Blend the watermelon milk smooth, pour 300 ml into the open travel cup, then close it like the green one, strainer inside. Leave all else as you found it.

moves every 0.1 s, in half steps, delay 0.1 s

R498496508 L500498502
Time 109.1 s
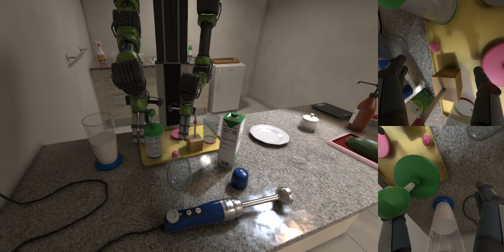C530 R458589391500600500501500400126t500425646i512574647m488574647e438503452 L495610413489588453496547588126t500575645i512426647m488426647e519564508

hold
hold
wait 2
R486486489494504498500t500505500i500495500m500495500 L498486512492502498500t500495500i500505500m500505500
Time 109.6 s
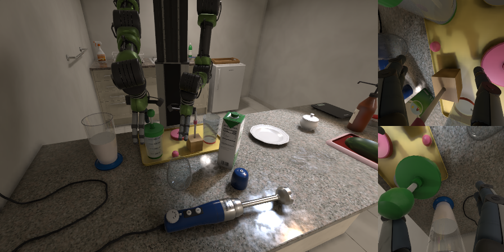C530 R458589391500600500501500400126t500425646i512574647m488574647e438503452 L495610413489588453496547588126t500575645i512426647m488426647e519564508

R471474467488506498500t500512500i500488500m500488500e480504497 L495472522482506493500t500488500i500512500m500512500
R450456438478512495500e464514497 L491456534470510489500t500488500i500512500m500512500
R439448420470516493500t500511499i500490499m500490499e456514494 L489440540460516487500t500489500i500511500m500511500
R445448406461520483500t500511499i500489499m500489499 L490422544455524482500t500489500i500511500m500511500
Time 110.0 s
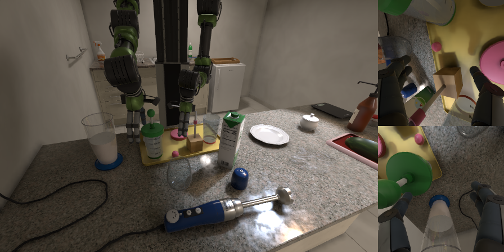C530 R455586385501600495498495400111t500435646i512563647m488563647e435504452 L495607416490584447500554584111t500565646i512436647m488436647e520566514

R462456403455522472500t500511500i500489500m500489500 L496406542451534476500t500497500i500500499m500500499
R487460415455522460500t500512500i500488500m500488500 L507394534453542470500t500489501i500508501m500508501
R508456436460520449500t500502500i500499500m500499500 L519388525457546464500t500498500i500503500m500503500
R525452467464518441500t500512500i500491500m500491500 L536388513465550461500t500497499i500505500m500505500
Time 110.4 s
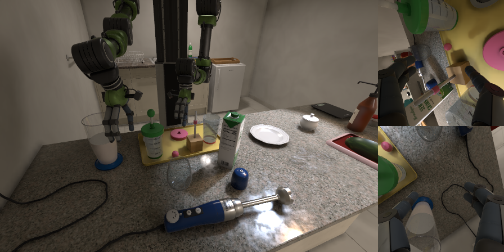C530 R448578368513595471484473405086t500448645i512551647m488551647e427511453 L494592422488568428521573565096t500556646i512443647m488443647e522569528

R534444493470516435500t500503500i500497500m500497500 L552392502474550455500t500501499i500499499m500499499
R543438524474510431500t500505500i500495500m500495500 L570400491482550451500t500483499i500512500m500512500
R546432548479506429500t500508500i500494500m500494500 L585408479488550448500t500499500i500502500m500502500
R551428576483502427500t500522497i500483499m500483499 L597416468498548446500t500488500i500510500m500510500
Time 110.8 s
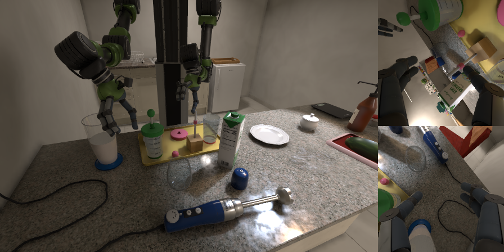C530 R454569364540579453464466413074t500455646i512546647m488546647e420528461 L501574422481559422555573541085t500551646i512448647m488448647e523570532

R550424598485498427500t500506500i500495500m500495500 L608424458504546444500t500507500i500496500m500496500
R552422620487494427500t500493500i500503500m500503500 L618430450512546444500
R549422634489490428500t500487501 L624436444520544447500
R547424644491488430500 L630442441526544449500
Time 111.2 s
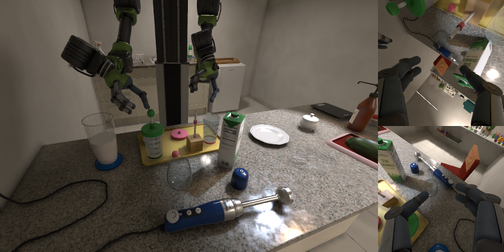C530 R463557378566552446451476416056t500464645i512538646m488538646e416546477 L518561416479566428583551522080t500549646i512452647m488452647e524568520

R545426646492486434500 L636448439530544449500
R541432640494486440500 L642456439532544451500
R535438629494488446500 L648460441534544453500
R528450605496490456500 L654466448534546455500
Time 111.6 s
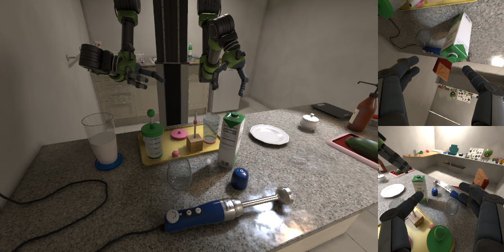C530 R471544401583521449450490414069t500456645i512543646m488543646e415559496 L541552405483582445597522504085t500552646i512449647m488449647e529560500

R521462579497492466500 L658470454534546457500
R514476549 L662478460532546459500
L661484466529546461500
L663488472527548463500
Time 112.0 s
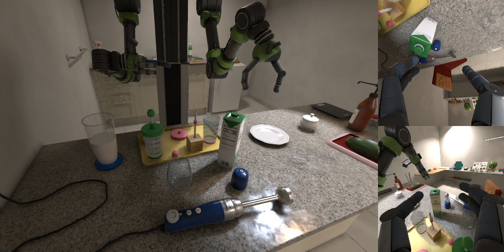C530 R475536415588502452452499412070t500456645i512543646m488543646e416565508 L567548397493594466598500480085t500552646i512449647m488449647e539550485

R500500504500498498500 L663492478525548465500
L655494484523544467500
L641496487519540471500
L612498490515532477500
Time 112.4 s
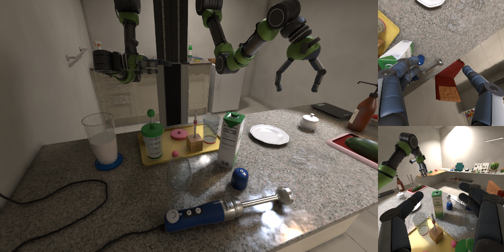C530 R475536416588500453453500412070t500456645i512543646m488543646e416565509 L595546393505598482587486453085t500552646i512449647m488449647e551542479

L582498495511524482500
L544500498506516490500
hold
hold
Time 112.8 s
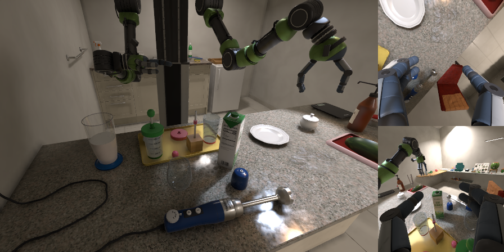C530 R475536416588500453453500412070t500456645i512543646m488543646e416565508 L612546392514598488577482439085t500552646i512449647m488449647e557537477

L498498502
hold
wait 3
R496496504 L496496504
R496496506
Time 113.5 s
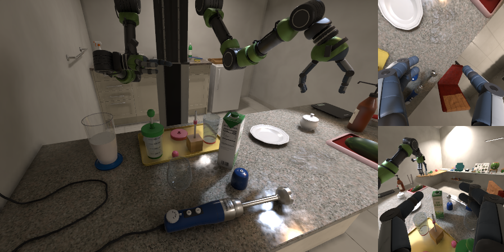C530 R475536416588500453453500412070t500456645i512543646m488543646e416565508 L612546392514598488576481438085t500552646i512449647m488449647e558537477

hold
L496496504
hold
hold
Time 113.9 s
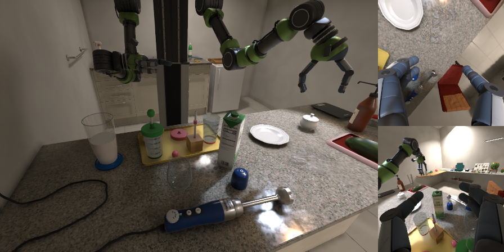C530 R475535417588500453453500412070t500456645i512543646m488543646e416565509 L612546392514598488576481438085t500552646i512449647m488449647e558537477

hold
B500500497
B501501487
B503503473
B504504459
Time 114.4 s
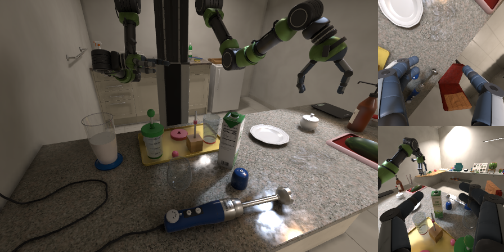C530 R472535417587500451451500413070t500456645i512543646m488543646e415565509 L608546388514598488574482436085t500552646i512449647m488449647e556537475

B505505448
B506506439
B507507432
B507506428
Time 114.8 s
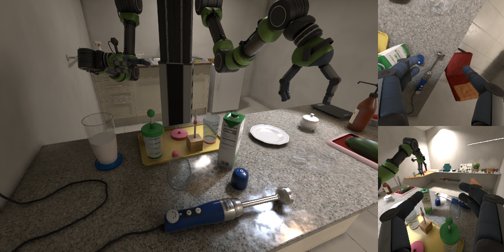C530 R450536415578500437437500422070t500456645i512543646m488543646e410565516 L579546365511598486562482424085t500552646i512449647m488449647e545537461

B507506428
R498498504 B506506430
B506506436
B505505444
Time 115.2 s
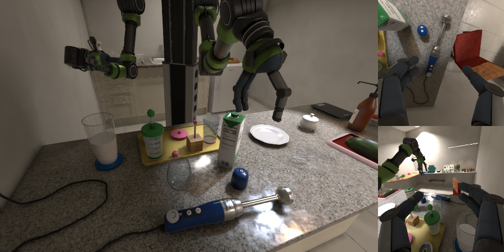C530 R422536421562500422422500438070t500456645i512543646m488543646e405565527 L537546343508598484544482412085t500552646i512449647m488449647e524537444

B504505455
B503504467
B502502481
hold
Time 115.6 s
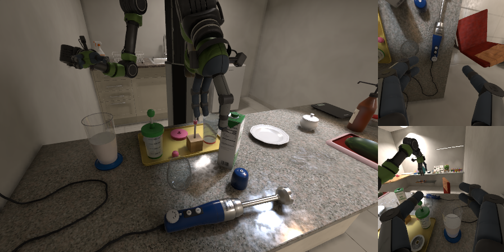C530 R406535426552500415415500448070t500456645i512543646m488543646e403565535 L511546335506598483533481408085t500552646i512449647m488449647e509537436

hold
hold
hold
hold
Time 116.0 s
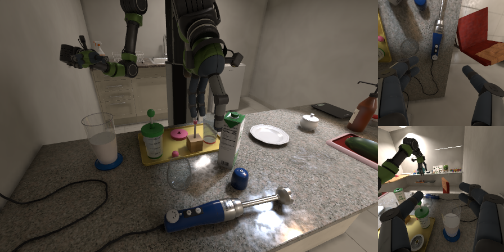C530 R406535426552500414414500448070t500456645i512543646m488543646e403565536 L511546335506598482533481407085t500552646i512449647m488449647e508537435

L506522500500502500500
L514550499500504500500
L526590495500506500500
L534618491500508500500
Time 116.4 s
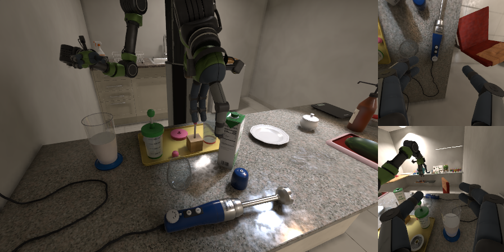C530 R406536426552500414414500448070t500456645i512543646m488543646e403565535 L512551334506598483532482407085t500552646i512449647m488449647e509539436

L540642489500510500500
L544654492500512500500
L542654494498512500500
L540642495498510500500
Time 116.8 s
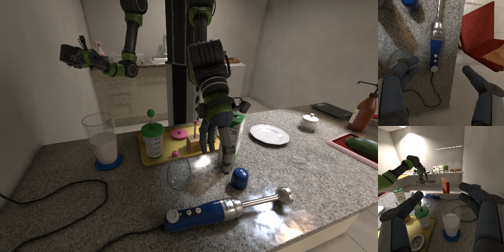C530 R406535426552500414414500448070t500456645i512543646m488543646e403565535 L519575332505598483526482405085t500552646i512449647m488449647e512544441

L532616497496508500500
L524586501498506500500
L514550503
hold
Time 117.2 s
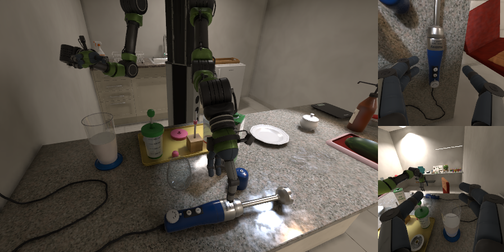C530 R406535426552500414414500448070t500456645i512543646m488543646e403565535 L524594331504598482522482404085t500552646i512449647m488449647e515547444

hold
L500498502498500500500
hold
hold
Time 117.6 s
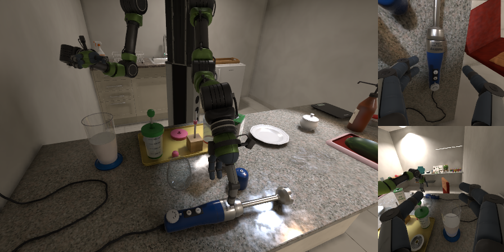C530 R406535426552500414414500448070t500456645i512543646m488543646e403565535 L525596331504598482521481404085t500552646i512449647m488449647e516547445

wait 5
L500514504
L500536502
L502560502500498500500
L504570502
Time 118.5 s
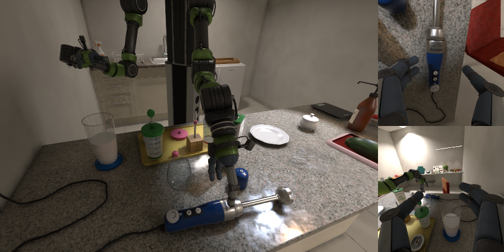C530 R406535426552500414414500448070t500456645i512543646m488543646e403565535 L525598331504598481521481404085t500552646i512449647m488449647e516547445

L504566502
L502558502
L500548502
L500544504
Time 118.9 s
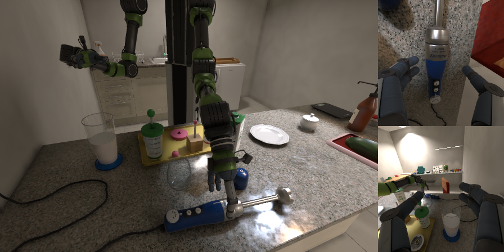C530 R406535426552500414414500448070t500456645i512543646m488543646e403565535 L525609330504598482522481404085t500552646i512449647m488449647e516546443

L500542502
L500542502
L500540502
L500536502
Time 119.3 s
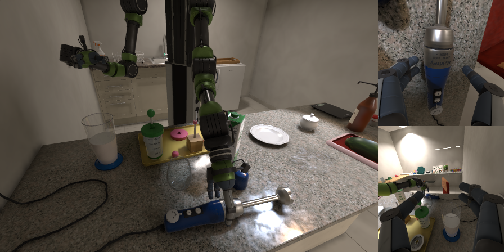C530 R406535426552500414414500448070t500456645i512543646m488543646e403565535 L525617330504598481522481404085t500552646i512449647m488449647e516544441

L500524502
hold
hold
hold
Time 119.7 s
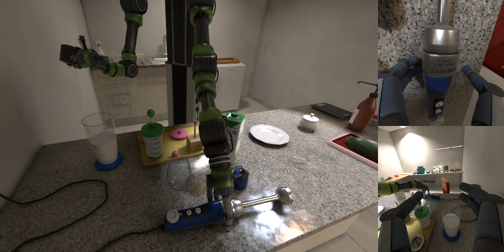C530 R406535426552500414414500448070t500456645i512543646m488543646e403565535 L526623330504598482522481404085t500552646i512449647m488449647e516541439

hold
Lt500495500i500504500m500504500
hold
Li500504500m500504500
Lt500495500i500504500m500504500
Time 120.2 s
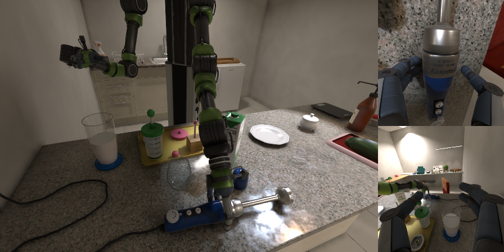C530 R406535426552500414414500448070t500456645i512543646m488543646e403565535 L526623330504598481522481404078t500547646i512453647m488453647e516541439

Lt500495500i500504500m500504500
Lt500495500i500504500m500504500
Lt500495500i500505500m500505500
Lt500495500i500505500m500505500
Lt500495500i500505500m500505500
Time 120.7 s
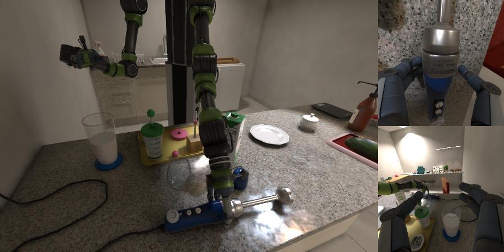C530 R406535426552500414414500448070t500456645i512543646m488543646e403565535 L526623330504598481522481404068t500542646i512457647m488457647e516541439

Lt500495500i500505500m500505500
Lt500495500i500500499m500505500
Lt500495500i500499500m500505500
Lt500495500i500499500m500500499
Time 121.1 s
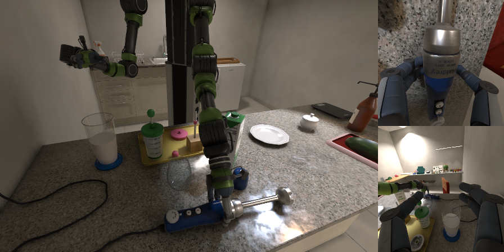C530 R406535426552500414414500448070t500456645i512543646m488543646e403565535 L526623330504598481522481404057t500536646i512461647m488462647e516541439

Lt500495500m500499500
Lt500493498i500506499m500506499
Lt500479493i500518497m500520496
Lt500466485i500530493m500532491
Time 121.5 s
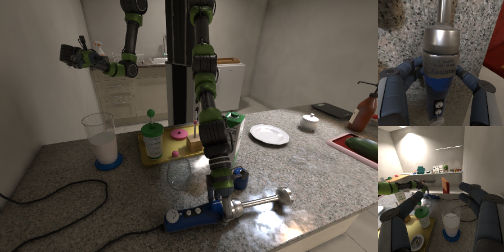C530 R406535426552500414414500448070t500456645i512543646m488543646e403565535 L526623330504598481522481404053t500531645i512461646m488462647e516541439

Lt500463483i500532492m500535490
Li500534491m500536489
Lm500537489
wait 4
L500492504
L500490504
hold
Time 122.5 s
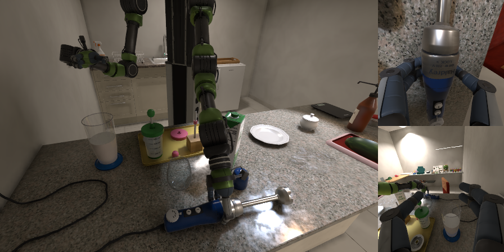C530 R406535426552500414414500448070t500456645i512543646m488543646e403565535 L526623330504598481522481404049t500529644i512462646m488463646e516541439

hold
hold
L500474504
L500454504
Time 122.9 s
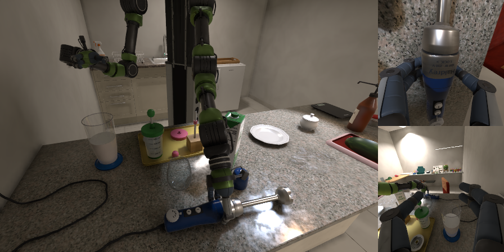C530 R406536426552500414414500448070t500456645i512543646m488543646e403565535 L526623330504598482522481404049t500529644i512462646m488463646e516541439

L500426504
L496398506
L488372510498500504500
L477356517494500510500
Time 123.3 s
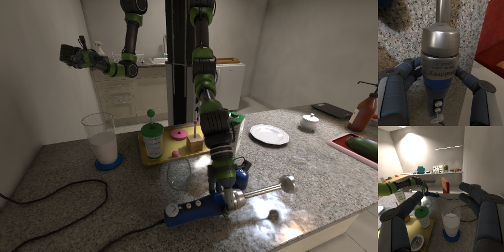C530 R406536426552500414414500448070t500456645i512543646m488543646e403565536 L526612330505598481522481404049t500529644i512462646m488463647e516545443

L463352525491500516500
L451354530487500522500
L439358536485500525500
L429364539483498529500
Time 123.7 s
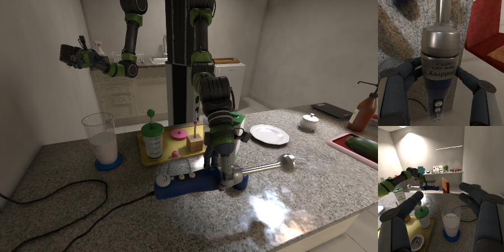C530 R406535426552500414414500448070t500456645i512543646m488543646e403565536 L519589333496597476524477406049t500529644i512462646m488463647e515550449

L420370543481498531500
L414376547479496533500
L410382549479496535500
L406386551479496537500
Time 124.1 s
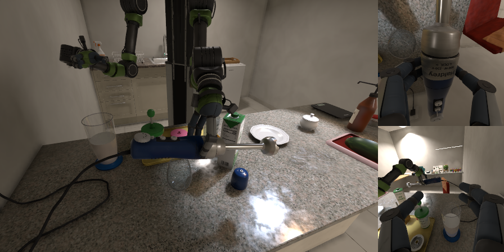C530 R406536426552500414414500448070t500456645i512543646m488543646e403565535 L506568339481592465530472409049t500529644i512462646m488463647e513554455

L402392554479496539500
L402394556479496539500
L400398558478496541500
L398402560478496541500
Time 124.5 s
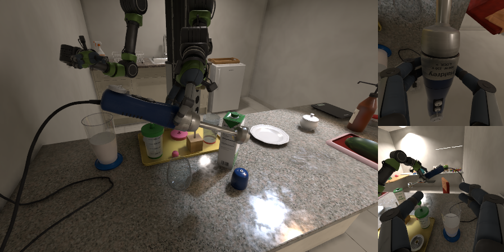C530 R406536426552500414414500448070t500456645i512543646m488543646e403565535 L490551347464581454539468414049t500529644i512462646m488463647e510558460

L396406564480496541500
L396410566480496541500
L393414568482494543500
L393418570482494543500
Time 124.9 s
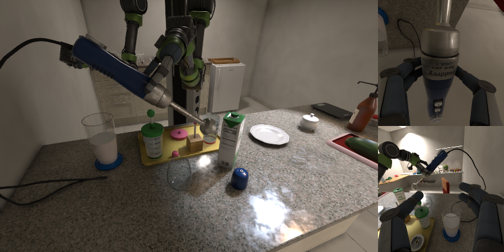C530 R406536426552500414414500448070t500456645i512543646m488543646e403565535 L472536357448565444549468419049t500529644i512462646m488463647e506561467

L391422572484496545500
L389426574484496545500
L387432576486498548500
L385438578486498548500
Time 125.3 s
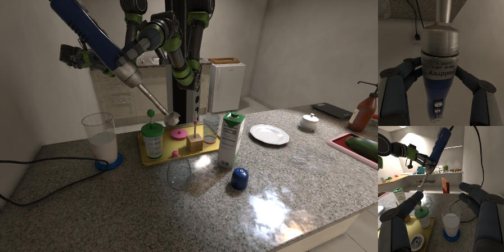C530 R406536426552500414414500448070t500456645i512543646m488543646e403565535 L453523368436544437559474423049t500529644i512462646m488463647e502563473

L383444580488498550500
L383452582488500552500t500465485
L385462580490500552500
L391472574492502550500
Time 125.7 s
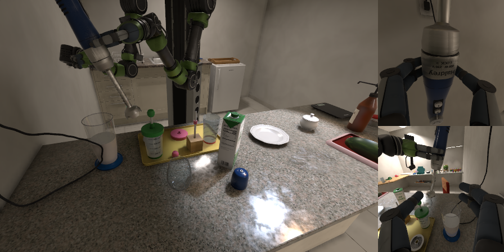C530 R406536426552500414414500448070t500456645i512543646m488543646e403565535 L433515380428521434565486425049t500529644i512462646m488463647e497565481

L412480561495502540500
L434486546497502532500
L463492529497502520500
L483494515
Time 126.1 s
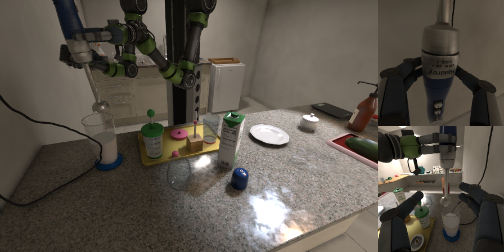C530 R406536426552500414414500448070t500456645i512543646m488543646e403565535 L418511390425502434566499425049t500529644i512462646m488463647e495566487

hold
hold
hold
hold
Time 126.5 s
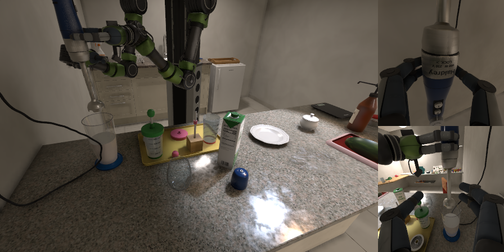C530 R406536426552500414414500448070t500456645i512543646m488543646e403565535 L417511391425500434566500425049t500529644i512462646m488463647e495566488

hold
L502498502
L504498502
hold
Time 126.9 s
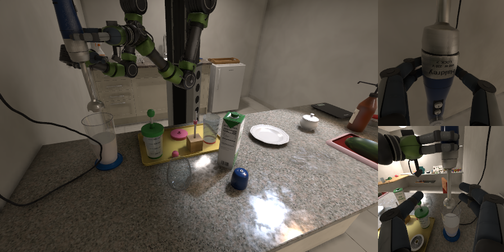C530 R406536426552500414414500448070t500456645i512543646m488543646e403565535 L417512391425500434566500425049t500529644i512462646m488463647e495566488

hold
L502496504
hold
hold
L504516504496500502500
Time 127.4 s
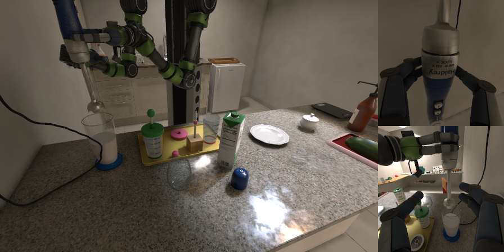C530 R406536426552500414414500448070t500456645i512543646m488543646e403565535 L417512391425500434566500425049t500529644i512462646m488463647e495566488

L506538504492500504500
L508566504492500504500
L506582504494500504500
L504596504
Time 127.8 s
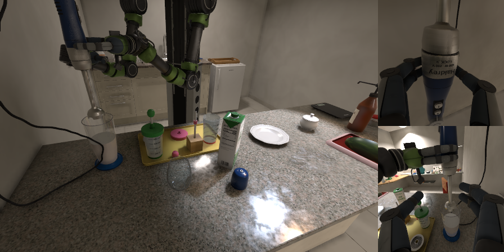C530 R406536426552500414414500448070t500456645i512543646m488543646e403565535 L418519391425497434566498425049t500529644i512462646m488463647e499568492

L502600504
L502592504t500466486i500534490m500537487
L502580504
L502566502
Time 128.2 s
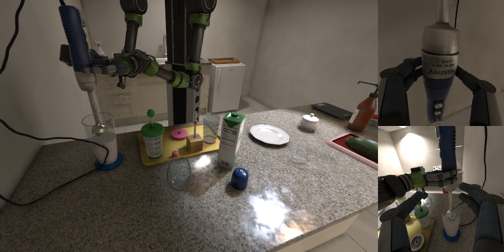C530 R406536426552500414414500448070t500456645i512543646m488543646e403565535 L418536391425495434566498425049t500529644i512462646m488463647e505569498

R502498500 L502560502
R505504482 L502558502
R508510458 L502558504
R511516430500502500500 L502558504
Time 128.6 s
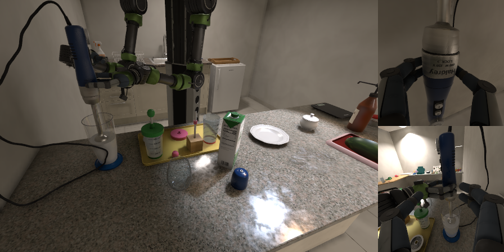C530 R406536424552500414414500448070t500456645i512543646m488543646e403565535 L418547391425495434566498425049t500529644i512462646m488464646e507570500

R513520412 L502556502
R517520411 L502558502
R521518419500502500500 L502558502
R525514431 L502554504
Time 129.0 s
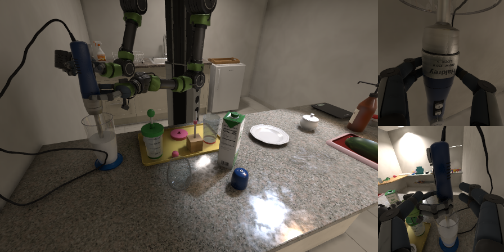C530 R408539410551500414414500449070t500456645i512543646m488543646e401561526 L418557390425495434566498425049t500529644i512462646m488464646e509570502

R526510441 L502548504
R528508447 L502532504
R528506451500502502500
R528506453
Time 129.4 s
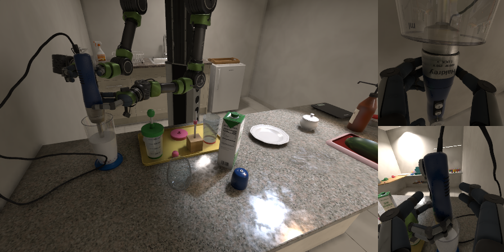C530 R412542400551500414414500449070t500456645i512543646m488543646e400557519 L418565391425495434566498425049t500529644i512462646m488464646e509570502

R526506459
R519502473
R511500486
hold
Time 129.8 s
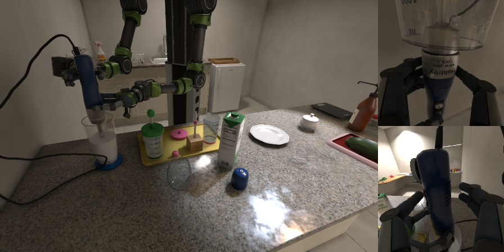C530 R416543393550500414414500450070t500456645i512543646m488543646e401555513 L418565391425495434566498425049t500529644i512462646m488464646e509570502

hold
hold
hold
L500498502
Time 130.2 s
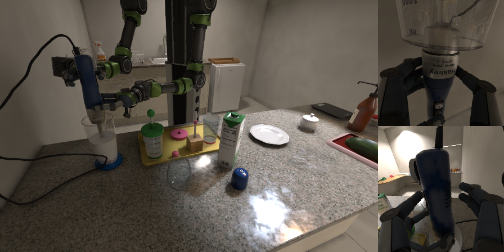C530 R416543392550500414414500450070t500456645i512543646m488543646e401554513 L418565391425495434566498425049t500529644i512462646m488464646e509570502

hold
hold
hold
hold
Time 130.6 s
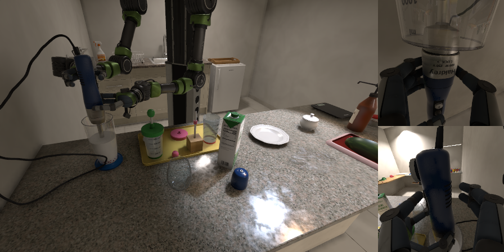C530 R416543392550500414414500450070t500456645i512543646m488543646e401554513 L418565391425495434566498425049t500529644i512462646m488464646e509570502

hold
hold
hold
hold
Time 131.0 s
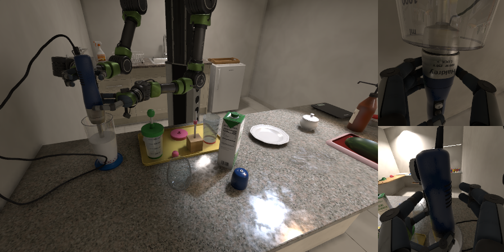C530 R416543392550500414414500450070t500456645i512543646m488543646e401554513 L418565391425495434566498425049t500529644i512462646m488464646e509570502

hold
hold
Rt500503500i500497500m500497500
Rt500505500i500495500m500495500
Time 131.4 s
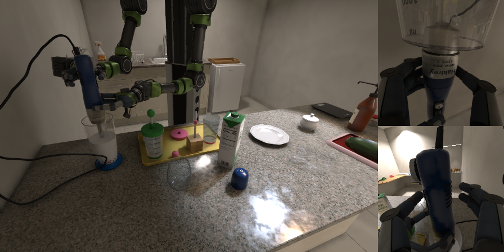C530 R416543392550500414414500450070t500456645i512543646m488543646e401554513 L418565391425495434566498425049t500529644i512462646m488464646e509570502

Rt500505500i500495500m500495500
Rt500505500i500495500m500495500
Rt500499500i500495500m500495500
Rt500499500i500495500m500495500
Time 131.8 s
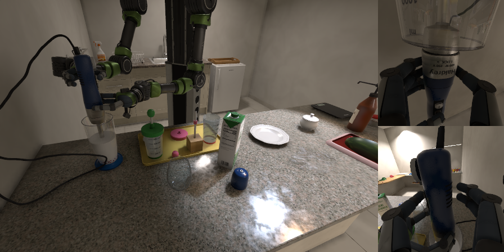C530 R416543392550500414414500450060t500460646i512537647m488537647e401554513 L418565391425495434566498425049t500529644i512462646m488464646e509570502

Ri500495500m500495500
Ri500495500m500495500
Ri500495500m500495500
Ri500495500m500495500
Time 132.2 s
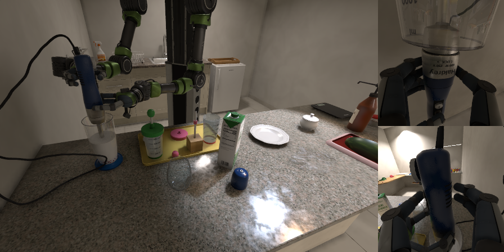C530 R416543392550500414414500450056t500459645i512532647m488532647e401554513 L418565391425495434566498425049t500529644i512462646m488464646e509570502

Ri500495500m500495500
Ri500495500m500495500
Ri500495500m500495500
Ri500495500m500495500
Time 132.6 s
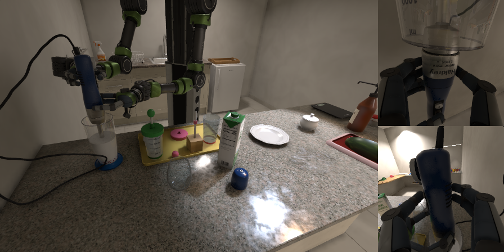C530 R416543392550500414414500450051t500459645i512526647m488527647e401554513 L418565391425495434566498425049t500529644i512462646m488464646e509570502

Rt500502500i500499500m500499500
Rt500511499i500494498m500493498
Rt500520496i500488496m500488496
Rt500524495i500484495m500484495
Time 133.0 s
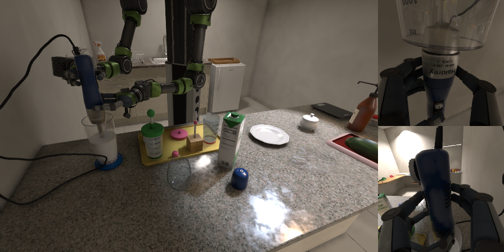C530 R416543392550500414414500450046t500461645i512524646m488525647e401554513 L418565391425495434566498425049t500529644i512462646m488464646e509570502

Rt500521495m500484495
Rt500522495i500482494m500481494
hold
hold
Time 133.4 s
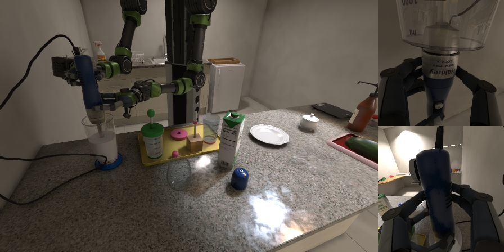C530 R416543392550500413413500450044t500463645i512524646m488524646e401554513 L418565391425496434566498425049t500529644i512462646m488464646e509570502

hold
R500490504 L502490502
R500482504 L502482502
R500468504 L502468502
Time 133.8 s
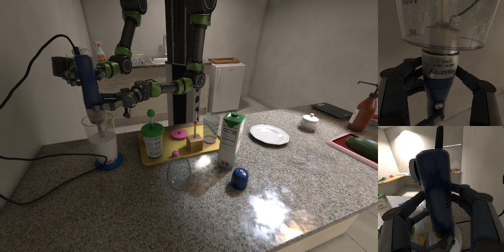C530 R416542392550501413413500450044t500463645i512524646m488524646e401554513 L418565391425496434566498425049t500529644i512462646m488464646e509570502

R500456504 L502456502
R502446504 L502446502
R502442504 L502442504
R502446504 L502446504
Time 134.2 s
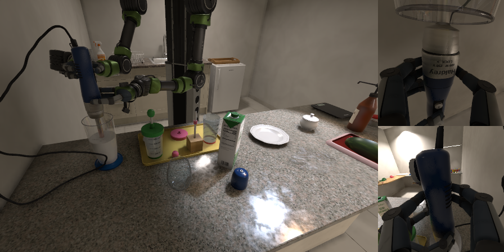C530 R416536392550501413413500450044t500463645i512524646m488524646e401554512 L418558391425496434566498425049t500529644i512462646m488464646e509570502

R500454504 L500454504
R500468504 L500468504
R500484504 L500484502
R500504504 L500504502
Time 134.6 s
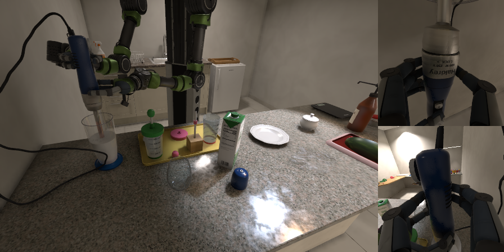C530 R416529392550501414413500450044t500463645i512524646m488524646e400553511 L418552391425496434566498425049t500529644i512462646m488464646e508570501

R502520504 L502520502t500466487
R502536504 L502536504
R502546504 L502546504
R500550504 L500550504
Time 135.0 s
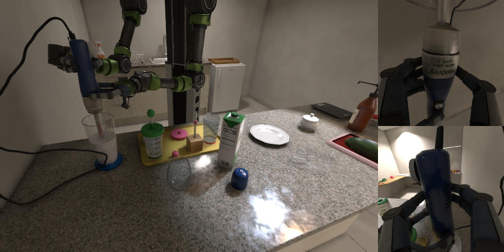C530 R416533392550500413413500450044t500463645i512524646m488524646e401553511 L418556391425496434566498425049t500530644i512463646m488464646e509570501

R500548506 L500550504
R500540506 L500540504
R502526504 L502528502
R502508504 L502508502
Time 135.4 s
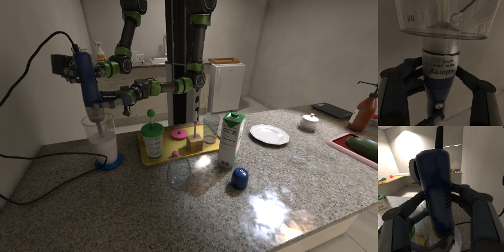C530 R416541392550500413413500450044t500463645i512524646m488524646e401554513 L418564391425495434566498425049t500530644i512463646m488464646e509570502

R502490504 L502490502
R500472504 L502472502
R500456504 L502456502
R500446504 L500446502
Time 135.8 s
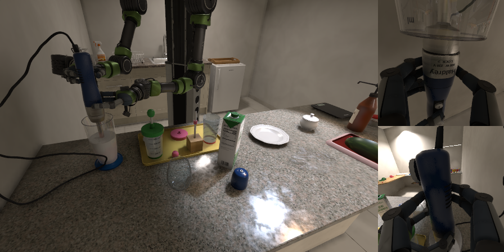C530 R416540392550500413413500450044t500463645i512524646m488524646e401554513 L418563391425496434566498425049t500530644i512463646m488464646e509570502

R500442504 L500442504
R502446504 L500446504
R502454504 L502454504
R502468504 L502468504
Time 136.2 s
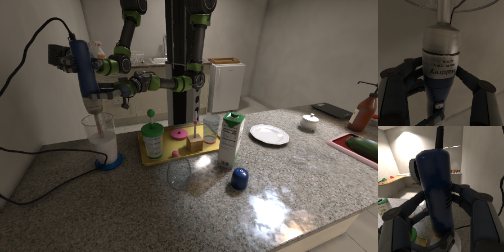C530 R416531392550501413413500450044t500463645i512524646m488524646e401553511 L418554391425496434566498425049t500530645i512463646m488464646e509570502

R500484504 L502484502
R500504504 L500504502
R500520504 L500520502
R500536504 L500536504
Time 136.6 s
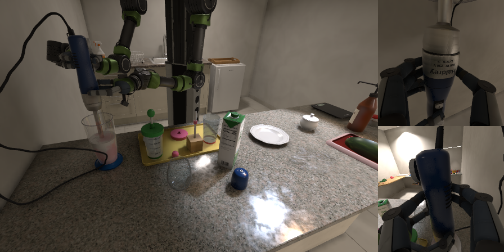C530 R416530392550501413413500450044t500463645i512524646m488524646e400553511 L418552391425496434566498425049t500530645i512463646m488464646e508570501

R502546506 L502546504
R502550506 L502550504
R502548506 L502550504
R500540504 L502540502
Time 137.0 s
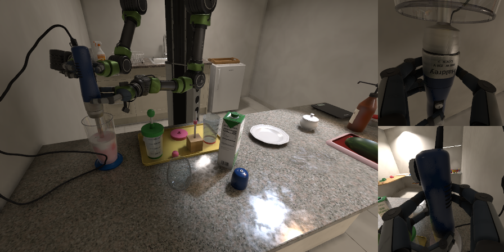C530 R416537392550500413413500450044t500463645i512524646m488524646e401554512 L418560391425495434566498425049t500530645i512463646m488464646e509570502

R500526504 L500526502
R500508504 L500508502
R500490504 L500490502
R502472504 L502472504
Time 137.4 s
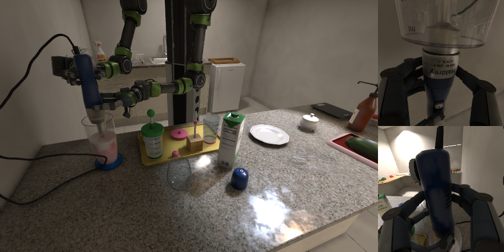C530 R416542392550500413413500450044t500463645i512524646m488524646e401554513 L418565391425495434566498425049t500530645i512463646m488464646e509570502

R502456504 L502456504
R502446504 L502446504
R500442504 L502442502
R500446504 L500446502
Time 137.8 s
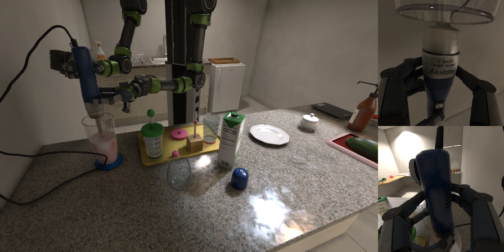C530 R416535392550501413413500450044t500463645i512524646m488524646e401554512 L418558391425496434566498425049t500530645i512463646m488464646e509570502

R500454504 L500454502
R500468504 L500468504
R502484504 L502484504
R502504506 L502504504
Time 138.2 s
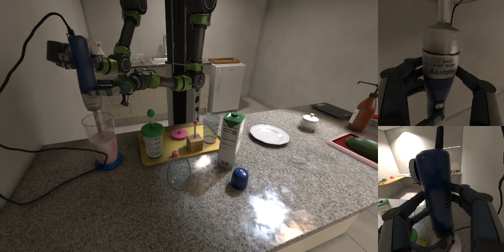C530 R416529392550501413413500450044t500463645i512524646m488524646e400553511 L418552391425496434566498425049t500530645i512463646m488464646e508570501

R502520504 L502520502
R500536504 L502536502
R500546504 L500546502
R500552504 L500552504
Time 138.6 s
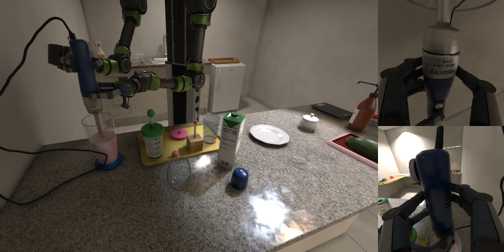C530 R416533392550500413413500450044t500463645i512524646m488524646e401553511 L418556391425496434566498425049t500530645i512463646m488464646e509570501

R500550506 L500550504
R502540506 L502540504
R502526504 L502526504
R502506504 L502506502
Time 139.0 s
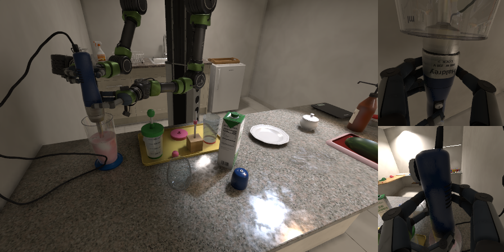C530 R416541392550500413413500450044t500463645i512524646m488524646e401554513 L418564391425495434566498425049t500530645i512463646m488464646e509570502

R500490504 L502490502
R500470504 L500472502
R500456504 L500458502
R500446504 L500446502
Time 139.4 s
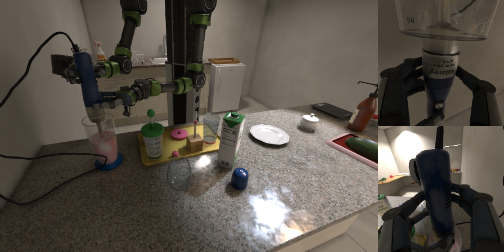C530 R416540392550501413413500450044t500463645i512524646m488524646e401554513 L418563391425496434566498425049t500530645i512463646m488464646e509570502

R502442504 L502442504
R502446504 L502446504
R502454504 L502454504
R500468504 L500468502
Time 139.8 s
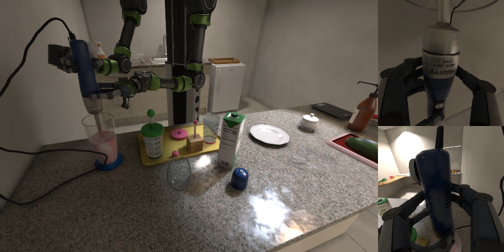C530 R416531392550501413413500450044t500463645i512524646m488524646e401553511 L418554391425496434566498425049t500530645i512463646m488464646e509570502

R500484504 L500484502
R500504504 L500504502
R500520504 L502520504
R502536506 L502536504
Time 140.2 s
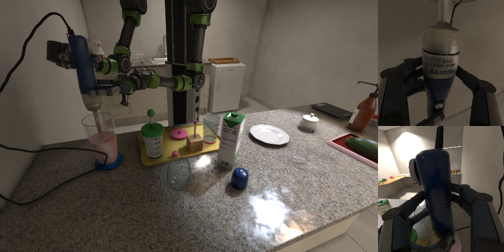C530 R416530392550501413413500450044t500463645i512524646m488524646e400553511 L418552391425496434566498425049t500530645i512463646m488464646e508570501

R502546506 L502546504
R502550504 L502550504
R500550504 L502550502
R500540504 L500540502
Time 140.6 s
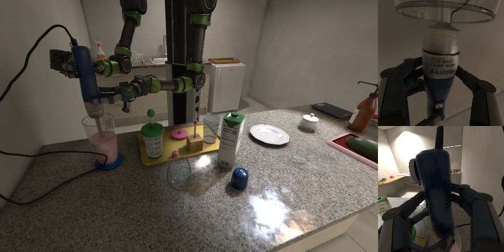C530 R416537392550500413413500450044t500463645i512524646m488524646e401554512 L418560391425495434566498425049t500530645i512463646m488464646e509570502

R500528504 L500528502
hold
L502504504
hold
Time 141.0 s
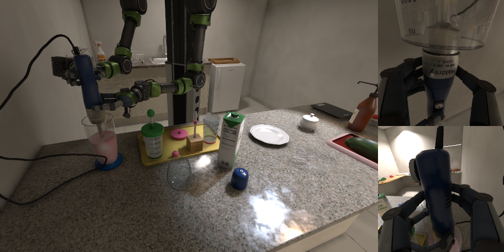C530 R416542392550500413413500450044t500463645i512524646m488524646e401554513 L418565391425495434566498425049t500530645i512463646m488464646e509570502

hold
hold
hold
hold
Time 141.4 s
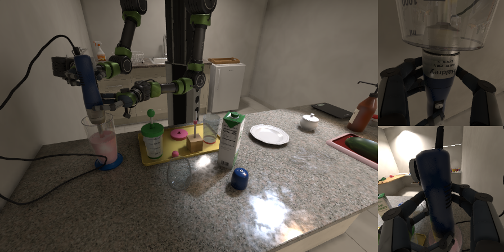C530 R416543392550501413413500450044t500463645i512524646m488524646e401554513 L418565391425496434566498425049t500530645i512463646m488464646e509570502

hold
hold
hold
hold
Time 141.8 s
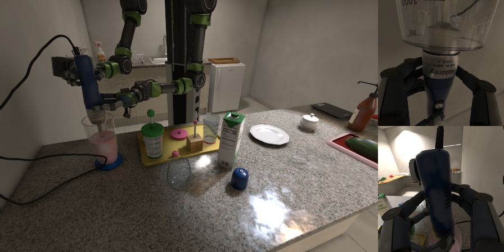C530 R416543392550501413413500450044t500463645i512524646m488524646e401554513 L418565391425496434566498425049t500530645i512463646m488464646e509570502

R502488506 L500490502
R502480506 L500482502
R500468504 L502468502
R500456504 L502458502
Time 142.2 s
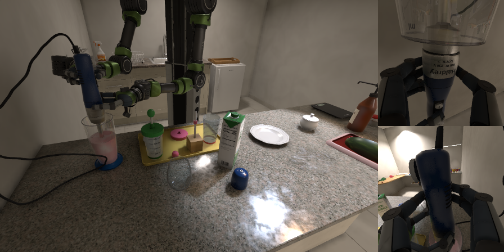C530 R416541392550501413413500450044t500463645i512524646m488524646e401554513 L418564391425496434566498425049t500530645i512463646m488464646e509570502

R500446504 L502448502
R502442504 L500444504
R502444506 L500446504
R502452506 L500454504
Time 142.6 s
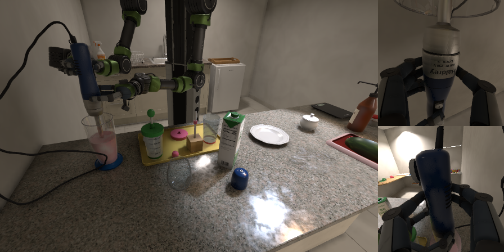C530 R416533392550501413413500450044t500463645i512524646m488524646e401553512 L418556391425496434566498425049t500530645i512463646m488464646e509570502

R500468506 L502470502
R500484504
R500504504 L502506502
R500520504 L500522502
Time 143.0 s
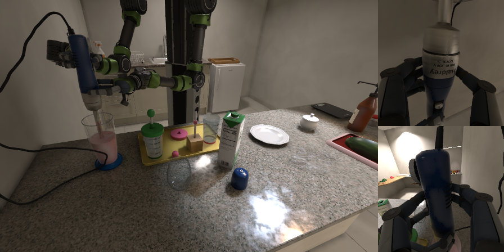C530 R416529392550501413413500450044t500463645i512524646m488524646e400553511 L418551391425496434566498425049t500530645i512463646m488464646e508570501

R500536504 L500538504
R500546504 L500546504
R502550504 L502550504
R502548506 L502550504
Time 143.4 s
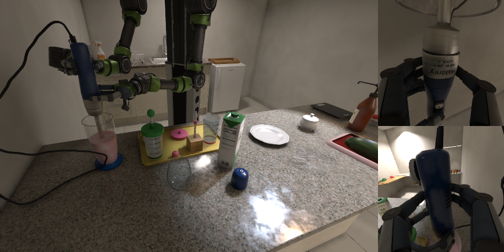C530 R416535392550500413413500450044t500463645i512524646m488524646e401553512 L418558391425496434566498425049t500530645i512463646m488464646e509570502

R502538506 L502540502
R500526504 L502526502
R500506504 L502508502
R500490504 L500492502
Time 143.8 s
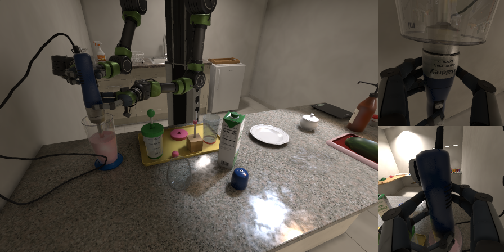C530 R416542392550500413413500450044t500463645i512524646m488524646e401554513 L418565391425495434566498425049t500530645i512463646m488464646e509570502

R500470504 L500472502
R502456504 L500458504
R502446504 L502446504
R502442506 L502444504
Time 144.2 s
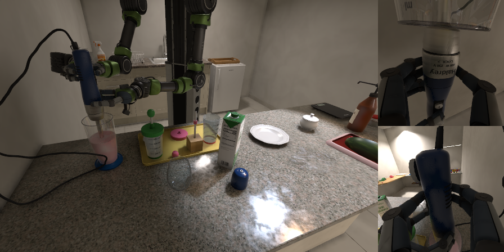C530 R416538392550501413413500450044t500463645i512524646m488524646e401554513 L418560391425496434566498425049t500530645i512463646m488464646e509570502

R500444506 L502446502
R500452504 L500454502
R500468504 L500468502
L500484502
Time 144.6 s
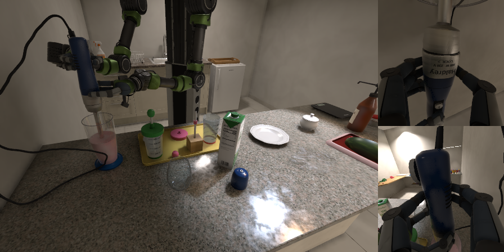C530 R416530392550501413413500450044t500463645i512524646m488524646e401553511 L418552391425496434566498425049t500530645i512463646m488464646e509570501

R502504504 L502504502
R502520504 L502522504
R502536504 L502538504
R500546506 L500548504
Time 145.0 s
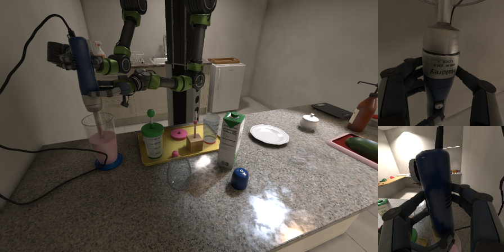C530 R416531392550501413413500450044t500463645i512524646m488524646e401553511 L418554391425496434566498425049t500530645i512463646m488464646e509570501

R500550506 L500550504
R500548504 L500550502
R500538504 L502540502
R502526504 L502528502
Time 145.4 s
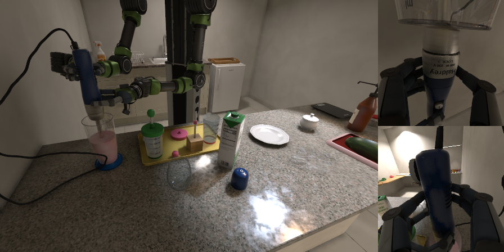C530 R416539392550500413413500450044t500463645i512524646m488524646e401554513 L418562391425495434566498425049t500530645i512463646m488464646e509570502

R502506504 L502508502
R502490504 L502490504
R500470504 L500472502
R500456506 L500458502
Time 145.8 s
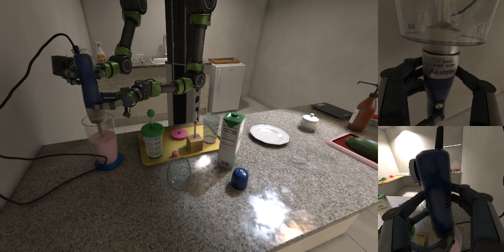C530 R416541392550500413413500450044t500463645i512524646m488524646e401554513 L418564391425496434566498425049t500530645i512463646m488464646e509570502

R500446506 L500446502
R500442504 L502444504
R502444504 L502446504
R502452504 L502454504
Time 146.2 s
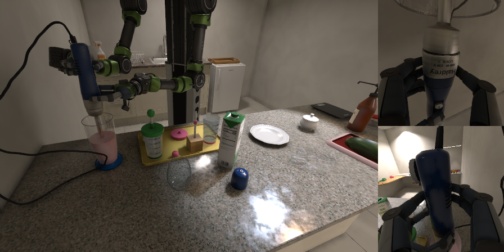C530 R416533392550501413413500450044t500463645i512524646m488524646e401553512 L418556391425496434566498425049t500530645i512463646m488464646e509570502

R502468504 L500468502
L500484502
R500504504 L500504502
R500520504 L502522502
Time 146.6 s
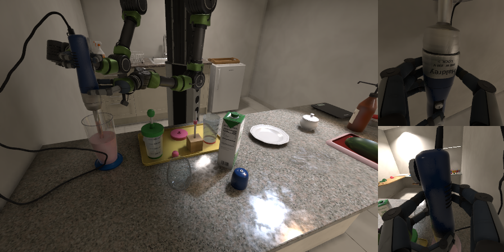C530 R416529392550501413413500450044t500463645i512524646m488524646e400553511 L418551391425496434566498425049t500530645i512463646m488464646e508570501

R500536506 L502538504
R500546506 L502548504
R500550506 L502550504
R500548504 L500550502
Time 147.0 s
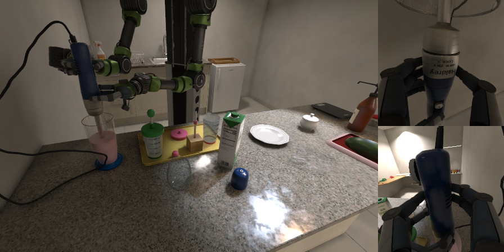C530 R416535392550500413413500450044t500463645i512524646m488524646e401553512 L418558391425495434566498425049t500530645i512463646m488464646e509570502

R500538504 L500540502
R502526504 L502528502
R502506504 L502508504
R502490504 L502490504
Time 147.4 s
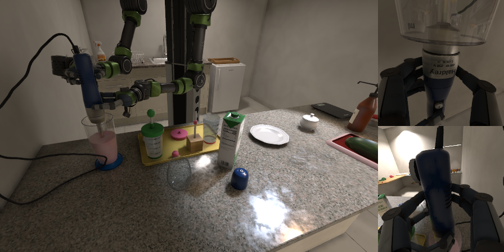C530 R416542392550500413413500450044t500463645i512524646m488524646e401554513 L418565391425495434566498425049t500530645i512463646m488464646e509570502

R500470504 L500472502
R500456504 L500458502
R500446504 L500446502
R502442506 L502444504
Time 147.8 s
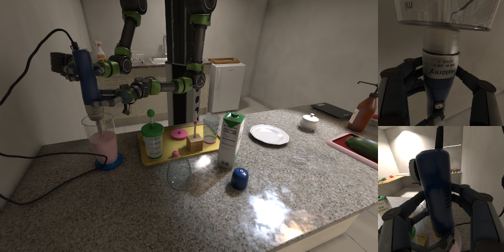C530 R416538392550501413413500450044t500463645i512524646m488524646e401554513 L418560391425496434566498425049t500530645i512463646m488464646e509570502

R502444506 L502446504
R502452506 L502454504
R500468504 L500468502
L500484502
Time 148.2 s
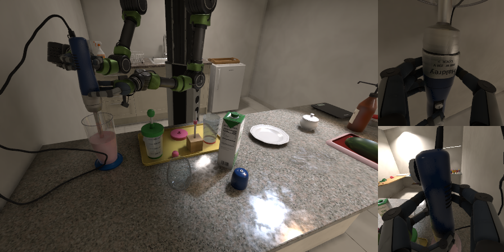C530 R416530392550501413413500450044t500463645i512524646m488524646e401553511 L418552391425496434566498425049t500530645i512463646m488464646e509570501

R500504504 L500506502
R500520504 L502522502
R502536504 L502538502
R502546504 L502546504
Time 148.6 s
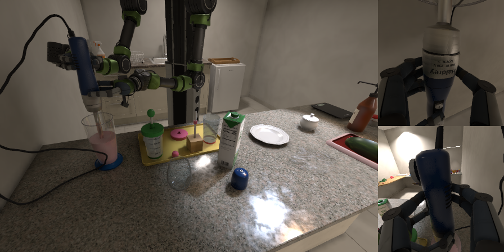C530 R416531392550501413413500450044t500463645i512524646m488524646e401553511 L418554391425496434566498425049t500530645i512463646m488464646e508570501

R502550506 L502550504
R500548506 L500550504
R500538504 L500540502
R500526504t500521496i500482495m500480493 L500528502
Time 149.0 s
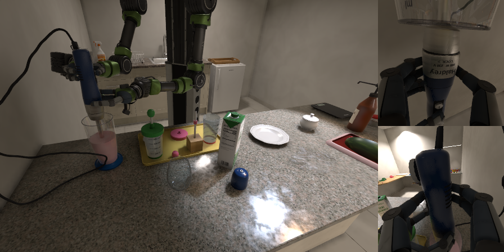C530 R416539392550500413413500450044t500463645i512524646m488524646e401554513 L418562391425495434566498425049t500530645i512463646m488464646e509570502

R500514504 L502514502
hold
hold
hold
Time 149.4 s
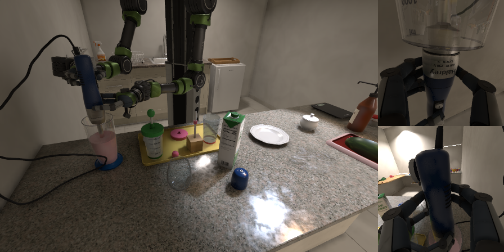C530 R416543392550500413413500450044t500462645i512523646m488524646e401554513 L418565391425496434566498425049t500530645i512463646m488464646e509570502

hold
L500498502
hold
hold
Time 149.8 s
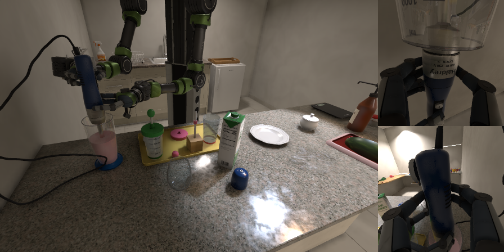C530 R416543392550500413413500450044t500462645i512523646m488524646e401554513 L418565391425496434566498425049t500530645i512463646m488464646e509570502

R502488504 L500490502
R502480504 L500482502
R502466504 L502468502i500533489
R502456506 L502458502
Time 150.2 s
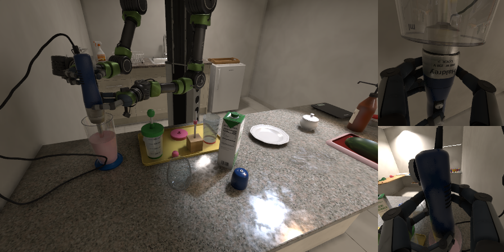C530 R416541392550500413413500450044t500462645i512523646m488524646e401554513 L418564391425496434566498425049t500530645i512463646m488464646e509570502

R502446506 L502448504
R500442506 L500444504
R500444504 L500446504
R500452504 L500454502
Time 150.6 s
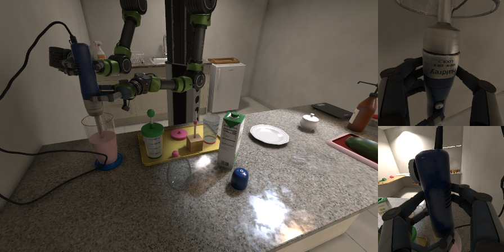C530 R416533392550501413413500450044t500462645i512523646m488524646e401553512 L418556391425496434566498425049t500530645i512463646m488464646e509570502

R500468504 L500470502
hold
R502504504 L502504502
R502520504 L502520502
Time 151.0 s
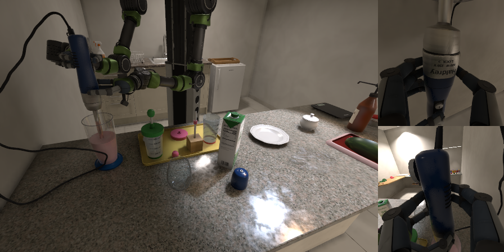C530 R416529392550501413413500450044t500462645i512523646m488524646e400553511 L418551391425496434566498425049t500530645i512463646m488464646e508570501

R502536506 L502538502
R500546506 L500548504
R500550506 L500552504
R500548504 L500550504
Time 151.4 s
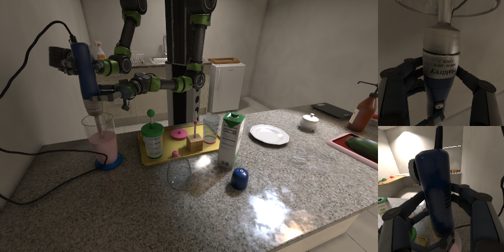C530 R416535392550500413413500450044t500462645i512523646m488524646e401553512 L418558391425495434566498425049t500530645i512463646m488464646e509570502

R500538504 L502540502
R502526504 L502526502
R502506504 L502508502
R502490504 L500492502
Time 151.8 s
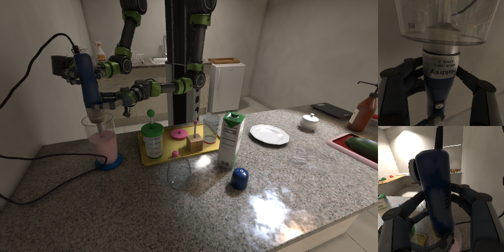C530 R416542392550500413413500450044t500462645i512523646m488524646e401554513 L418565391425495434566498425049t500530645i512463646m488464646e509570502

R500470506 L500472502
R500456506 L500458502
R500446506 L500446502
R500442504 L502444504
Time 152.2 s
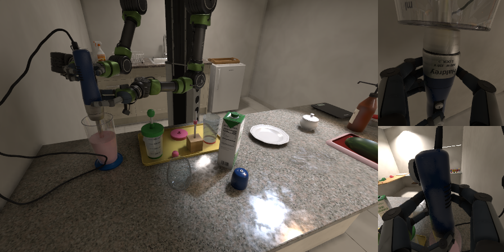C530 R416538392550500413413500450044t500462645i512523646m488524646e401554513 L418560391425495434566498425049t500530645i512463646m488464646e509570502

R502444504 L502446504
R502452504 L502454502
R502468504 L500468502
L500484502
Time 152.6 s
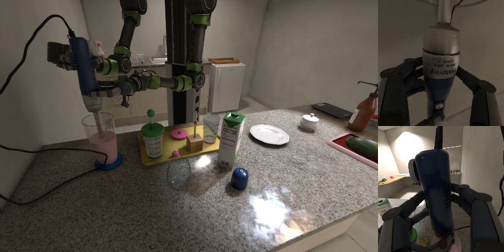C530 R416530392550501413413500450044t500462645i512523646m488524646e401553511 L418552391425496434566498425049t500530645i512463646m488464646e509570501

R500504504 L500504502
R500520506 L500522502
R500536506 L502538504
R502546506 L502548504
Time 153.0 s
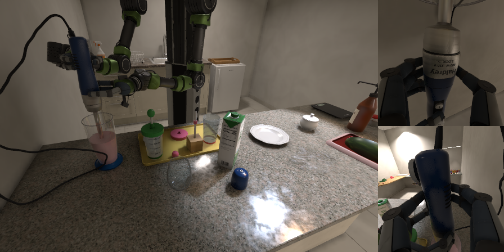C530 R416531392550501413413500450044t500462645i512523646m488524646e401553511 L418554391425495434566498425049t500530645i512463646m488464646e508570501

R502550504 L502552504
R502548504 L500550502
R500538504 L500540502
R500526504 L500526502
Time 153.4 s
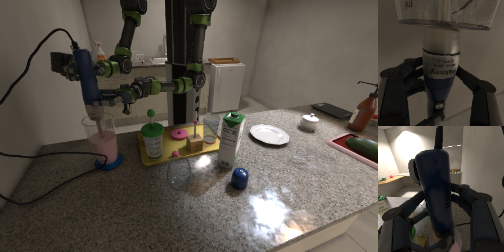C530 R416539392550500413413500450044t500462645i512523646m488524646e401554513 L418562391425495434566498425049t500530645i512463646m488464646e509570502

R500506506 L500508502
R500490506 L500490502
R502470506 L502472502
R502456504 L502458502
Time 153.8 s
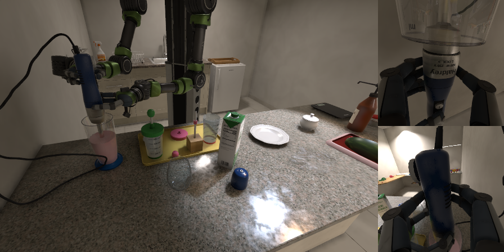C530 R416541392550500413413500450044t500462645i512523646m488524646e401554513 L418564391425496434566498425049t500530645i512463646m488464646e509570502

R502446504 L502446502
R500442504 L500442502
R500444504 L500446502
R500452506 L500454504
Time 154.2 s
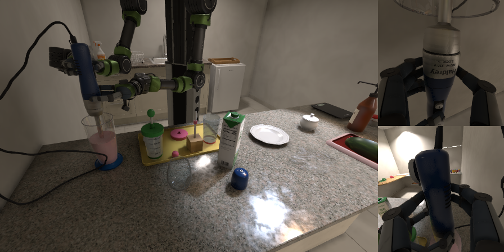C530 R416533392550501413413500450044t500462645i512523646m488524646e401553512 L418556391425496434566498425049t500530645i512463646m488464646e509570502

R500468506 L500470504
hold
R502502504 L502504502
R502520504 L502520502
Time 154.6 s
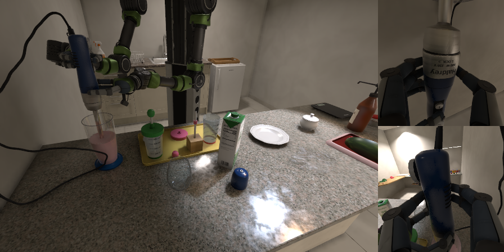C530 R416529392550501413413500450044t500462645i512523646m488524646e400553511 L418551391425496434566498425049t500530645i512463646m488464646e508570501

R502536504 L502538502
R500546504 L500548502
R500550504 L500552502
R500548506 L500550504
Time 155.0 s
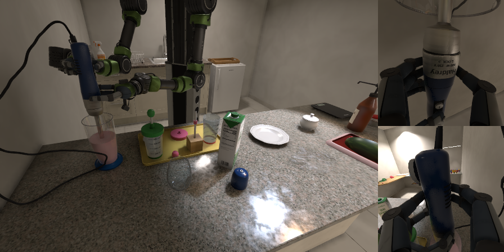C530 R416535392550500413413500450044t500462645i512523646m488524646e401553512 L418558391425495434566498425049t500530645i512463646m488464646e509570502

R500538506 L502540504
R502526506 L502526504
R502506504 L502508502
R502490504 L500492502
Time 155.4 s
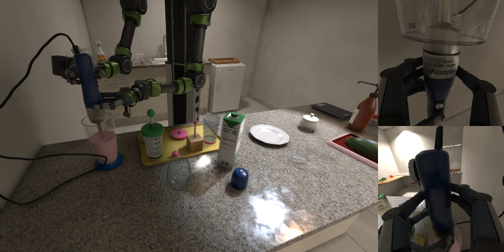C530 R416542392550500413413500450044t500462645i512523646m488524646e401554513 L418565391425495434566498425049t500530645i512463646m488464646e509570502

R500470504 L500472502
R500456504 L500458502
R500446504 L500446502
R502442504 L502444502
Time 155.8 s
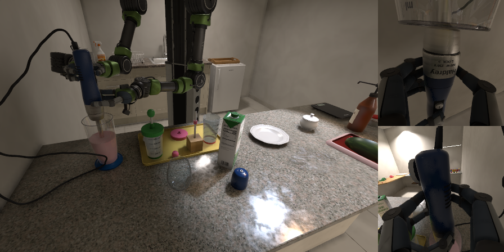C530 R416538392550500413413500450044t500462645i512523646m488524646e401554513 L418560391425496434566498425049t500530645i512463646m488464646e509570502

R502444506 L502446502
R502452506 L502454504
R500468506 L500468504
R500484504 L500484502
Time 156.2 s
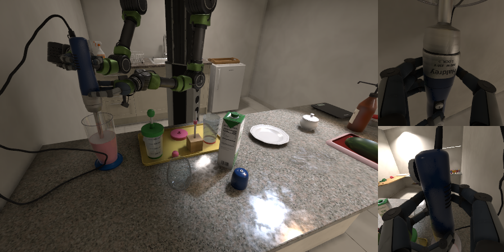C530 R416530392550501413413500450044t500462645i512523646m488524646e401553511 L418552391425496434566498425049t500530645i512463646m488464646e509570501

R500504504 L500506502
R500520504 L500522502
R502536504 L502538502
R502546504 L502546504
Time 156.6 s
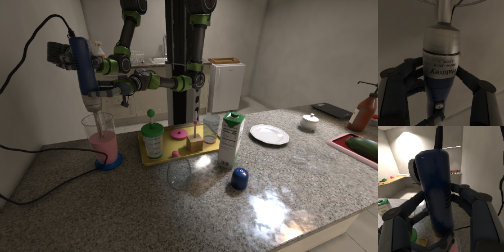C530 R416531392550501413413500450044t500462645i512523646m488524646e401553511 L418554391425495434566498425049t500530645i512463646m488464646e509570501

R502550506 L502550504
R500548506 L500550504
R500538506 L500540502
R500526504 L500528502
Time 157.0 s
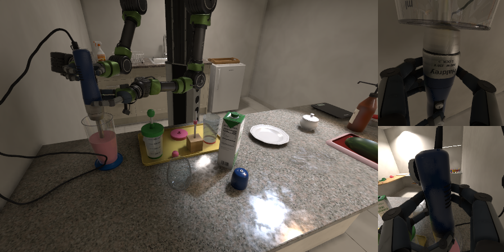C530 R416540392550500413413500450044t500462645i512523646m488524646e401554513 L418562391425495434566498425049t500530645i512463646m488464646e509570502

R500514504
L502506502
hold
hold
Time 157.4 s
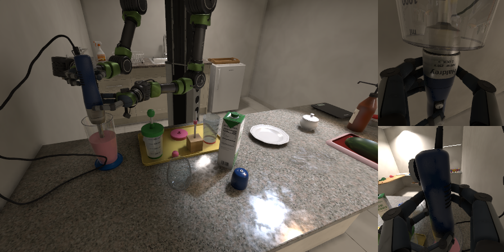C530 R416543392550500413413500450044t500462645i512523646m488523646e401554513 L418565391425495434566498425049t500530645i512463646m488464646e509570502

hold
hold
hold
hold
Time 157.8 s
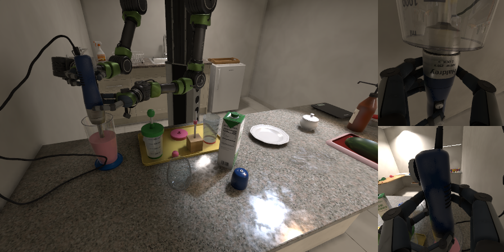C530 R416543392550500413413500450044t500462645i512523646m488523646e401554513 L418565391425496434566498425049t500530645i512463646m488464646e509570502

hold
R502488504 L500490502
R502480504 L500482502
R502466504 L500468502
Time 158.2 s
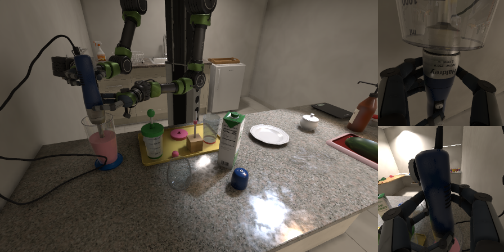C530 R416542392550500413413500450044t500462645i512523646m488524646e401554513 L418565391425496434566498425049t500530645i512463646m488464646e509570502

R500456506 L502456502
R500446506 L502446502
R500442506 L502444502
R502444504 L500446502
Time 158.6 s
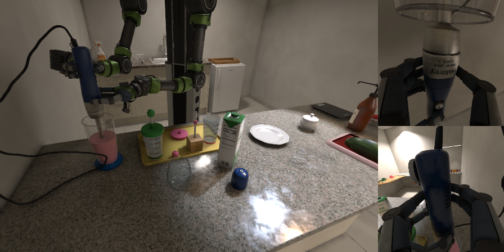C530 R416535392550500413413500450044t500462645i512523646m488523646e401554512 L418558391425496434566498425049t500530645i512463646m488464646e509570502

R502452504 L500454504
R500468504 L500470504
hold
R500504506 L500504502
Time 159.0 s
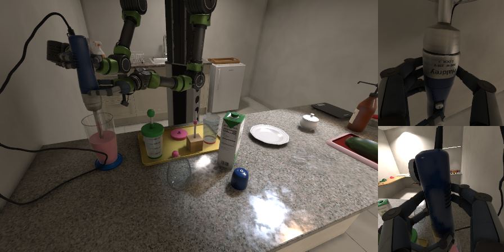C530 R416529392550501413413500450044t500462645i512523646m488524646e401553511 L418552391425496434566498425049t500530645i512463646m488464646e508570501

R502520504 L502520502
R502536504 L502538502
R502546504 L502548502
R500550506 L500552502
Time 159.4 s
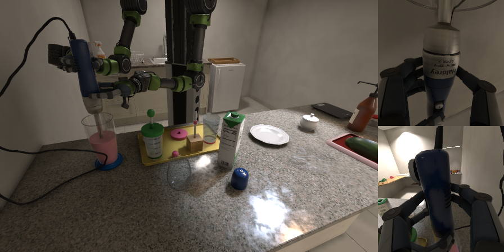C530 R416533392550500413413500450044t500462645i512523646m488524646e401553511 L418556391425495434566498425049t500530645i512463646m488464646e509570502

R500548506 L500550504
R500538506 L500540504
R502526504 L502526504
R502506504 L502508502
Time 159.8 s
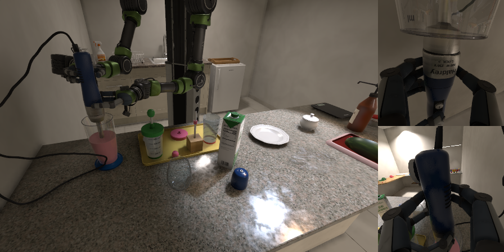C530 R416541392550500413413500450044t500462645i512523646m488524646e401554513 L418564391425495434566498425049t500530645i512463646m488464646e509570502

R502490504 L502490502
R500470504 L500472502
R500456504 L500458502
R500446504 L500448502
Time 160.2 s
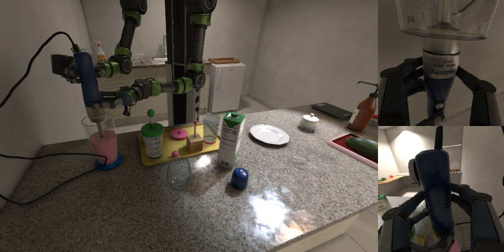C530 R416540392550500413413500450044t500462645i512523646m488524646e401554513 L418562391425496434566498425049t500530645i512463646m488464646e509570502

R500442506 L500444502
R502444506 L502446502
R502452506 L502454504
R502468504 L502468504
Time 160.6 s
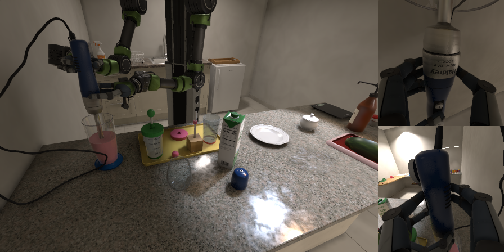C530 R416531392550501413413500450044t500462645i512523646m488524646e401553511 L418554391425496434566498425049t500530645i512463646m488464646e509570502

L500484502
R500504504t500522495m500482494 L500504502
R500520504 L500522502
R500536506 L500538502
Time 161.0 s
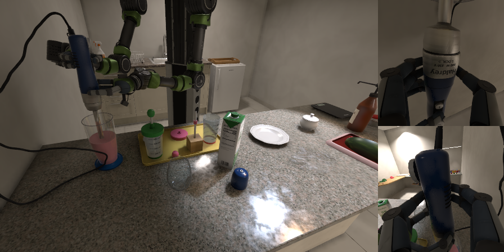C530 R416529392550500413413500450044t500462645i512523646m488524646e400553511 L418552391425496434566498425049t500530645i512463646m488464646e508570501

R500546506 L500548504
R502550506 L502552504
R502548504 L502550504
R502538504 L502540502
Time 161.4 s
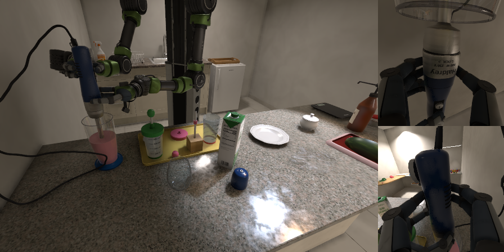C530 R416537392550500413413500450044t500462645i512523646m488524646e401554512 L418560391425495434566498425049t500530645i512463646m488464646e509570502

R500524504 L500526502
R500506504 L500508502
R500490504 L500492502
R502470506 L502472502
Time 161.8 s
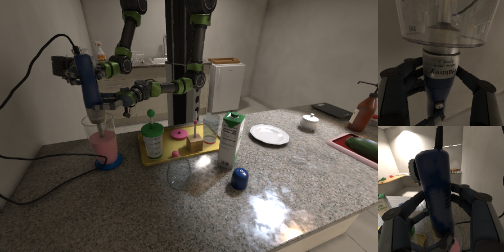C530 R416542392550500413413500450044t500462645i512523646m488524646e401554513 L418565391425495434566498425049t500530645i512463646m488464646e509570502

R502456506 L502458502
R502446504 L502446502
R500442504 L500444502
R500444504 L500446502
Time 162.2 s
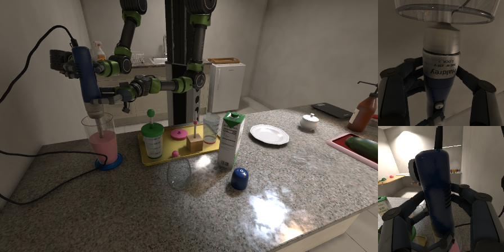C530 R416535392550500413413500450044t500462645i512523646m488524646e401554512 L418558391425496434566498425049t500530645i512463646m488464646e509570502

R500452506 L500454504
R500468506 L500468504
L502484504
R502504504 L502504502
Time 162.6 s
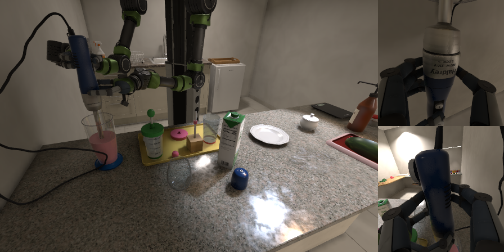C530 R416529392550501413413500450044t500462645i512523646m488524646e400553511 L418552391425496434566498425049t500530645i512463646m488464646e508570501

R502520504 L502522502
R502536504 L500538502
R500546504 L500548502
R500550504 L500552504
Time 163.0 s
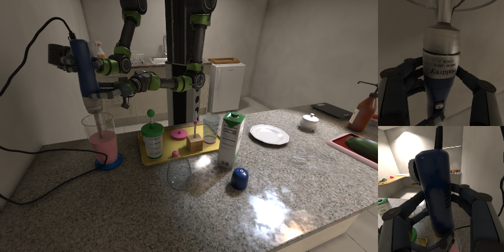C530 R416533392550500413413500450044t500462645i512523646m488524646e401553511 L418556391425495434566498425049t500530645i512463646m488464646e509570502

R500548506 L500550504
R500538506 L502540504
R502526506 L502526502
R502506504 L502508502
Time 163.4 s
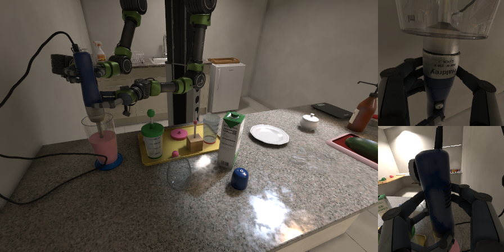C530 R416541392550500413413500450044t500462645i512523646m488524646e401554513 L418564391425495434566498425049t500530645i512463646m488464646e509570502

R502490504 L502490502
R500470504 L500472502
R500456504 L500458502
R500446504 L500448502
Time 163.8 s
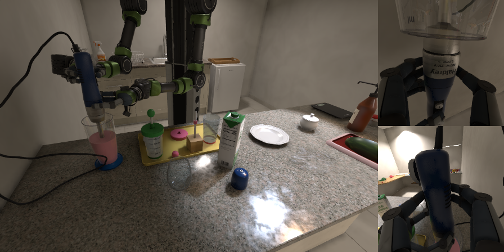C530 R416540392550500413413500450044t500462645i512523646m488524646e401554513 L418562391425496434566498425049t500530645i512463646m488464646e509570502

R500442504 L500444502
R502444506 L502446502
R502452506 L502454504
R502468506 L502468504
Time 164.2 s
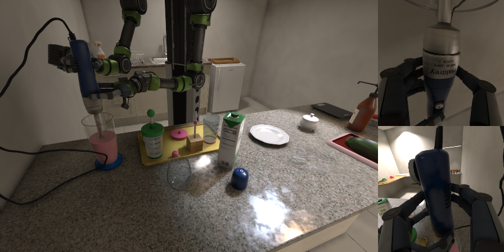C530 R416531392550501413413500450044t500462645i512523646m488524646e401553511 L418554391425496434566498425049t500530645i512463646m488464646e509570502

L500484502
R500504504 L500504502
R500520504 L500522502
R500536504 L500538502
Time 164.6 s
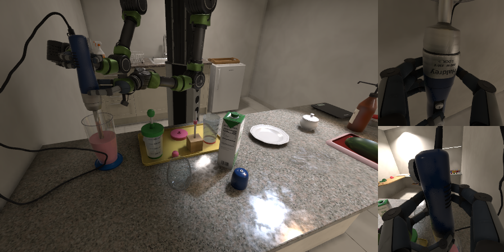C530 R416529392550500413413500450044t500462645i512523646m488524646e401553511 L418552391425496434566498425049t500530645i512463646m488464646e508570501

R500546504 L502548502
R502550504 L502550504
R502548506 L502550504
R502538506 L500540504
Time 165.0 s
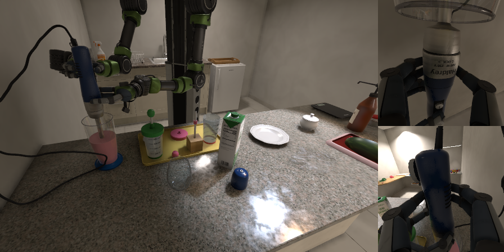C530 R416537392550500413413500450044t500462645i512523646m488524646e401554512 L418560391425495434566498425049t500530645i512463646m488464646e509570502

R500526506 L500528502
R500514504 L500514502
hold
hold
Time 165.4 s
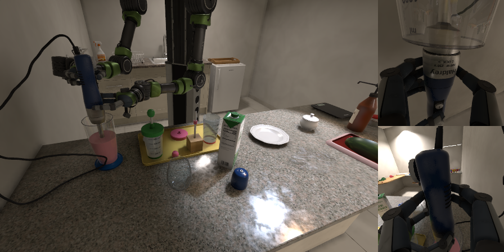C530 R416542392550500413413500450044t500462645i512523646m488524646e401554513 L418565391425495434566498425049t500530645i512463646m488464646e509570502

hold
hold
hold
hold
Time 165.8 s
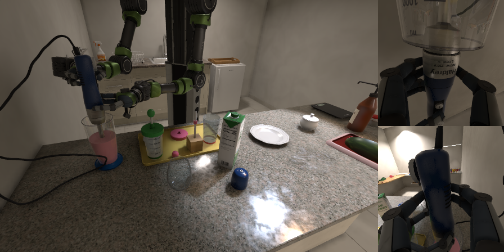C530 R416543392550500413413500450044t500462645i512523646m488524646e401554513 L418565391425496434566498425049t500530645i512463646m488464646e509570502

hold
Rt500514498i500489497m500489497
Rt500502500i500498500m500498500
Rt500499500i500501500m500501500
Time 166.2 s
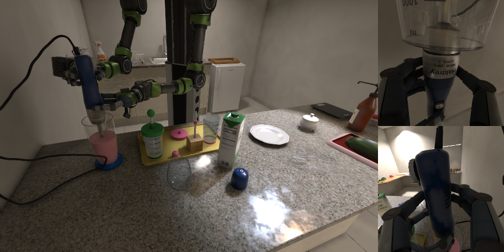C530 R416543392550500413413500450045t500462645i512523646m488524646e401554513 L418565391425496434566498425049t500530645i512463646m488464646e509570502

Rt500498500i500502500m500502500
Rt500497500i500503500m500503500
Rt500495500i500508500m500508500
Rt500488500i500520499m500519499
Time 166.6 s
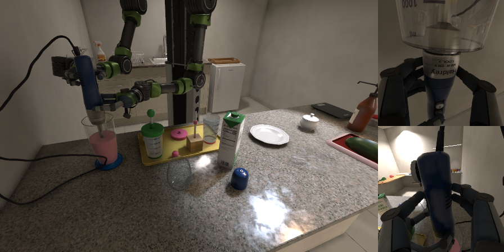C530 R416542392550500414414500450052t500458645i512527647m488527647e401554513 L418566391425496434566498425049t500530645i512463646m488465646e509570502

Rt500491500i500517500m500516500
Rt500497500i500511500
Rt500503500
Rt500506500m500501500
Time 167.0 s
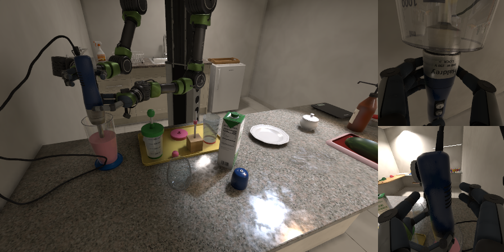C530 R416542392550500414414500450077t500450645i512544647m488543647e401554513 L418566391425496434566498425049t500531645i512464646m488465646e509570502

hold
hold
Rt500501500
R498496510
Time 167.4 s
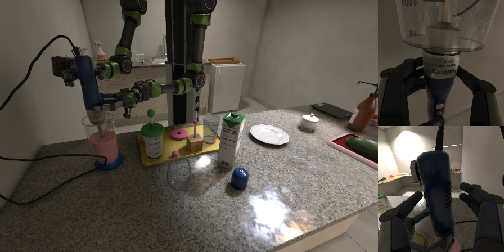C530 R416542392550500414414500450072t500455645i512544647m488544647e401554513 L418565391425496434566498425049t500531645i512464646m488465646e509570502

R487498528
R474496549 L502488504
R461496573 L502468504
R453490588 L500448504
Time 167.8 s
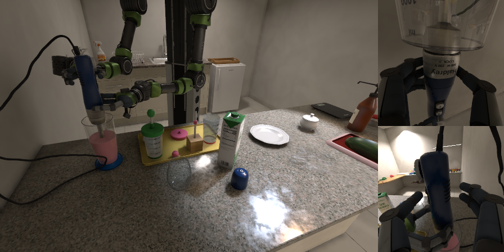C530 R414542397550501414414500450072t500455645i512544647m488544647e401556516 L418565391425496434566498425049t500531645i512464646m488465646e509570502

R446486598 L500430504
R444480600 L500422504
R446476598 L500418504
R453474590 L500416502
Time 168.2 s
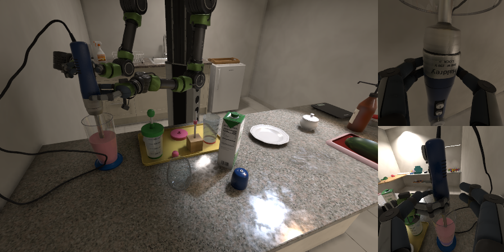C530 R404540413550501413413500450072t500455645i512544647m488544647e400561525 L418554391425496434566498425049t500531645i512464646m488465646e509570502

R461476575 L502416502
R472482555 L502416502
R485488531 L502416502
L502420502
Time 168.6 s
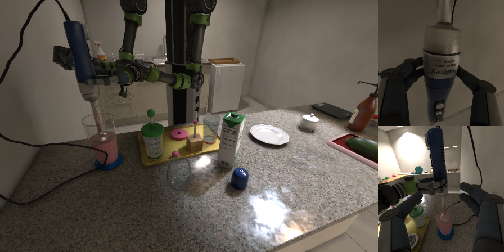C530 R398537424550501413413500450072t500455645i512544647m488544647e399563532 L418541391425496434566498425049t500531645i512464646m488465646e507570500

L502426502
L502438504
L502460504
R502498504
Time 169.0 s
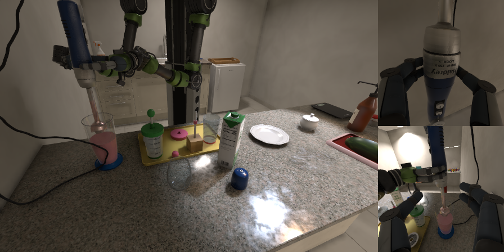C530 R397536425550500414414500450072t500455645i512544647m488544647e399563533 L418530391425496434566498425049t500531645i512464646m488465646e504569497

hold
hold
hold
hold
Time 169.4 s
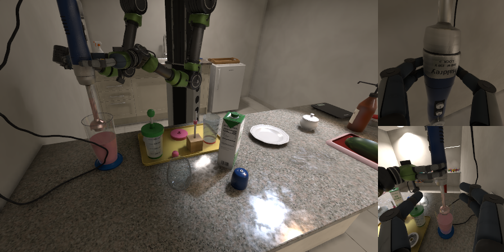C530 R397536425550500414414500450072t500455645i512544647m488544647e399563533 L418529391425496434566498425049t500531645i512464646m488465646e503569496

hold
hold
R502498502
hold
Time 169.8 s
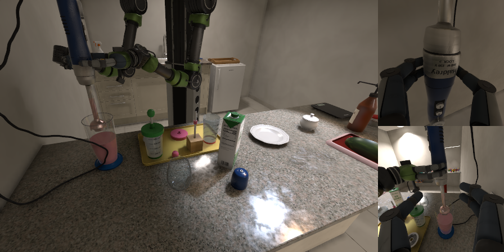C530 R397536425550500414414500450072t500455645i512544647m488544647e399563533 L418529391425496434566498425049t500531645i512464646m488465646e503569496

hold
hold
hold
hold
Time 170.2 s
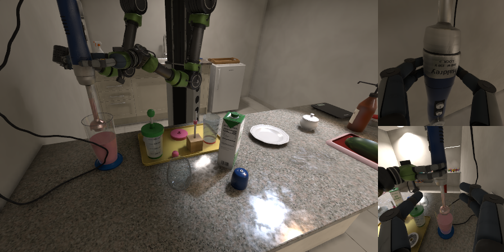C530 R397536425550500414414500450072t500455645i512544647m488544647e399563533 L418529391425496434566498425049t500531645i512464646m488465646e503569496

hold
hold
hold
L502470504
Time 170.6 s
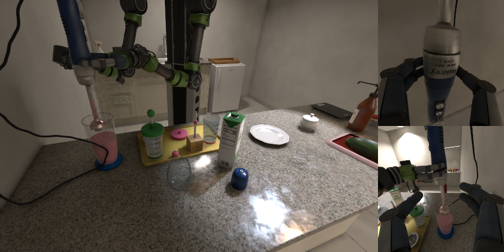C530 R397536425550500414414500450072t500455645i512544647m488544647e399563533 L418529391425496434566498425049t500531645i512464646m488465646e503569496

L502442502
L502404502
L506384500500500498500
L531380483504502488500
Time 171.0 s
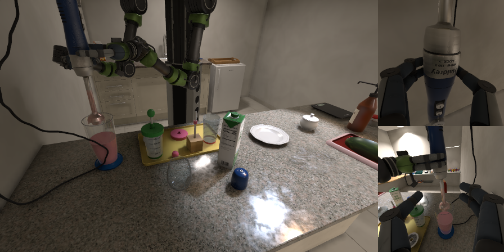C530 R397536425550500414414500450072t500455645i512544647m488544647e399563533 L418519390425496434566498425049t500531645i512464646m488465646e501568494

L559398464509504474500
L590440445511506460500
L606486434514506452500
L615524428514504450500
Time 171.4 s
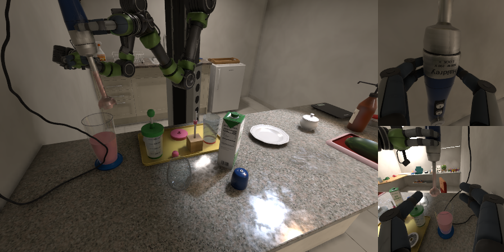C530 R397536425550500414414500450072t500455645i512544647m488544647e399563533 L427506384424511436564492423049t500531645i512464646m488465646e494565482

L615546428516504453500
L611560430514504454500
R502498504 L609568432514504456500
L606572436514504458500
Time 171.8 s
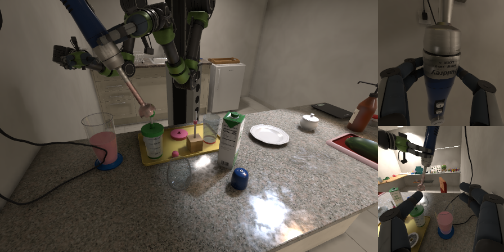C530 R398536425550500414414500450072t500455645i512544647m488544647e399563533 L446515371429537440558482421049t500531645i512464646m488465646e498562472

L604576438516504459500
L602578440515504461500
L602580442513504460500
L602584444513504462500
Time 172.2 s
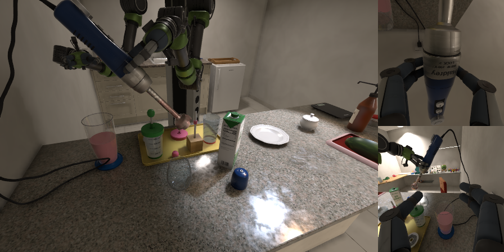C530 R398536425550500414414500450072t500455645i512544647m488544647e399563533 L464529360439558446550476417049t500531645i512464645m488465646e503560466

L600584446513506462500
L598586448515506465500
L598588450515504465500
L598590452515504465500
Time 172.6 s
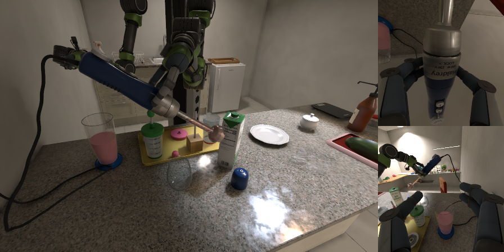C530 R398536425550501414414500450072t500455645i512544647m488544647e399563533 L481545350452575454542473413049t500531645i512464645m488465646e508559462

L596594455515504465500
L594596457515504467500
L591596461515504467500t500463486i500531490m500534488
L589600463515504469500
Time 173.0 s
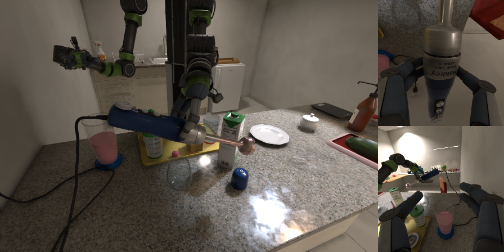C530 R398536425550501414414500450072t500455645i512544647m488544647e399563533 L497562342468587463534474410049t500531645i512464645m488465646e512556457

L589602465515502469500
L585608469515502469500
L581610471515502471500
L573616473513504472500
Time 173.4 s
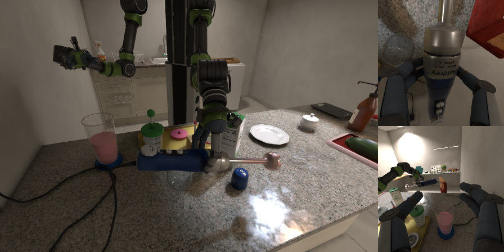C530 R398536425550501414414500450072t500455645i512544647m488544647e399563533 L512581335484595472527477407049t500531645i512464645m488465646e515553453

L567618476513504474500
L553624482511504478500
L538620487507504484500
L522606495502502490500
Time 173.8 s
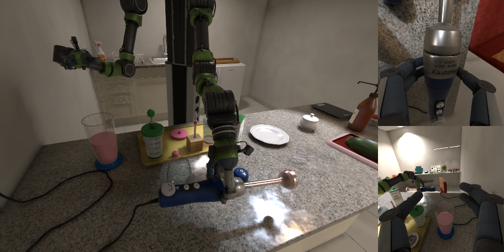C530 R398536425550501414414500450072t500455645i512544647m488544647e399563533 L524603331497598480522481404049t500531645i512464646m488465646e517548447

L510584500
L502558504
L498542506
L498530504
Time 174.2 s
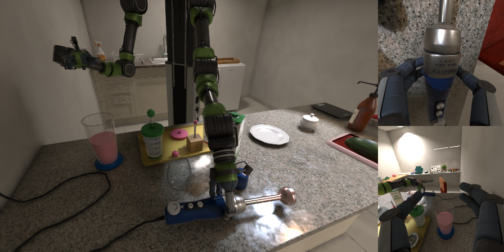C530 R398536425550501414414500450072t500455645i512544647m488544647e399563533 L526618330500598481521481404049t500531645i512464646m488465646e518545442

L498524504500500500500
L498514504
hold
hold
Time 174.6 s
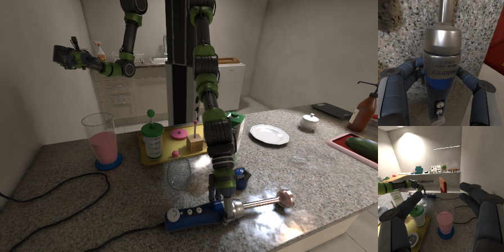C530 R398536425550501414414500450072t500455645i512544647m488544647e399563533 L526623330500598480521481404049t500531645i512464645m488465646e518542440

hold
hold
R485514515500506498500t500492500i500509500m500509500 L500498504t500480495i500516497m500518496
R471534527502514498500t500483500i500517500m500517500 L500498504t500501500i500500501m500501500
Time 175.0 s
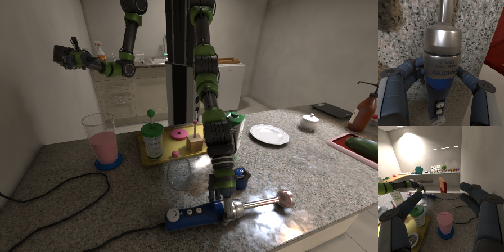C530 R398536425550500414414500450072t500455645i512544647m488544647e399563533 L526623330500598480521481404049t500531645i512464645m488465646e518542439

R450560544504526500500t500476500i500524500m500524500 Lt500502500i500499500m500499500
R436580558506534500500t500481500i500519500m500519500 L500496506t500503500i500498500m500498500
R421596569506542500500i500511499m500511499 L500484506t500503500i500497500m500497500
R415604575508546500500 L500466506t500510500i500492500m500492500
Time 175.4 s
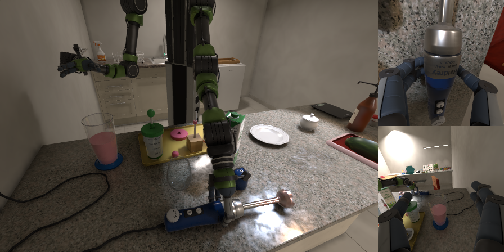C530 R389547432537502407407501463120t500431646i512568647m488568647e403566541 L526623330500598480521481404055t500535646i512462646m488463646e518541439

R411608579508550500500 L500448508t500518500i500485501m500485501
R411608581508550500500 L500432510t500514500i500489501m500488501
R411608581510550500500 L496410512i500495500m500494500
R411608581510550500500 L487386516502498500500
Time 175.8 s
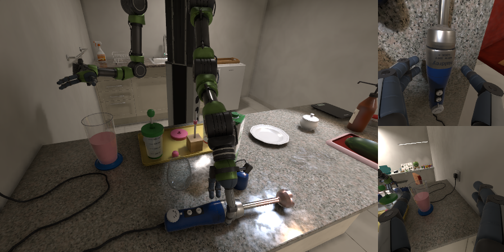C530 R374565444510507401400502490124t500429646i512570647m488570646e412570556 L526615331500598480521481404083t500550646i512449647m488450647e518545443

R413608581510550500500 L469370521504496500500
R413608581510550500500 L451360524504494500500
R417604577510550500500 L433362530508492500500
R425594571510546500500 L421364529510492500500
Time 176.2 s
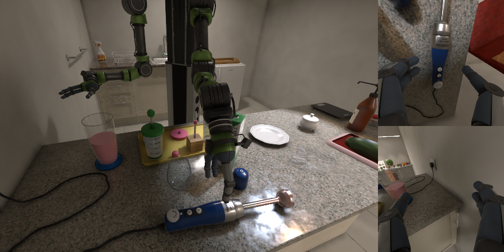C530 R358583457482512402402502519124t500429646i512570647m488570646e421570564 L521594334500598482523482404083t500551646i512450646m488450647e516549447

R440576560510536500500 L409368529512492500500
R456556544508528500500 L403374526512492500500
R473532527 L399378526512492500500
L395380528512492500500
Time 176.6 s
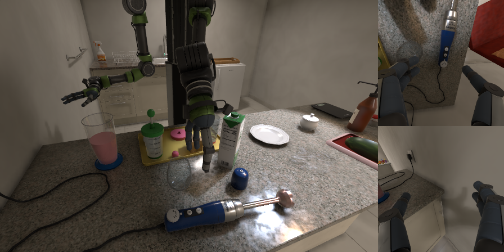C530 R348596466462517409408500538124t500429646i512570647m488570646e426570566 L506572338500599488528488405084t500551646i512450646m488450646e509546444

L395382530514490501500
L393384530514490503500
L399392528512492502500
L409402527510494500500
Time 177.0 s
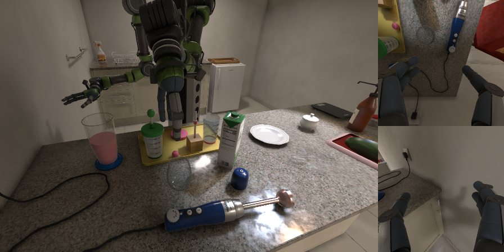C530 R347597467460517410408500540124t500429646i512570647m488570646e426570567 L488553343500600495533495406084t500551646i512450646m488450646e500539438

L427422523508494500500
L445442518508496500500
L468466511
L486482505
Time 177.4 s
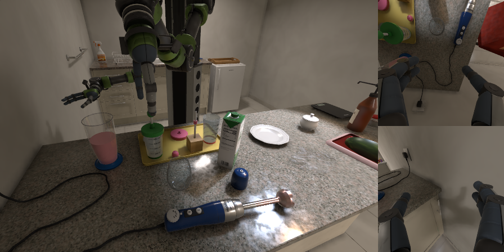C530 R347597467460517410408500540124t500429646i512570647m488570646e426570567 L476541346500600500536500407084t500551646i512450646m488450646e492531433

hold
hold
hold
hold
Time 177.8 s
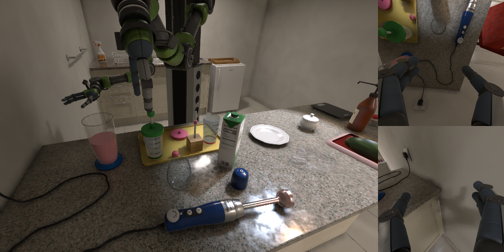C530 R347597467460517410408500540124t500429646i512570647m488570646e426570567 L475539346500600501536501407084t500551646i512450646m488450646e491529432

hold
R498500502
hold
hold
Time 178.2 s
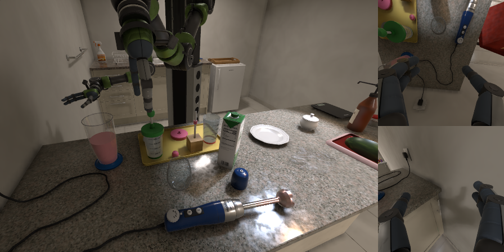C530 R347597467460517410408500540124t500429646i512570647m488570646e426570567 L475539346500600501536500407084t500551646i512450646m488450646e491529432

hold
hold
B499499506
B498496518
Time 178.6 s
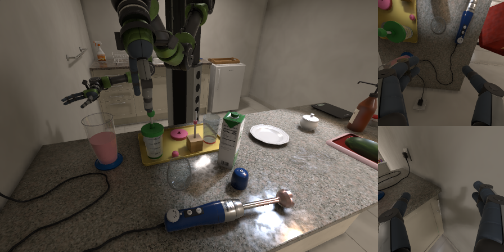C530 R347597467461517410408500540124t500429646i512570647m488570646e426570567 L475539346500600501536500407084t500551646i512450646m488450646e491529432

B497493531
B496491542
B495489551
L500498504 B495487560
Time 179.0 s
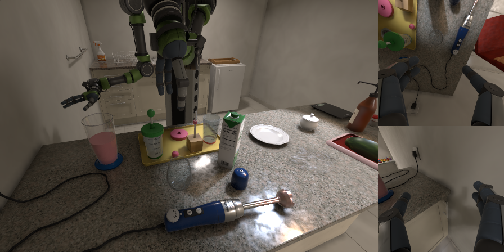C530 R354597457470517406405500530124t500429646i512570647m488570646e423570565 L495539350500600501546500411084t500551646i512450646m488450646e499529436

B494486568
B493485573
B493484575
B494484575
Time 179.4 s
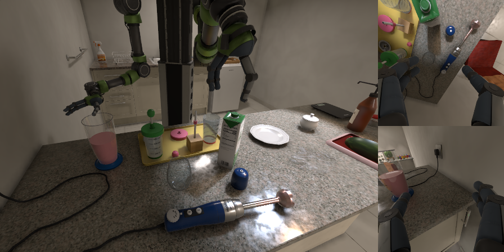C530 R373597439490517402400500510124t500429646i512570647m488570646e418570559 L532540364500600501563501422084t500551646i512450646m488450646e518529449

B494484574
B494485570
B494486564
B495488556
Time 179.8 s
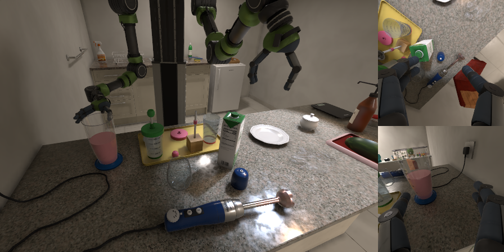C530 R395597424512517402401500488124t500429646i512570647m488570646e413570551 L567539386500600500579501438084t500551646i512450646m488450646e535529466

B496490547
B497493536
B497495524
B498498512
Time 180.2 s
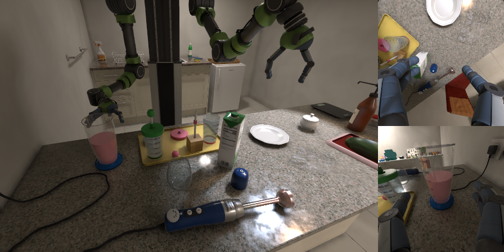C530 R410597418525517405403500475124t500429646i512570647m488570646e410570546 L585539403500600500586500449084t500551646i512450646m488450646e544529479

hold
hold
hold
hold
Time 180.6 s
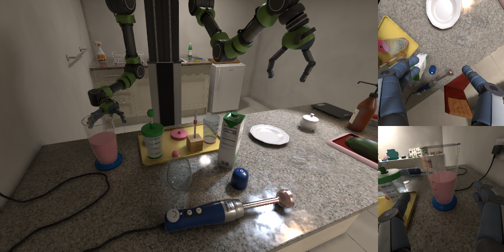C530 R411597418526517405404500473124t500429646i512570647m488570646e410570545 L587539405500600500587500450084t500551646i512450646m488450646e545529482

hold
R501508482
R505518462
R510524442500498500500
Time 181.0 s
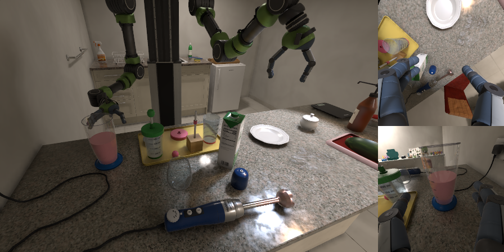C530 R412598416526517405404500473124t500429646i512570647m488570646e410570545 L587539405500600500587500450084t500551646i512450646m488450646e545529482

R512524432
R515520430
R514516432
R516510435
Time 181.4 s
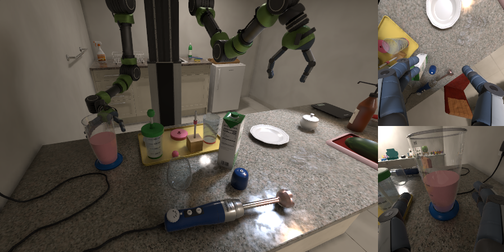C530 R414602405527517405404500473124t500429646i512570647m488570646e406570535 L587540405500600500587500450084t500551646i512450646m488450646e545529482

R516508437
R516506441
R516506449
R511502466
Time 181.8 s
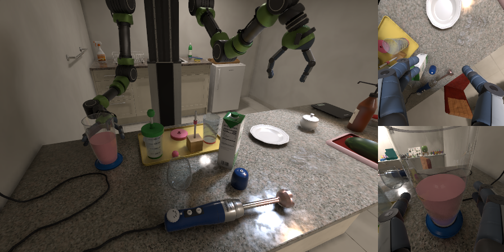C530 R417604394527517405404500473124t500429646i512570647m488570646e404569524 L587539405500600500587500450084t500551646i512450646m488450646e545529482

R505500482
hold
hold
hold
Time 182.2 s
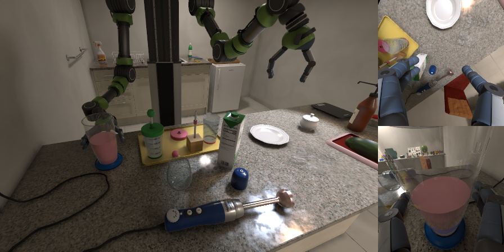C530 R418604391527517405404500473124t500429646i512570647m488570646e403568520 L587539405500600500587500450084t500551646i512450646m488450646e545529482

hold
Rt500505500i500495500m500495500
hold
Ri500495500m500495500
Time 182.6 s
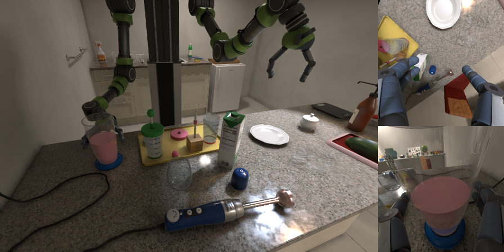C530 R418604391527517405404500473119t500431646i512567647m488567647e403568520 L587539405500600500587500450084t500551646i512450646m488450646e545529482

Rt500504500i500495500m500495500
Rt500504500i500495500m500495500
Rt500504500i500495500m500495500
Rt500504500i500495500m500495500
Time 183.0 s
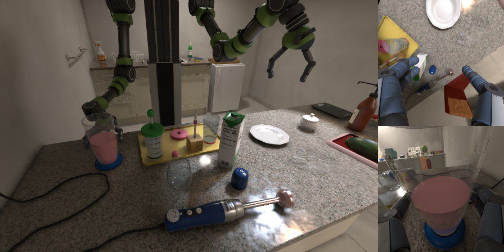C530 R418604391527517405404500473107t500437646i512561647m488561647e403568520 L587539405500600500587500450084t500551646i512450646m488450646e545529482

Rt500504500i500495500m500495500
Rt500504500i500495500m500495500
Rt500504500i500495500m500495500
Rt500504500i500495500m500495500
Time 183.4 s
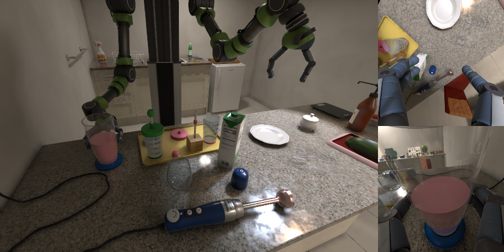C530 R418604391527518405404500473097t500441646i512555647m488555647e403568520 L587539405500600500587500450084t500551646i512450646m488450646e545529482

Rt500504500i500495500m500495500
Rt500504500i500495500m500495500
Rt500504500i500500501m500495500
Rt500504500i500501500m500500501
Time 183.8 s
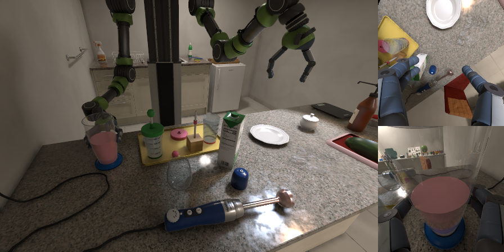C530 R418604391527517405404500473088t500446646i512551647m488551646e403568520 L587539405500600500587500450084t500551646i512450646m488450646e545529482

Rt500515500i500487500m500488500
Rt500531497i500474498m500474498
Rt500543491i500464495m500463494
hold
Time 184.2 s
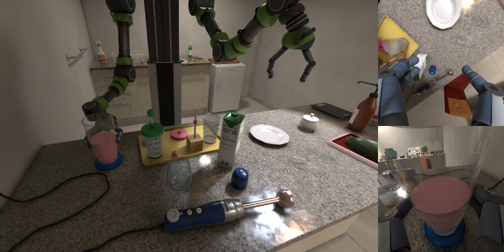C530 R418604391527518405404500473084t500449645i512551647m488550647e403568520 L587539405500600500587500450084t500551646i512450646m488450646e545529482

Rt500543490i500462494m500461493
hold
hold
R498478504
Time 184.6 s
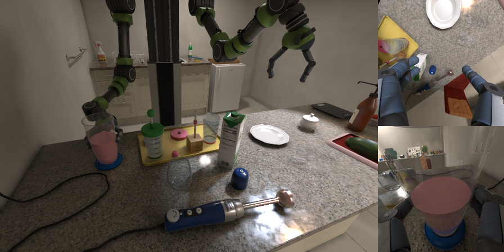C530 R418604391527518405404500473082t500451645i512551647m488550646e403568520 L587539405500600500587500450084t500551646i512450646m488450646e545529482

R500454506
R509420516498496500500
R521400533498492500500
R540398559500484500500
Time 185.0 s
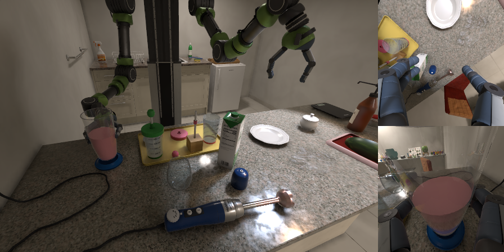C530 R418597392528518406404500472082t500451645i512551647m488550646e404569522 L587540404500600501587500450084t500551646i512450646m488450646e545529482

R557410582500478502500
R573430597500474502500
R582448603500472502500
R590464605498468502500
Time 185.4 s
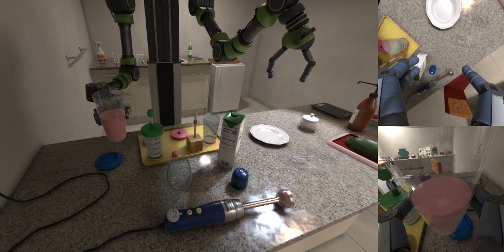C530 R428583405539519410408499460082t500451645i512551647m488550646e406570532 L587539405500600500587500450084t500551646i512450646m488450646e545529482

R596476604498466502500
R600486600498466500500
R607494594498466500500
R611500588498464500500
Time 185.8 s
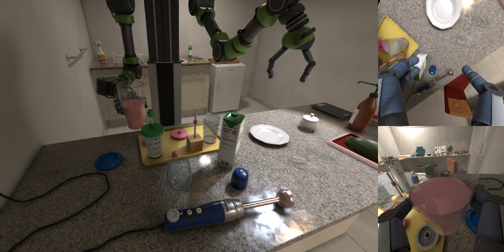C530 R445580422555519418417498444082t500451645i512551647m488550646e408570543 L587539405500600500587500450084t500551646i512450646m488450646e545529482

R615504580498464500500
R619508574498464500500
R622510570496464498500
R624514567496464498500
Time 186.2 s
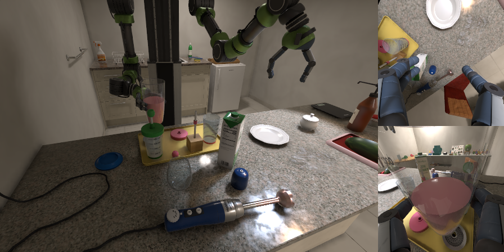C530 R465581435570518431430497429082t500451645i512551647m488550646e406569548 L587539405500600500587500450084t500551646i512450646m488450646e545529482

R626516563496464498500
R628516559496464500500
R628516555496466500500
R628518553498466498500
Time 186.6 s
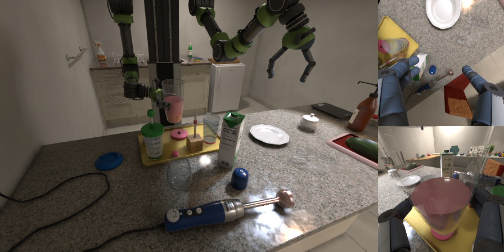C530 R487584446582516446446496416082t500451645i512551647m488550646e405570545 L587539405500600500587500450084t500551646i512450646m488450646e545529482

R630520553498466498500
R630518551498466498500
R630516549500468500500
R620510546512472500500
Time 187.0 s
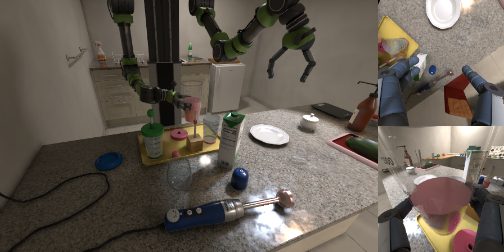C530 R509588454591515462462496407082t500451645i512551647m488550646e408570536 L587540405500600500587500450084t500551646i512450646m488450646e545529482

R605504542526476503500
R573498535540484503500
R541494530550490506500
R515492525552494506500
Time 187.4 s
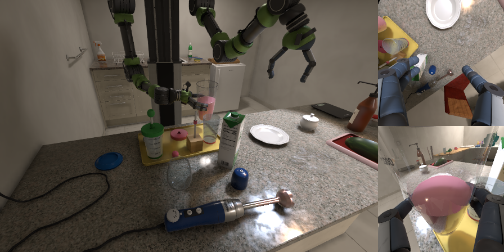C530 R525590461595521476474510404082t500451645i512551647m488550646e415569527 L588540405500600500587501450084t500551646i512450646m488450646e545529482

R501488522550498504500
R497490516540500503500
R495492514530500503500
R496494508518500501500
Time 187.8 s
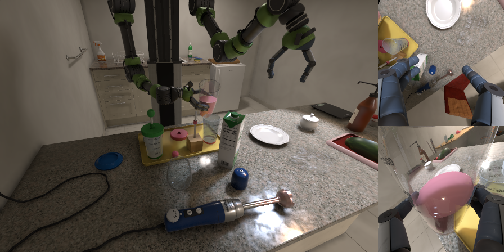C530 R526589465595529485475535410082t500451645i512551647m488550646e416569525 L587540405500600500587501450084t500551646i512450646m488450646e545529482

hold
hold
hold
R498496502510500500500
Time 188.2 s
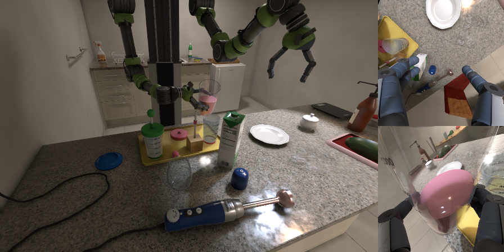C530 R526589465595530486475540412082t500451645i512551647m488550646e416569526 L587540405500600500587501450084t500551646i512450646m488450646e545529482

R498498502520500503500
R498500500530500503500
R496504498538500505500
R496506496542500504500
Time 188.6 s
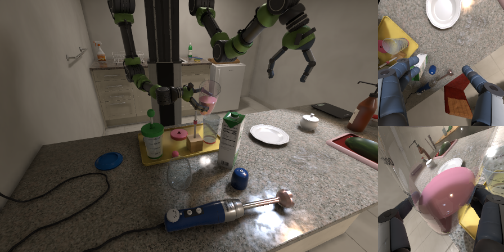C530 R526589465594532490474549417082t500451645i512551647m488550646e417569525 L587540405500600500587501450084t500551646i512450646m488450646e545529482

R498504494542500504500
R498502492542500504500
R498498490540500503500
R498498488538500505500
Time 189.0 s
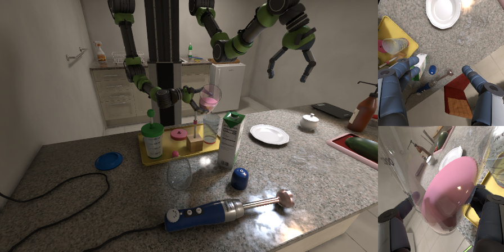C530 R527591464593536498473567431082t500451645i512551646m488550646e418568522 L587540405500600500587501450084t500551646i512450646m488450646e545529482

R498496488534500503500
R498492488530500503500t500543490m500461494
R498490490526500503500
R498486492520500503500
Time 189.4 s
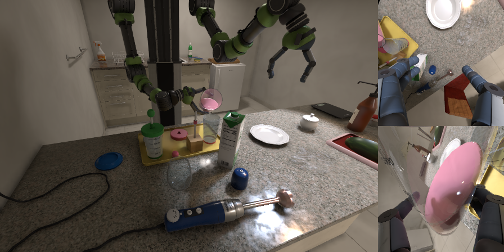C530 R527591462592538506471579446082t500451645i512551646m488550647e420567519 L587540405500600500587501450084t500551646i512450646m488450646e545529482

R498488496516500503500
R496490498512500500500
R496490498512500500500
R496490496510500500500
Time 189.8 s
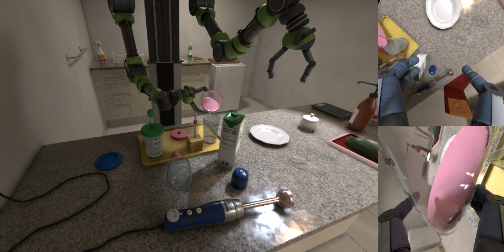C530 R527590461592538509470583453082t500451645i512551646m488551647e421567517 L587540405500600500587501450084t500551646i512450646m488450646e545529482

R498490496510500500500
R498488498510500500500
R498488500510500500500
R496486502512500502500
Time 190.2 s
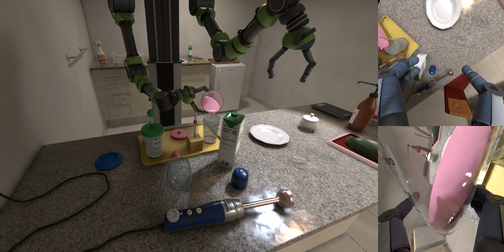C530 R527589460592538512470586458082t500451645i512551646m488551647e422567516 L587540405500600500587501450084t500551646i512450646m488450646e545529482

R496488502510500502500
R496488502510500500500
R496488500510500500500
R496488500512500500500
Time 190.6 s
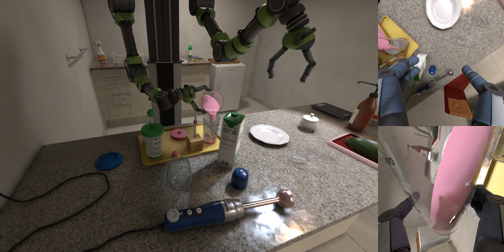C530 R527587460592538514469588463082t500451645i512551646m488551647e422567516 L587540405500600500587501450084t500551646i512450646m488450646e545529482

R498488500510500500500
hold
R498492502504500500500
hold
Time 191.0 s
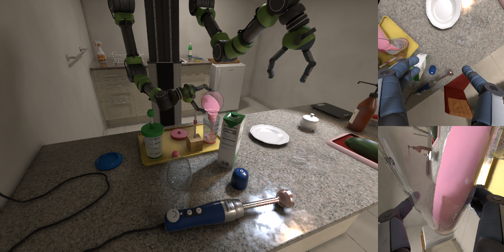C530 R527586460591537516469590468082t500451645i512551646m488551647e422566516 L587540405500600500587501450084t500551646i512450646m488450646e545529482

hold
R496496502
hold
hold
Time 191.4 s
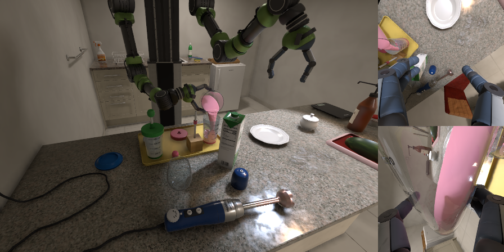C530 R527586460591537516469590469082t500451645i512551646m488551647e422566516 L587540405500600500587501450084t500551646i512450646m488450646e545529482

hold
hold
hold
hold
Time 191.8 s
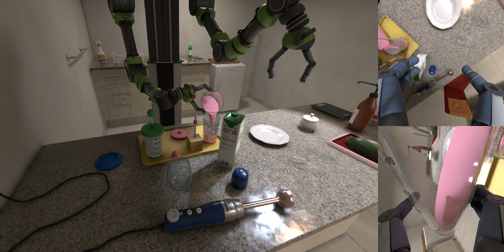C530 R527586460591537516469590469082t500451645i512551646m488551647e422566516 L587540405500600500587501450084t500551646i512450646m488450646e545529482

hold
hold
hold
hold
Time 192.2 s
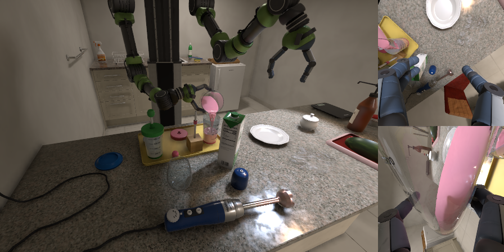C530 R527586460591537516469590469082t500451645i512551646m488551647e422566516 L587540405500600500587501450084t500551646i512450646m488450646e545529482

hold
hold
hold
hold
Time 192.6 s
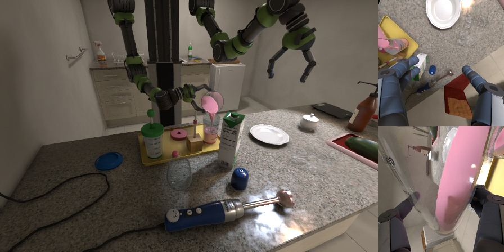C530 R527586460591537516469590469082t500451645i512551646m488551647e422566516 L587540405500600500587501450084t500551646i512450646m488450646e545529482

hold
hold
R496494502504500500500
R496490502508500500500
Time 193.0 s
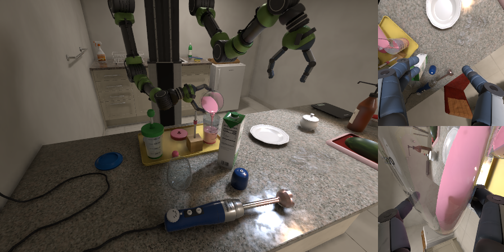C530 R527586460591537516469590469082t500451645i512551646m488551647e422566516 L587540405500600500587501450084t500551646i512450646m488450646e545529482

hold
hold
hold
R498496500
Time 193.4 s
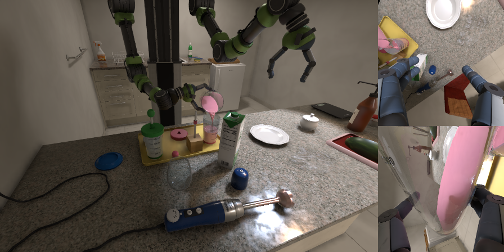C530 R527585460591537518469591472082t500451645i512551646m488551647e422566516 L587540405500600500587501450084t500551646i512450646m488450646e545529482

hold
hold
hold
hold
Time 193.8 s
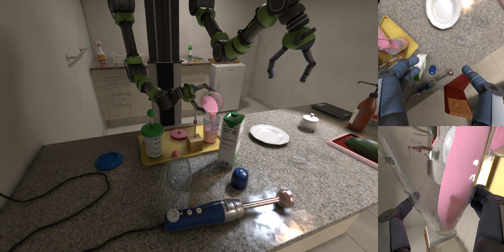C530 R527585459591537518469591472082t500451645i512551646m488551647e422566515 L587540405500600500587501450084t500551646i512450646m488450646e545529482

hold
R496498504
R496502504494500500500
R496508506484500499500
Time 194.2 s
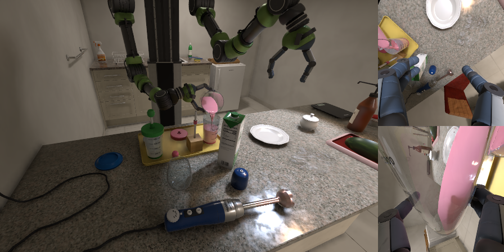C530 R527585459591537518469591472082t500451645i512551646m488551647e422566515 L587540405500600500587501450084t500551646i512450646m488450646e545529482

R498516508474500497500
R498520510464500497500
R495524516456500496500
R495520522452500494500
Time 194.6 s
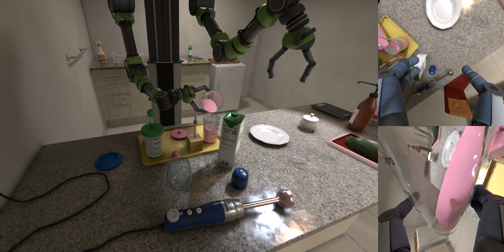C530 R527589460592538512470586458082t500451645i512551646m488551647e422567516 L587540405500600500587501450084t500551646i512450646m488450646e545529482

R495514526448500494500
R495504526448500494500
R495496522446500494500
R495490518446500494500
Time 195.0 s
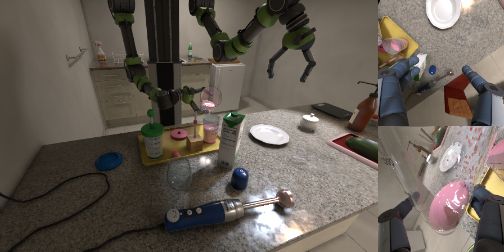C530 R527591464593537500472570434082t500451645i512551646m488551647e419568520 L587540405500600500587501450084t500551646i512450646m488450646e545529482

R495486514442500494500
R496484510440500494500
R496486508456498496500
R498490504476498497500
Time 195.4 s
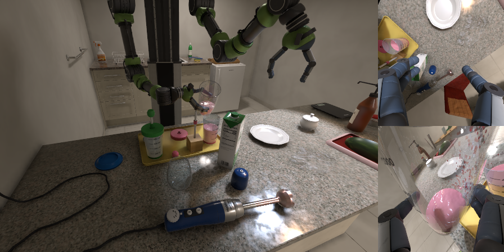C530 R526589465594531488474546415082t500451645i512551646m488550647e417569525 L587540405500600500587501450084t500551646i512450646m488450646e545529482

hold
R498496502
hold
hold
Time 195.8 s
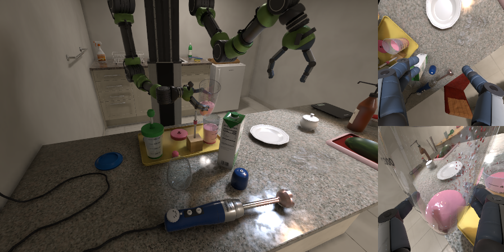C530 R527589465595530487475540412082t500451645i512551646m488550647e416569525 L587540405500600500587501450084t500551646i512450646m488450646e545529482

hold
hold
hold
hold
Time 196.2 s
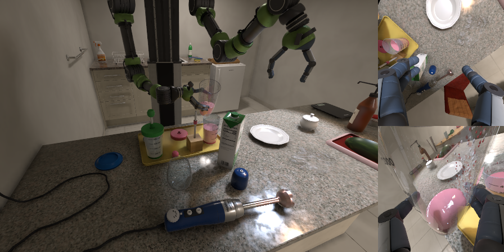C530 R527589466595530487475540412082t500451645i512551646m488550647e416569525 L587540405500600500587501450084t500551646i512450646m488450646e545529482

R496498502500502500500
hold
hold
R498498502510500500500
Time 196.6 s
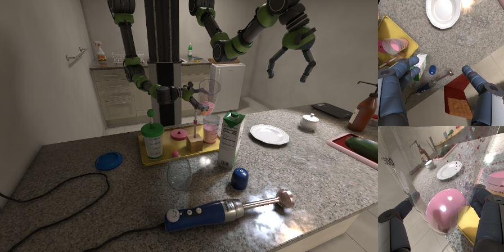C530 R526589465594530487475540412082t500451645i512551646m488550647e416569525 L587540405500600500587501450084t500551646i512450646m488450646e545529482

R498500502522500503500
R498504498534500503500
R498506496542500504500
R498506494548500504500
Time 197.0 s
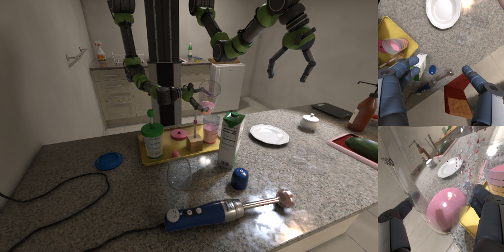C530 R526590465594533491474551418082t500451645i512551646m488550647e417569525 L587540405500600500587501450084t500551646i512450646m488450646e545529482

R498504490550500506500
R499502486550500506500
R499500484548500506500
R499492482548500504500
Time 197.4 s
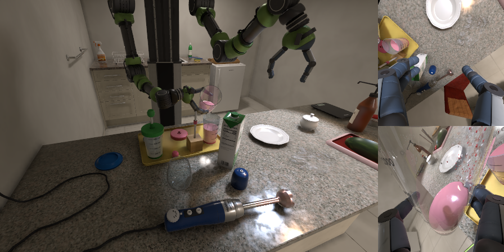C530 R527591464593537501472571435082t500451645i512551646m488551647e419568521 L587540405500600500587501450084t500551646i512450646m488450646e545529482

R499484482546500504500
R499478484542500504500
R498476490536500503500
R498480494528500503500
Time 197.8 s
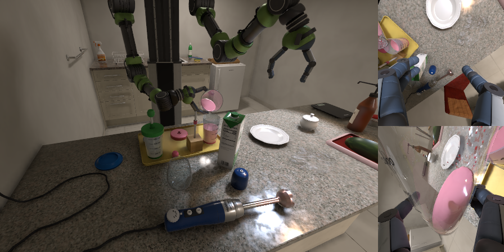C530 R527589460592538510470585456082t500451645i512551646m488551647e421567517 L587540405500600500587501450084t500551646i512450646m488450646e545529482

R498480498522500503500
R498480498522500503500
R498480498522500503500
R496484498516500501500
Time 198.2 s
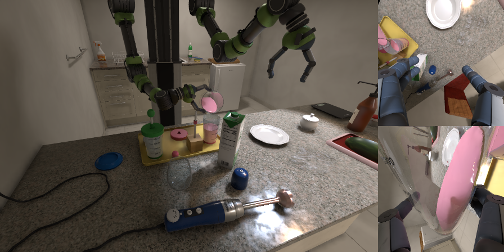C530 R527586460591538516469589468082t500451645i512551646m488551647e422566516 L587540405500600500587501450084t500551646i512450646m488450646e545529482

R496490500
hold
hold
hold
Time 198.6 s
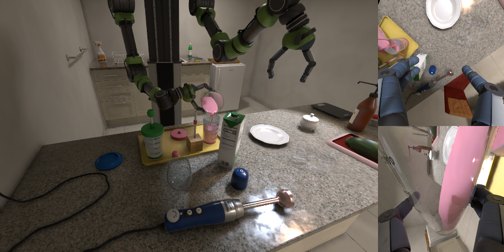C530 R527585459591537518469591473082t500451645i512551646m488551647e422566515 L587540405500600500587501450084t500551646i512450646m488450646e545529482

hold
R498502504492500500500
R498508506484500499500
R498516508474500497500
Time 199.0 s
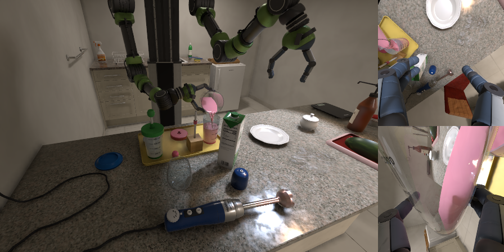C530 R527586459591537517469590471082t500451645i512551646m488551647e422566515 L587540405500600500587501450084t500551646i512450646m488450646e545529482

R496522510466500497500
R495524516456500494500
R495522522450500494500
R495512526448500494500
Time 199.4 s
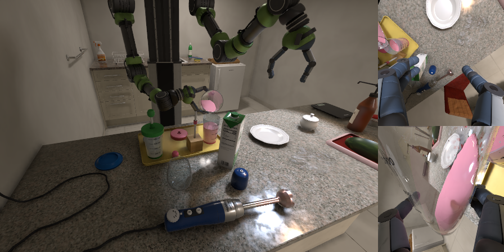C530 R527590461592538509471583453082t500451645i512551646m488551647e421567517 L587540405500600500587501450084t500551646i512450646m488450646e545529482

R495504526448500496500
R495496522448500494500
R495492518446500494500
R495486514440500494500
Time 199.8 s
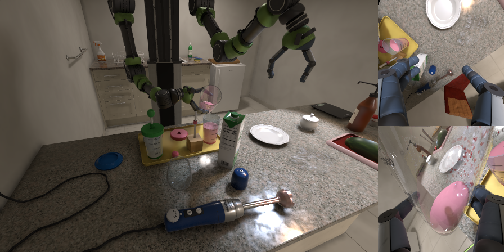C530 R527591464593536498473566430082t500451645i512551646m488551647e419568521 L587540405500600500587501450084t500551646i512450646m488450646e545529482

R496484510438500494500
R496486508454498494500
hold
hold
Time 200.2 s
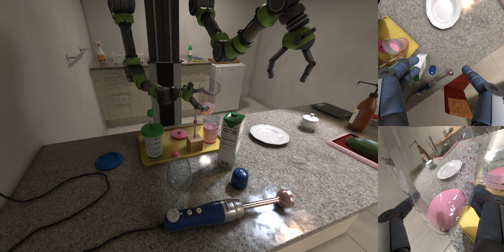C530 R526589465594530487475542413082t500451645i512551646m488550647e416569525 L587540405500600500587501450084t500551646i512450646m488450646e545529482

R498496502498500500500
hold
hold
hold
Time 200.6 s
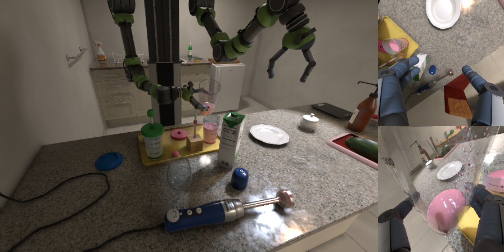C530 R527589465595530487475540412082t500451645i512551646m488550647e416569525 L587540405500600500587501450084t500551646i512450646m488450646e545529482

hold
hold
hold
hold
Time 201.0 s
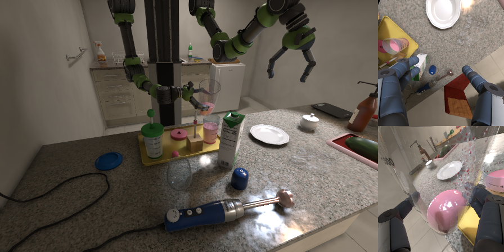C530 R527589466595530487475540412082t500451645i512551646m488550647e416569525 L587540405500600500587501450084t500551646i512450646m488450646e545529482

hold
hold
hold
hold
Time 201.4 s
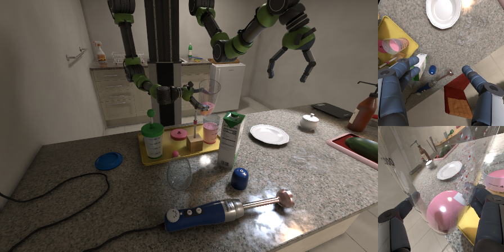C530 R527589465595530487475540412082t500451645i512551646m488550647e416569525 L587540405500600500587501450084t500551646i512450646m488450646e545529482

R496498498490500500500 L476504509t500493500i500508500m500508500
R498500494480500497500 L453510518t500488500i500513500m500512500
R498500490468500497500 L421522531500500498500i500513500m500512500
R497502486456500494500 L394530540502500498500t500488500i500512500m500512500
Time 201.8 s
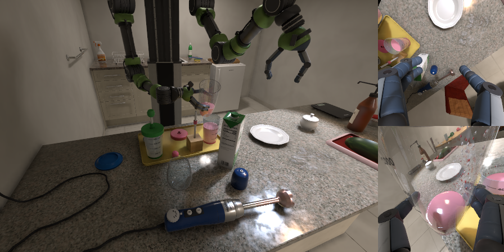C530 R527589465595528485475534409082t500451645i512551646m488550647e416569525 L583541406500600500587500450068t500543646i512458646m488458647e543531482

R489502482446502494500 L372536547502502498500t500488500i500512500m500512500
R475502479442506494500 L362540553502502498500t500488500i500512500m500512500
R441498472450512496500 L356544557502502498500t500488500i500512500m500512500
R405492467460520499500 L354544557502502498500t500496499i500502500m500503500
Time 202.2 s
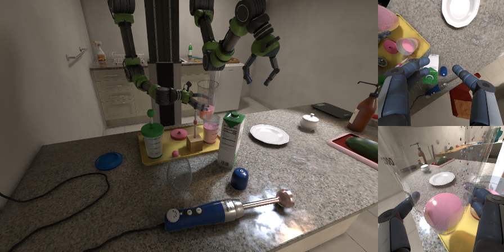C530 R525590461595519476474507404082t500451645i512551646m488550647e416569526 L563547414501600501586499449041t500530646i512472646m488472647e533542489

R377484460476526499500 L354546557502502498500t500483495i500512497m500512497
R363478457490530500500 L354546557502504498500t500495500i500505500m500505500
R360474453498534500500 L356550555t500487496i500511497m500511497
R360474449502536500500 L356552551500504500500t500503502i500499501m500500501
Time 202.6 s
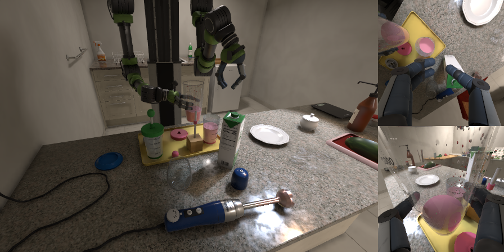C530 R505587453591515460461494408082t500451645i512551646m488550647e408570535 L538555423503600501585498448020t500518644i512481645m488481646e520552498

R360474447502536500500 L358556547500504500500i500498501
R362476445504536500500 L358558543500506500500
R362476443504538500500 L360562539500506500500m500498501
R364478439504538500500 L361568533500506500500
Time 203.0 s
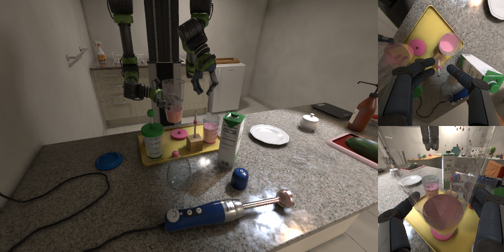C530 R481583444581515443443495418082t500451645i512551646m488550647e405570544 L515565430504600501584498446022t500520645i512480646m488481646e510558508

R366480435504538500500 L363574525500508502500
R368482429504538500500 L363580515500508502500
R373486423504538500500 L368586505500508502500
R377490415504538498500 L372592497500508502500
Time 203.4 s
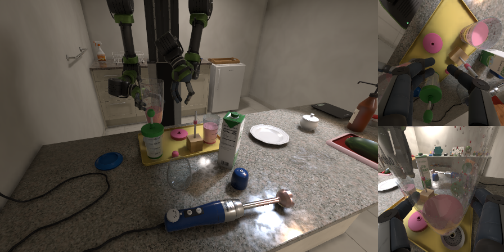C530 R458581432567517428427496432082t500451645i512551646m488550647e407569547 L491577433504600501582498442023t500520645i512480646m488480647e503561515

R381496408502538498500 L374596491500510504500
R388502402502538498500 L378596488500510504500
R394508396502538498500 L389592484498510506500
R400518392502536498500 L401586484498510506500
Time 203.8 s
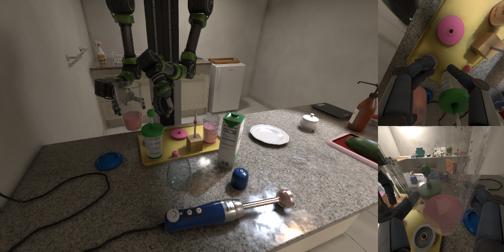C530 R438581416550517415414498449082t500451645i512551646m488550647e408570541 L470594431503600501578499438023t500520645i512480646m488480647e496560516

R408534393502534498500 L420570487
R416550395500532498500 L440550492498506504500
R433572414500526498500 L466528497
R452584434500520498500
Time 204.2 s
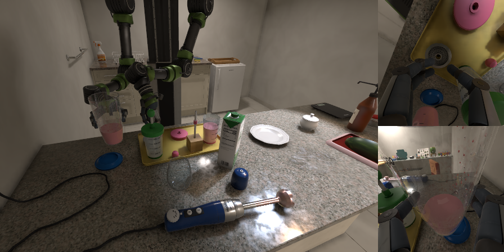C530 R422587397534517407406500466082t500451645i512551646m488550647e405570529 L457605429501600500576500435023t500520645i512480646m488480647e490557513

R473580463
R491566484
R500548498
R502534502
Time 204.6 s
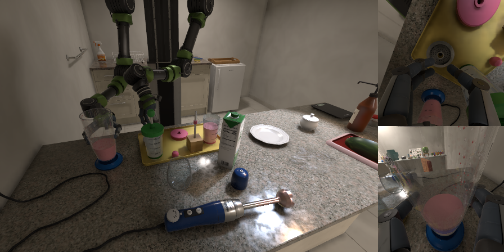C530 R417600391528517405404501472082t500451645i512551646m488550647e403569521 L456606429500600500575500434023t500520645i512480646m488480647e489556513

R502520502
hold
hold
R502498504
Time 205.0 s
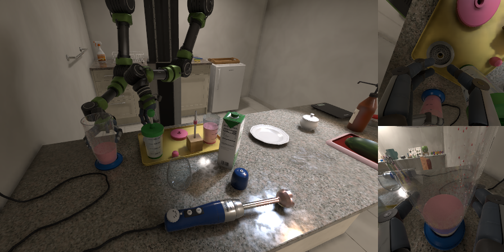C530 R417604390528517405404500472082t500451645i512551646m488550647e403568519 L456606429500600500575500434023t500520645i512480646m488480647e489556513

hold
hold
hold
hold
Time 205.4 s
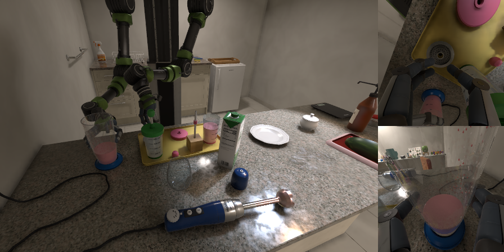C530 R417604390528517405404500472082t500451645i512551646m488550647e403568519 L456606429500600500575500434023t500520645i512480646m488480647e489556513

L504500502
hold
hold
L504498502
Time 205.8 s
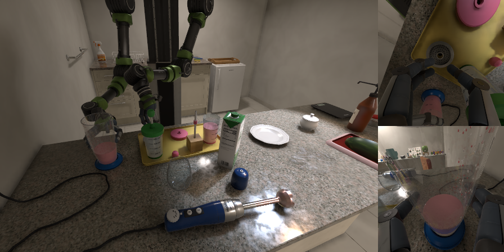C530 R417604390528517405404500472082t500451645i512551646m488550647e403568519 L456606429500600500575500434023t500520645i512480646m488480647e490556513

hold
hold
hold
hold
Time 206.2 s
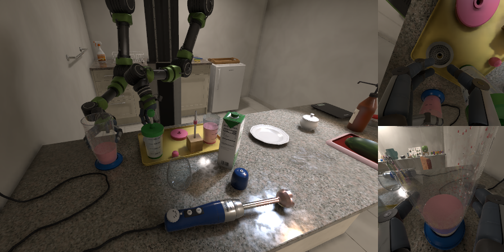C530 R417604390528517405404500472082t500451645i512551646m488550647e403568519 L456606429500600500575500434023t500520645i512480646m488480647e490556513

hold
hold
hold
Rt500523498i500480499m500480499 L500520502
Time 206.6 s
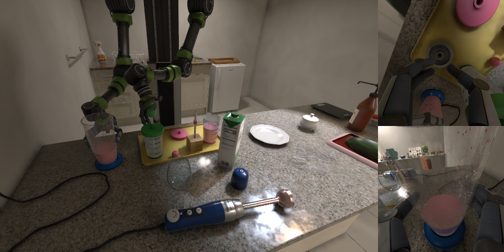C530 R417604391528517405404500472082t500451645i512551646m488550647e403568519 L456606429500600500575500434023t500520645i512480646m488480647e490556513

Rt500501500i500500501m500500501 L498542502
Rt500499500i500501500m500501500 L498558502
Rt500498500i500502500m500502500 L498564502
Rt500497500i500503500m500503500 L498558502
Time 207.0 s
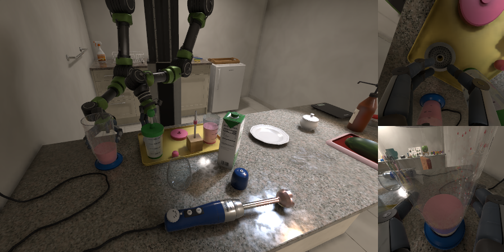C530 R417604391528517405404500472087t500449645i512553647m488553647e403568519 L456613428500600500575500434023t500520645i512480646m488480647e489556513

Rt500491500i500507500m500507500 L498550502
Rt500484500i500513500m500513500 L500542502
R502498502t500488501i500509500m500509500 L502538502
Rt500494500i500504499 L502526502
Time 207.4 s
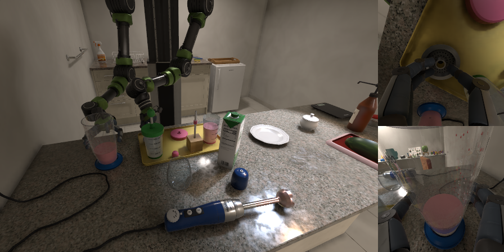C530 R417604391528517405404500472108t500437645i512563647m488562647e403568519 L455622428500600500575500434023t500520645i512480646m488480647e489556512

R502498504
R497496522t500501500i500499500
R490494542 Lt500502501m500497501
R482492565 Li500499501
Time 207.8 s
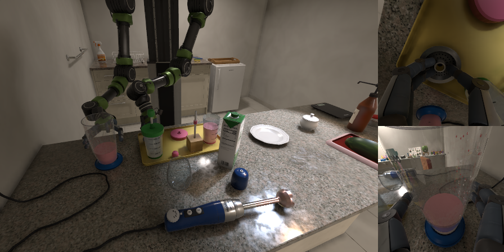C530 R417604392528517405404500472112t500434645i512564646m488564647e403568520 L455624428500600500575500434020t500519645i512481646m488482646e489555512

R477488583 Lt500503501m500496501
R475488593
R475486593 Lt500504501m500495502
R479488581 Li500498501
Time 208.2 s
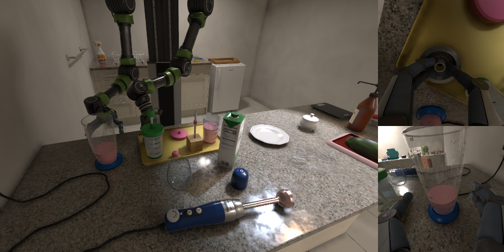C530 R413603406528518405404500472112t500435645i512564647m488564647e405570531 L455624428500600500575500434020t500519645i512481646m488483646e489556512

R484490563 Lt500505501m500494502
R491494540
Li500497501m500493502
hold
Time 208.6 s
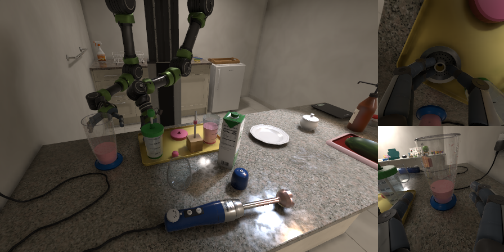C530 R410601416528517405404500472112t500435645i512564647m488564647e409570541 L455624428500600500575500434020t500519645i512481647m488483646e489555512

Lt500506502m500492502
hold
Lm500491502
Lt500507501i500496500
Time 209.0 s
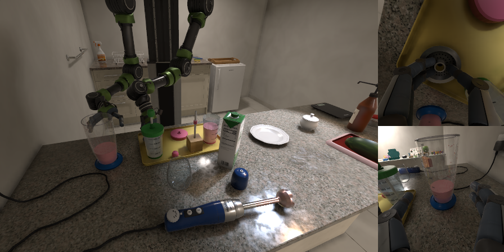C530 R410601416528517405404500472112t500435645i512564647m488564647e409570541 L455624428500600500575500434020t500519645i512481647m488482646e489555512

Lm500490502
R504498502
Lt500508502i500496501
Lm500489502
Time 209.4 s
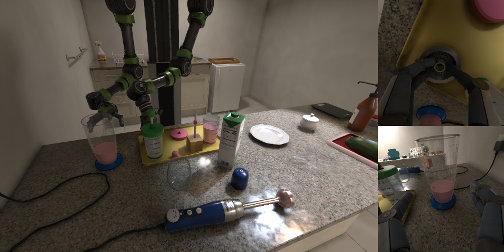C530 R410601416528517405404500472112t500435645i512564647m488564647e409570541 L455624428500600500575500434020t500519645i512481646m488482646e489555512

Li500496501
R502500500 Lt500509502m500488502
hold
Li500495501
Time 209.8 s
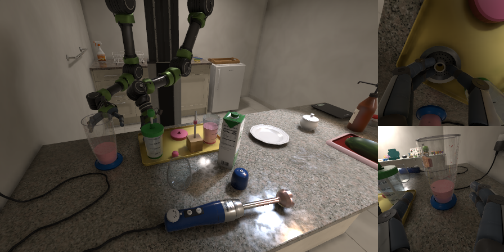C530 R411601416528517405404500472112t500435645i512564647m488564647e409570542 L455624428500600500575500434021t500519645i512481646m488482646e489555512

Lt500498501i500503501m500500501
Lt500497501m500502501
Lt500496501i500504501m500503501
Lt500495500i500506500m500504501
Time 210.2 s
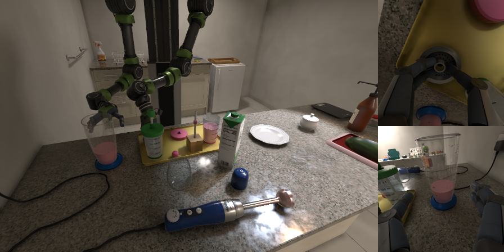C530 R411601416528517405404500472112t500435645i512564647m488564647e409570541 L455624428500600500575500434017t500517646i512483647m488484646e489555512

Lt500494499i500501499m500504500
Lt500499499m500505500
Lt500496498i500504498m500502498
Lt500492497i500508498m500505498
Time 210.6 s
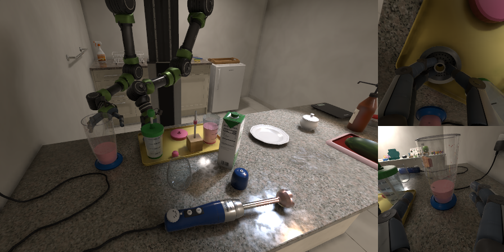C530 R410601416528517405404500472112t500435645i512564647m488564647e409570541 L455624428500600500575500434014t500516646i512484647m488486647e489555512

Lt500487495i500510497m500507497
Li500510497m500508497
hold
hold
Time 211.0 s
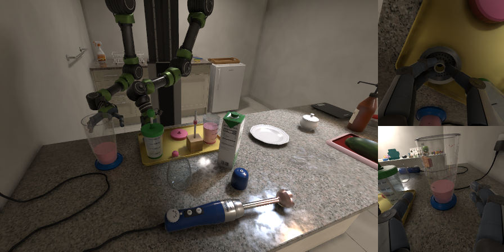C530 R411601416528517405404500472112t500435645i512564647m488564647e409570541 L455625428500600500575500434011t500515645i512485647m488487646e489555512

L502480502
L504458504
L514428509500498500500
L529408517500496500500
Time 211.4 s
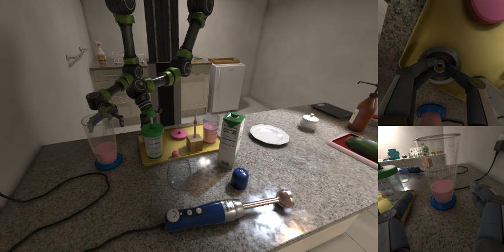C530 R410601416528517405404500472112t500435645i512564647m488564647e409570541 L455621428500600500575500434011t500514645i512485647m488487646e489556512

L559398524500494498500
L589396529502492498500
L613404530502490498500
L627412527502490498500
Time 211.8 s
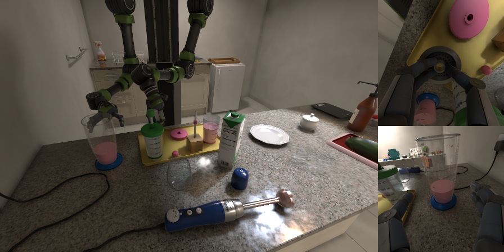C530 R410601416528517405404500472112t500435645i512564647m488564647e409570542 L465604432501600500578499437011t500514645i512485647m488487646e494559517

L637420523502488496500
L641428519504488496500
L646434513502488496500
L648440507502488498500
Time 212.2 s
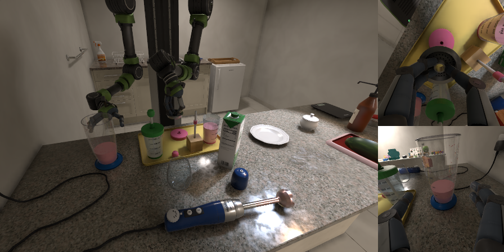C530 R411601416528517405404500472112t500435645i512564647m488564647e409570541 L488591435502600501582499442011t500514645i512485647m488487646e502563521

L650450495502488498500
L647458481500488500500
L632474459498490500500
L608490442496490502500
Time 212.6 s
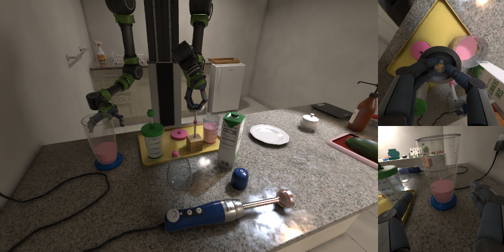C530 R411601416528517405404500472112t500435645i512564647m488564647e409570541 L512583434501600502585500448011t500514645i512485647m488487646e509563520

L574504439
L544510446496496502500
L521508465
R500498504
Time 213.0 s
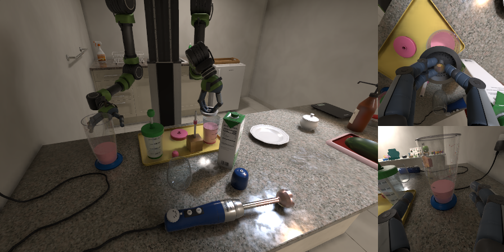C530 R411601416528517405404500472112t500435645i512564647m488564647e409570541 L525584424500600501587500451011t500514645i512485647m488487646e514561513

L502500496
hold
hold
hold
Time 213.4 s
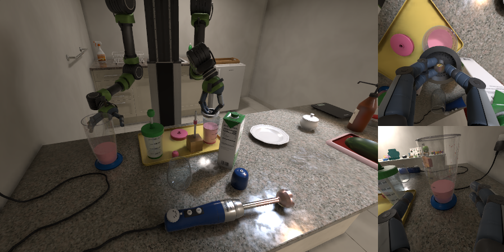C530 R411601416528517405404500472112t500435645i512564647m488564647e409570542 L525584422500600500587500451011t500514645i512485647m488487646e514560511

hold
hold
hold
L498498502
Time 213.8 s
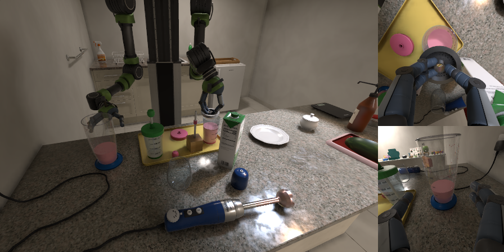C530 R411601416528517405404500472112t500435645i512564647m488564647e409570542 L525584422500600500587500451011t500514645i512485647m488487646e514560511

hold
hold
hold
L507510518
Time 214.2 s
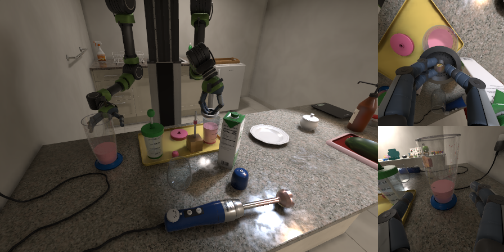C530 R411601416528517405404500472112t500435645i512564647m488564647e409570542 L525584422500600500587500451011t500514645i512485647m488487646e514560511

L515520535
L520530545
L518532543
L515532529
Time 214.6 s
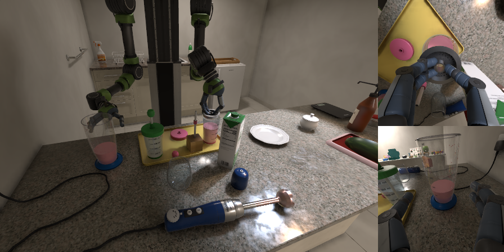C530 R411601416528517405404500472112t500435645i512564647m488564647e409570542 L527588427500600500587500451011t500514645i512485647m488487646e515562516

L507530516
L504530508
L500526504
L500518502
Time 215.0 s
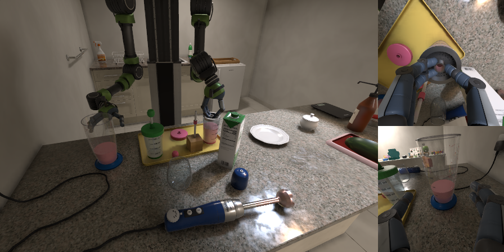C530 R411601416528517405404500472112t500435645i512564647m488564647e409570542 L529593430500600500587500451011t500514645i512485647m488487646e515564520

hold
hold
hold
hold
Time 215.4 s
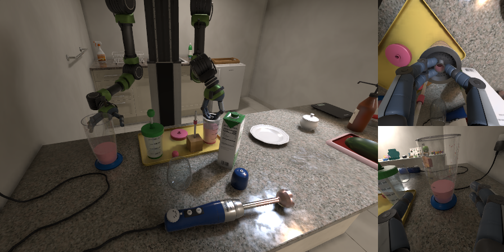C530 R411601416528517405404500472112t500435645i512564647m488564647e409570542 L528594430500600500587500451011t500514645i512485647m488487646e515564521

Lt500492497i500507498m500506498
Lt500497499i500503499m500502499
Lt500501500i500499500m500499500
Lt500502500i500498500m500498500
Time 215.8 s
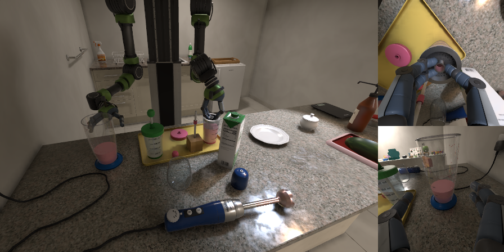C530 R411601416528517405404500472112t500435645i512564647m488564647e409570542 L528594430500600500587500451012t500515645i512484647m488486646e515564521

Lt500503500i500496500m500497500
Lt500503500m500497500
Lt500503500m500497500
Li500497500m500497500
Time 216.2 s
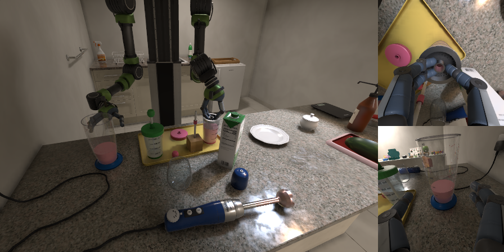C530 R411601416528517405404500472112t500435645i512564647m488564647e409570542 L528594430500600500587500451015t500516645i512483646m488485646e515564521

Lt500504501i500496501
Lm500496501
L500498504t500505501i500495501
L500486504m500496501
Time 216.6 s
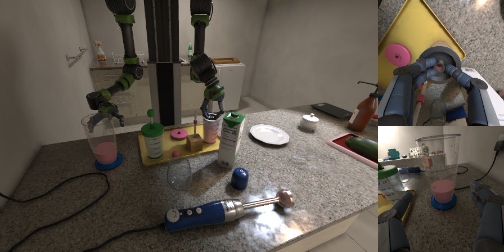C530 R411601416528517405404500472112t500435645i512564647m488564647e409570542 L528594430500600500587500451016t500516645i512482646m488484646e515564521

L500472502t500505501i500495501m500496501
L500460502t500504501
L500458502t500501500i500501500m500499500
L500470502t500499500i500503500m500501500
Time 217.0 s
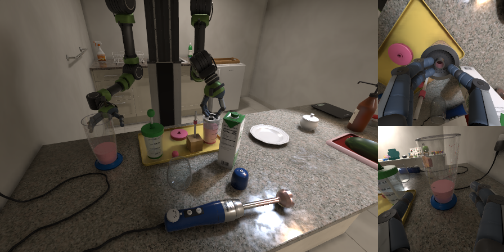C530 R411601416528517405404500472112t500435645i512564647m488564647e409570542 L528590430500600500587500451025t500521646i512478647m488481647e515564520

hold
hold
Lt500499500
L502498502
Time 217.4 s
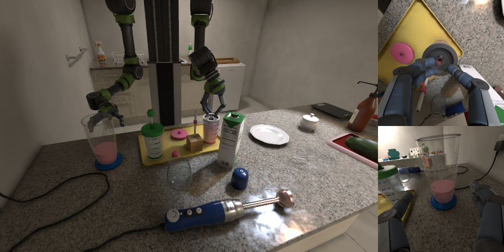C530 R411601416528517405404500472112t500435645i512564647m488564647e409570542 L528587430500600500587500451022t500520645i512481647m488481647e515563519

hold
hold
L482490505t500504500i500496500m500496500
L460484507498500498500t500513500i500488500m500487500
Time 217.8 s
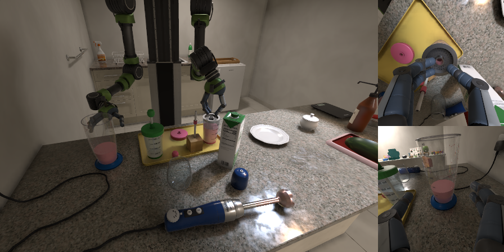C530 R411601416528517405404500472112t500435645i512564647m488564647e409570542 L528587430500600500587500451021t500520645i512481647m488482647e515563519

L426480511496502496500t500520500i500480500m500479500
L401482516494504494500t500525500i500475500m500474500
L379494522t500527500i500472500m500472500
L369512527496504496500t500525500i500475500m500475500
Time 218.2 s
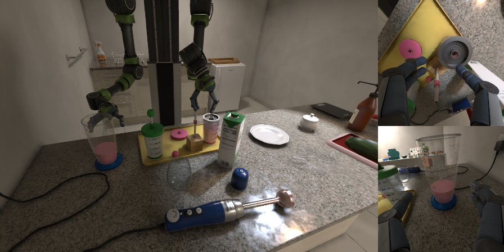C530 R411601416528517405404500472112t500435645i512564647m488564647e409570542 L516584431503600498587496450065t500542646i512460647m488459647e512563519

L377546534500502500500i500483499
L395576538502500502500
L423596537504498506500
L447598534506496506500
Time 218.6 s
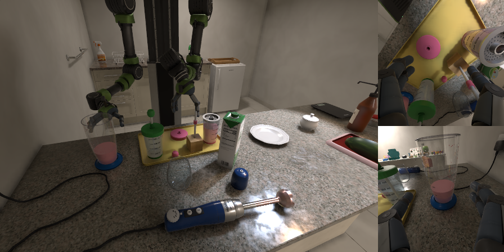C530 R410601416528517405404500472112t500435645i512564647m488564647e409570542 L496593436504600497586496450106t500562646i512439647m488439647e506564523

L469584527504496506500
L483566521504496506500
L491538514
L496518508
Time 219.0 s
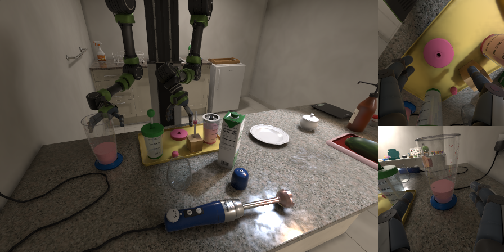C530 R411601416528517405404500472112t500435645i512564647m488564647e409570542 L490606440500600500587500452107t500563646i512439647m488439647e506566528

hold
hold
hold
L502518502
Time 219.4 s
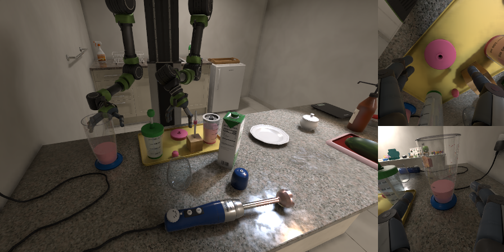C530 R411601416528517405404500472112t500435645i512564647m488564647e409570542 L490608441500600500588500452107t500563646i512439647m488439647e506566529

L500540502
L500556502
L500560502
L500554502
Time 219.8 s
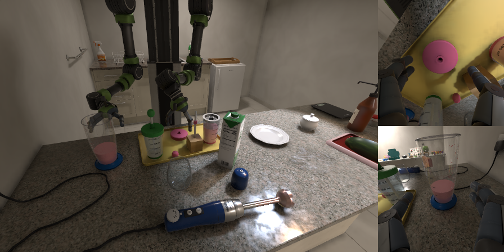C530 R411601416528517405404500472112t500435645i512564647m488564647e409570542 L490614441500600500588500452107t500563646i512439647m488439647e506566529

L500548502
L500542502
L500536502
L500524502
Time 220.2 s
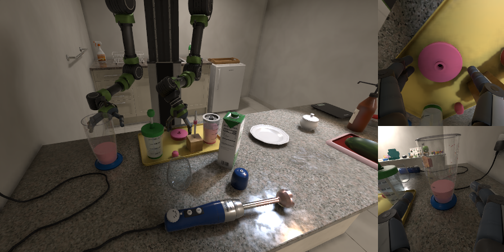C530 R411601416528517405404500472112t500435645i512564647m488564647e409570542 L490623441500600500588500452107t500563646i512439647m488439647e506566529

hold
hold
L502500502
hold
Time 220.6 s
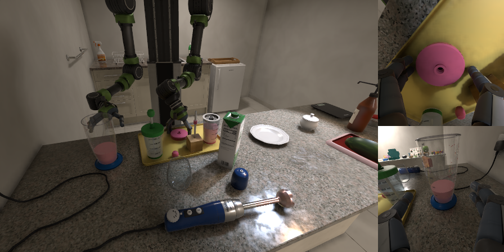C530 R411601416528517405404500472112t500435645i512564647m488564647e409570542 L489625441500600500588500452107t500563646i512439647m488439647e506566529

hold
hold
Lt500497500i500504500m500503500
Lt500496500i500505500
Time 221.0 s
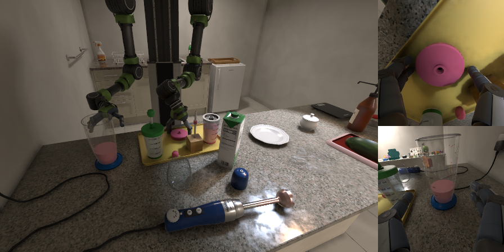C530 R411601416528517405404500472112t500435645i512564647m488564647e409570542 L490625441500600500588500452107t500563646i512439647m488439647e506566529

Li500505500m500504500
Lt500496500i500505500m500504500
Lt500496500i500505500m500504500
Lt500496500i500505500m500504500
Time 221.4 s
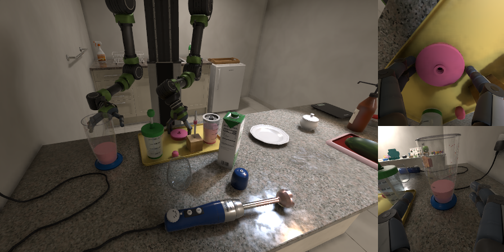C530 R411601416528517405404500472112t500435645i512564647m488564647e409570542 L490625441500600500588500452097t500558646i512445646m488443647e506566529

Lt500496500i500505500m500504500
Lt500496500i500505500m500504500
Lt500496500i500505500m500504500
Lt500496500i500501500m500504500
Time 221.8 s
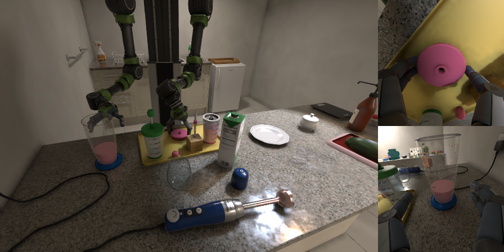C530 R411601416528517405404500472112t500435645i512564647m488564647e409570542 L490625441500600500588500452088t500554646i512449646m488448647e506566529

Lt500501500m500504500
Lm500504500
Lt500496500i500504500m500502500
Lt500487500i500510500m500506500
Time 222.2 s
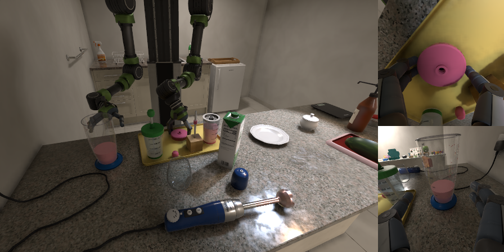C530 R411601416528517405404500472112t500435645i512564647m488564647e409570542 L490625441500600500588500452087t500554646i512449646m488450647e506566529

Lt500479499i500514500m500511500
Lt500480499i500515500m500513500
Lt500480499i500517500m500515500
Li500518499m500516499
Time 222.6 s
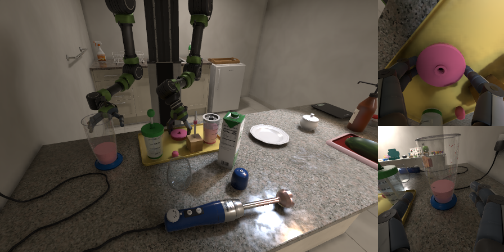C530 R411601416528517405404500472112t500435645i512564647m488564647e409570542 L490625441500600500588500452083t500551645i512450646m488450647e506566529

hold
hold
R524500511t500505500i500495500m500496500 L500478502
R551502520498496500500 L502454502
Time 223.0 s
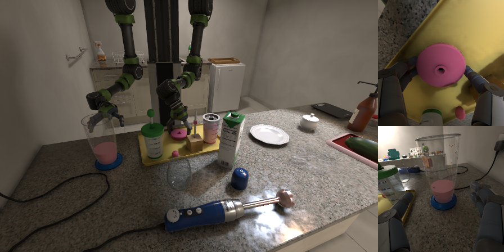C530 R411601416528517405404500472112t500435645i512564647m488564647e409570542 L490625441500600500588500452083t500551645i512450646m488451647e506566529

R589506535498492500500t500505500 L506418504498500498500
R616506544498488498500t500505500i500496500m500496500 L514390507498496498500
R640508553498484498500 L528364507498492496500
R652508554496482498500i500497500m500496500 L546352506498486494500
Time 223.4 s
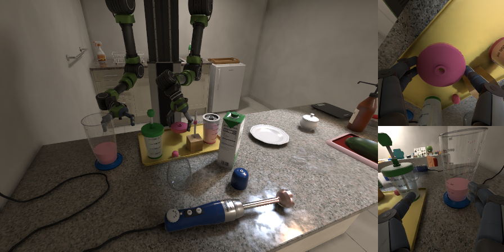C530 R426602421532516407405501468100t500441645i512558647m488559647e410569547 L491611441500600499588499453083t500551645i512450646m488451647e507566530

R658508554496480498500t500504500i500497500m500499500 L570358497498482494500
R662508552498480500500t500509501i500493501m500495501 L593372487498478494500
R662508550498478500500t500499500i500499500m500499500 L617404470500474498500
R664508550498478500500t500497500i500501500 L632434451500470500500
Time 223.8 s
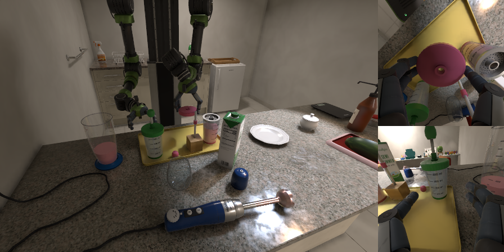C530 R452604430541515410409501458090t500448646i512553647m488556647e406569554 L503588440504600498593496462083t500551645i512451646m488451647e507565526

R664508550498478498500 L627462431502470502500
R664506550498480500500 L609480416502472504500
R664506550500480500500 L577490419502476506500
R662504550500480500500i500501500 L549496432500482504500
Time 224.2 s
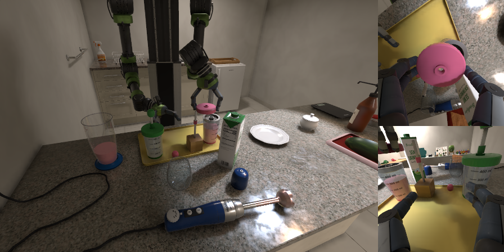C530 R480605438551514415414500448095t500443646i512555647m488556647e401569551 L523582428502600500598498478083t500551645i512451646m488451647e511561513

R656504548500480500500 L524496459500490502500
R644502545500482500500 L509496480
R617500538498486500500
R587500529500490500500
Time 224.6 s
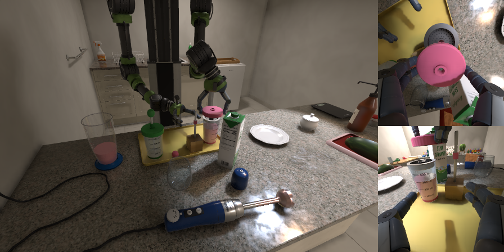C530 R505606445559514421420500440095t500443646i512556647m488556647e403570541 L527582421500600500599500484083t500551645i512451646m488451647e514556504

R551500518
hold
R508498504500498500500
hold
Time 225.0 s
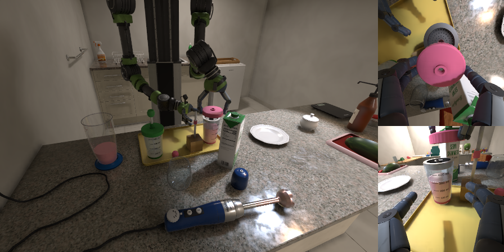C530 R514607448562514423422500438095t500443646i512556647m488556647e407570537 L527582421500600500599500484083t500551645i512451646m488451647e514556504

R500498502
hold
hold
hold
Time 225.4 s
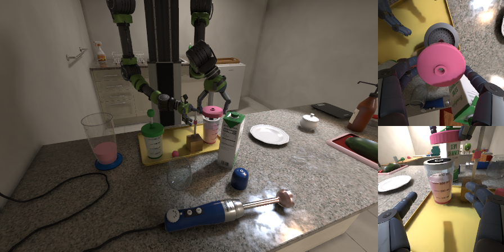C530 R514606448562514423422500437095t500443646i512556647m488556647e407570537 L527582421500600500599500484083t500551645i512451646m488451647e514556504

hold
R498498502
hold
hold
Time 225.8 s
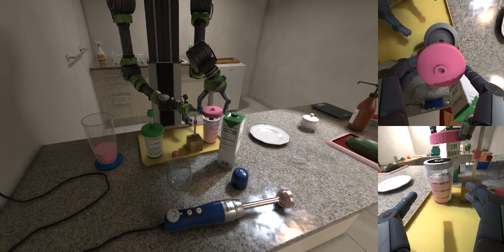C530 R514606448562514423422500437095t500443646i512556647m488556647e407570537 L527582421500600500599500484083t500551645i512451646m488451647e514556504

R513500482t500503500i500498500m500499500
R527502461t500514501i500490501m500490501
R540502445t500504500i500498500m500498500
R544502442t500515500i500488500m500488500
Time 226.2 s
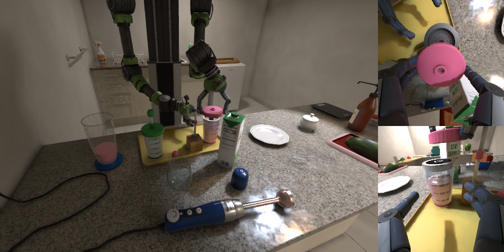C530 R517607444562514423422500437084t500450646i512551647m488552647e409570535 L527582421500600500599500484083t500551645i512451646m488451647e514556504

R544502444t500494499i500503499m500502499 L500500502
R542502445
R540500451
R536500457
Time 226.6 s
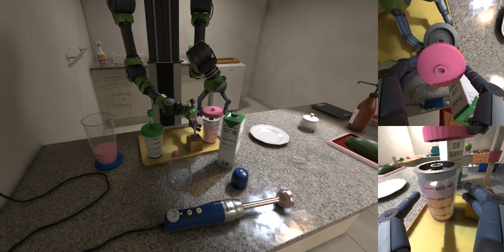C530 R524607434562514423422500437086t500448646i512551647m488551647e418569526 L527582420500600500599500484083t500551645i512451646m488451647e514556504

R525500471t500499500
hold
hold
hold
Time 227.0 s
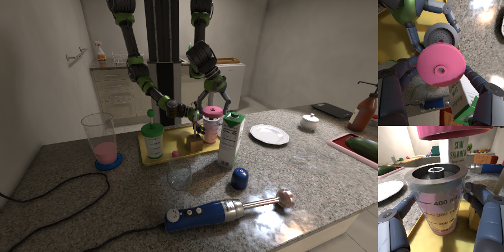C530 R528608429562514423422500437090t500446645i512553646m488552647e424567519 L527582421500600500599500484083t500551645i512451646m488451647e514556504

hold
Rt500505500i500495500m500495500
hold
Rt500505500i500495500m500495500
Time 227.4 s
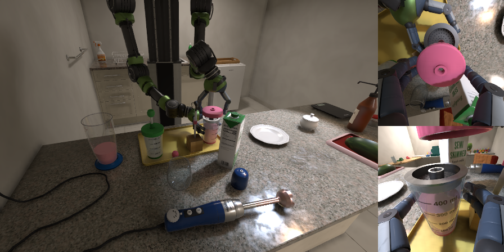C530 R528608429562514423422500437086t500448645i512551646m488550647e424567519 L527582421500600500599500484083t500551645i512451646m488451647e514556504

Rt500505500i500495500m500495500
Rt500505500i500495500m500495500
Rt500505500i500495500m500495500
Rt500500501i500495500m500495500
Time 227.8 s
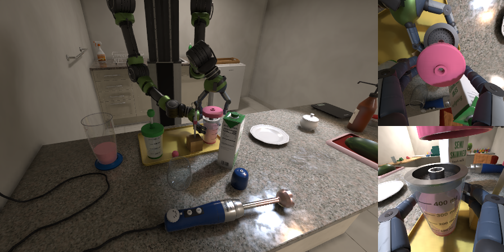C530 R528608429562514423422500437075t500453645i512545646m488545647e424567519 L527582421500600500599500484083t500551645i512451646m488451647e514556504

Rt500499500i500495500m500495500
Ri500495500m500495500
Ri500495500m500495500
Ri500499500m500499500
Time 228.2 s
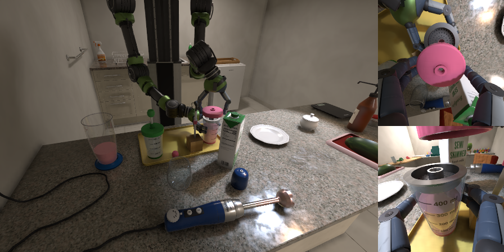C530 R528608429562514423422500437071t500452646i512541646m488540647e424567519 L527582421500600500599500484083t500551645i512451646m488451647e514556504

Rt500517499i500489499m500489499
Rt500533494i500477496m500478496
Rt500544488i500468492m500468492
Rt500541488i500468492
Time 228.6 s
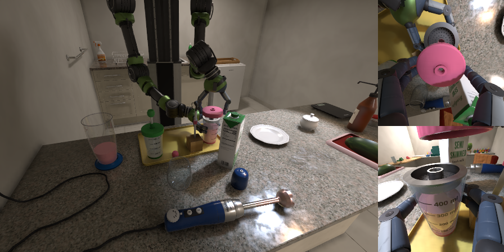C530 R528608429562514423422500437066t500456645i512539646m488539647e424567519 L527582421500600500599500484083t500551645i512451646m488451647e514556504

Rt500542487i500464490m500465490
hold
hold
hold
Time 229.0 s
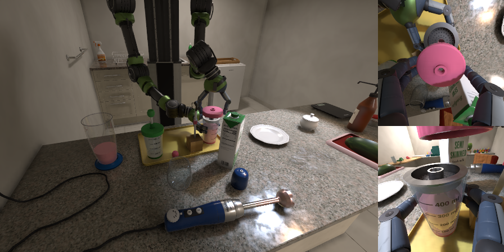C530 R528608429562514423422500437065t500457645i512539646m488539646e424567519 L527582421500600500599500484083t500551645i512451646m488451647e514556504

L499506516500492500500
L501514530500484500500
L502526544500476500500
L502530552500472500500
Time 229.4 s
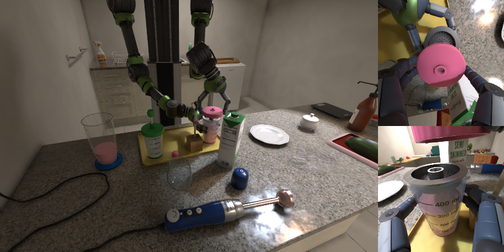C530 R528608429562514423422500437065t500457645i512539646m488539646e424567519 L527584423500600500599500490083t500551645i512451646m488451647e514557506

L502530546500474500500
L501528534500478500500
L501526520500482500500
L500524510500486500500
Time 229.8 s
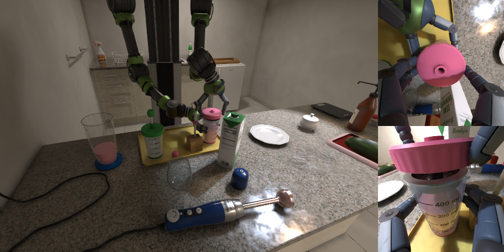C530 R528608429562514423422500437065t500457645i512539646m488539646e424567519 L528589430500600500600500504083t500551645i512451646m488451647e514560511

L500524504500488500500
L498522502500490500500
L498516502500492500500
hold
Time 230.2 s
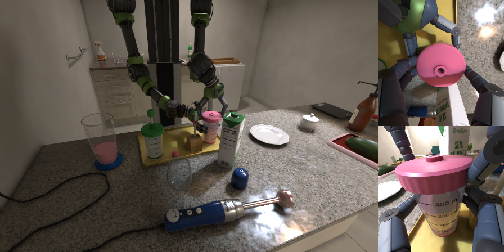C530 R528608429562514423422500437065t500457645i512539646m488539646e424567519 L528593430500600500599500511083t500551645i512450646m488450647e514560512

hold
hold
L500502502500520500500
L500504502500544500500
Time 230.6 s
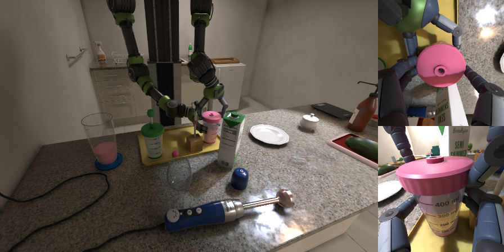C530 R528608430562514423422500437065t500457645i512539646m488539646e424567519 L528593430500600500599500512083t500551645i512451646m488451646e514560512

L500504502500572498500
L500504502500590498500
L500502504500602498500
L502502502500606500500
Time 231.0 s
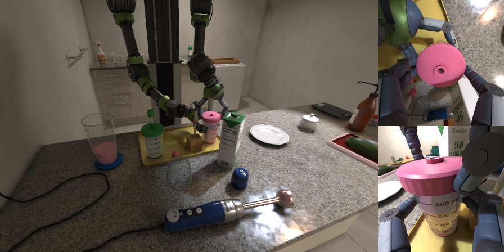C530 R528608429562514423422500437065t500457645i512539646m488539646e424567519 L528593430499600500596501472083t500551645i512450646m488450646e514562517

L502502502498608500500
L502500502498610500500
L502500502498610500500
L502498502498604500500
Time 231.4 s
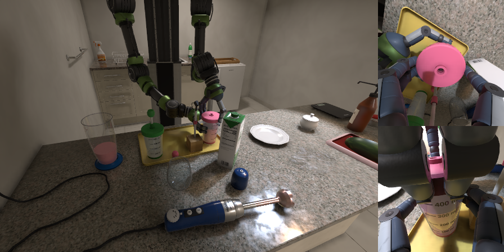C530 R528608429562514423422500437065t500457645i512539646m488539646e424567519 L528593430499600501562501422083t500550645i512450646m488450646e516565524

L502498500496574500500
L502498500496542500500
hold
hold
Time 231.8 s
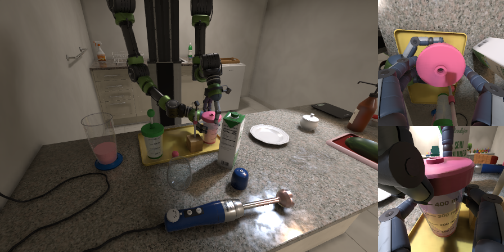C530 R528608429562514423422500437065t500457645i512539646m488539646e424567519 L528593430499600500527501404083t500550645i512450646m488450646e518566528

hold
hold
Lt500490500i500509500m500508500
Lt500499500i500500501m500500501
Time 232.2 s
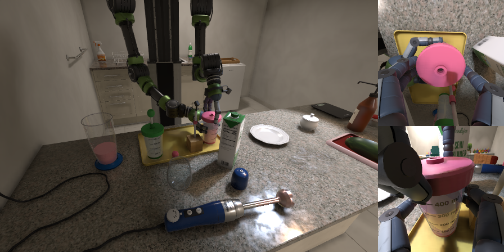C530 R528608429562514423422499438065t500456645i512539646m488539646e424567519 L528593430499600500526501403083t500550645i512450646m488450646e518567528

Lt500502500i500499500m500499500
Lt500503500i500498500m500498500
Lt500504500i500497500m500497500
Lt500504500i500496500m500496500
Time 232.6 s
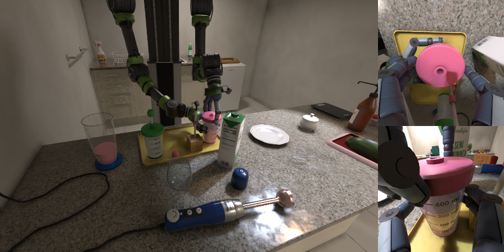C530 R528608429562514423422500437065t500457645i512539646m488539646e424567519 L528593430499600500526500403088t500553645i512448646m488447646e518567528

Li500497500
hold
Lm500501500
Lm500501500
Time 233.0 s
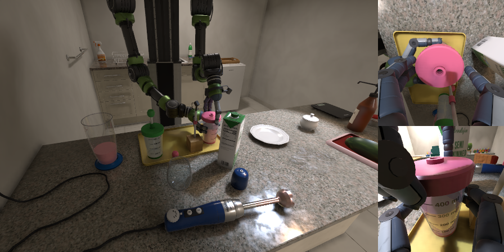C530 R528608429562514423422500437065t500457645i512539646m488539646e424567519 L528593430499600500526500403094t500556645i512445646m488444647e518567528

L498500504500478498500
L498500504500440500500
L498498504500406500500
L498498502500386500500
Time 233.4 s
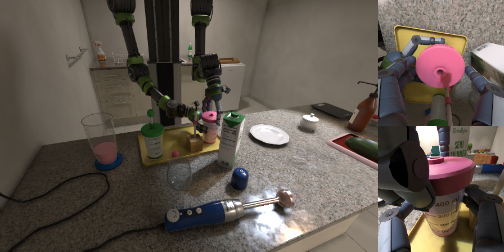C530 R528608429562514423422500437065t500457645i512539646m488539646e424567519 L528593430499600500544500410094t500556645i512445646m488445647e518566528

L498498500500380498500
L498498500500378498500
L498496500500376498500
L496496500500376498500
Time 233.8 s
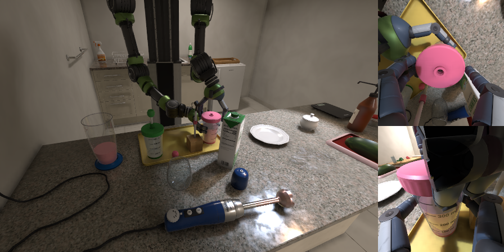C530 R528608429562514423422500437065t500457645i512539646m488539646e424567519 L528594431499600500591501458094t500556645i512445646m488445647e515564522

L498496502500398498500
L498496502500436498500
L500498502
hold
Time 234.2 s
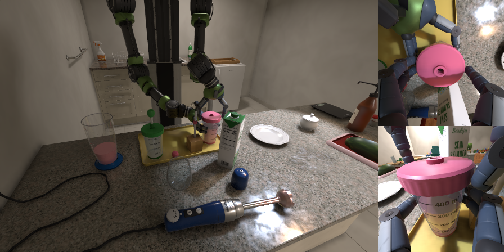C530 R528608429562514423422500437065t500457645i512539646m488539646e424567519 L528593430500600500599500510094t500556645i512445646m488445647e514561513

hold
hold
Lt500495500i500505500m500504500
L498498502t500494500i500506500m500505500
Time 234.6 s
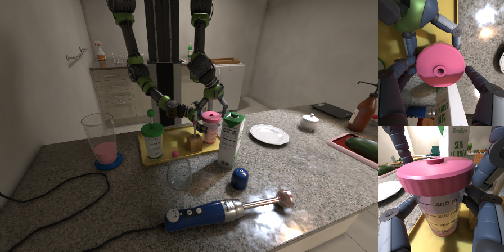C530 R528608429562514423422500437065t500457645i512539646m488539646e424567519 L528593430500600500599500512094t500556645i512445646m488445647e514560512

Lt500494500i500506500m500505500
Lt500494500i500501500m500505500
Lt500496500i500504500m500503500
Lt500489501i500509501m500508501
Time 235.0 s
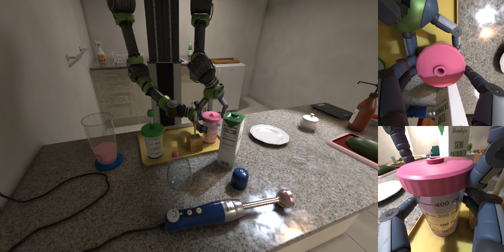C530 R528608429562514423422500437065t500457645i512539646m488539646e424567519 L528593430500600500599500512086t500552645i512448646m488449646e514560512

Lt500482499i500515500m500514500
Lt500480499i500516500m500515500
Lt500480499i500517500m500516500
hold
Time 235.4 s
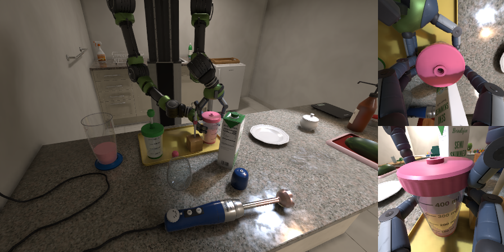C530 R528608429562514423422500437065t500457645i512539646m488539646e424567519 L528593430500600500599500512083t500550645i512449646m488450647e514560512

hold
hold
L498498502500502500500
L498498502500520500500
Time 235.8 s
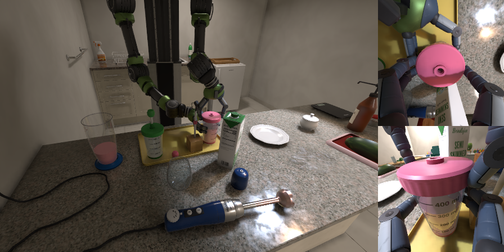C530 R528608429562514423422500437065t500457645i512539646m488539646e424567519 L528593430500600500599500512083t500550645i512449646m488450647e514560512

L498498502500542500500
L500498502500570500500
L500498502500590500500
L500498502498602500500
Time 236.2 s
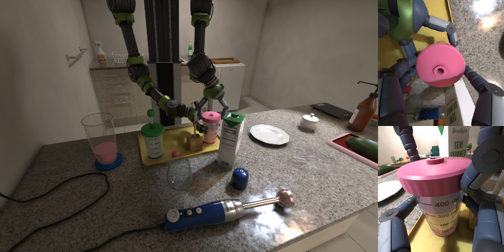C530 R528608429562514423422500437065t500457645i512539646m488539646e424567519 L528593430499600500599501486083t500550645i512449646m488450647e514562515

L500498502498606500500
L500498502498606500500
L500498502498606500500
L502498502498606500500
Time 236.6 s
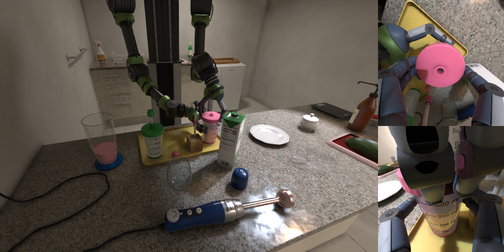C530 R528608430562514423422500437065t500457645i512539646m488539646e424567519 L528593430499600501573501432083t500550645i512449646m488450647e516565523

L502498502498602500500
L502498502498574500500
hold
hold
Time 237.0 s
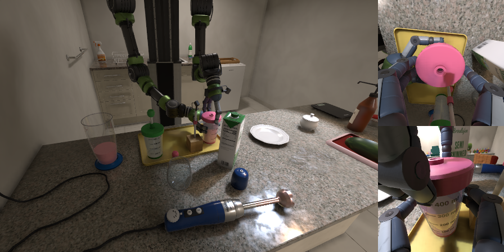C530 R528608429562514423422500437065t500456645i512539646m488538646e424567519 L528594430500600500529500404083t500550645i512449646m488450647e518566528

L500498502
hold
hold
Lt500490500i500509500m500508500
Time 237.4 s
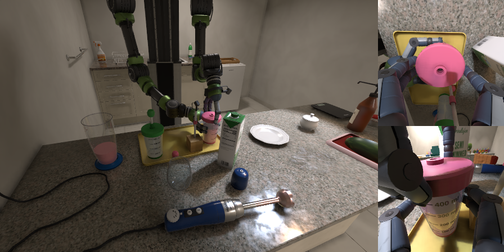C530 R528608429562514423422499437065t500457645i512539646m488539646e424567519 L528594430500600500526500403083t500550645i512449646m488450647e518567529

Lt500499500i500500501m500500501
Lt500502500i500498500m500498500
Lt500503500i500498500m500498500
Lt500504500i500497500m500497500
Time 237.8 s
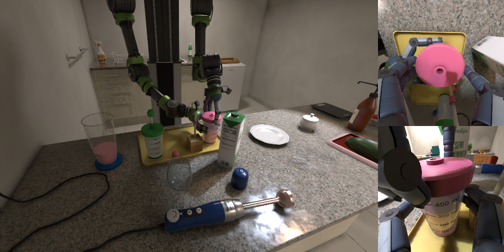C530 R528608429562514423422499437065t500457645i512539646m488539646e424567519 L528593430500600500526500403087t500552645i512447647m488447647e518567529

Lt500504500i500497500m500497500
Li500498500m500497500
Lt500502500m500499500
hold
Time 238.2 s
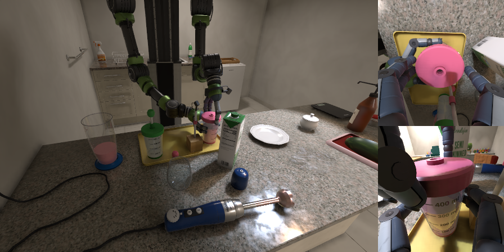C530 R528608429562514423422500437065t500457645i512539646m488539646e424567519 L528593430500600500526500403094t500556645i512445647m488444647e518567529

hold
L498498502500478500500
L498498502500442500500
L498498502500406500500
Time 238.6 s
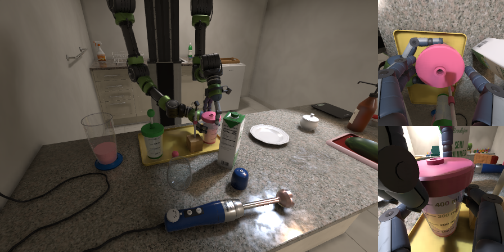C530 R528608429562514423422500437065t500457645i512539646m488539646e424567519 L528594430499600500532500405094t500556645i512445647m488444647e518567528

L498498502500386498500
L498498502500378498500
L498498502500378498500
L498498500500376498500
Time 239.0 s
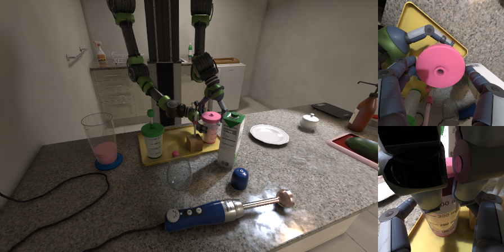C530 R528608429562514423422500437065t500457645i512539646m488539646e424567519 L528594431499600500582501443094t500556645i512445647m488444647e516565524

L498496500500376498500
L498496500500398498500
L498496502500436498500
hold
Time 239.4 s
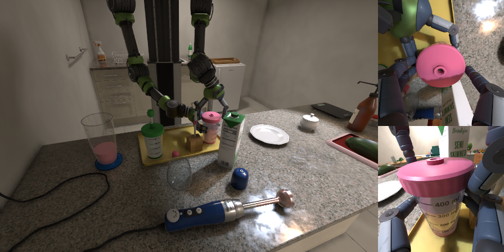C530 R528608429562514423422500437065t500457645i512539646m488539646e424567519 L528594430499600500600501505094t500556645i512445647m488444647e514561514

hold
hold
hold
Lt500495500i500504500m500503500
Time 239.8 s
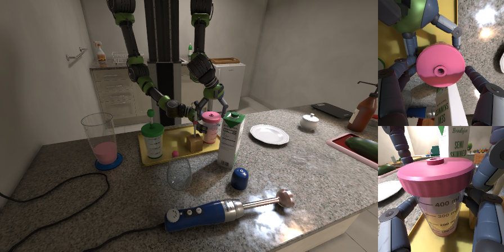C530 R528608429562514423422500437065t500457645i512539646m488539646e424567519 L528593431500600500599500512094t500556645i512445647m488444647e514560512

Lt500494500i500505500m500504500
Lt500494500i500505500
Lt500499500i500505500m500504500
Li500501500m500504500
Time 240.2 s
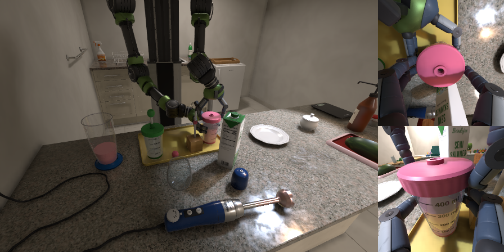C530 R528608429562514423422500437065t500457645i512539646m488539646e424567519 L528593430500600500599500512087t500552645i512448647m488447647e514560512

Lm500499500
Lt500491500i500505500m500504500
Lt500484500i500511500m500509500
Lt500479499i500515500m500515500
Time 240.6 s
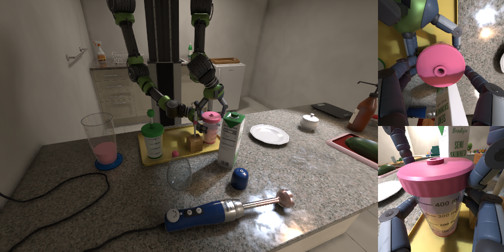C530 R528608429562514423422500437065t500457645i512539646m488539646e424567519 L528593430500600500599500512085t500551645i512449646m488448647e514560512

Li500516500
Lt500480499i500517500m500516500
hold
L498498502500504500500
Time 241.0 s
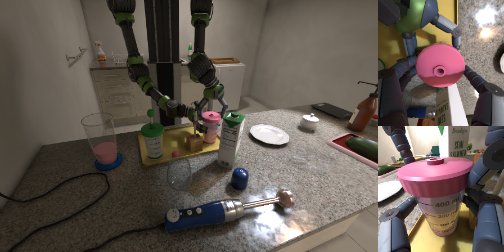C530 R528608429562514423422500437065t500457645i512539646m488539646e424567519 L528594430500600500599500512083t500549645i512449646m488449647e514560512

L500498502500520500500
L500498502500542500500
L500498502498570500500
L498498502498590500500
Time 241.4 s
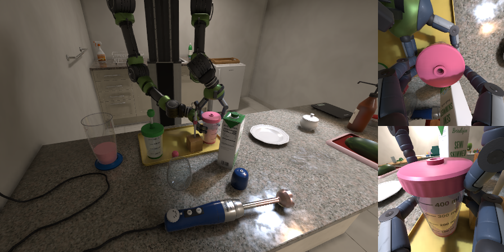C530 R528608429562514423422500437065t500457645i512539646m488539646e424567519 L528594430499600500600501498083t500549645i512449646m488449647e514561513

L500498502498602500500
L500498502498606500500
L500498502498606500500
L500498502498606498500
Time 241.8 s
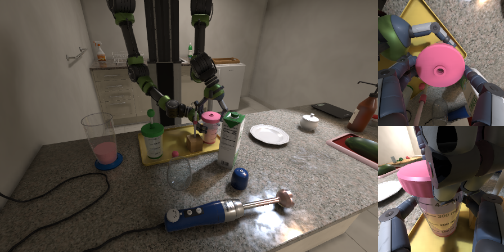C530 R528608430562514423422500437065t500457645i512539646m488539646e424567519 L528594430499600500582501443083t500549645i512449647m488449647e515564521

L500498502498606498500
L500498502498602500500
L500498500498574500500
hold
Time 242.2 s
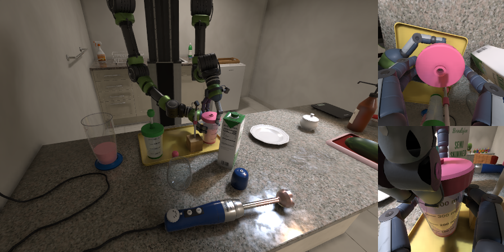C530 R528608429562514423422500437065t500457645i512539646m488539646e424567519 L528594430500600500536500407083t500549645i512449647m488449647e517566528

hold
L500498502
hold
hold
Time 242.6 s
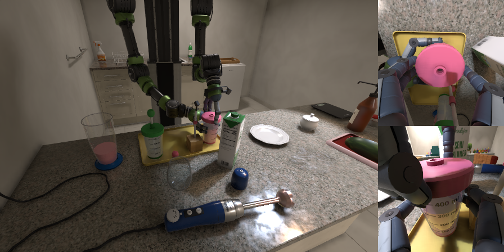C530 R528608429562514423422500437065t500457645i512539646m488539646e424567519 L528594430500600500526500403083t500549645i512449647m488449647e518567529

Lt500490500i500509500m500508500
Lt500499500i500500501m500500501
Lt500502500i500498500m500499500
Lt500503500i500498500m500498500
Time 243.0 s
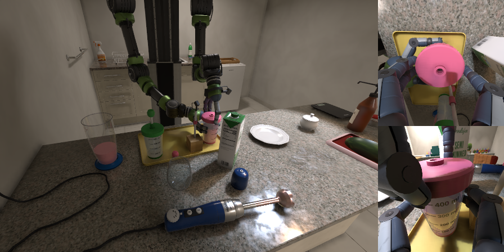C530 R528608429562514423422500437065t500457645i512539646m488539646e424567519 L528594430500600500526500403085t500550645i512448647m488447647e518567529

Lt500504500i500497500m500497500
Lt500504500i500497500m500496500
Li500499500
Lt500503500m500499500
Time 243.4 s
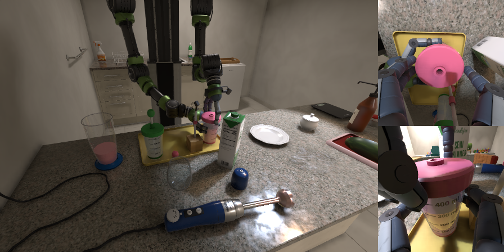C530 R528608429562514423422500437065t500457645i512539646m488539646e424567519 L528594430500600500526500403093t500554645i512445647m488444647e518567529

Lm500501500
Lt500501500
L498498504500478500500
L498498504500440500500
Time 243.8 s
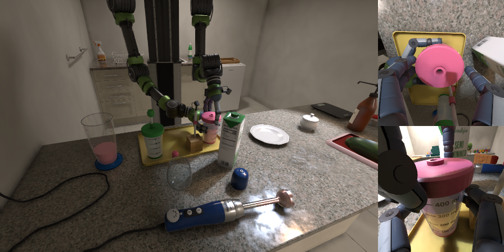C530 R528608429562514423422500437065t500457645i512539646m488539646e424567519 L528594430500600500527500404094t500556645i512445647m488444647e518567529

L498498504500406500500
L498498502500386500500
L498498500500380498500
L498498500500378498500
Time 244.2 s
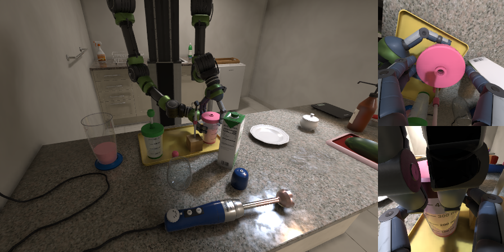C530 R528608429562514423422500437065t500457645i512539646m488539646e424567519 L528594431499600500571501429094t500556645i512445647m488444647e516566526

L498496500500376498500
L498496500500376498500
L498496500500398498500
L498498502500436498500
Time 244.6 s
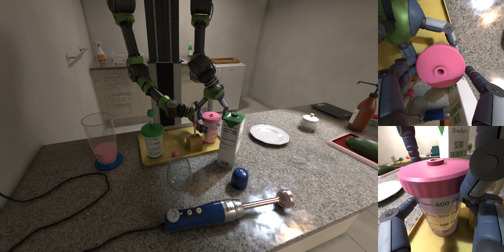C530 R528608429562514423422500437065t500457645i512539646m488539646e424567519 L528594430499600500600501493094t500556645i512445647m488444647e514562516

L500498502
hold
hold
L498498502
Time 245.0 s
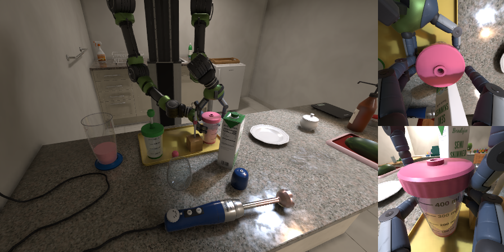C530 R528608429562514423422500437065t500457645i512539646m488539646e424567519 L528594430500600500599500512094t500556645i512445647m488444647e514560512

Lt500495500i500504500m500503500
Lt500494500i500505500m500504500
Li500505500m500504500
Lt500494500i500505500m500504500
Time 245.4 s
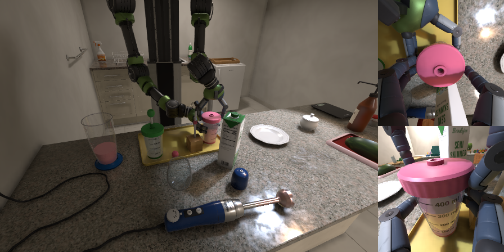C530 R528608429562514423422500437065t500457645i512539646m488539646e424567519 L528594430500600500599500512088t500552645i512448647m488447647e514560512

Lt500499500i500499500m500504500
Lm500499500
Lt500492500i500506500m500504500
Lt500484500i500512500m500510500
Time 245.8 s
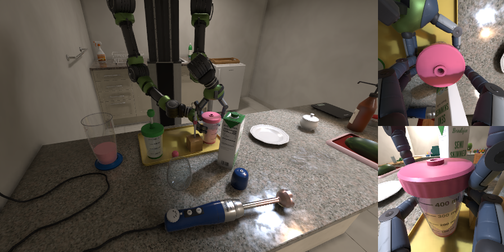C530 R528608429562514423422500437065t500457645i512539646m488539646e424567519 L528594430500600500599500512087t500552645i512447647m488448647e514560512

Lt500479499i500516500m500515500
hold
Rt500541488i500464489m500464489 Lt500480499i500517500m500516500
hold
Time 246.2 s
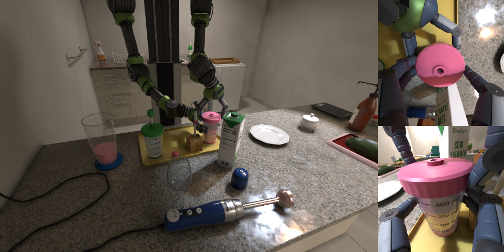C530 R528608429562514423422500437065t500457645i512539646m488539646e424567519 L528594430500600500599500512083t500550645i512449646m488449647e514560512

L498498502500502500500
L498498502500520500500
L498498502500542500500
L498498502498570500500
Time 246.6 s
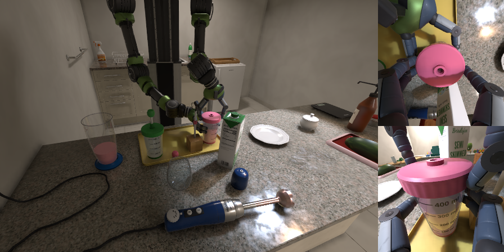C530 R528608429562514423422500437065t500457645i512539646m488538646e424567519 L528594430500600500600500506083t500550645i512449646m488449647e514560512

L500498502498590500500
L500498502498602500500
L500498502500606500500
L500498502498606500500
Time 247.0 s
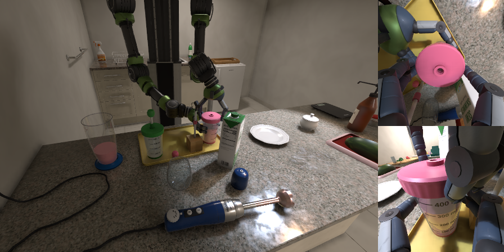C530 R528608429562514423422500437065t500456645i512539646m488538646e424567519 L528594430499600500590501457083t500550645i512449647m488450647e515563519

L500498502498606500500
L500498502498606500500
L502498502498602500500
L502498502498574500500
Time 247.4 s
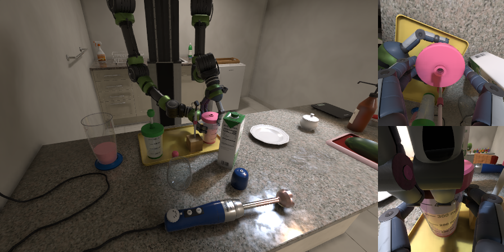C530 R528608430562514423422500437065t500456645i512539646m488538646e424567519 L528594430500600501549501413083t500550645i512449647m488449647e517566527

hold
hold
hold
L500498502
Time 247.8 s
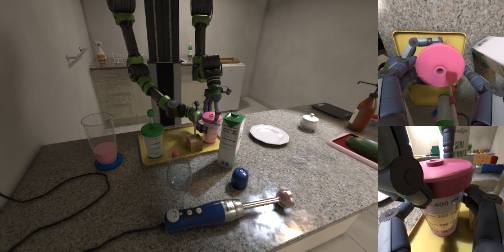C530 R528608429562514423422500437065t500456645i512539646m488538646e424567519 L528594430499600500526500403083t500550645i512449646m488449647e518567529

hold
Lt500490500i500508500m500508500
Lt500501500i500501500m500501500
Lt500502500i500499500m500499500
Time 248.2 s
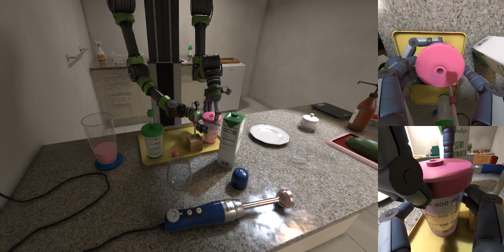C530 R528608429562514423422500437065t500456645i512539646m488538646e424567519 L528594430499600500526500403084t500550645i512449646m488449647e518567529

Lt500503500i500498500m500498500
Lt500503500i500497500m500496500
Lt500503500i500496500
Lm500497500
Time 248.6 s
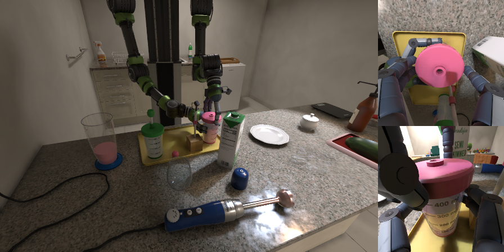C530 R528608429562514423422500437065t500456645i512539646m488538646e424567519 L528594430500600500526500403090t500553645i512446646m488446647e518567529

Lt500503500i500499500m500500501
Li500501500m500501500
Lm500501500
L498498502500478500500
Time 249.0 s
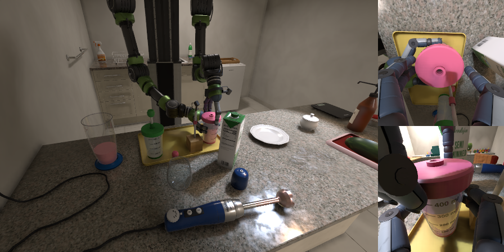C530 R528608429562514423422500437065t500456645i512539646m488538646e424567519 L528594430499600500526500403095t500556645i512444646m488445647e518567529

L498498504500442500500
L498498504500406500500
L498498502500386498500
L498498500500378498500
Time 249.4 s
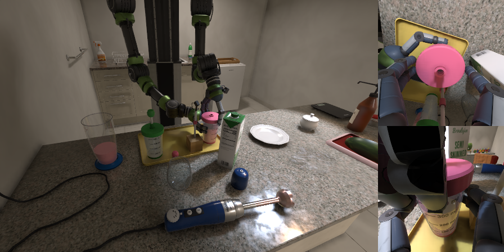C530 R528608429562514423422500437065t500456645i512539646m488538646e424567519 L528594431499600500557501418094t500557645i512445646m488445647e517566527

L498498500500378498500
L498496500500376498500
L496496500500376498500
L498496502500398498500
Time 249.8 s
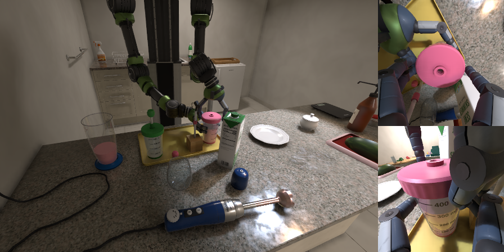C530 R528608429562514423422500437065t500456645i512539646m488538646e424567519 L528594430499600500597501475095t500557645i512445646m488445647e515563519

L498496502500436498500
L500498502
hold
hold
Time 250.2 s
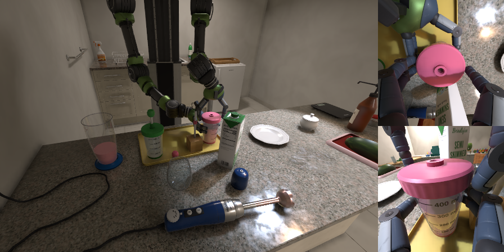C530 R528608429562514423422500437065t500456645i512539646m488538646e424567519 L528594430500600500599500512095t500557645i512445646m488445647e514560512

hold
L498498502t500495500i500505500m500504500
Lt500494500i500506500
Lt500494500m500504500
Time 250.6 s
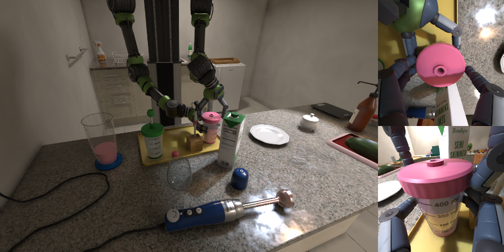C530 R528608429562514423422500437065t500456645i512539646m488538646e424567519 L528594430500600500599500512091t500555645i512447646m488447647e514560512

Lt500494500i500501500m500505500
Lt500499500
Lt500496500i500503500m500502500
Lt500489500i500509500m500507500
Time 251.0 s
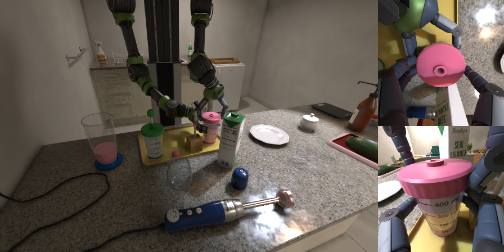C530 R528608429562514423422500437065t500456645i512539646m488538646e424567519 L528594430500600500599500512086t500552645i512448646m488449647e514560512

Lt500482499i500515500m500512500
Lt500480499i500516500m500515500
Lt500479499i500518500m500516500
hold
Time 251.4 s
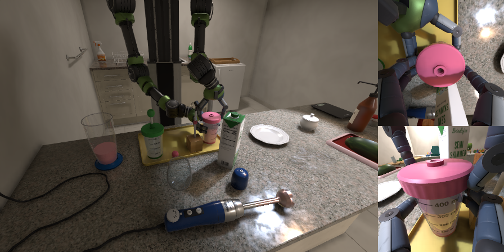C530 R528608429562514423422500437065t500456645i512539646m488538646e424567519 L528594430500600500599500512083t500550645i512449646m488450647e514560512

hold
L498498502500504500500
L498498502500520500500
L498498502500542500500
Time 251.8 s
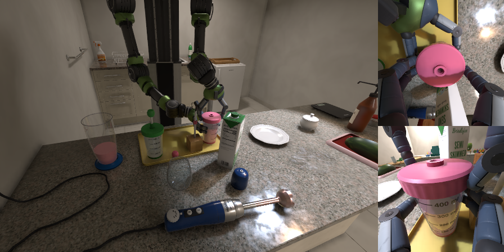C530 R528608429562514423422500437065t500456645i512539646m488538646e424567519 L528594430500600500599500511083t500550645i512449646m488450647e514560512

L500498502500570500500
L500498502498590500500
L500498502498602500500
L500498502498606500500
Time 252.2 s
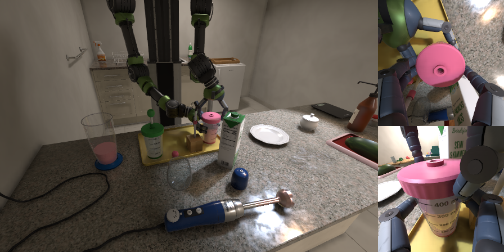C530 R528608429562514423422500437065t500456645i512539646m488538646e424567519 L528594430499600500596501471083t500550645i512449646m488450647e515563517

L500498502498606500500
L500498502498606500500
L500498502498606500500
L502498502498602500500
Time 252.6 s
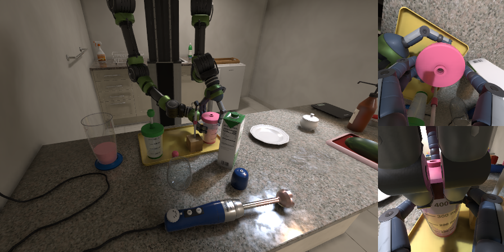C530 R528608429562514423422500437065t500456645i512539646m488538646e424567519 L528594430499600501561501421083t500549645i512449646m488450647e516566525

L502498502498572500500
L502498502498540500500
hold
L500498502
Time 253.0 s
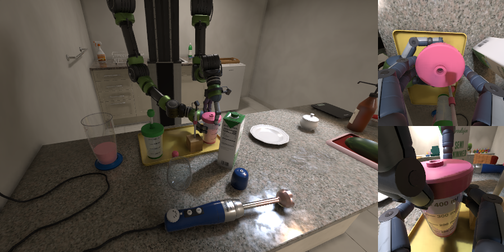C530 R528608429562514423422500437065t500456645i512539646m488538646e424567519 L528594430499600500527500404083t500549645i512449646m488450647e518567529

hold
hold
Lt500490500i500509500m500508500
Lt500501500i500501500m500500501
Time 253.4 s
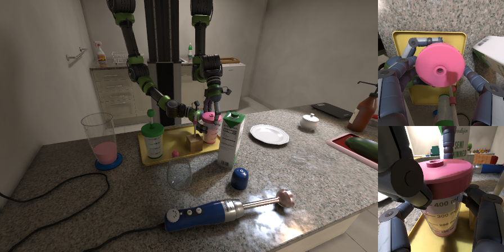C530 R528608429562514423422500437065t500456645i512539646m488538646e424567519 L528594430499600500526500403083t500549645i512449646m488450647e518567529

Lt500502500i500499500m500499500
Lt500503500i500498500m500498500
Lt500503500i500497500m500497500
Lt500506500i500496500m500496500
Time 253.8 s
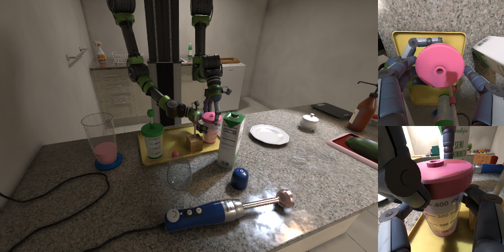C530 R528608429562514423422500437065t500456645i512539646m488538646e424567519 L528594430499600500526500403088t500552645i512447646m488447647e518567529

Lt500504500i500497500m500496500
Li500499500m500498499
Li500501500m500501499
Lm500502500
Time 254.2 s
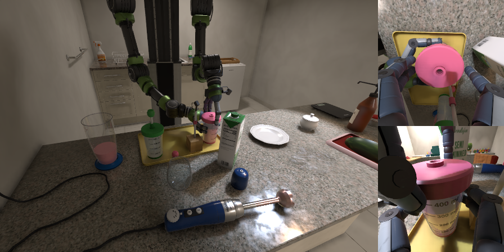C530 R528608429562514423422500437065t500456645i512539646m488538646e424567519 L528594430499600500526500403095t500556645i512444646m488443647e518567529

L498498502500478500500
L498498504500440500500
L498498504500406498500
L498498502500386498500
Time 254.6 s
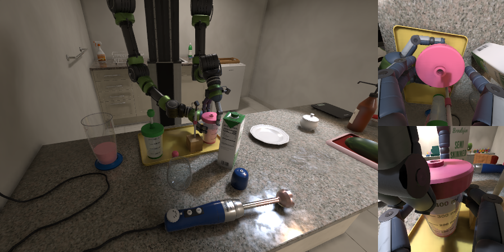C530 R528608429562514423422500437065t500456645i512539646m488538646e424567519 L528594431499600500544501410094t500556645i512445646m488445647e518567528

L498498500500380498500
L498498500500378498500
L498496500500376498500
L496496500500376498500
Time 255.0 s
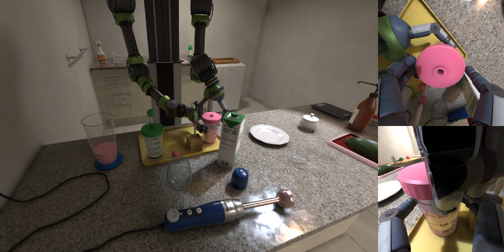C530 R528608429562514423422500437065t500456645i512539646m488538646e424567519 L528594431499600500591501458094t500556645i512445646m488445647e515564522

L498496500500398498500
L498496502500436498500
L500498502
hold
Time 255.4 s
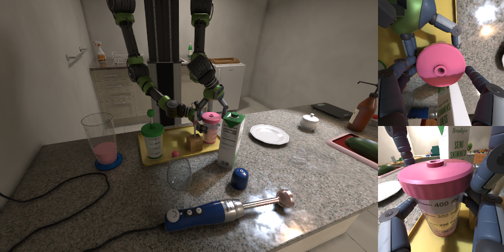C530 R528608429562514423422500437065t500456645i512539646m488538646e424567519 L528594430500600500599500510094t500556645i512445646m488445647e514561513

hold
hold
L498498502t500494500i500505500m500504500
Li500506500m500505500
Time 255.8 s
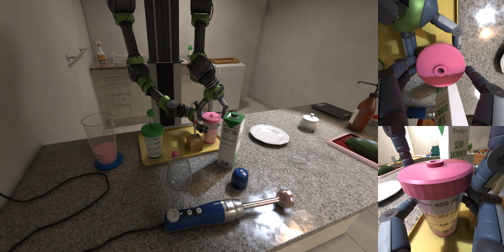C530 R528608429562514423422500437065t500456645i512539646m488538646e424567519 L528594430500600500599500512094t500556645i512445646m488445647e514560512

Lt500494500i500506500
Lt500499500i500501500m500505500
Lt500495501i500504501m500503500
Lt500488501i500509501m500508501
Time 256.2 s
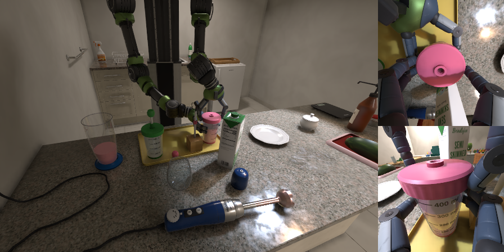C530 R528608429562514423422500437065t500456645i512539646m488538646e424567519 L528594430500600500599500512087t500553645i512448646m488449647e514560512

Lt500480499i500515500m500513500
Lt500479499i500516500m500514500
Lm500515500
Li500516500
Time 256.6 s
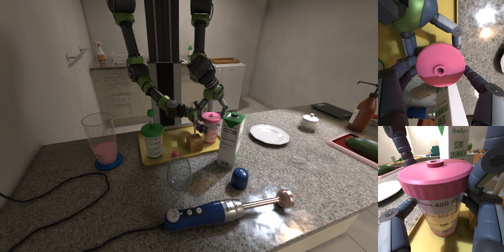C530 R528608429562514423422500437065t500456645i512539646m488538646e424567519 L528594430500600500599500512083t500550645i512449647m488450647e514560512

hold
hold
L498498502498502500500
L498498502498518500500
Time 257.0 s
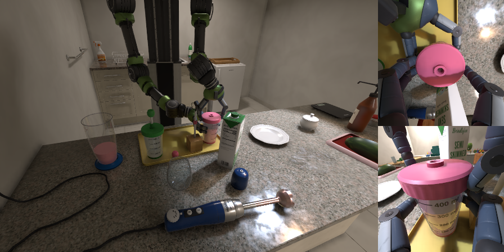C530 R528608429562514423422500437065t500456645i512539646m488538646e424567519 L528594430500600500599500512083t500550645i512449647m488450647e514560512

L498498502500538500500
L498498502500562500500
L500498504500580500500
L500498504500592500500
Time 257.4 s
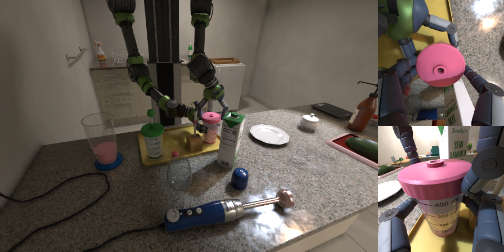C530 R528608429562514423422500437065t500456645i512539646m488538646e424567519 L528594430500600500599500488083t500550645i512449647m488450647e514562515

L500498502500596500500
L500500502498598500500
L500498502498592500500
L502498502498566500500
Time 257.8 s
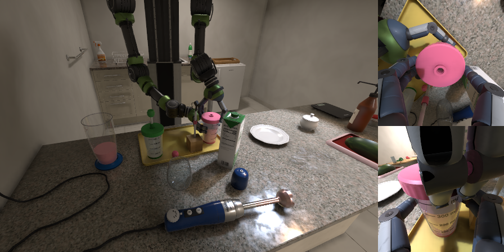C530 R528608430562514423422500437065t500456645i512539646m488538646e424567519 L528594430499600501578501438083t500550645i512449647m488450647e515565522

hold
hold
L500498502
hold
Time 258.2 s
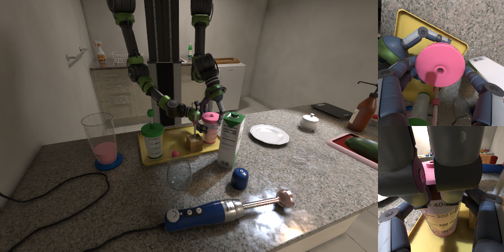C530 R528608429562514422422500438065t500456645i512538646m488538646e424567519 L528594430499600500563500423083t500550645i512449647m488450647e516566526

hold
L500498502500516500500
L500498502500530500500
L500498502500528500500
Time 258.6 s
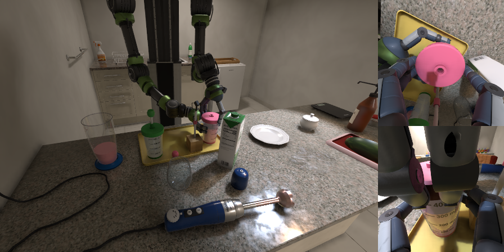C530 R528608429561514422422500438065t500456645i512538646m488538646e424567519 L528594430499600500560500420083t500550645i512449647m488450647e516566526

hold
hold
hold
hold
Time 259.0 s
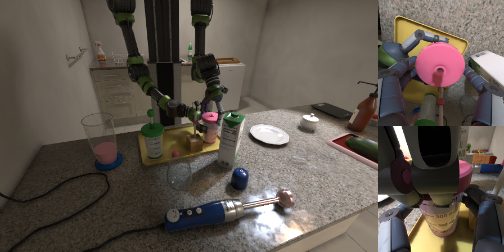C530 R528608429561514422421500439065t500455645i512538646m488537646e424567519 L528594430499600500553501415083t500550645i512449647m488450647e517566527

Rt500523497i500482497m500482497 Lt500490500i500509500m500508500
Rt500499500i500499500m500499500 Lt500501500i500500501m500501500
Rt500499500i500501500m500501500 Lt500502500i500498500m500498500
Rt500498500i500503500m500503500 Lt500503500i500498500m500497500
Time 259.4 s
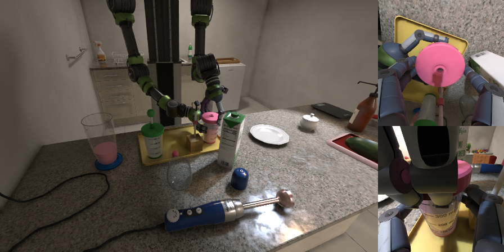C530 R528608429561514422421500438068t500453645i512539646m488538646e424567519 L528594430499600500553501415086t500551645i512447647m488448647e517566527

Rt500498500i500504500m500504500 Lt500503500i500497500m500496500
Rt500494500i500510500m500511500 Lt500506500i500495500m500495500
Rt500489500i500513501m500514501
Rt500493500 Li500499500m500498500
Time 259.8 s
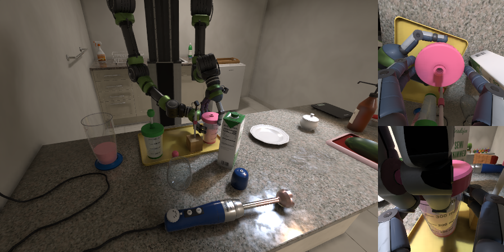C530 R528608429562514423422500437079t500449645i512546646m488545646e424567519 L528594430499600500552500415095t500555645i512443647m488444647e517566527

Rt500498500m500506500
hold
hold
hold
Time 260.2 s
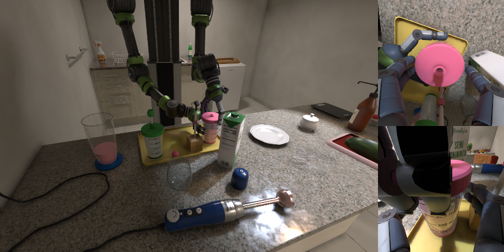C530 R528608429562514423422500437092t500444645i512554647m488554647e424567519 L528594430499600500552501414097t500558645i512443647m488443647e517566527

hold
hold
L500486502
L500464502
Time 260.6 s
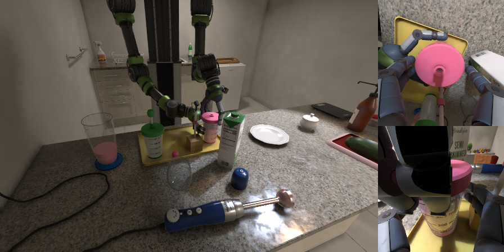C530 R528608429562514423422500437092t500445645i512554647m488554646e424567519 L528594430499600500552501414097t500558645i512443647m488443647e517566527

R492496510 L500442502498496502500
R481494525 L498430498498486508500
R464490547 L498434494495472518500
R447488568 L498444488493454528500
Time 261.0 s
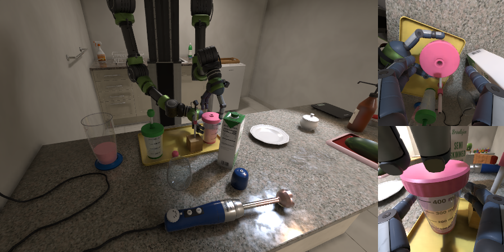C530 R527607431562514423422500437092t500445645i512554647m488554646e423567521 L528585430497600499556501417097t500558645i512443647m488443647e517565525

R427476573500498500500 L499458484491440536500
R410460563498494498500 L499466480489430540500
R401442528500490498500 L499474476488424544500
R399430484500486498500 L497476472488422546500
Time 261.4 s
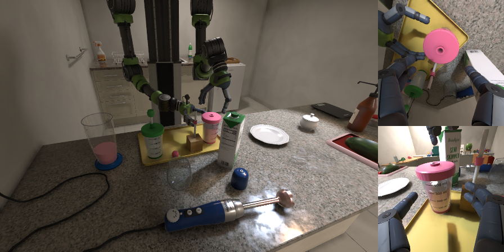C530 R514603442564514424423500436092t500445645i512554647m488554646e411570533 L528578427478597489579511440097t500558645i512443647m488443647e519564519

R406428451502484500500 L497480470488420546500
R418432437502484502500 L497482468488418546500
R434442440502488504500 L499484468488418546500
R450454452502490504500 L497486468488418546500
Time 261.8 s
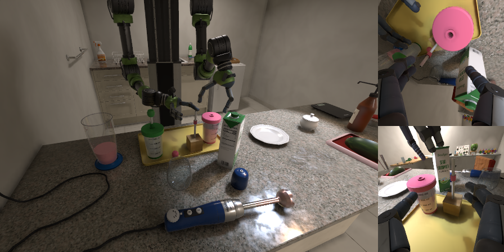C530 R500591435570515431430501429092t500445645i512554647m488554646e407570537 L527575421463588469593532480097t500558645i512443647m488443647e521562517

R465470469 L497488468490418546500
R481482483 L495488468490418546500
L495490468490418546500
L495490468490418546500
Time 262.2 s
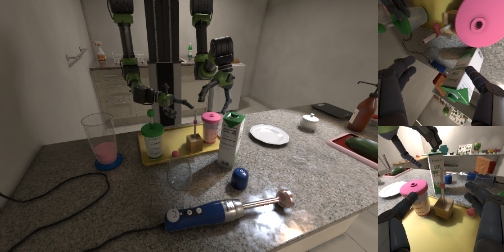C530 R494587430572517433432500427092t500445645i512554647m488554646e408570534 L526573414462575446581555519097t500558645i512443647m488443647e522562517

L495492468492418546500
L497492468494418544500
L497492468494418544500
L497492468496418544500
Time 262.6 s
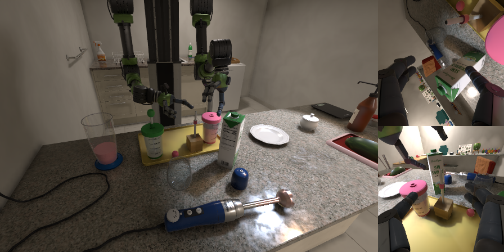C530 R494586429572517433432500427092t500445645i512554647m488554646e408570534 L526572408475564427547574548097t500558645i512443647m488443647e521562517

L497492470498416544500
L499490472500416544500
L501488474502416544500
L503486474504416544500
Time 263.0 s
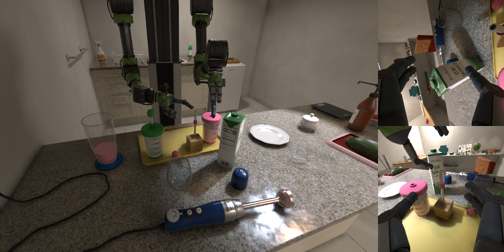C530 R494587429572517433432500427092t500445645i512554647m488554646e408570534 L526570402497559419501581559097t500558645i512443647m488443647e520561515

L505484476506416544500
L507484480508418542500
L509482482512418542500
L509480484516418545500
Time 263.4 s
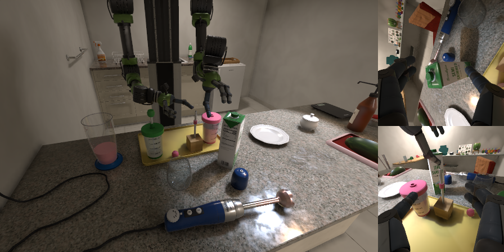C530 R494587429572517433432500427092t500445645i512554647m488554646e408570534 L527568398519564426454573551097t500558645i512443647m488443647e519559509

L510476488518418545500
L512476492520420545500
L514474497524422545500
L514474499526422545500
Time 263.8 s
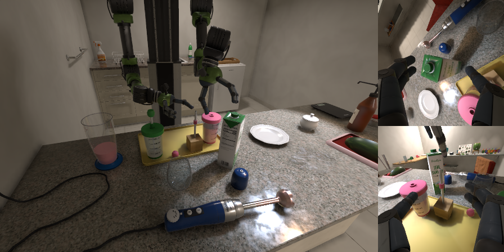C530 R494587429572517433432500427092t500445645i512554647m488554646e408570534 L530565396532578446419552527097t500558645i512443647m488443647e520553499

L516474503528422545500
L518476505530424545500
L520476509532424545500
L522476511534426547500
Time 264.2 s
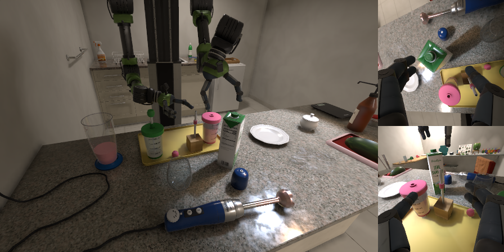C530 R494587429572517433432500427092t500445645i512554647m488554646e408570534 L532561397527593474404526493097t500558645i512443647m488443647e524545490

L520478511532430545500
L518482511530434543500
L516484511527442537500
L514486511523452531500
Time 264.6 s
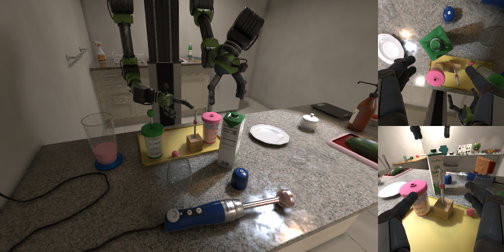C530 R494587429572517433432500427092t500445645i512554647m488554646e408570534 L535558399507600500410506457097t500558645i512443647m488443647e530538484

L512488508519462525500
L506492506513472518500
L504494506510482512500
hold
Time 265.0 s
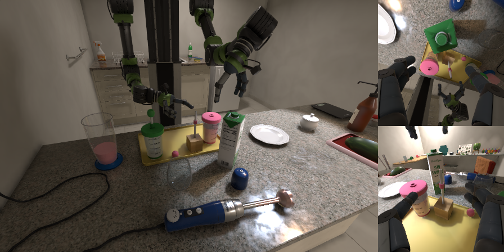C530 R494587429572517433432500427092t500445645i512554647m488554646e408570534 L537557400492599510421500439097t500558645i512443647m488443647e535534482

L500496504502496502500
hold
hold
hold
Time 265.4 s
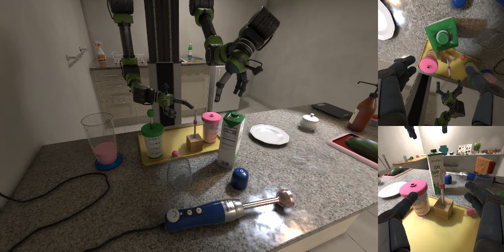C530 R494587429572517433432500427092t500445645i512554647m488554646e408570534 L537557400490599512422499437097t500558645i512443647m488443647e535534482

R512498490t500505500i500496500m500495500
R525498479500502502500t500513500i500489500m500488500
R533498469t500513500i500488500m500488500
R535498467t500513500i500488500m500488500
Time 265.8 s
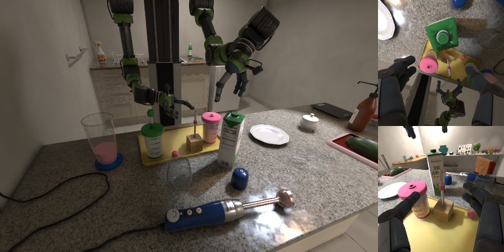C530 R497587427572517433432500427078t500452645i512548647m488547646e409570532 L537557400490599512422499437097t500558645i512443647m488443647e535534482

R533498469t500512500i500488500m500488500
R531498471500502500500t500512500i500488500m500488500
R529498475t500512500i500488500m500488500 L498498502
R527498475t500512500i500488500m500488500
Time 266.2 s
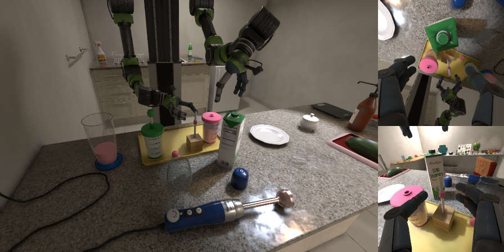C530 R502587422571517432431500428050t500467645i512534647m488533647e413569525 L537557400490599512422499437097t500558645i512443647m488443647e535534482

R525498475t500504500i500496500m500496500
R525498477t500510497i500492498m500492498
R517498485t500503500i500496500m500497500
R508498494i500495500m500496500
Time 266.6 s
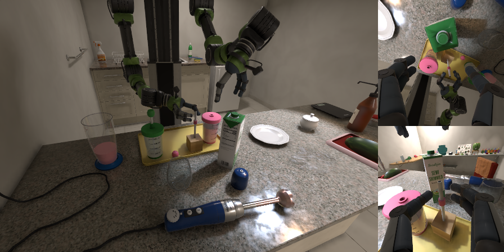C530 R507587417571517432431500428030t500477644i512525646m488524646e416568520 L537557400490599512422499437097t500558645i512443647m488443647e535534482

Rt500507499i500494499m500494499
Rt500522491i500483494m500483494
Rt500503499i500497499m500498499
Rt500493503i500504502m500504502
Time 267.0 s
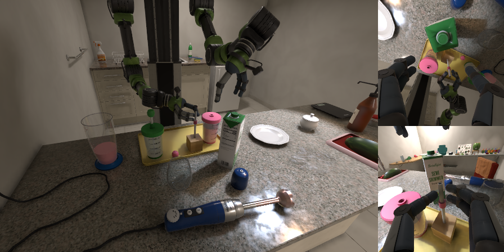C530 R508586417571517432431500428007t500490641i512514644m488514643e416568519 L537557400490599512422499437097t500558645i512443647m488443647e535534482

Rt500485506i500509504
Rt500492503i500505502
hold
hold
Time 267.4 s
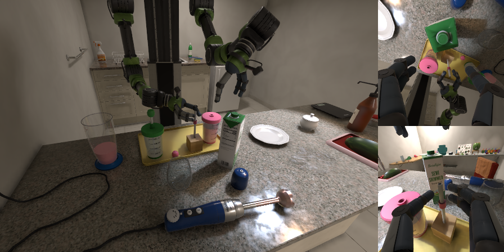C530 R508586417571517432431500428026t500478646i512521647m488520646e416568519 L537557400490599512422499437097t500558645i512443647m488443647e535534482

Rt500502500i500498500m500500501
Rt500506500i500494500m500495500
hold
Rt500506500i500494500m500494500
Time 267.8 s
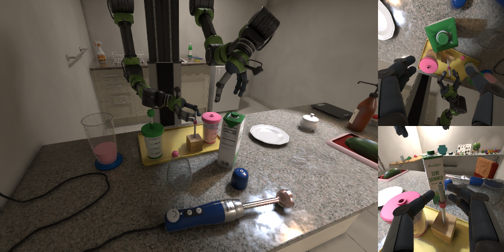C530 R508586417571517432431500428021t500481646i512518647m488519647e416568519 L537557400490599512422499437097t500558645i512443647m488443647e535534482

Rt500506500i500494500m500495500
Rt500506500i500494500m500495500
Rt500506500i500494500m500494500
Rt500506500i500494500m500495500
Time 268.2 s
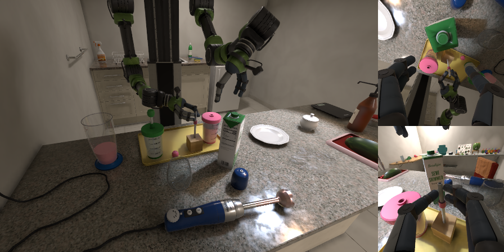C530 R508586417571517432431500428008t500488646i512512647m488513647e416568519 L537557400490599512422499437097t500558645i512443647m488443647e535534482

Rt500501499i500499499m500494499
Rt500505497i500495497m500497498
Rt500510495i500492496m500494497
Rt500515493i500489495m500491496
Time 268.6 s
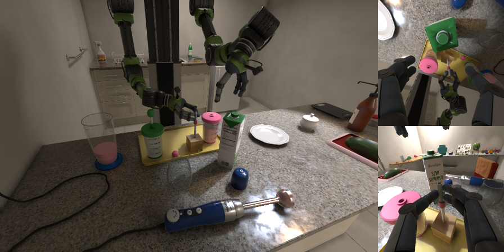C530 R508586417571517432431500428005t500488646i512510647m488511647e416568519 L537557400490599512422499437097t500558645i512443647m488443647e535534482

Rm500491496
hold
hold
R498482502
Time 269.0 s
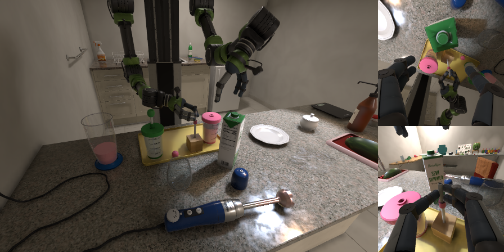C530 R508586417571517432431500428004t500490645i512510647m488511646e416568519 L537557400490599512422499437097t500558645i512443647m488443647e535534482

R498460502
R498428502
R500402502
R506374506498496502500
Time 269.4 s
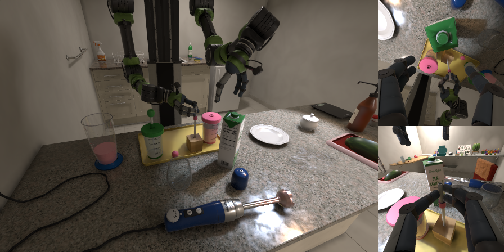C530 R507579417571518432431500428003t500490645i512510647m488511646e416568519 L537557400490599512422499437097t500558645i512443647m488443647e535534482

R515356515496490502500
R531350525494482502500
R549358538494476502500
R568390553496472500500
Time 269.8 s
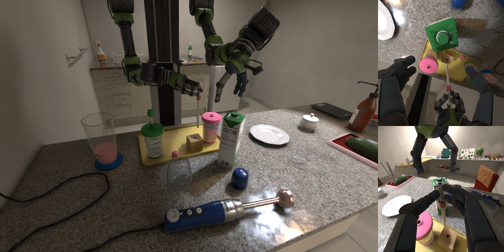C530 R511556419575517436436498424003t500490645i512510647m488511646e418567517 L537557400490599512422499437097t500558645i512443647m488443647e535534482

R580432565502470500500
R572472563504474498500
R556496552506480498500
R531508533504488498500
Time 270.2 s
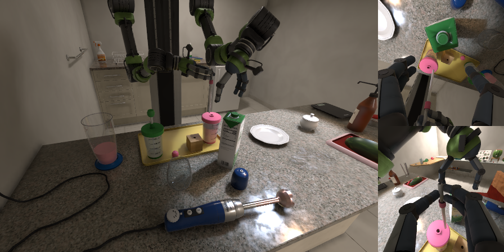C530 R524545429584517449448498415003t500490645i512510647m488511646e423565511 L537557400490599512422499437097t500558645i512443647m488443647e535534482

R513506517
hold
R500498502500498500500
R498498502
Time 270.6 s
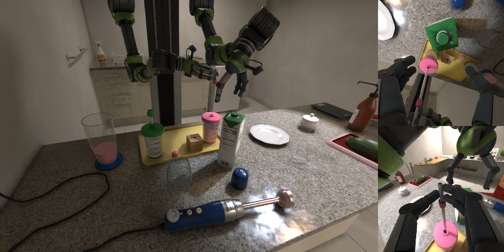C530 R527546432586518452451500413003t500490645i512510647m488511646e424565511 L537557400490599512422499437097t500558645i512443647m488443647e535534482

hold
hold
hold
hold
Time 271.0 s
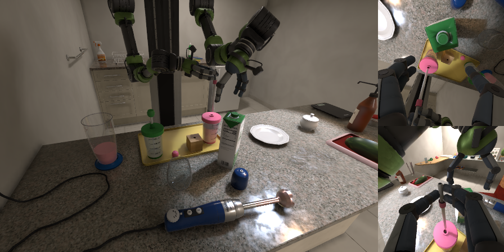C530 R527546432586518453452500412003t500490645i512510647m488511646e425565511 L537557400490599512422499437097t500558645i512443647m488443647e535534482

Rt500512495m500490496
R496498502
hold
hold
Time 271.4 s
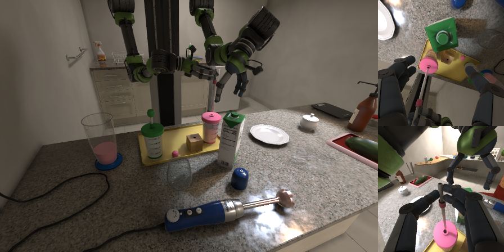C530 R526546432586518453452500412003t500490645i512510647m488511646e424565511 L537557400490599512422499437097t500558645i512443647m488443647e535534482

R498498504
hold
hold
R496506504
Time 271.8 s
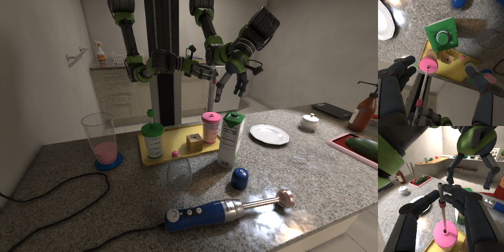C530 R526546432586518453452500412003t500490645i512510647m488511646e424565511 L537557400490599512422499437097t500558645i512443647m488443647e535534482

R494512506
R494518508
R496518506
R496520506
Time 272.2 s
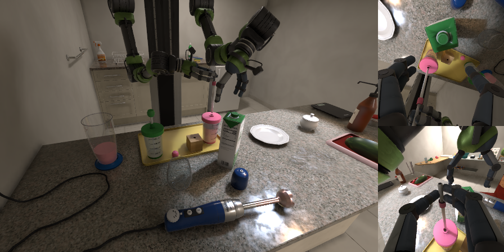C530 R526548432586518452452500412003t500490645i512510647m488511646e424565512 L537557400490599512422499437097t500558645i512443647m488443647e535534482

R498518504
R498518504
R498514502
R498510502
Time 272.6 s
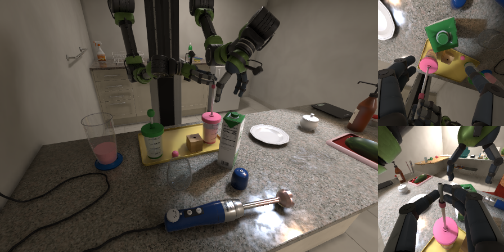C530 R526552433586518452452500412003t500490645i512510647m488511646e423566513 L537557400490599512422499437097t500558645i512443647m488443647e535534482

hold
hold
hold
R498516502
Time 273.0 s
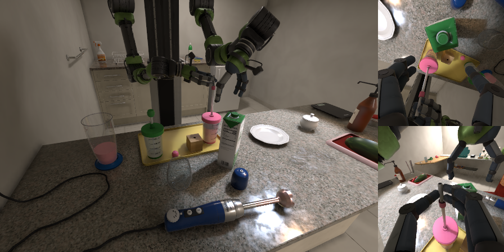C530 R526553433586518452452500412003t500490645i512510647m488511646e423566513 L537557400490599512422499437097t500558645i512443647m488443647e535534482

R500536502
R500556502
R500564502
R500570500
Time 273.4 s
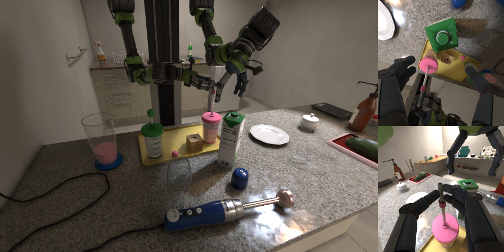C530 R526559432586518453452500412003t500490645i512510647m488511646e422566514 L537557400490599512422499437097t500558645i512443647m488443647e535534482

R500570500
R500570500
R500570500
R500564502
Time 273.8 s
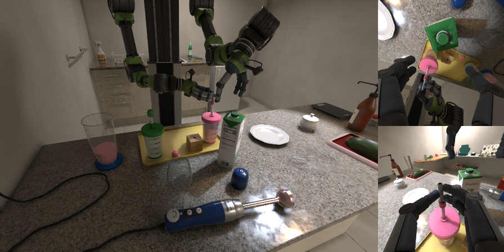C530 R526571432586518453452500412003t500490645i512510647m488511646e422566515 L537557400490599512422499437097t500558645i512443647m488443647e535534482

R500556502
R500544502
R498534502
R498526502m500489495
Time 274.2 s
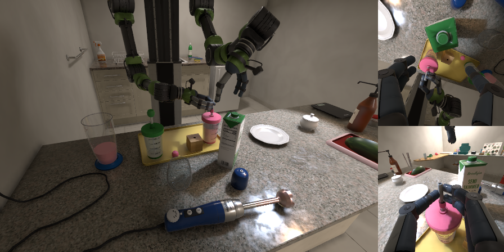C530 R527580432586518453452500412004t500490645i512510647m488511646e422566515 L537557400490599512422499437097t500558645i512443647m488443647e535534482

R498520502
R498514502
hold
hold
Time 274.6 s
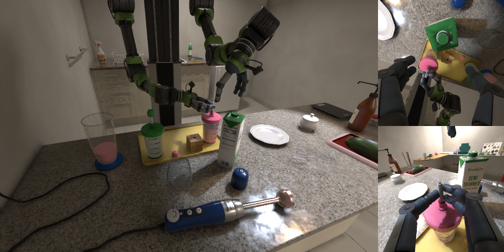C530 R527583432586517452452499412003t500490645i512510647m488510646e422566515 L537557400490599512422499437097t500558645i512443647m488443647e535534482

hold
hold
Rt500506498i500494498m500495498 L476504505502500500500t500491500i500508500m500508500
Rt500501500i500499500m500500501 L450510512t500488500i500511500m500511500
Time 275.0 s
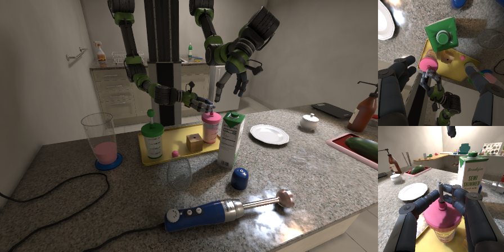C530 R527583432586517452452499412003t500490645i512510647m488510646e422566515 L537557400490599512422499437097t500558645i512443647m488443647e535534482

Rt500499500i500502500m500502500 L411524517504498498500t500488500i500511500m500511500
Rt500497500i500503500m500503500 L387542518506498496500t500488500i500511500m500511500
Rt500496499i500504499m500504499 L373568513t500488500i500512500m500512500
R496500504t500491500i500508500m500508500 L374592507t500488500i500512500m500512500
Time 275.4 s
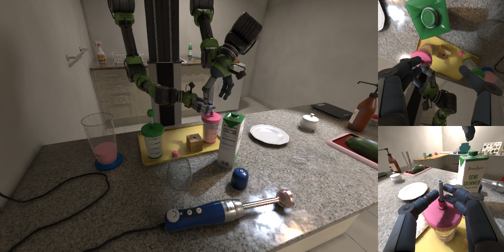C530 R527584432586518452452500412009t500487646i512513647m488513646e422566515 L523562402491599514423502436069t500543645i512456647m488456647e529538484

R479498515t500486500i500513500m500516500 L384614500t500488500i500512500m500512500
R457496528m500512500 L396624494500502502500t500495500i500511500m500511500
R424490547t500493500m500507500 L410620493498502502500t500495500i500505500m500505500
R404486565 L424606493496500502500t500499500i500501500m500501500
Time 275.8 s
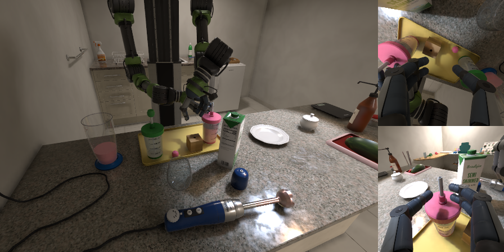C530 R522584435586518453452500412034t500474646i512524647m488526646e420567517 L504580401491598516423503437044t500531646i512470647m488470647e520544488

R401484584 L440588496496500502500t500494499i500503499m500503499
R412486597 L452574496496500502500t500498500i500503500m500503500
R435490592 L458566496496500502500t500494499i500506499m500506499
R455496572 L462564497496500502500t500500501i500501500m500501500
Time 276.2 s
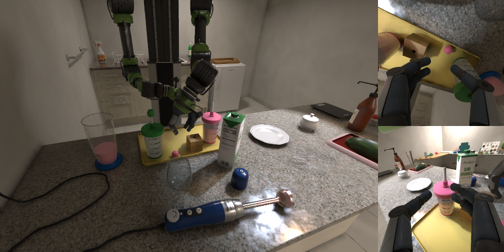C530 R507582448586518452452500412036t500473646i512526647m488526646e409570533 L494596400490598514422501437038t500527645i512473647m488472647e515545490

R474498545 L464558497496500500500t500501500
L468550497496500500500
L478534499
hold
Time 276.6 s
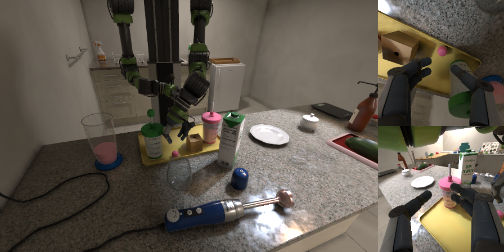C530 R502581455586518452452500412036t500473646i512526647m488526646e404570542 L488605399490599513422500437037t500528645i512474646m488473646e513545490

hold
hold
hold
hold
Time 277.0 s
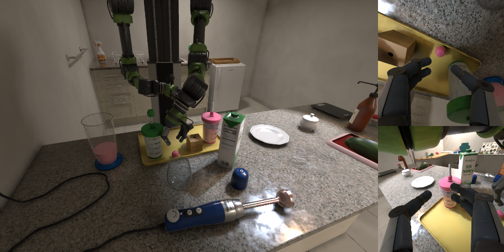C530 R502581455586518453452500412036t500473646i512526647m488526646e404570542 L487607399490599512422500437037t500528645i512473646m488473646e512545490

hold
hold
hold
R502500502
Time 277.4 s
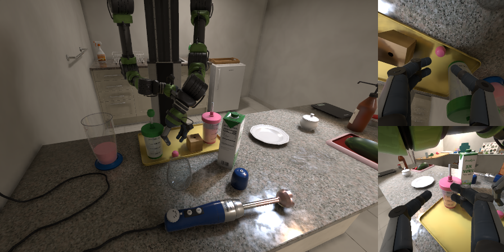C530 R502582455586518453452500412036t500473646i512526647m488526646e404570542 L487607399490599512422500437037t500528645i512473646m488473646e512545490

hold
hold
hold
L500518502
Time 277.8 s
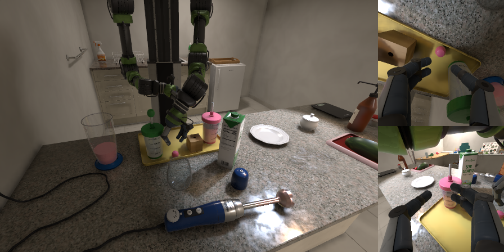C530 R502582455586518453452500412036t500473646i512526647m488526646e404570542 L487607399490599512422500437037t500528645i512473646m488473646e512545490

L500540502500498500500
L500556500
L498560500
L500554502
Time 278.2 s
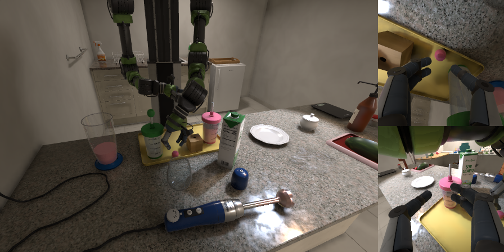C530 R502582455586518453452500412036t500473646i512526647m488526646e404570542 L487613399490599512423500436037t500528645i512473646m488473646e512544489

L500548502
L500540502498498500500
L500534502
L500524504
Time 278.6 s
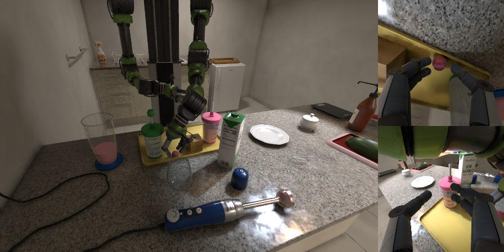C530 R502582455586518452452500412036t500473646i512526647m488526646e404570542 L487622399490599512423500436037t500528645i512473646m488473646e512542487

L500512504
hold
hold
hold
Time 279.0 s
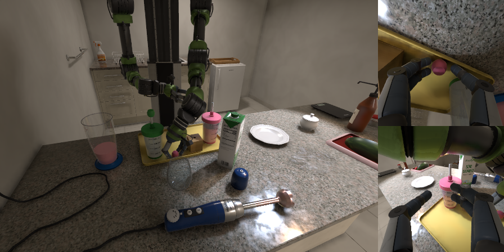C530 R502582455586518453452500412036t500473646i512526647m488526646e404570542 L487624399490599512424499436037t500528645i512473646m488473646e511541486

Lt500496500i500505500m500505500
hold
Lt500496500
Lt500496500i500505500m500505500
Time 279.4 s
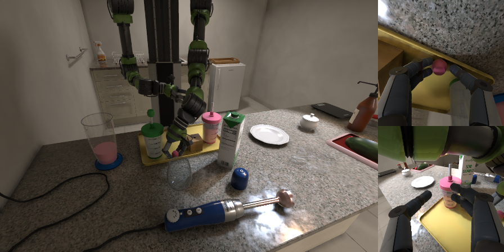C530 R502582455586518453452500412036t500473646i512526647m488526646e404570542 L487624399490599512424499436030t500525645i512477646m488477646e511541486

Lt500496500i500505500m500505500
Lt500496500
Lt500501500i500501500m500505500
Lt500493498i500505499m500505499
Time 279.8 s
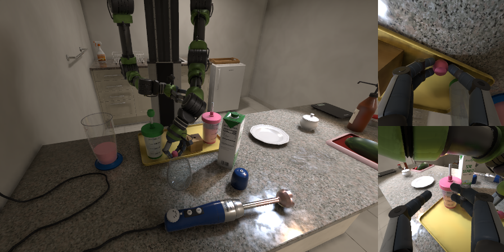C530 R502582455586518453452500412036t500473646i512526647m488526646e404570542 L487624399490599512424499436024t500522645i512481647m488481647e511541486

Lt500478491i500517494m500516494
Lt500467482i500526488m500524488
Lt500469483m500524488
Lt500469484i500527488m500526488
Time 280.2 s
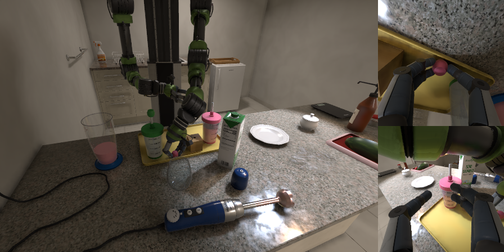C530 R502582455586518453452500412036t500473646i512526647m488526646e404570542 L487624399490599512424499436019t500518644i512481646m488482646e511541486

Lt500470484i500528487m500527488
Li500529486m500527487
Lt500469483m500528487
Li500530485m500528486
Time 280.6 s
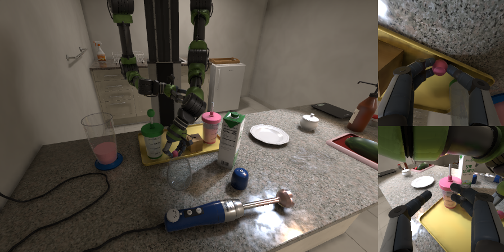C530 R502582455586518453452500412036t500473646i512526647m488526646e404570542 L487624399490599512424499436019t500518644i512481646m488482646e511541486

L500494502t500467482i500531485m500529486
L500478502t500467481m500530485
L500456502
L504424504
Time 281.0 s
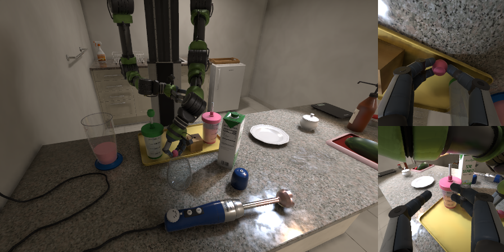C530 R502582455586518453452500412036t500473646i512526647m488526646e404570542 L487622399489599512424499436019t500518643i512482646m488482646e511541486

L510398506
L532376511500496500500
L553368522502492500500
L571366535502488500500
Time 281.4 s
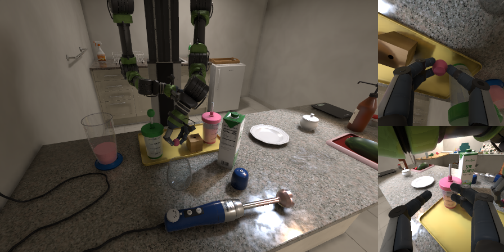C530 R502582455586518453452500412036t500473646i512526647m488526646e404570542 L489606399489599511424499435019t500518643i512482646m488482646e513546491

L580370549502486500500
L584376563502486500500
L585380573502488500500
L587390583502488500500
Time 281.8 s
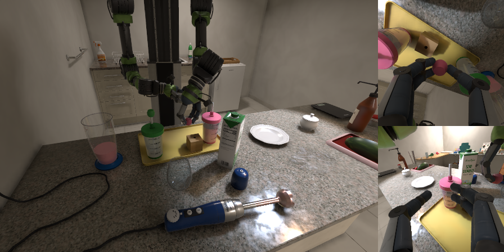C530 R502582455586518453452500412036t500473646i512526647m488526646e404570542 L502584407488599510430499429019t500518643i512482646m488482646e518551497

L589400591502488500500
L589420593502486500500
L585440591502488498500
L571464579502490498500
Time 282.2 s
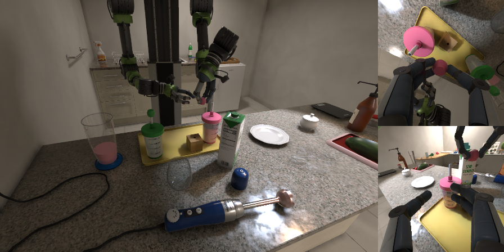C530 R502582455586518453452500412036t500473646i512526647m488526646e404570542 L517568422487599509435499424019t500518643i512482646m488482646e523555504

L554480560502492500500
L531492537
Lt500468482i500532484
L504500506
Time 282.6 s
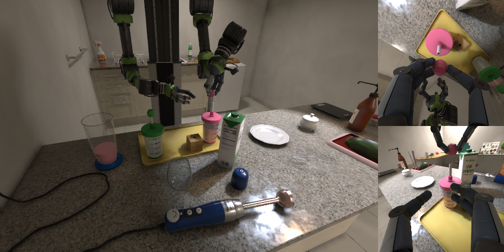C530 R503582455586518453452500412036t500473646i512526647m488526646e404570542 L526565431487599509438499421019t500518643i512482646m488482646e527558509

hold
hold
R500498502
hold
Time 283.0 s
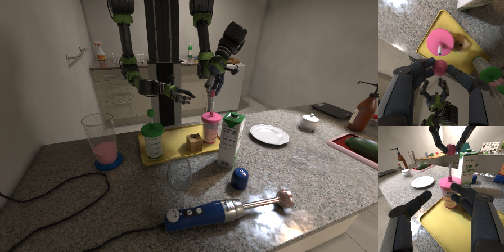C530 R502582455586518453452500412036t500473646i512526647m488526646e404570542 L526565431487599509439499421019t500518644i512482646m488483646e527558510

hold
L504510500500500494500
L508522498498500490500
L508528496498500488500
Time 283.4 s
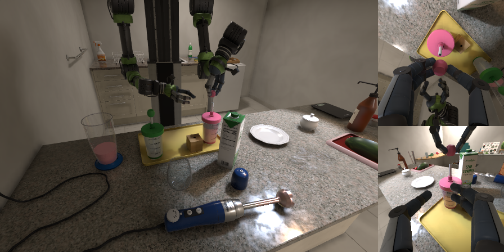C530 R503582455586518453452500412036t500473646i512526647m488526646e404570542 L527566431489599510439501421019t500518644i512482646m488482646e527558510

L506528496498500490500
L504522498498500492500
L502520502
L500516502
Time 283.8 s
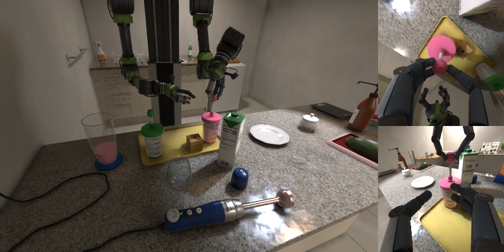C530 R503582455586518453452500412036t500473646i512526647m488526646e404570542 L528571430494599509439503421019t500518644i512482646m488483646e526559511

L500516502
L498516502
L498516502
hold
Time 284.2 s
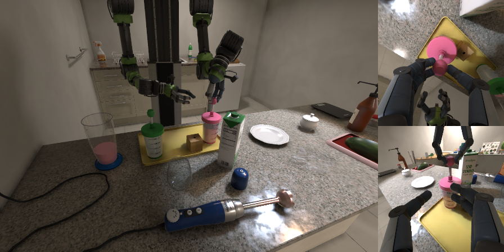C530 R503582455586518453452500412036t500473646i512526647m488526646e404570542 L528574430495599509439504421019t500518644i512482646m488483646e525560513

L500504502
hold
hold
Lt500468483i500532483m500530484
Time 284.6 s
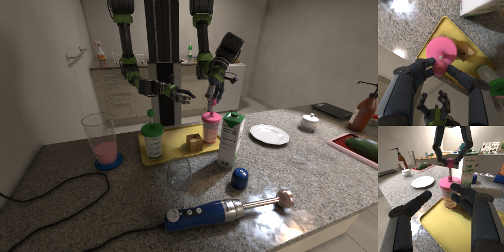C530 R503582455586518453452500412036t500473646i512526647m488526646e404570542 L528575430495599509439504421019t500518644i512482646m488483646e525560513

hold
L498502502
L498508502
L498516502
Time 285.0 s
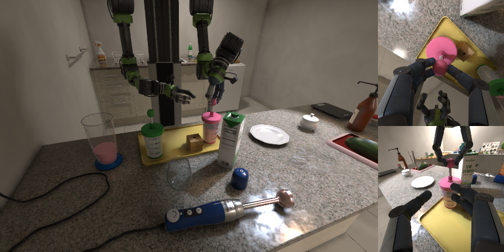C530 R503582455586518453452500412036t500473646i512526647m488526646e404570542 L528575430495599509439503421019t500518644i512482646m488483646e525560513

L500520502
L500526504
L502532504
L502534502t500466480i500529486m500528487
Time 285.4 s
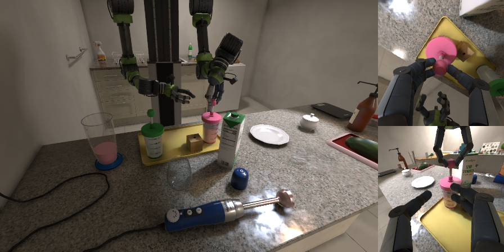C530 R502581456586518452452500412036t500473646i512526647m488526646e404570542 L528576430495600508439503421019t500518644i512482646m488483645e525560513

hold
L502530502
hold
hold
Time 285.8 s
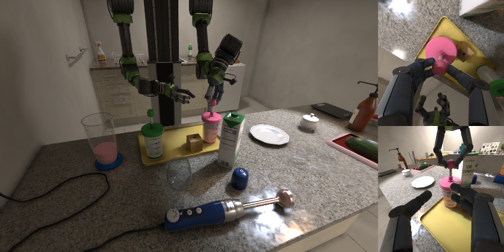C530 R502581456586518452452500412036t500473646i512526647m488526646e404570542 L528576430495600508439503421018t500517643i512481646m488483645e525561514

L502518502
L502506502
L502496502
L502488502
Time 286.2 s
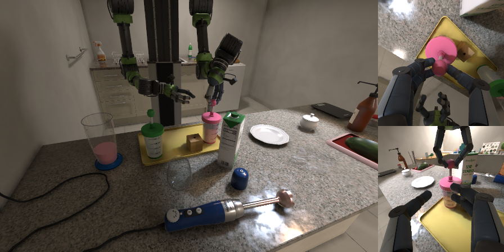C530 R502582455586518452452500412036t500473646i512526647m488526646e404570542 L528576430495600508439503421018t500517643i512481646m488483645e525561513

L502488504
hold
hold
hold
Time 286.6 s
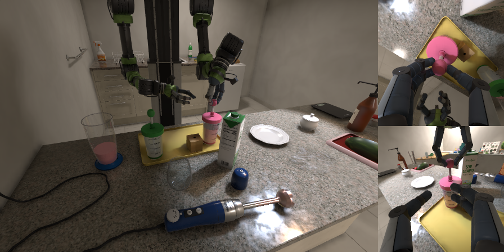C530 R503582455586518453452500412036t500473646i512526647m488526646e404570542 L528575430495599509439504421018t500517643i512480646m488483646e525561513

hold
hold
hold
hold
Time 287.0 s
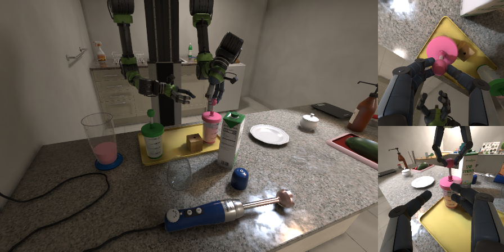C530 R503582455586518453452500412036t500473646i512526647m488526646e404570542 L528575430495599509439504421018t500517643i512480646m488483646e525561513

hold
hold
hold
hold
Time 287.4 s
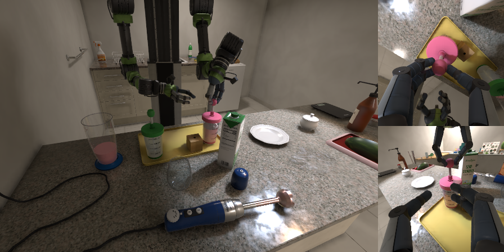C530 R503582455586518453452500412036t500473646i512526647m488526646e404570542 L528575430495599509439504421018t500517643i512480646m488483646e525560513

hold
hold
hold
hold
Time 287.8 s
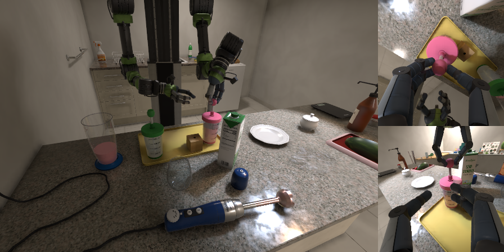C530 R503582455586518453452500412036t500473646i512526647m488526646e404570542 L528575430495599509439504421018t500517643i512480646m488483646e525560513

hold
hold
hold
hold
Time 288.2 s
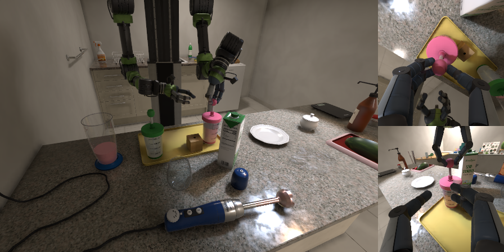C530 R503582455586518453452500412036t500473646i512526647m488526646e404570542 L528575430495599509439504421018t500517643i512480646m488483646e525560513

L498500502
L498504502
L498504502
hold
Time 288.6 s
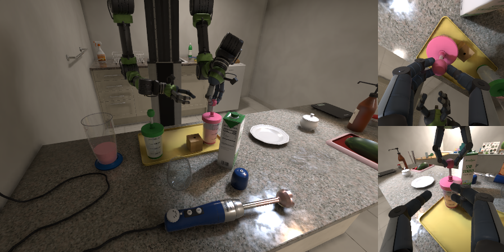C530 R503582455586518453452500412036t500473646i512526647m488526646e404570542 L528575430495599509439503421018t500517643i512480646m488483646e525561514

Lt500472486i500528488m500526488
Lt500477490i500523491m500521491
hold
hold
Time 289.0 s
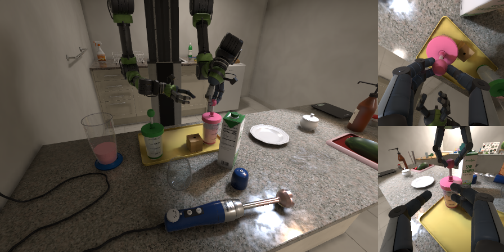C530 R503582455586518453452500412036t500473646i512526647m488526646e404570542 L528575430495599509439503421019t500518643i512481646m488483646e525561514

Lt500488495i500512496m500511496
Lt500499500i500501500m500501500
Lt500501500i500499500m500499500
Lt500502500i500497500m500497500
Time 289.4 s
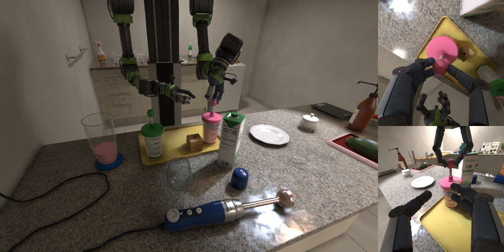C530 R503582455586518453452500412036t500473646i512526647m488526646e404570542 L528575430495599509439503421021t500520644i512480647m488482646e525561514

Lt500503500i500496500m500496500
Lt500508500i500491500m500490500
L500500502t500512501i500491500m500489500
Lt500513502
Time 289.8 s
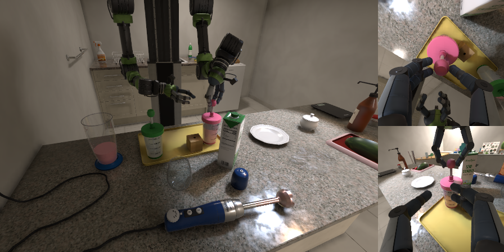C530 R503582455586518453452500412036t500473646i512526647m488526646e404570542 L528576430495599509439503421034t500526644i512474647m488476646e525561514

hold
Lt500501501
Lt500497500
hold
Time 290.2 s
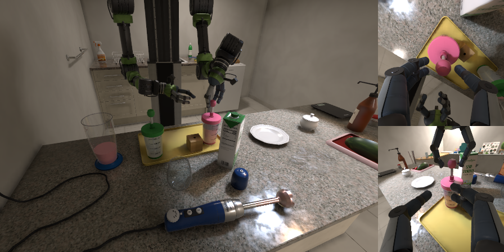C530 R503582455586518453452500412036t500473646i512526647m488526646e404570542 L528576430495599509439504421048t500535646i512469647m488469646e525561514

L500486502
L500466502
L500444502
L498426502
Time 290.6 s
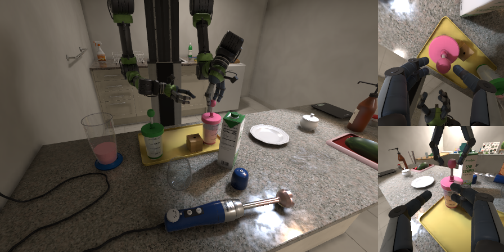C530 R503582455586518453452500412036t500473646i512526647m488526646e404570542 L528573430495599509439503421046t500532645i512469647m488469646e525560513

L498422502
L498428502
L498444502
hold
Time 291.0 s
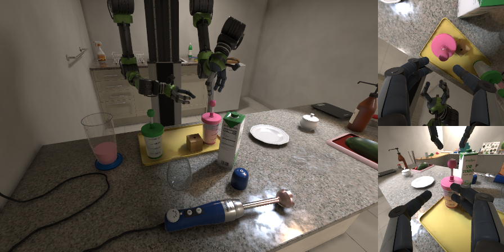C530 R503582455586518453452500412036t500473646i512526647m488526646e404570542 L528561430495600508439503421046t500532645i512469647m488469646e527557507

hold
hold
hold
L500498502
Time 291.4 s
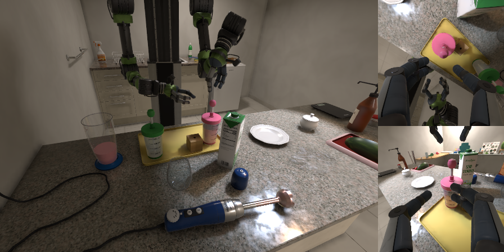C530 R503582455586518453452500412036t500473646i512526647m488526646e404570542 L528558430495599509439503421046t500532645i512469647m488469646e527556505

hold
hold
hold
hold
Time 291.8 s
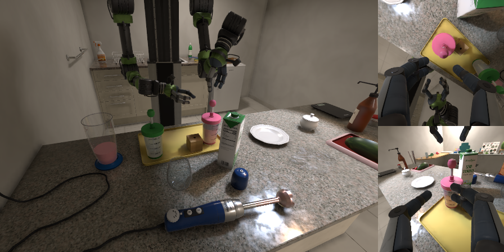C530 R503582455586518453452500412036t500473646i512526647m488526646e404570542 L528558430495599509439503421046t500532645i512469647m488469646e527556505

hold
hold
hold
hold
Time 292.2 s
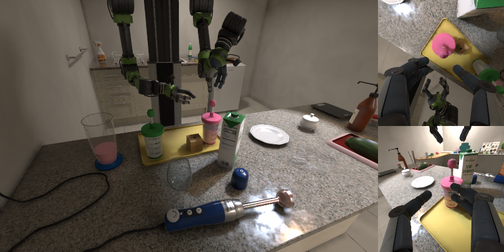C530 R503582455586518453452500412036t500473646i512526647m488526646e404570542 L528558430495599509439503421046t500532645i512469647m488469646e527556505

hold
hold
hold
hold
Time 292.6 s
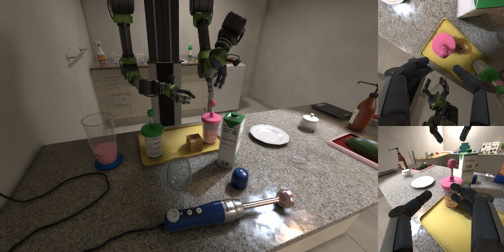C530 R503582455586518453452500412036t500473646i512526647m488526646e404570542 L528558430495599509439503421046t500532645i512469647m488469646e527556505

done
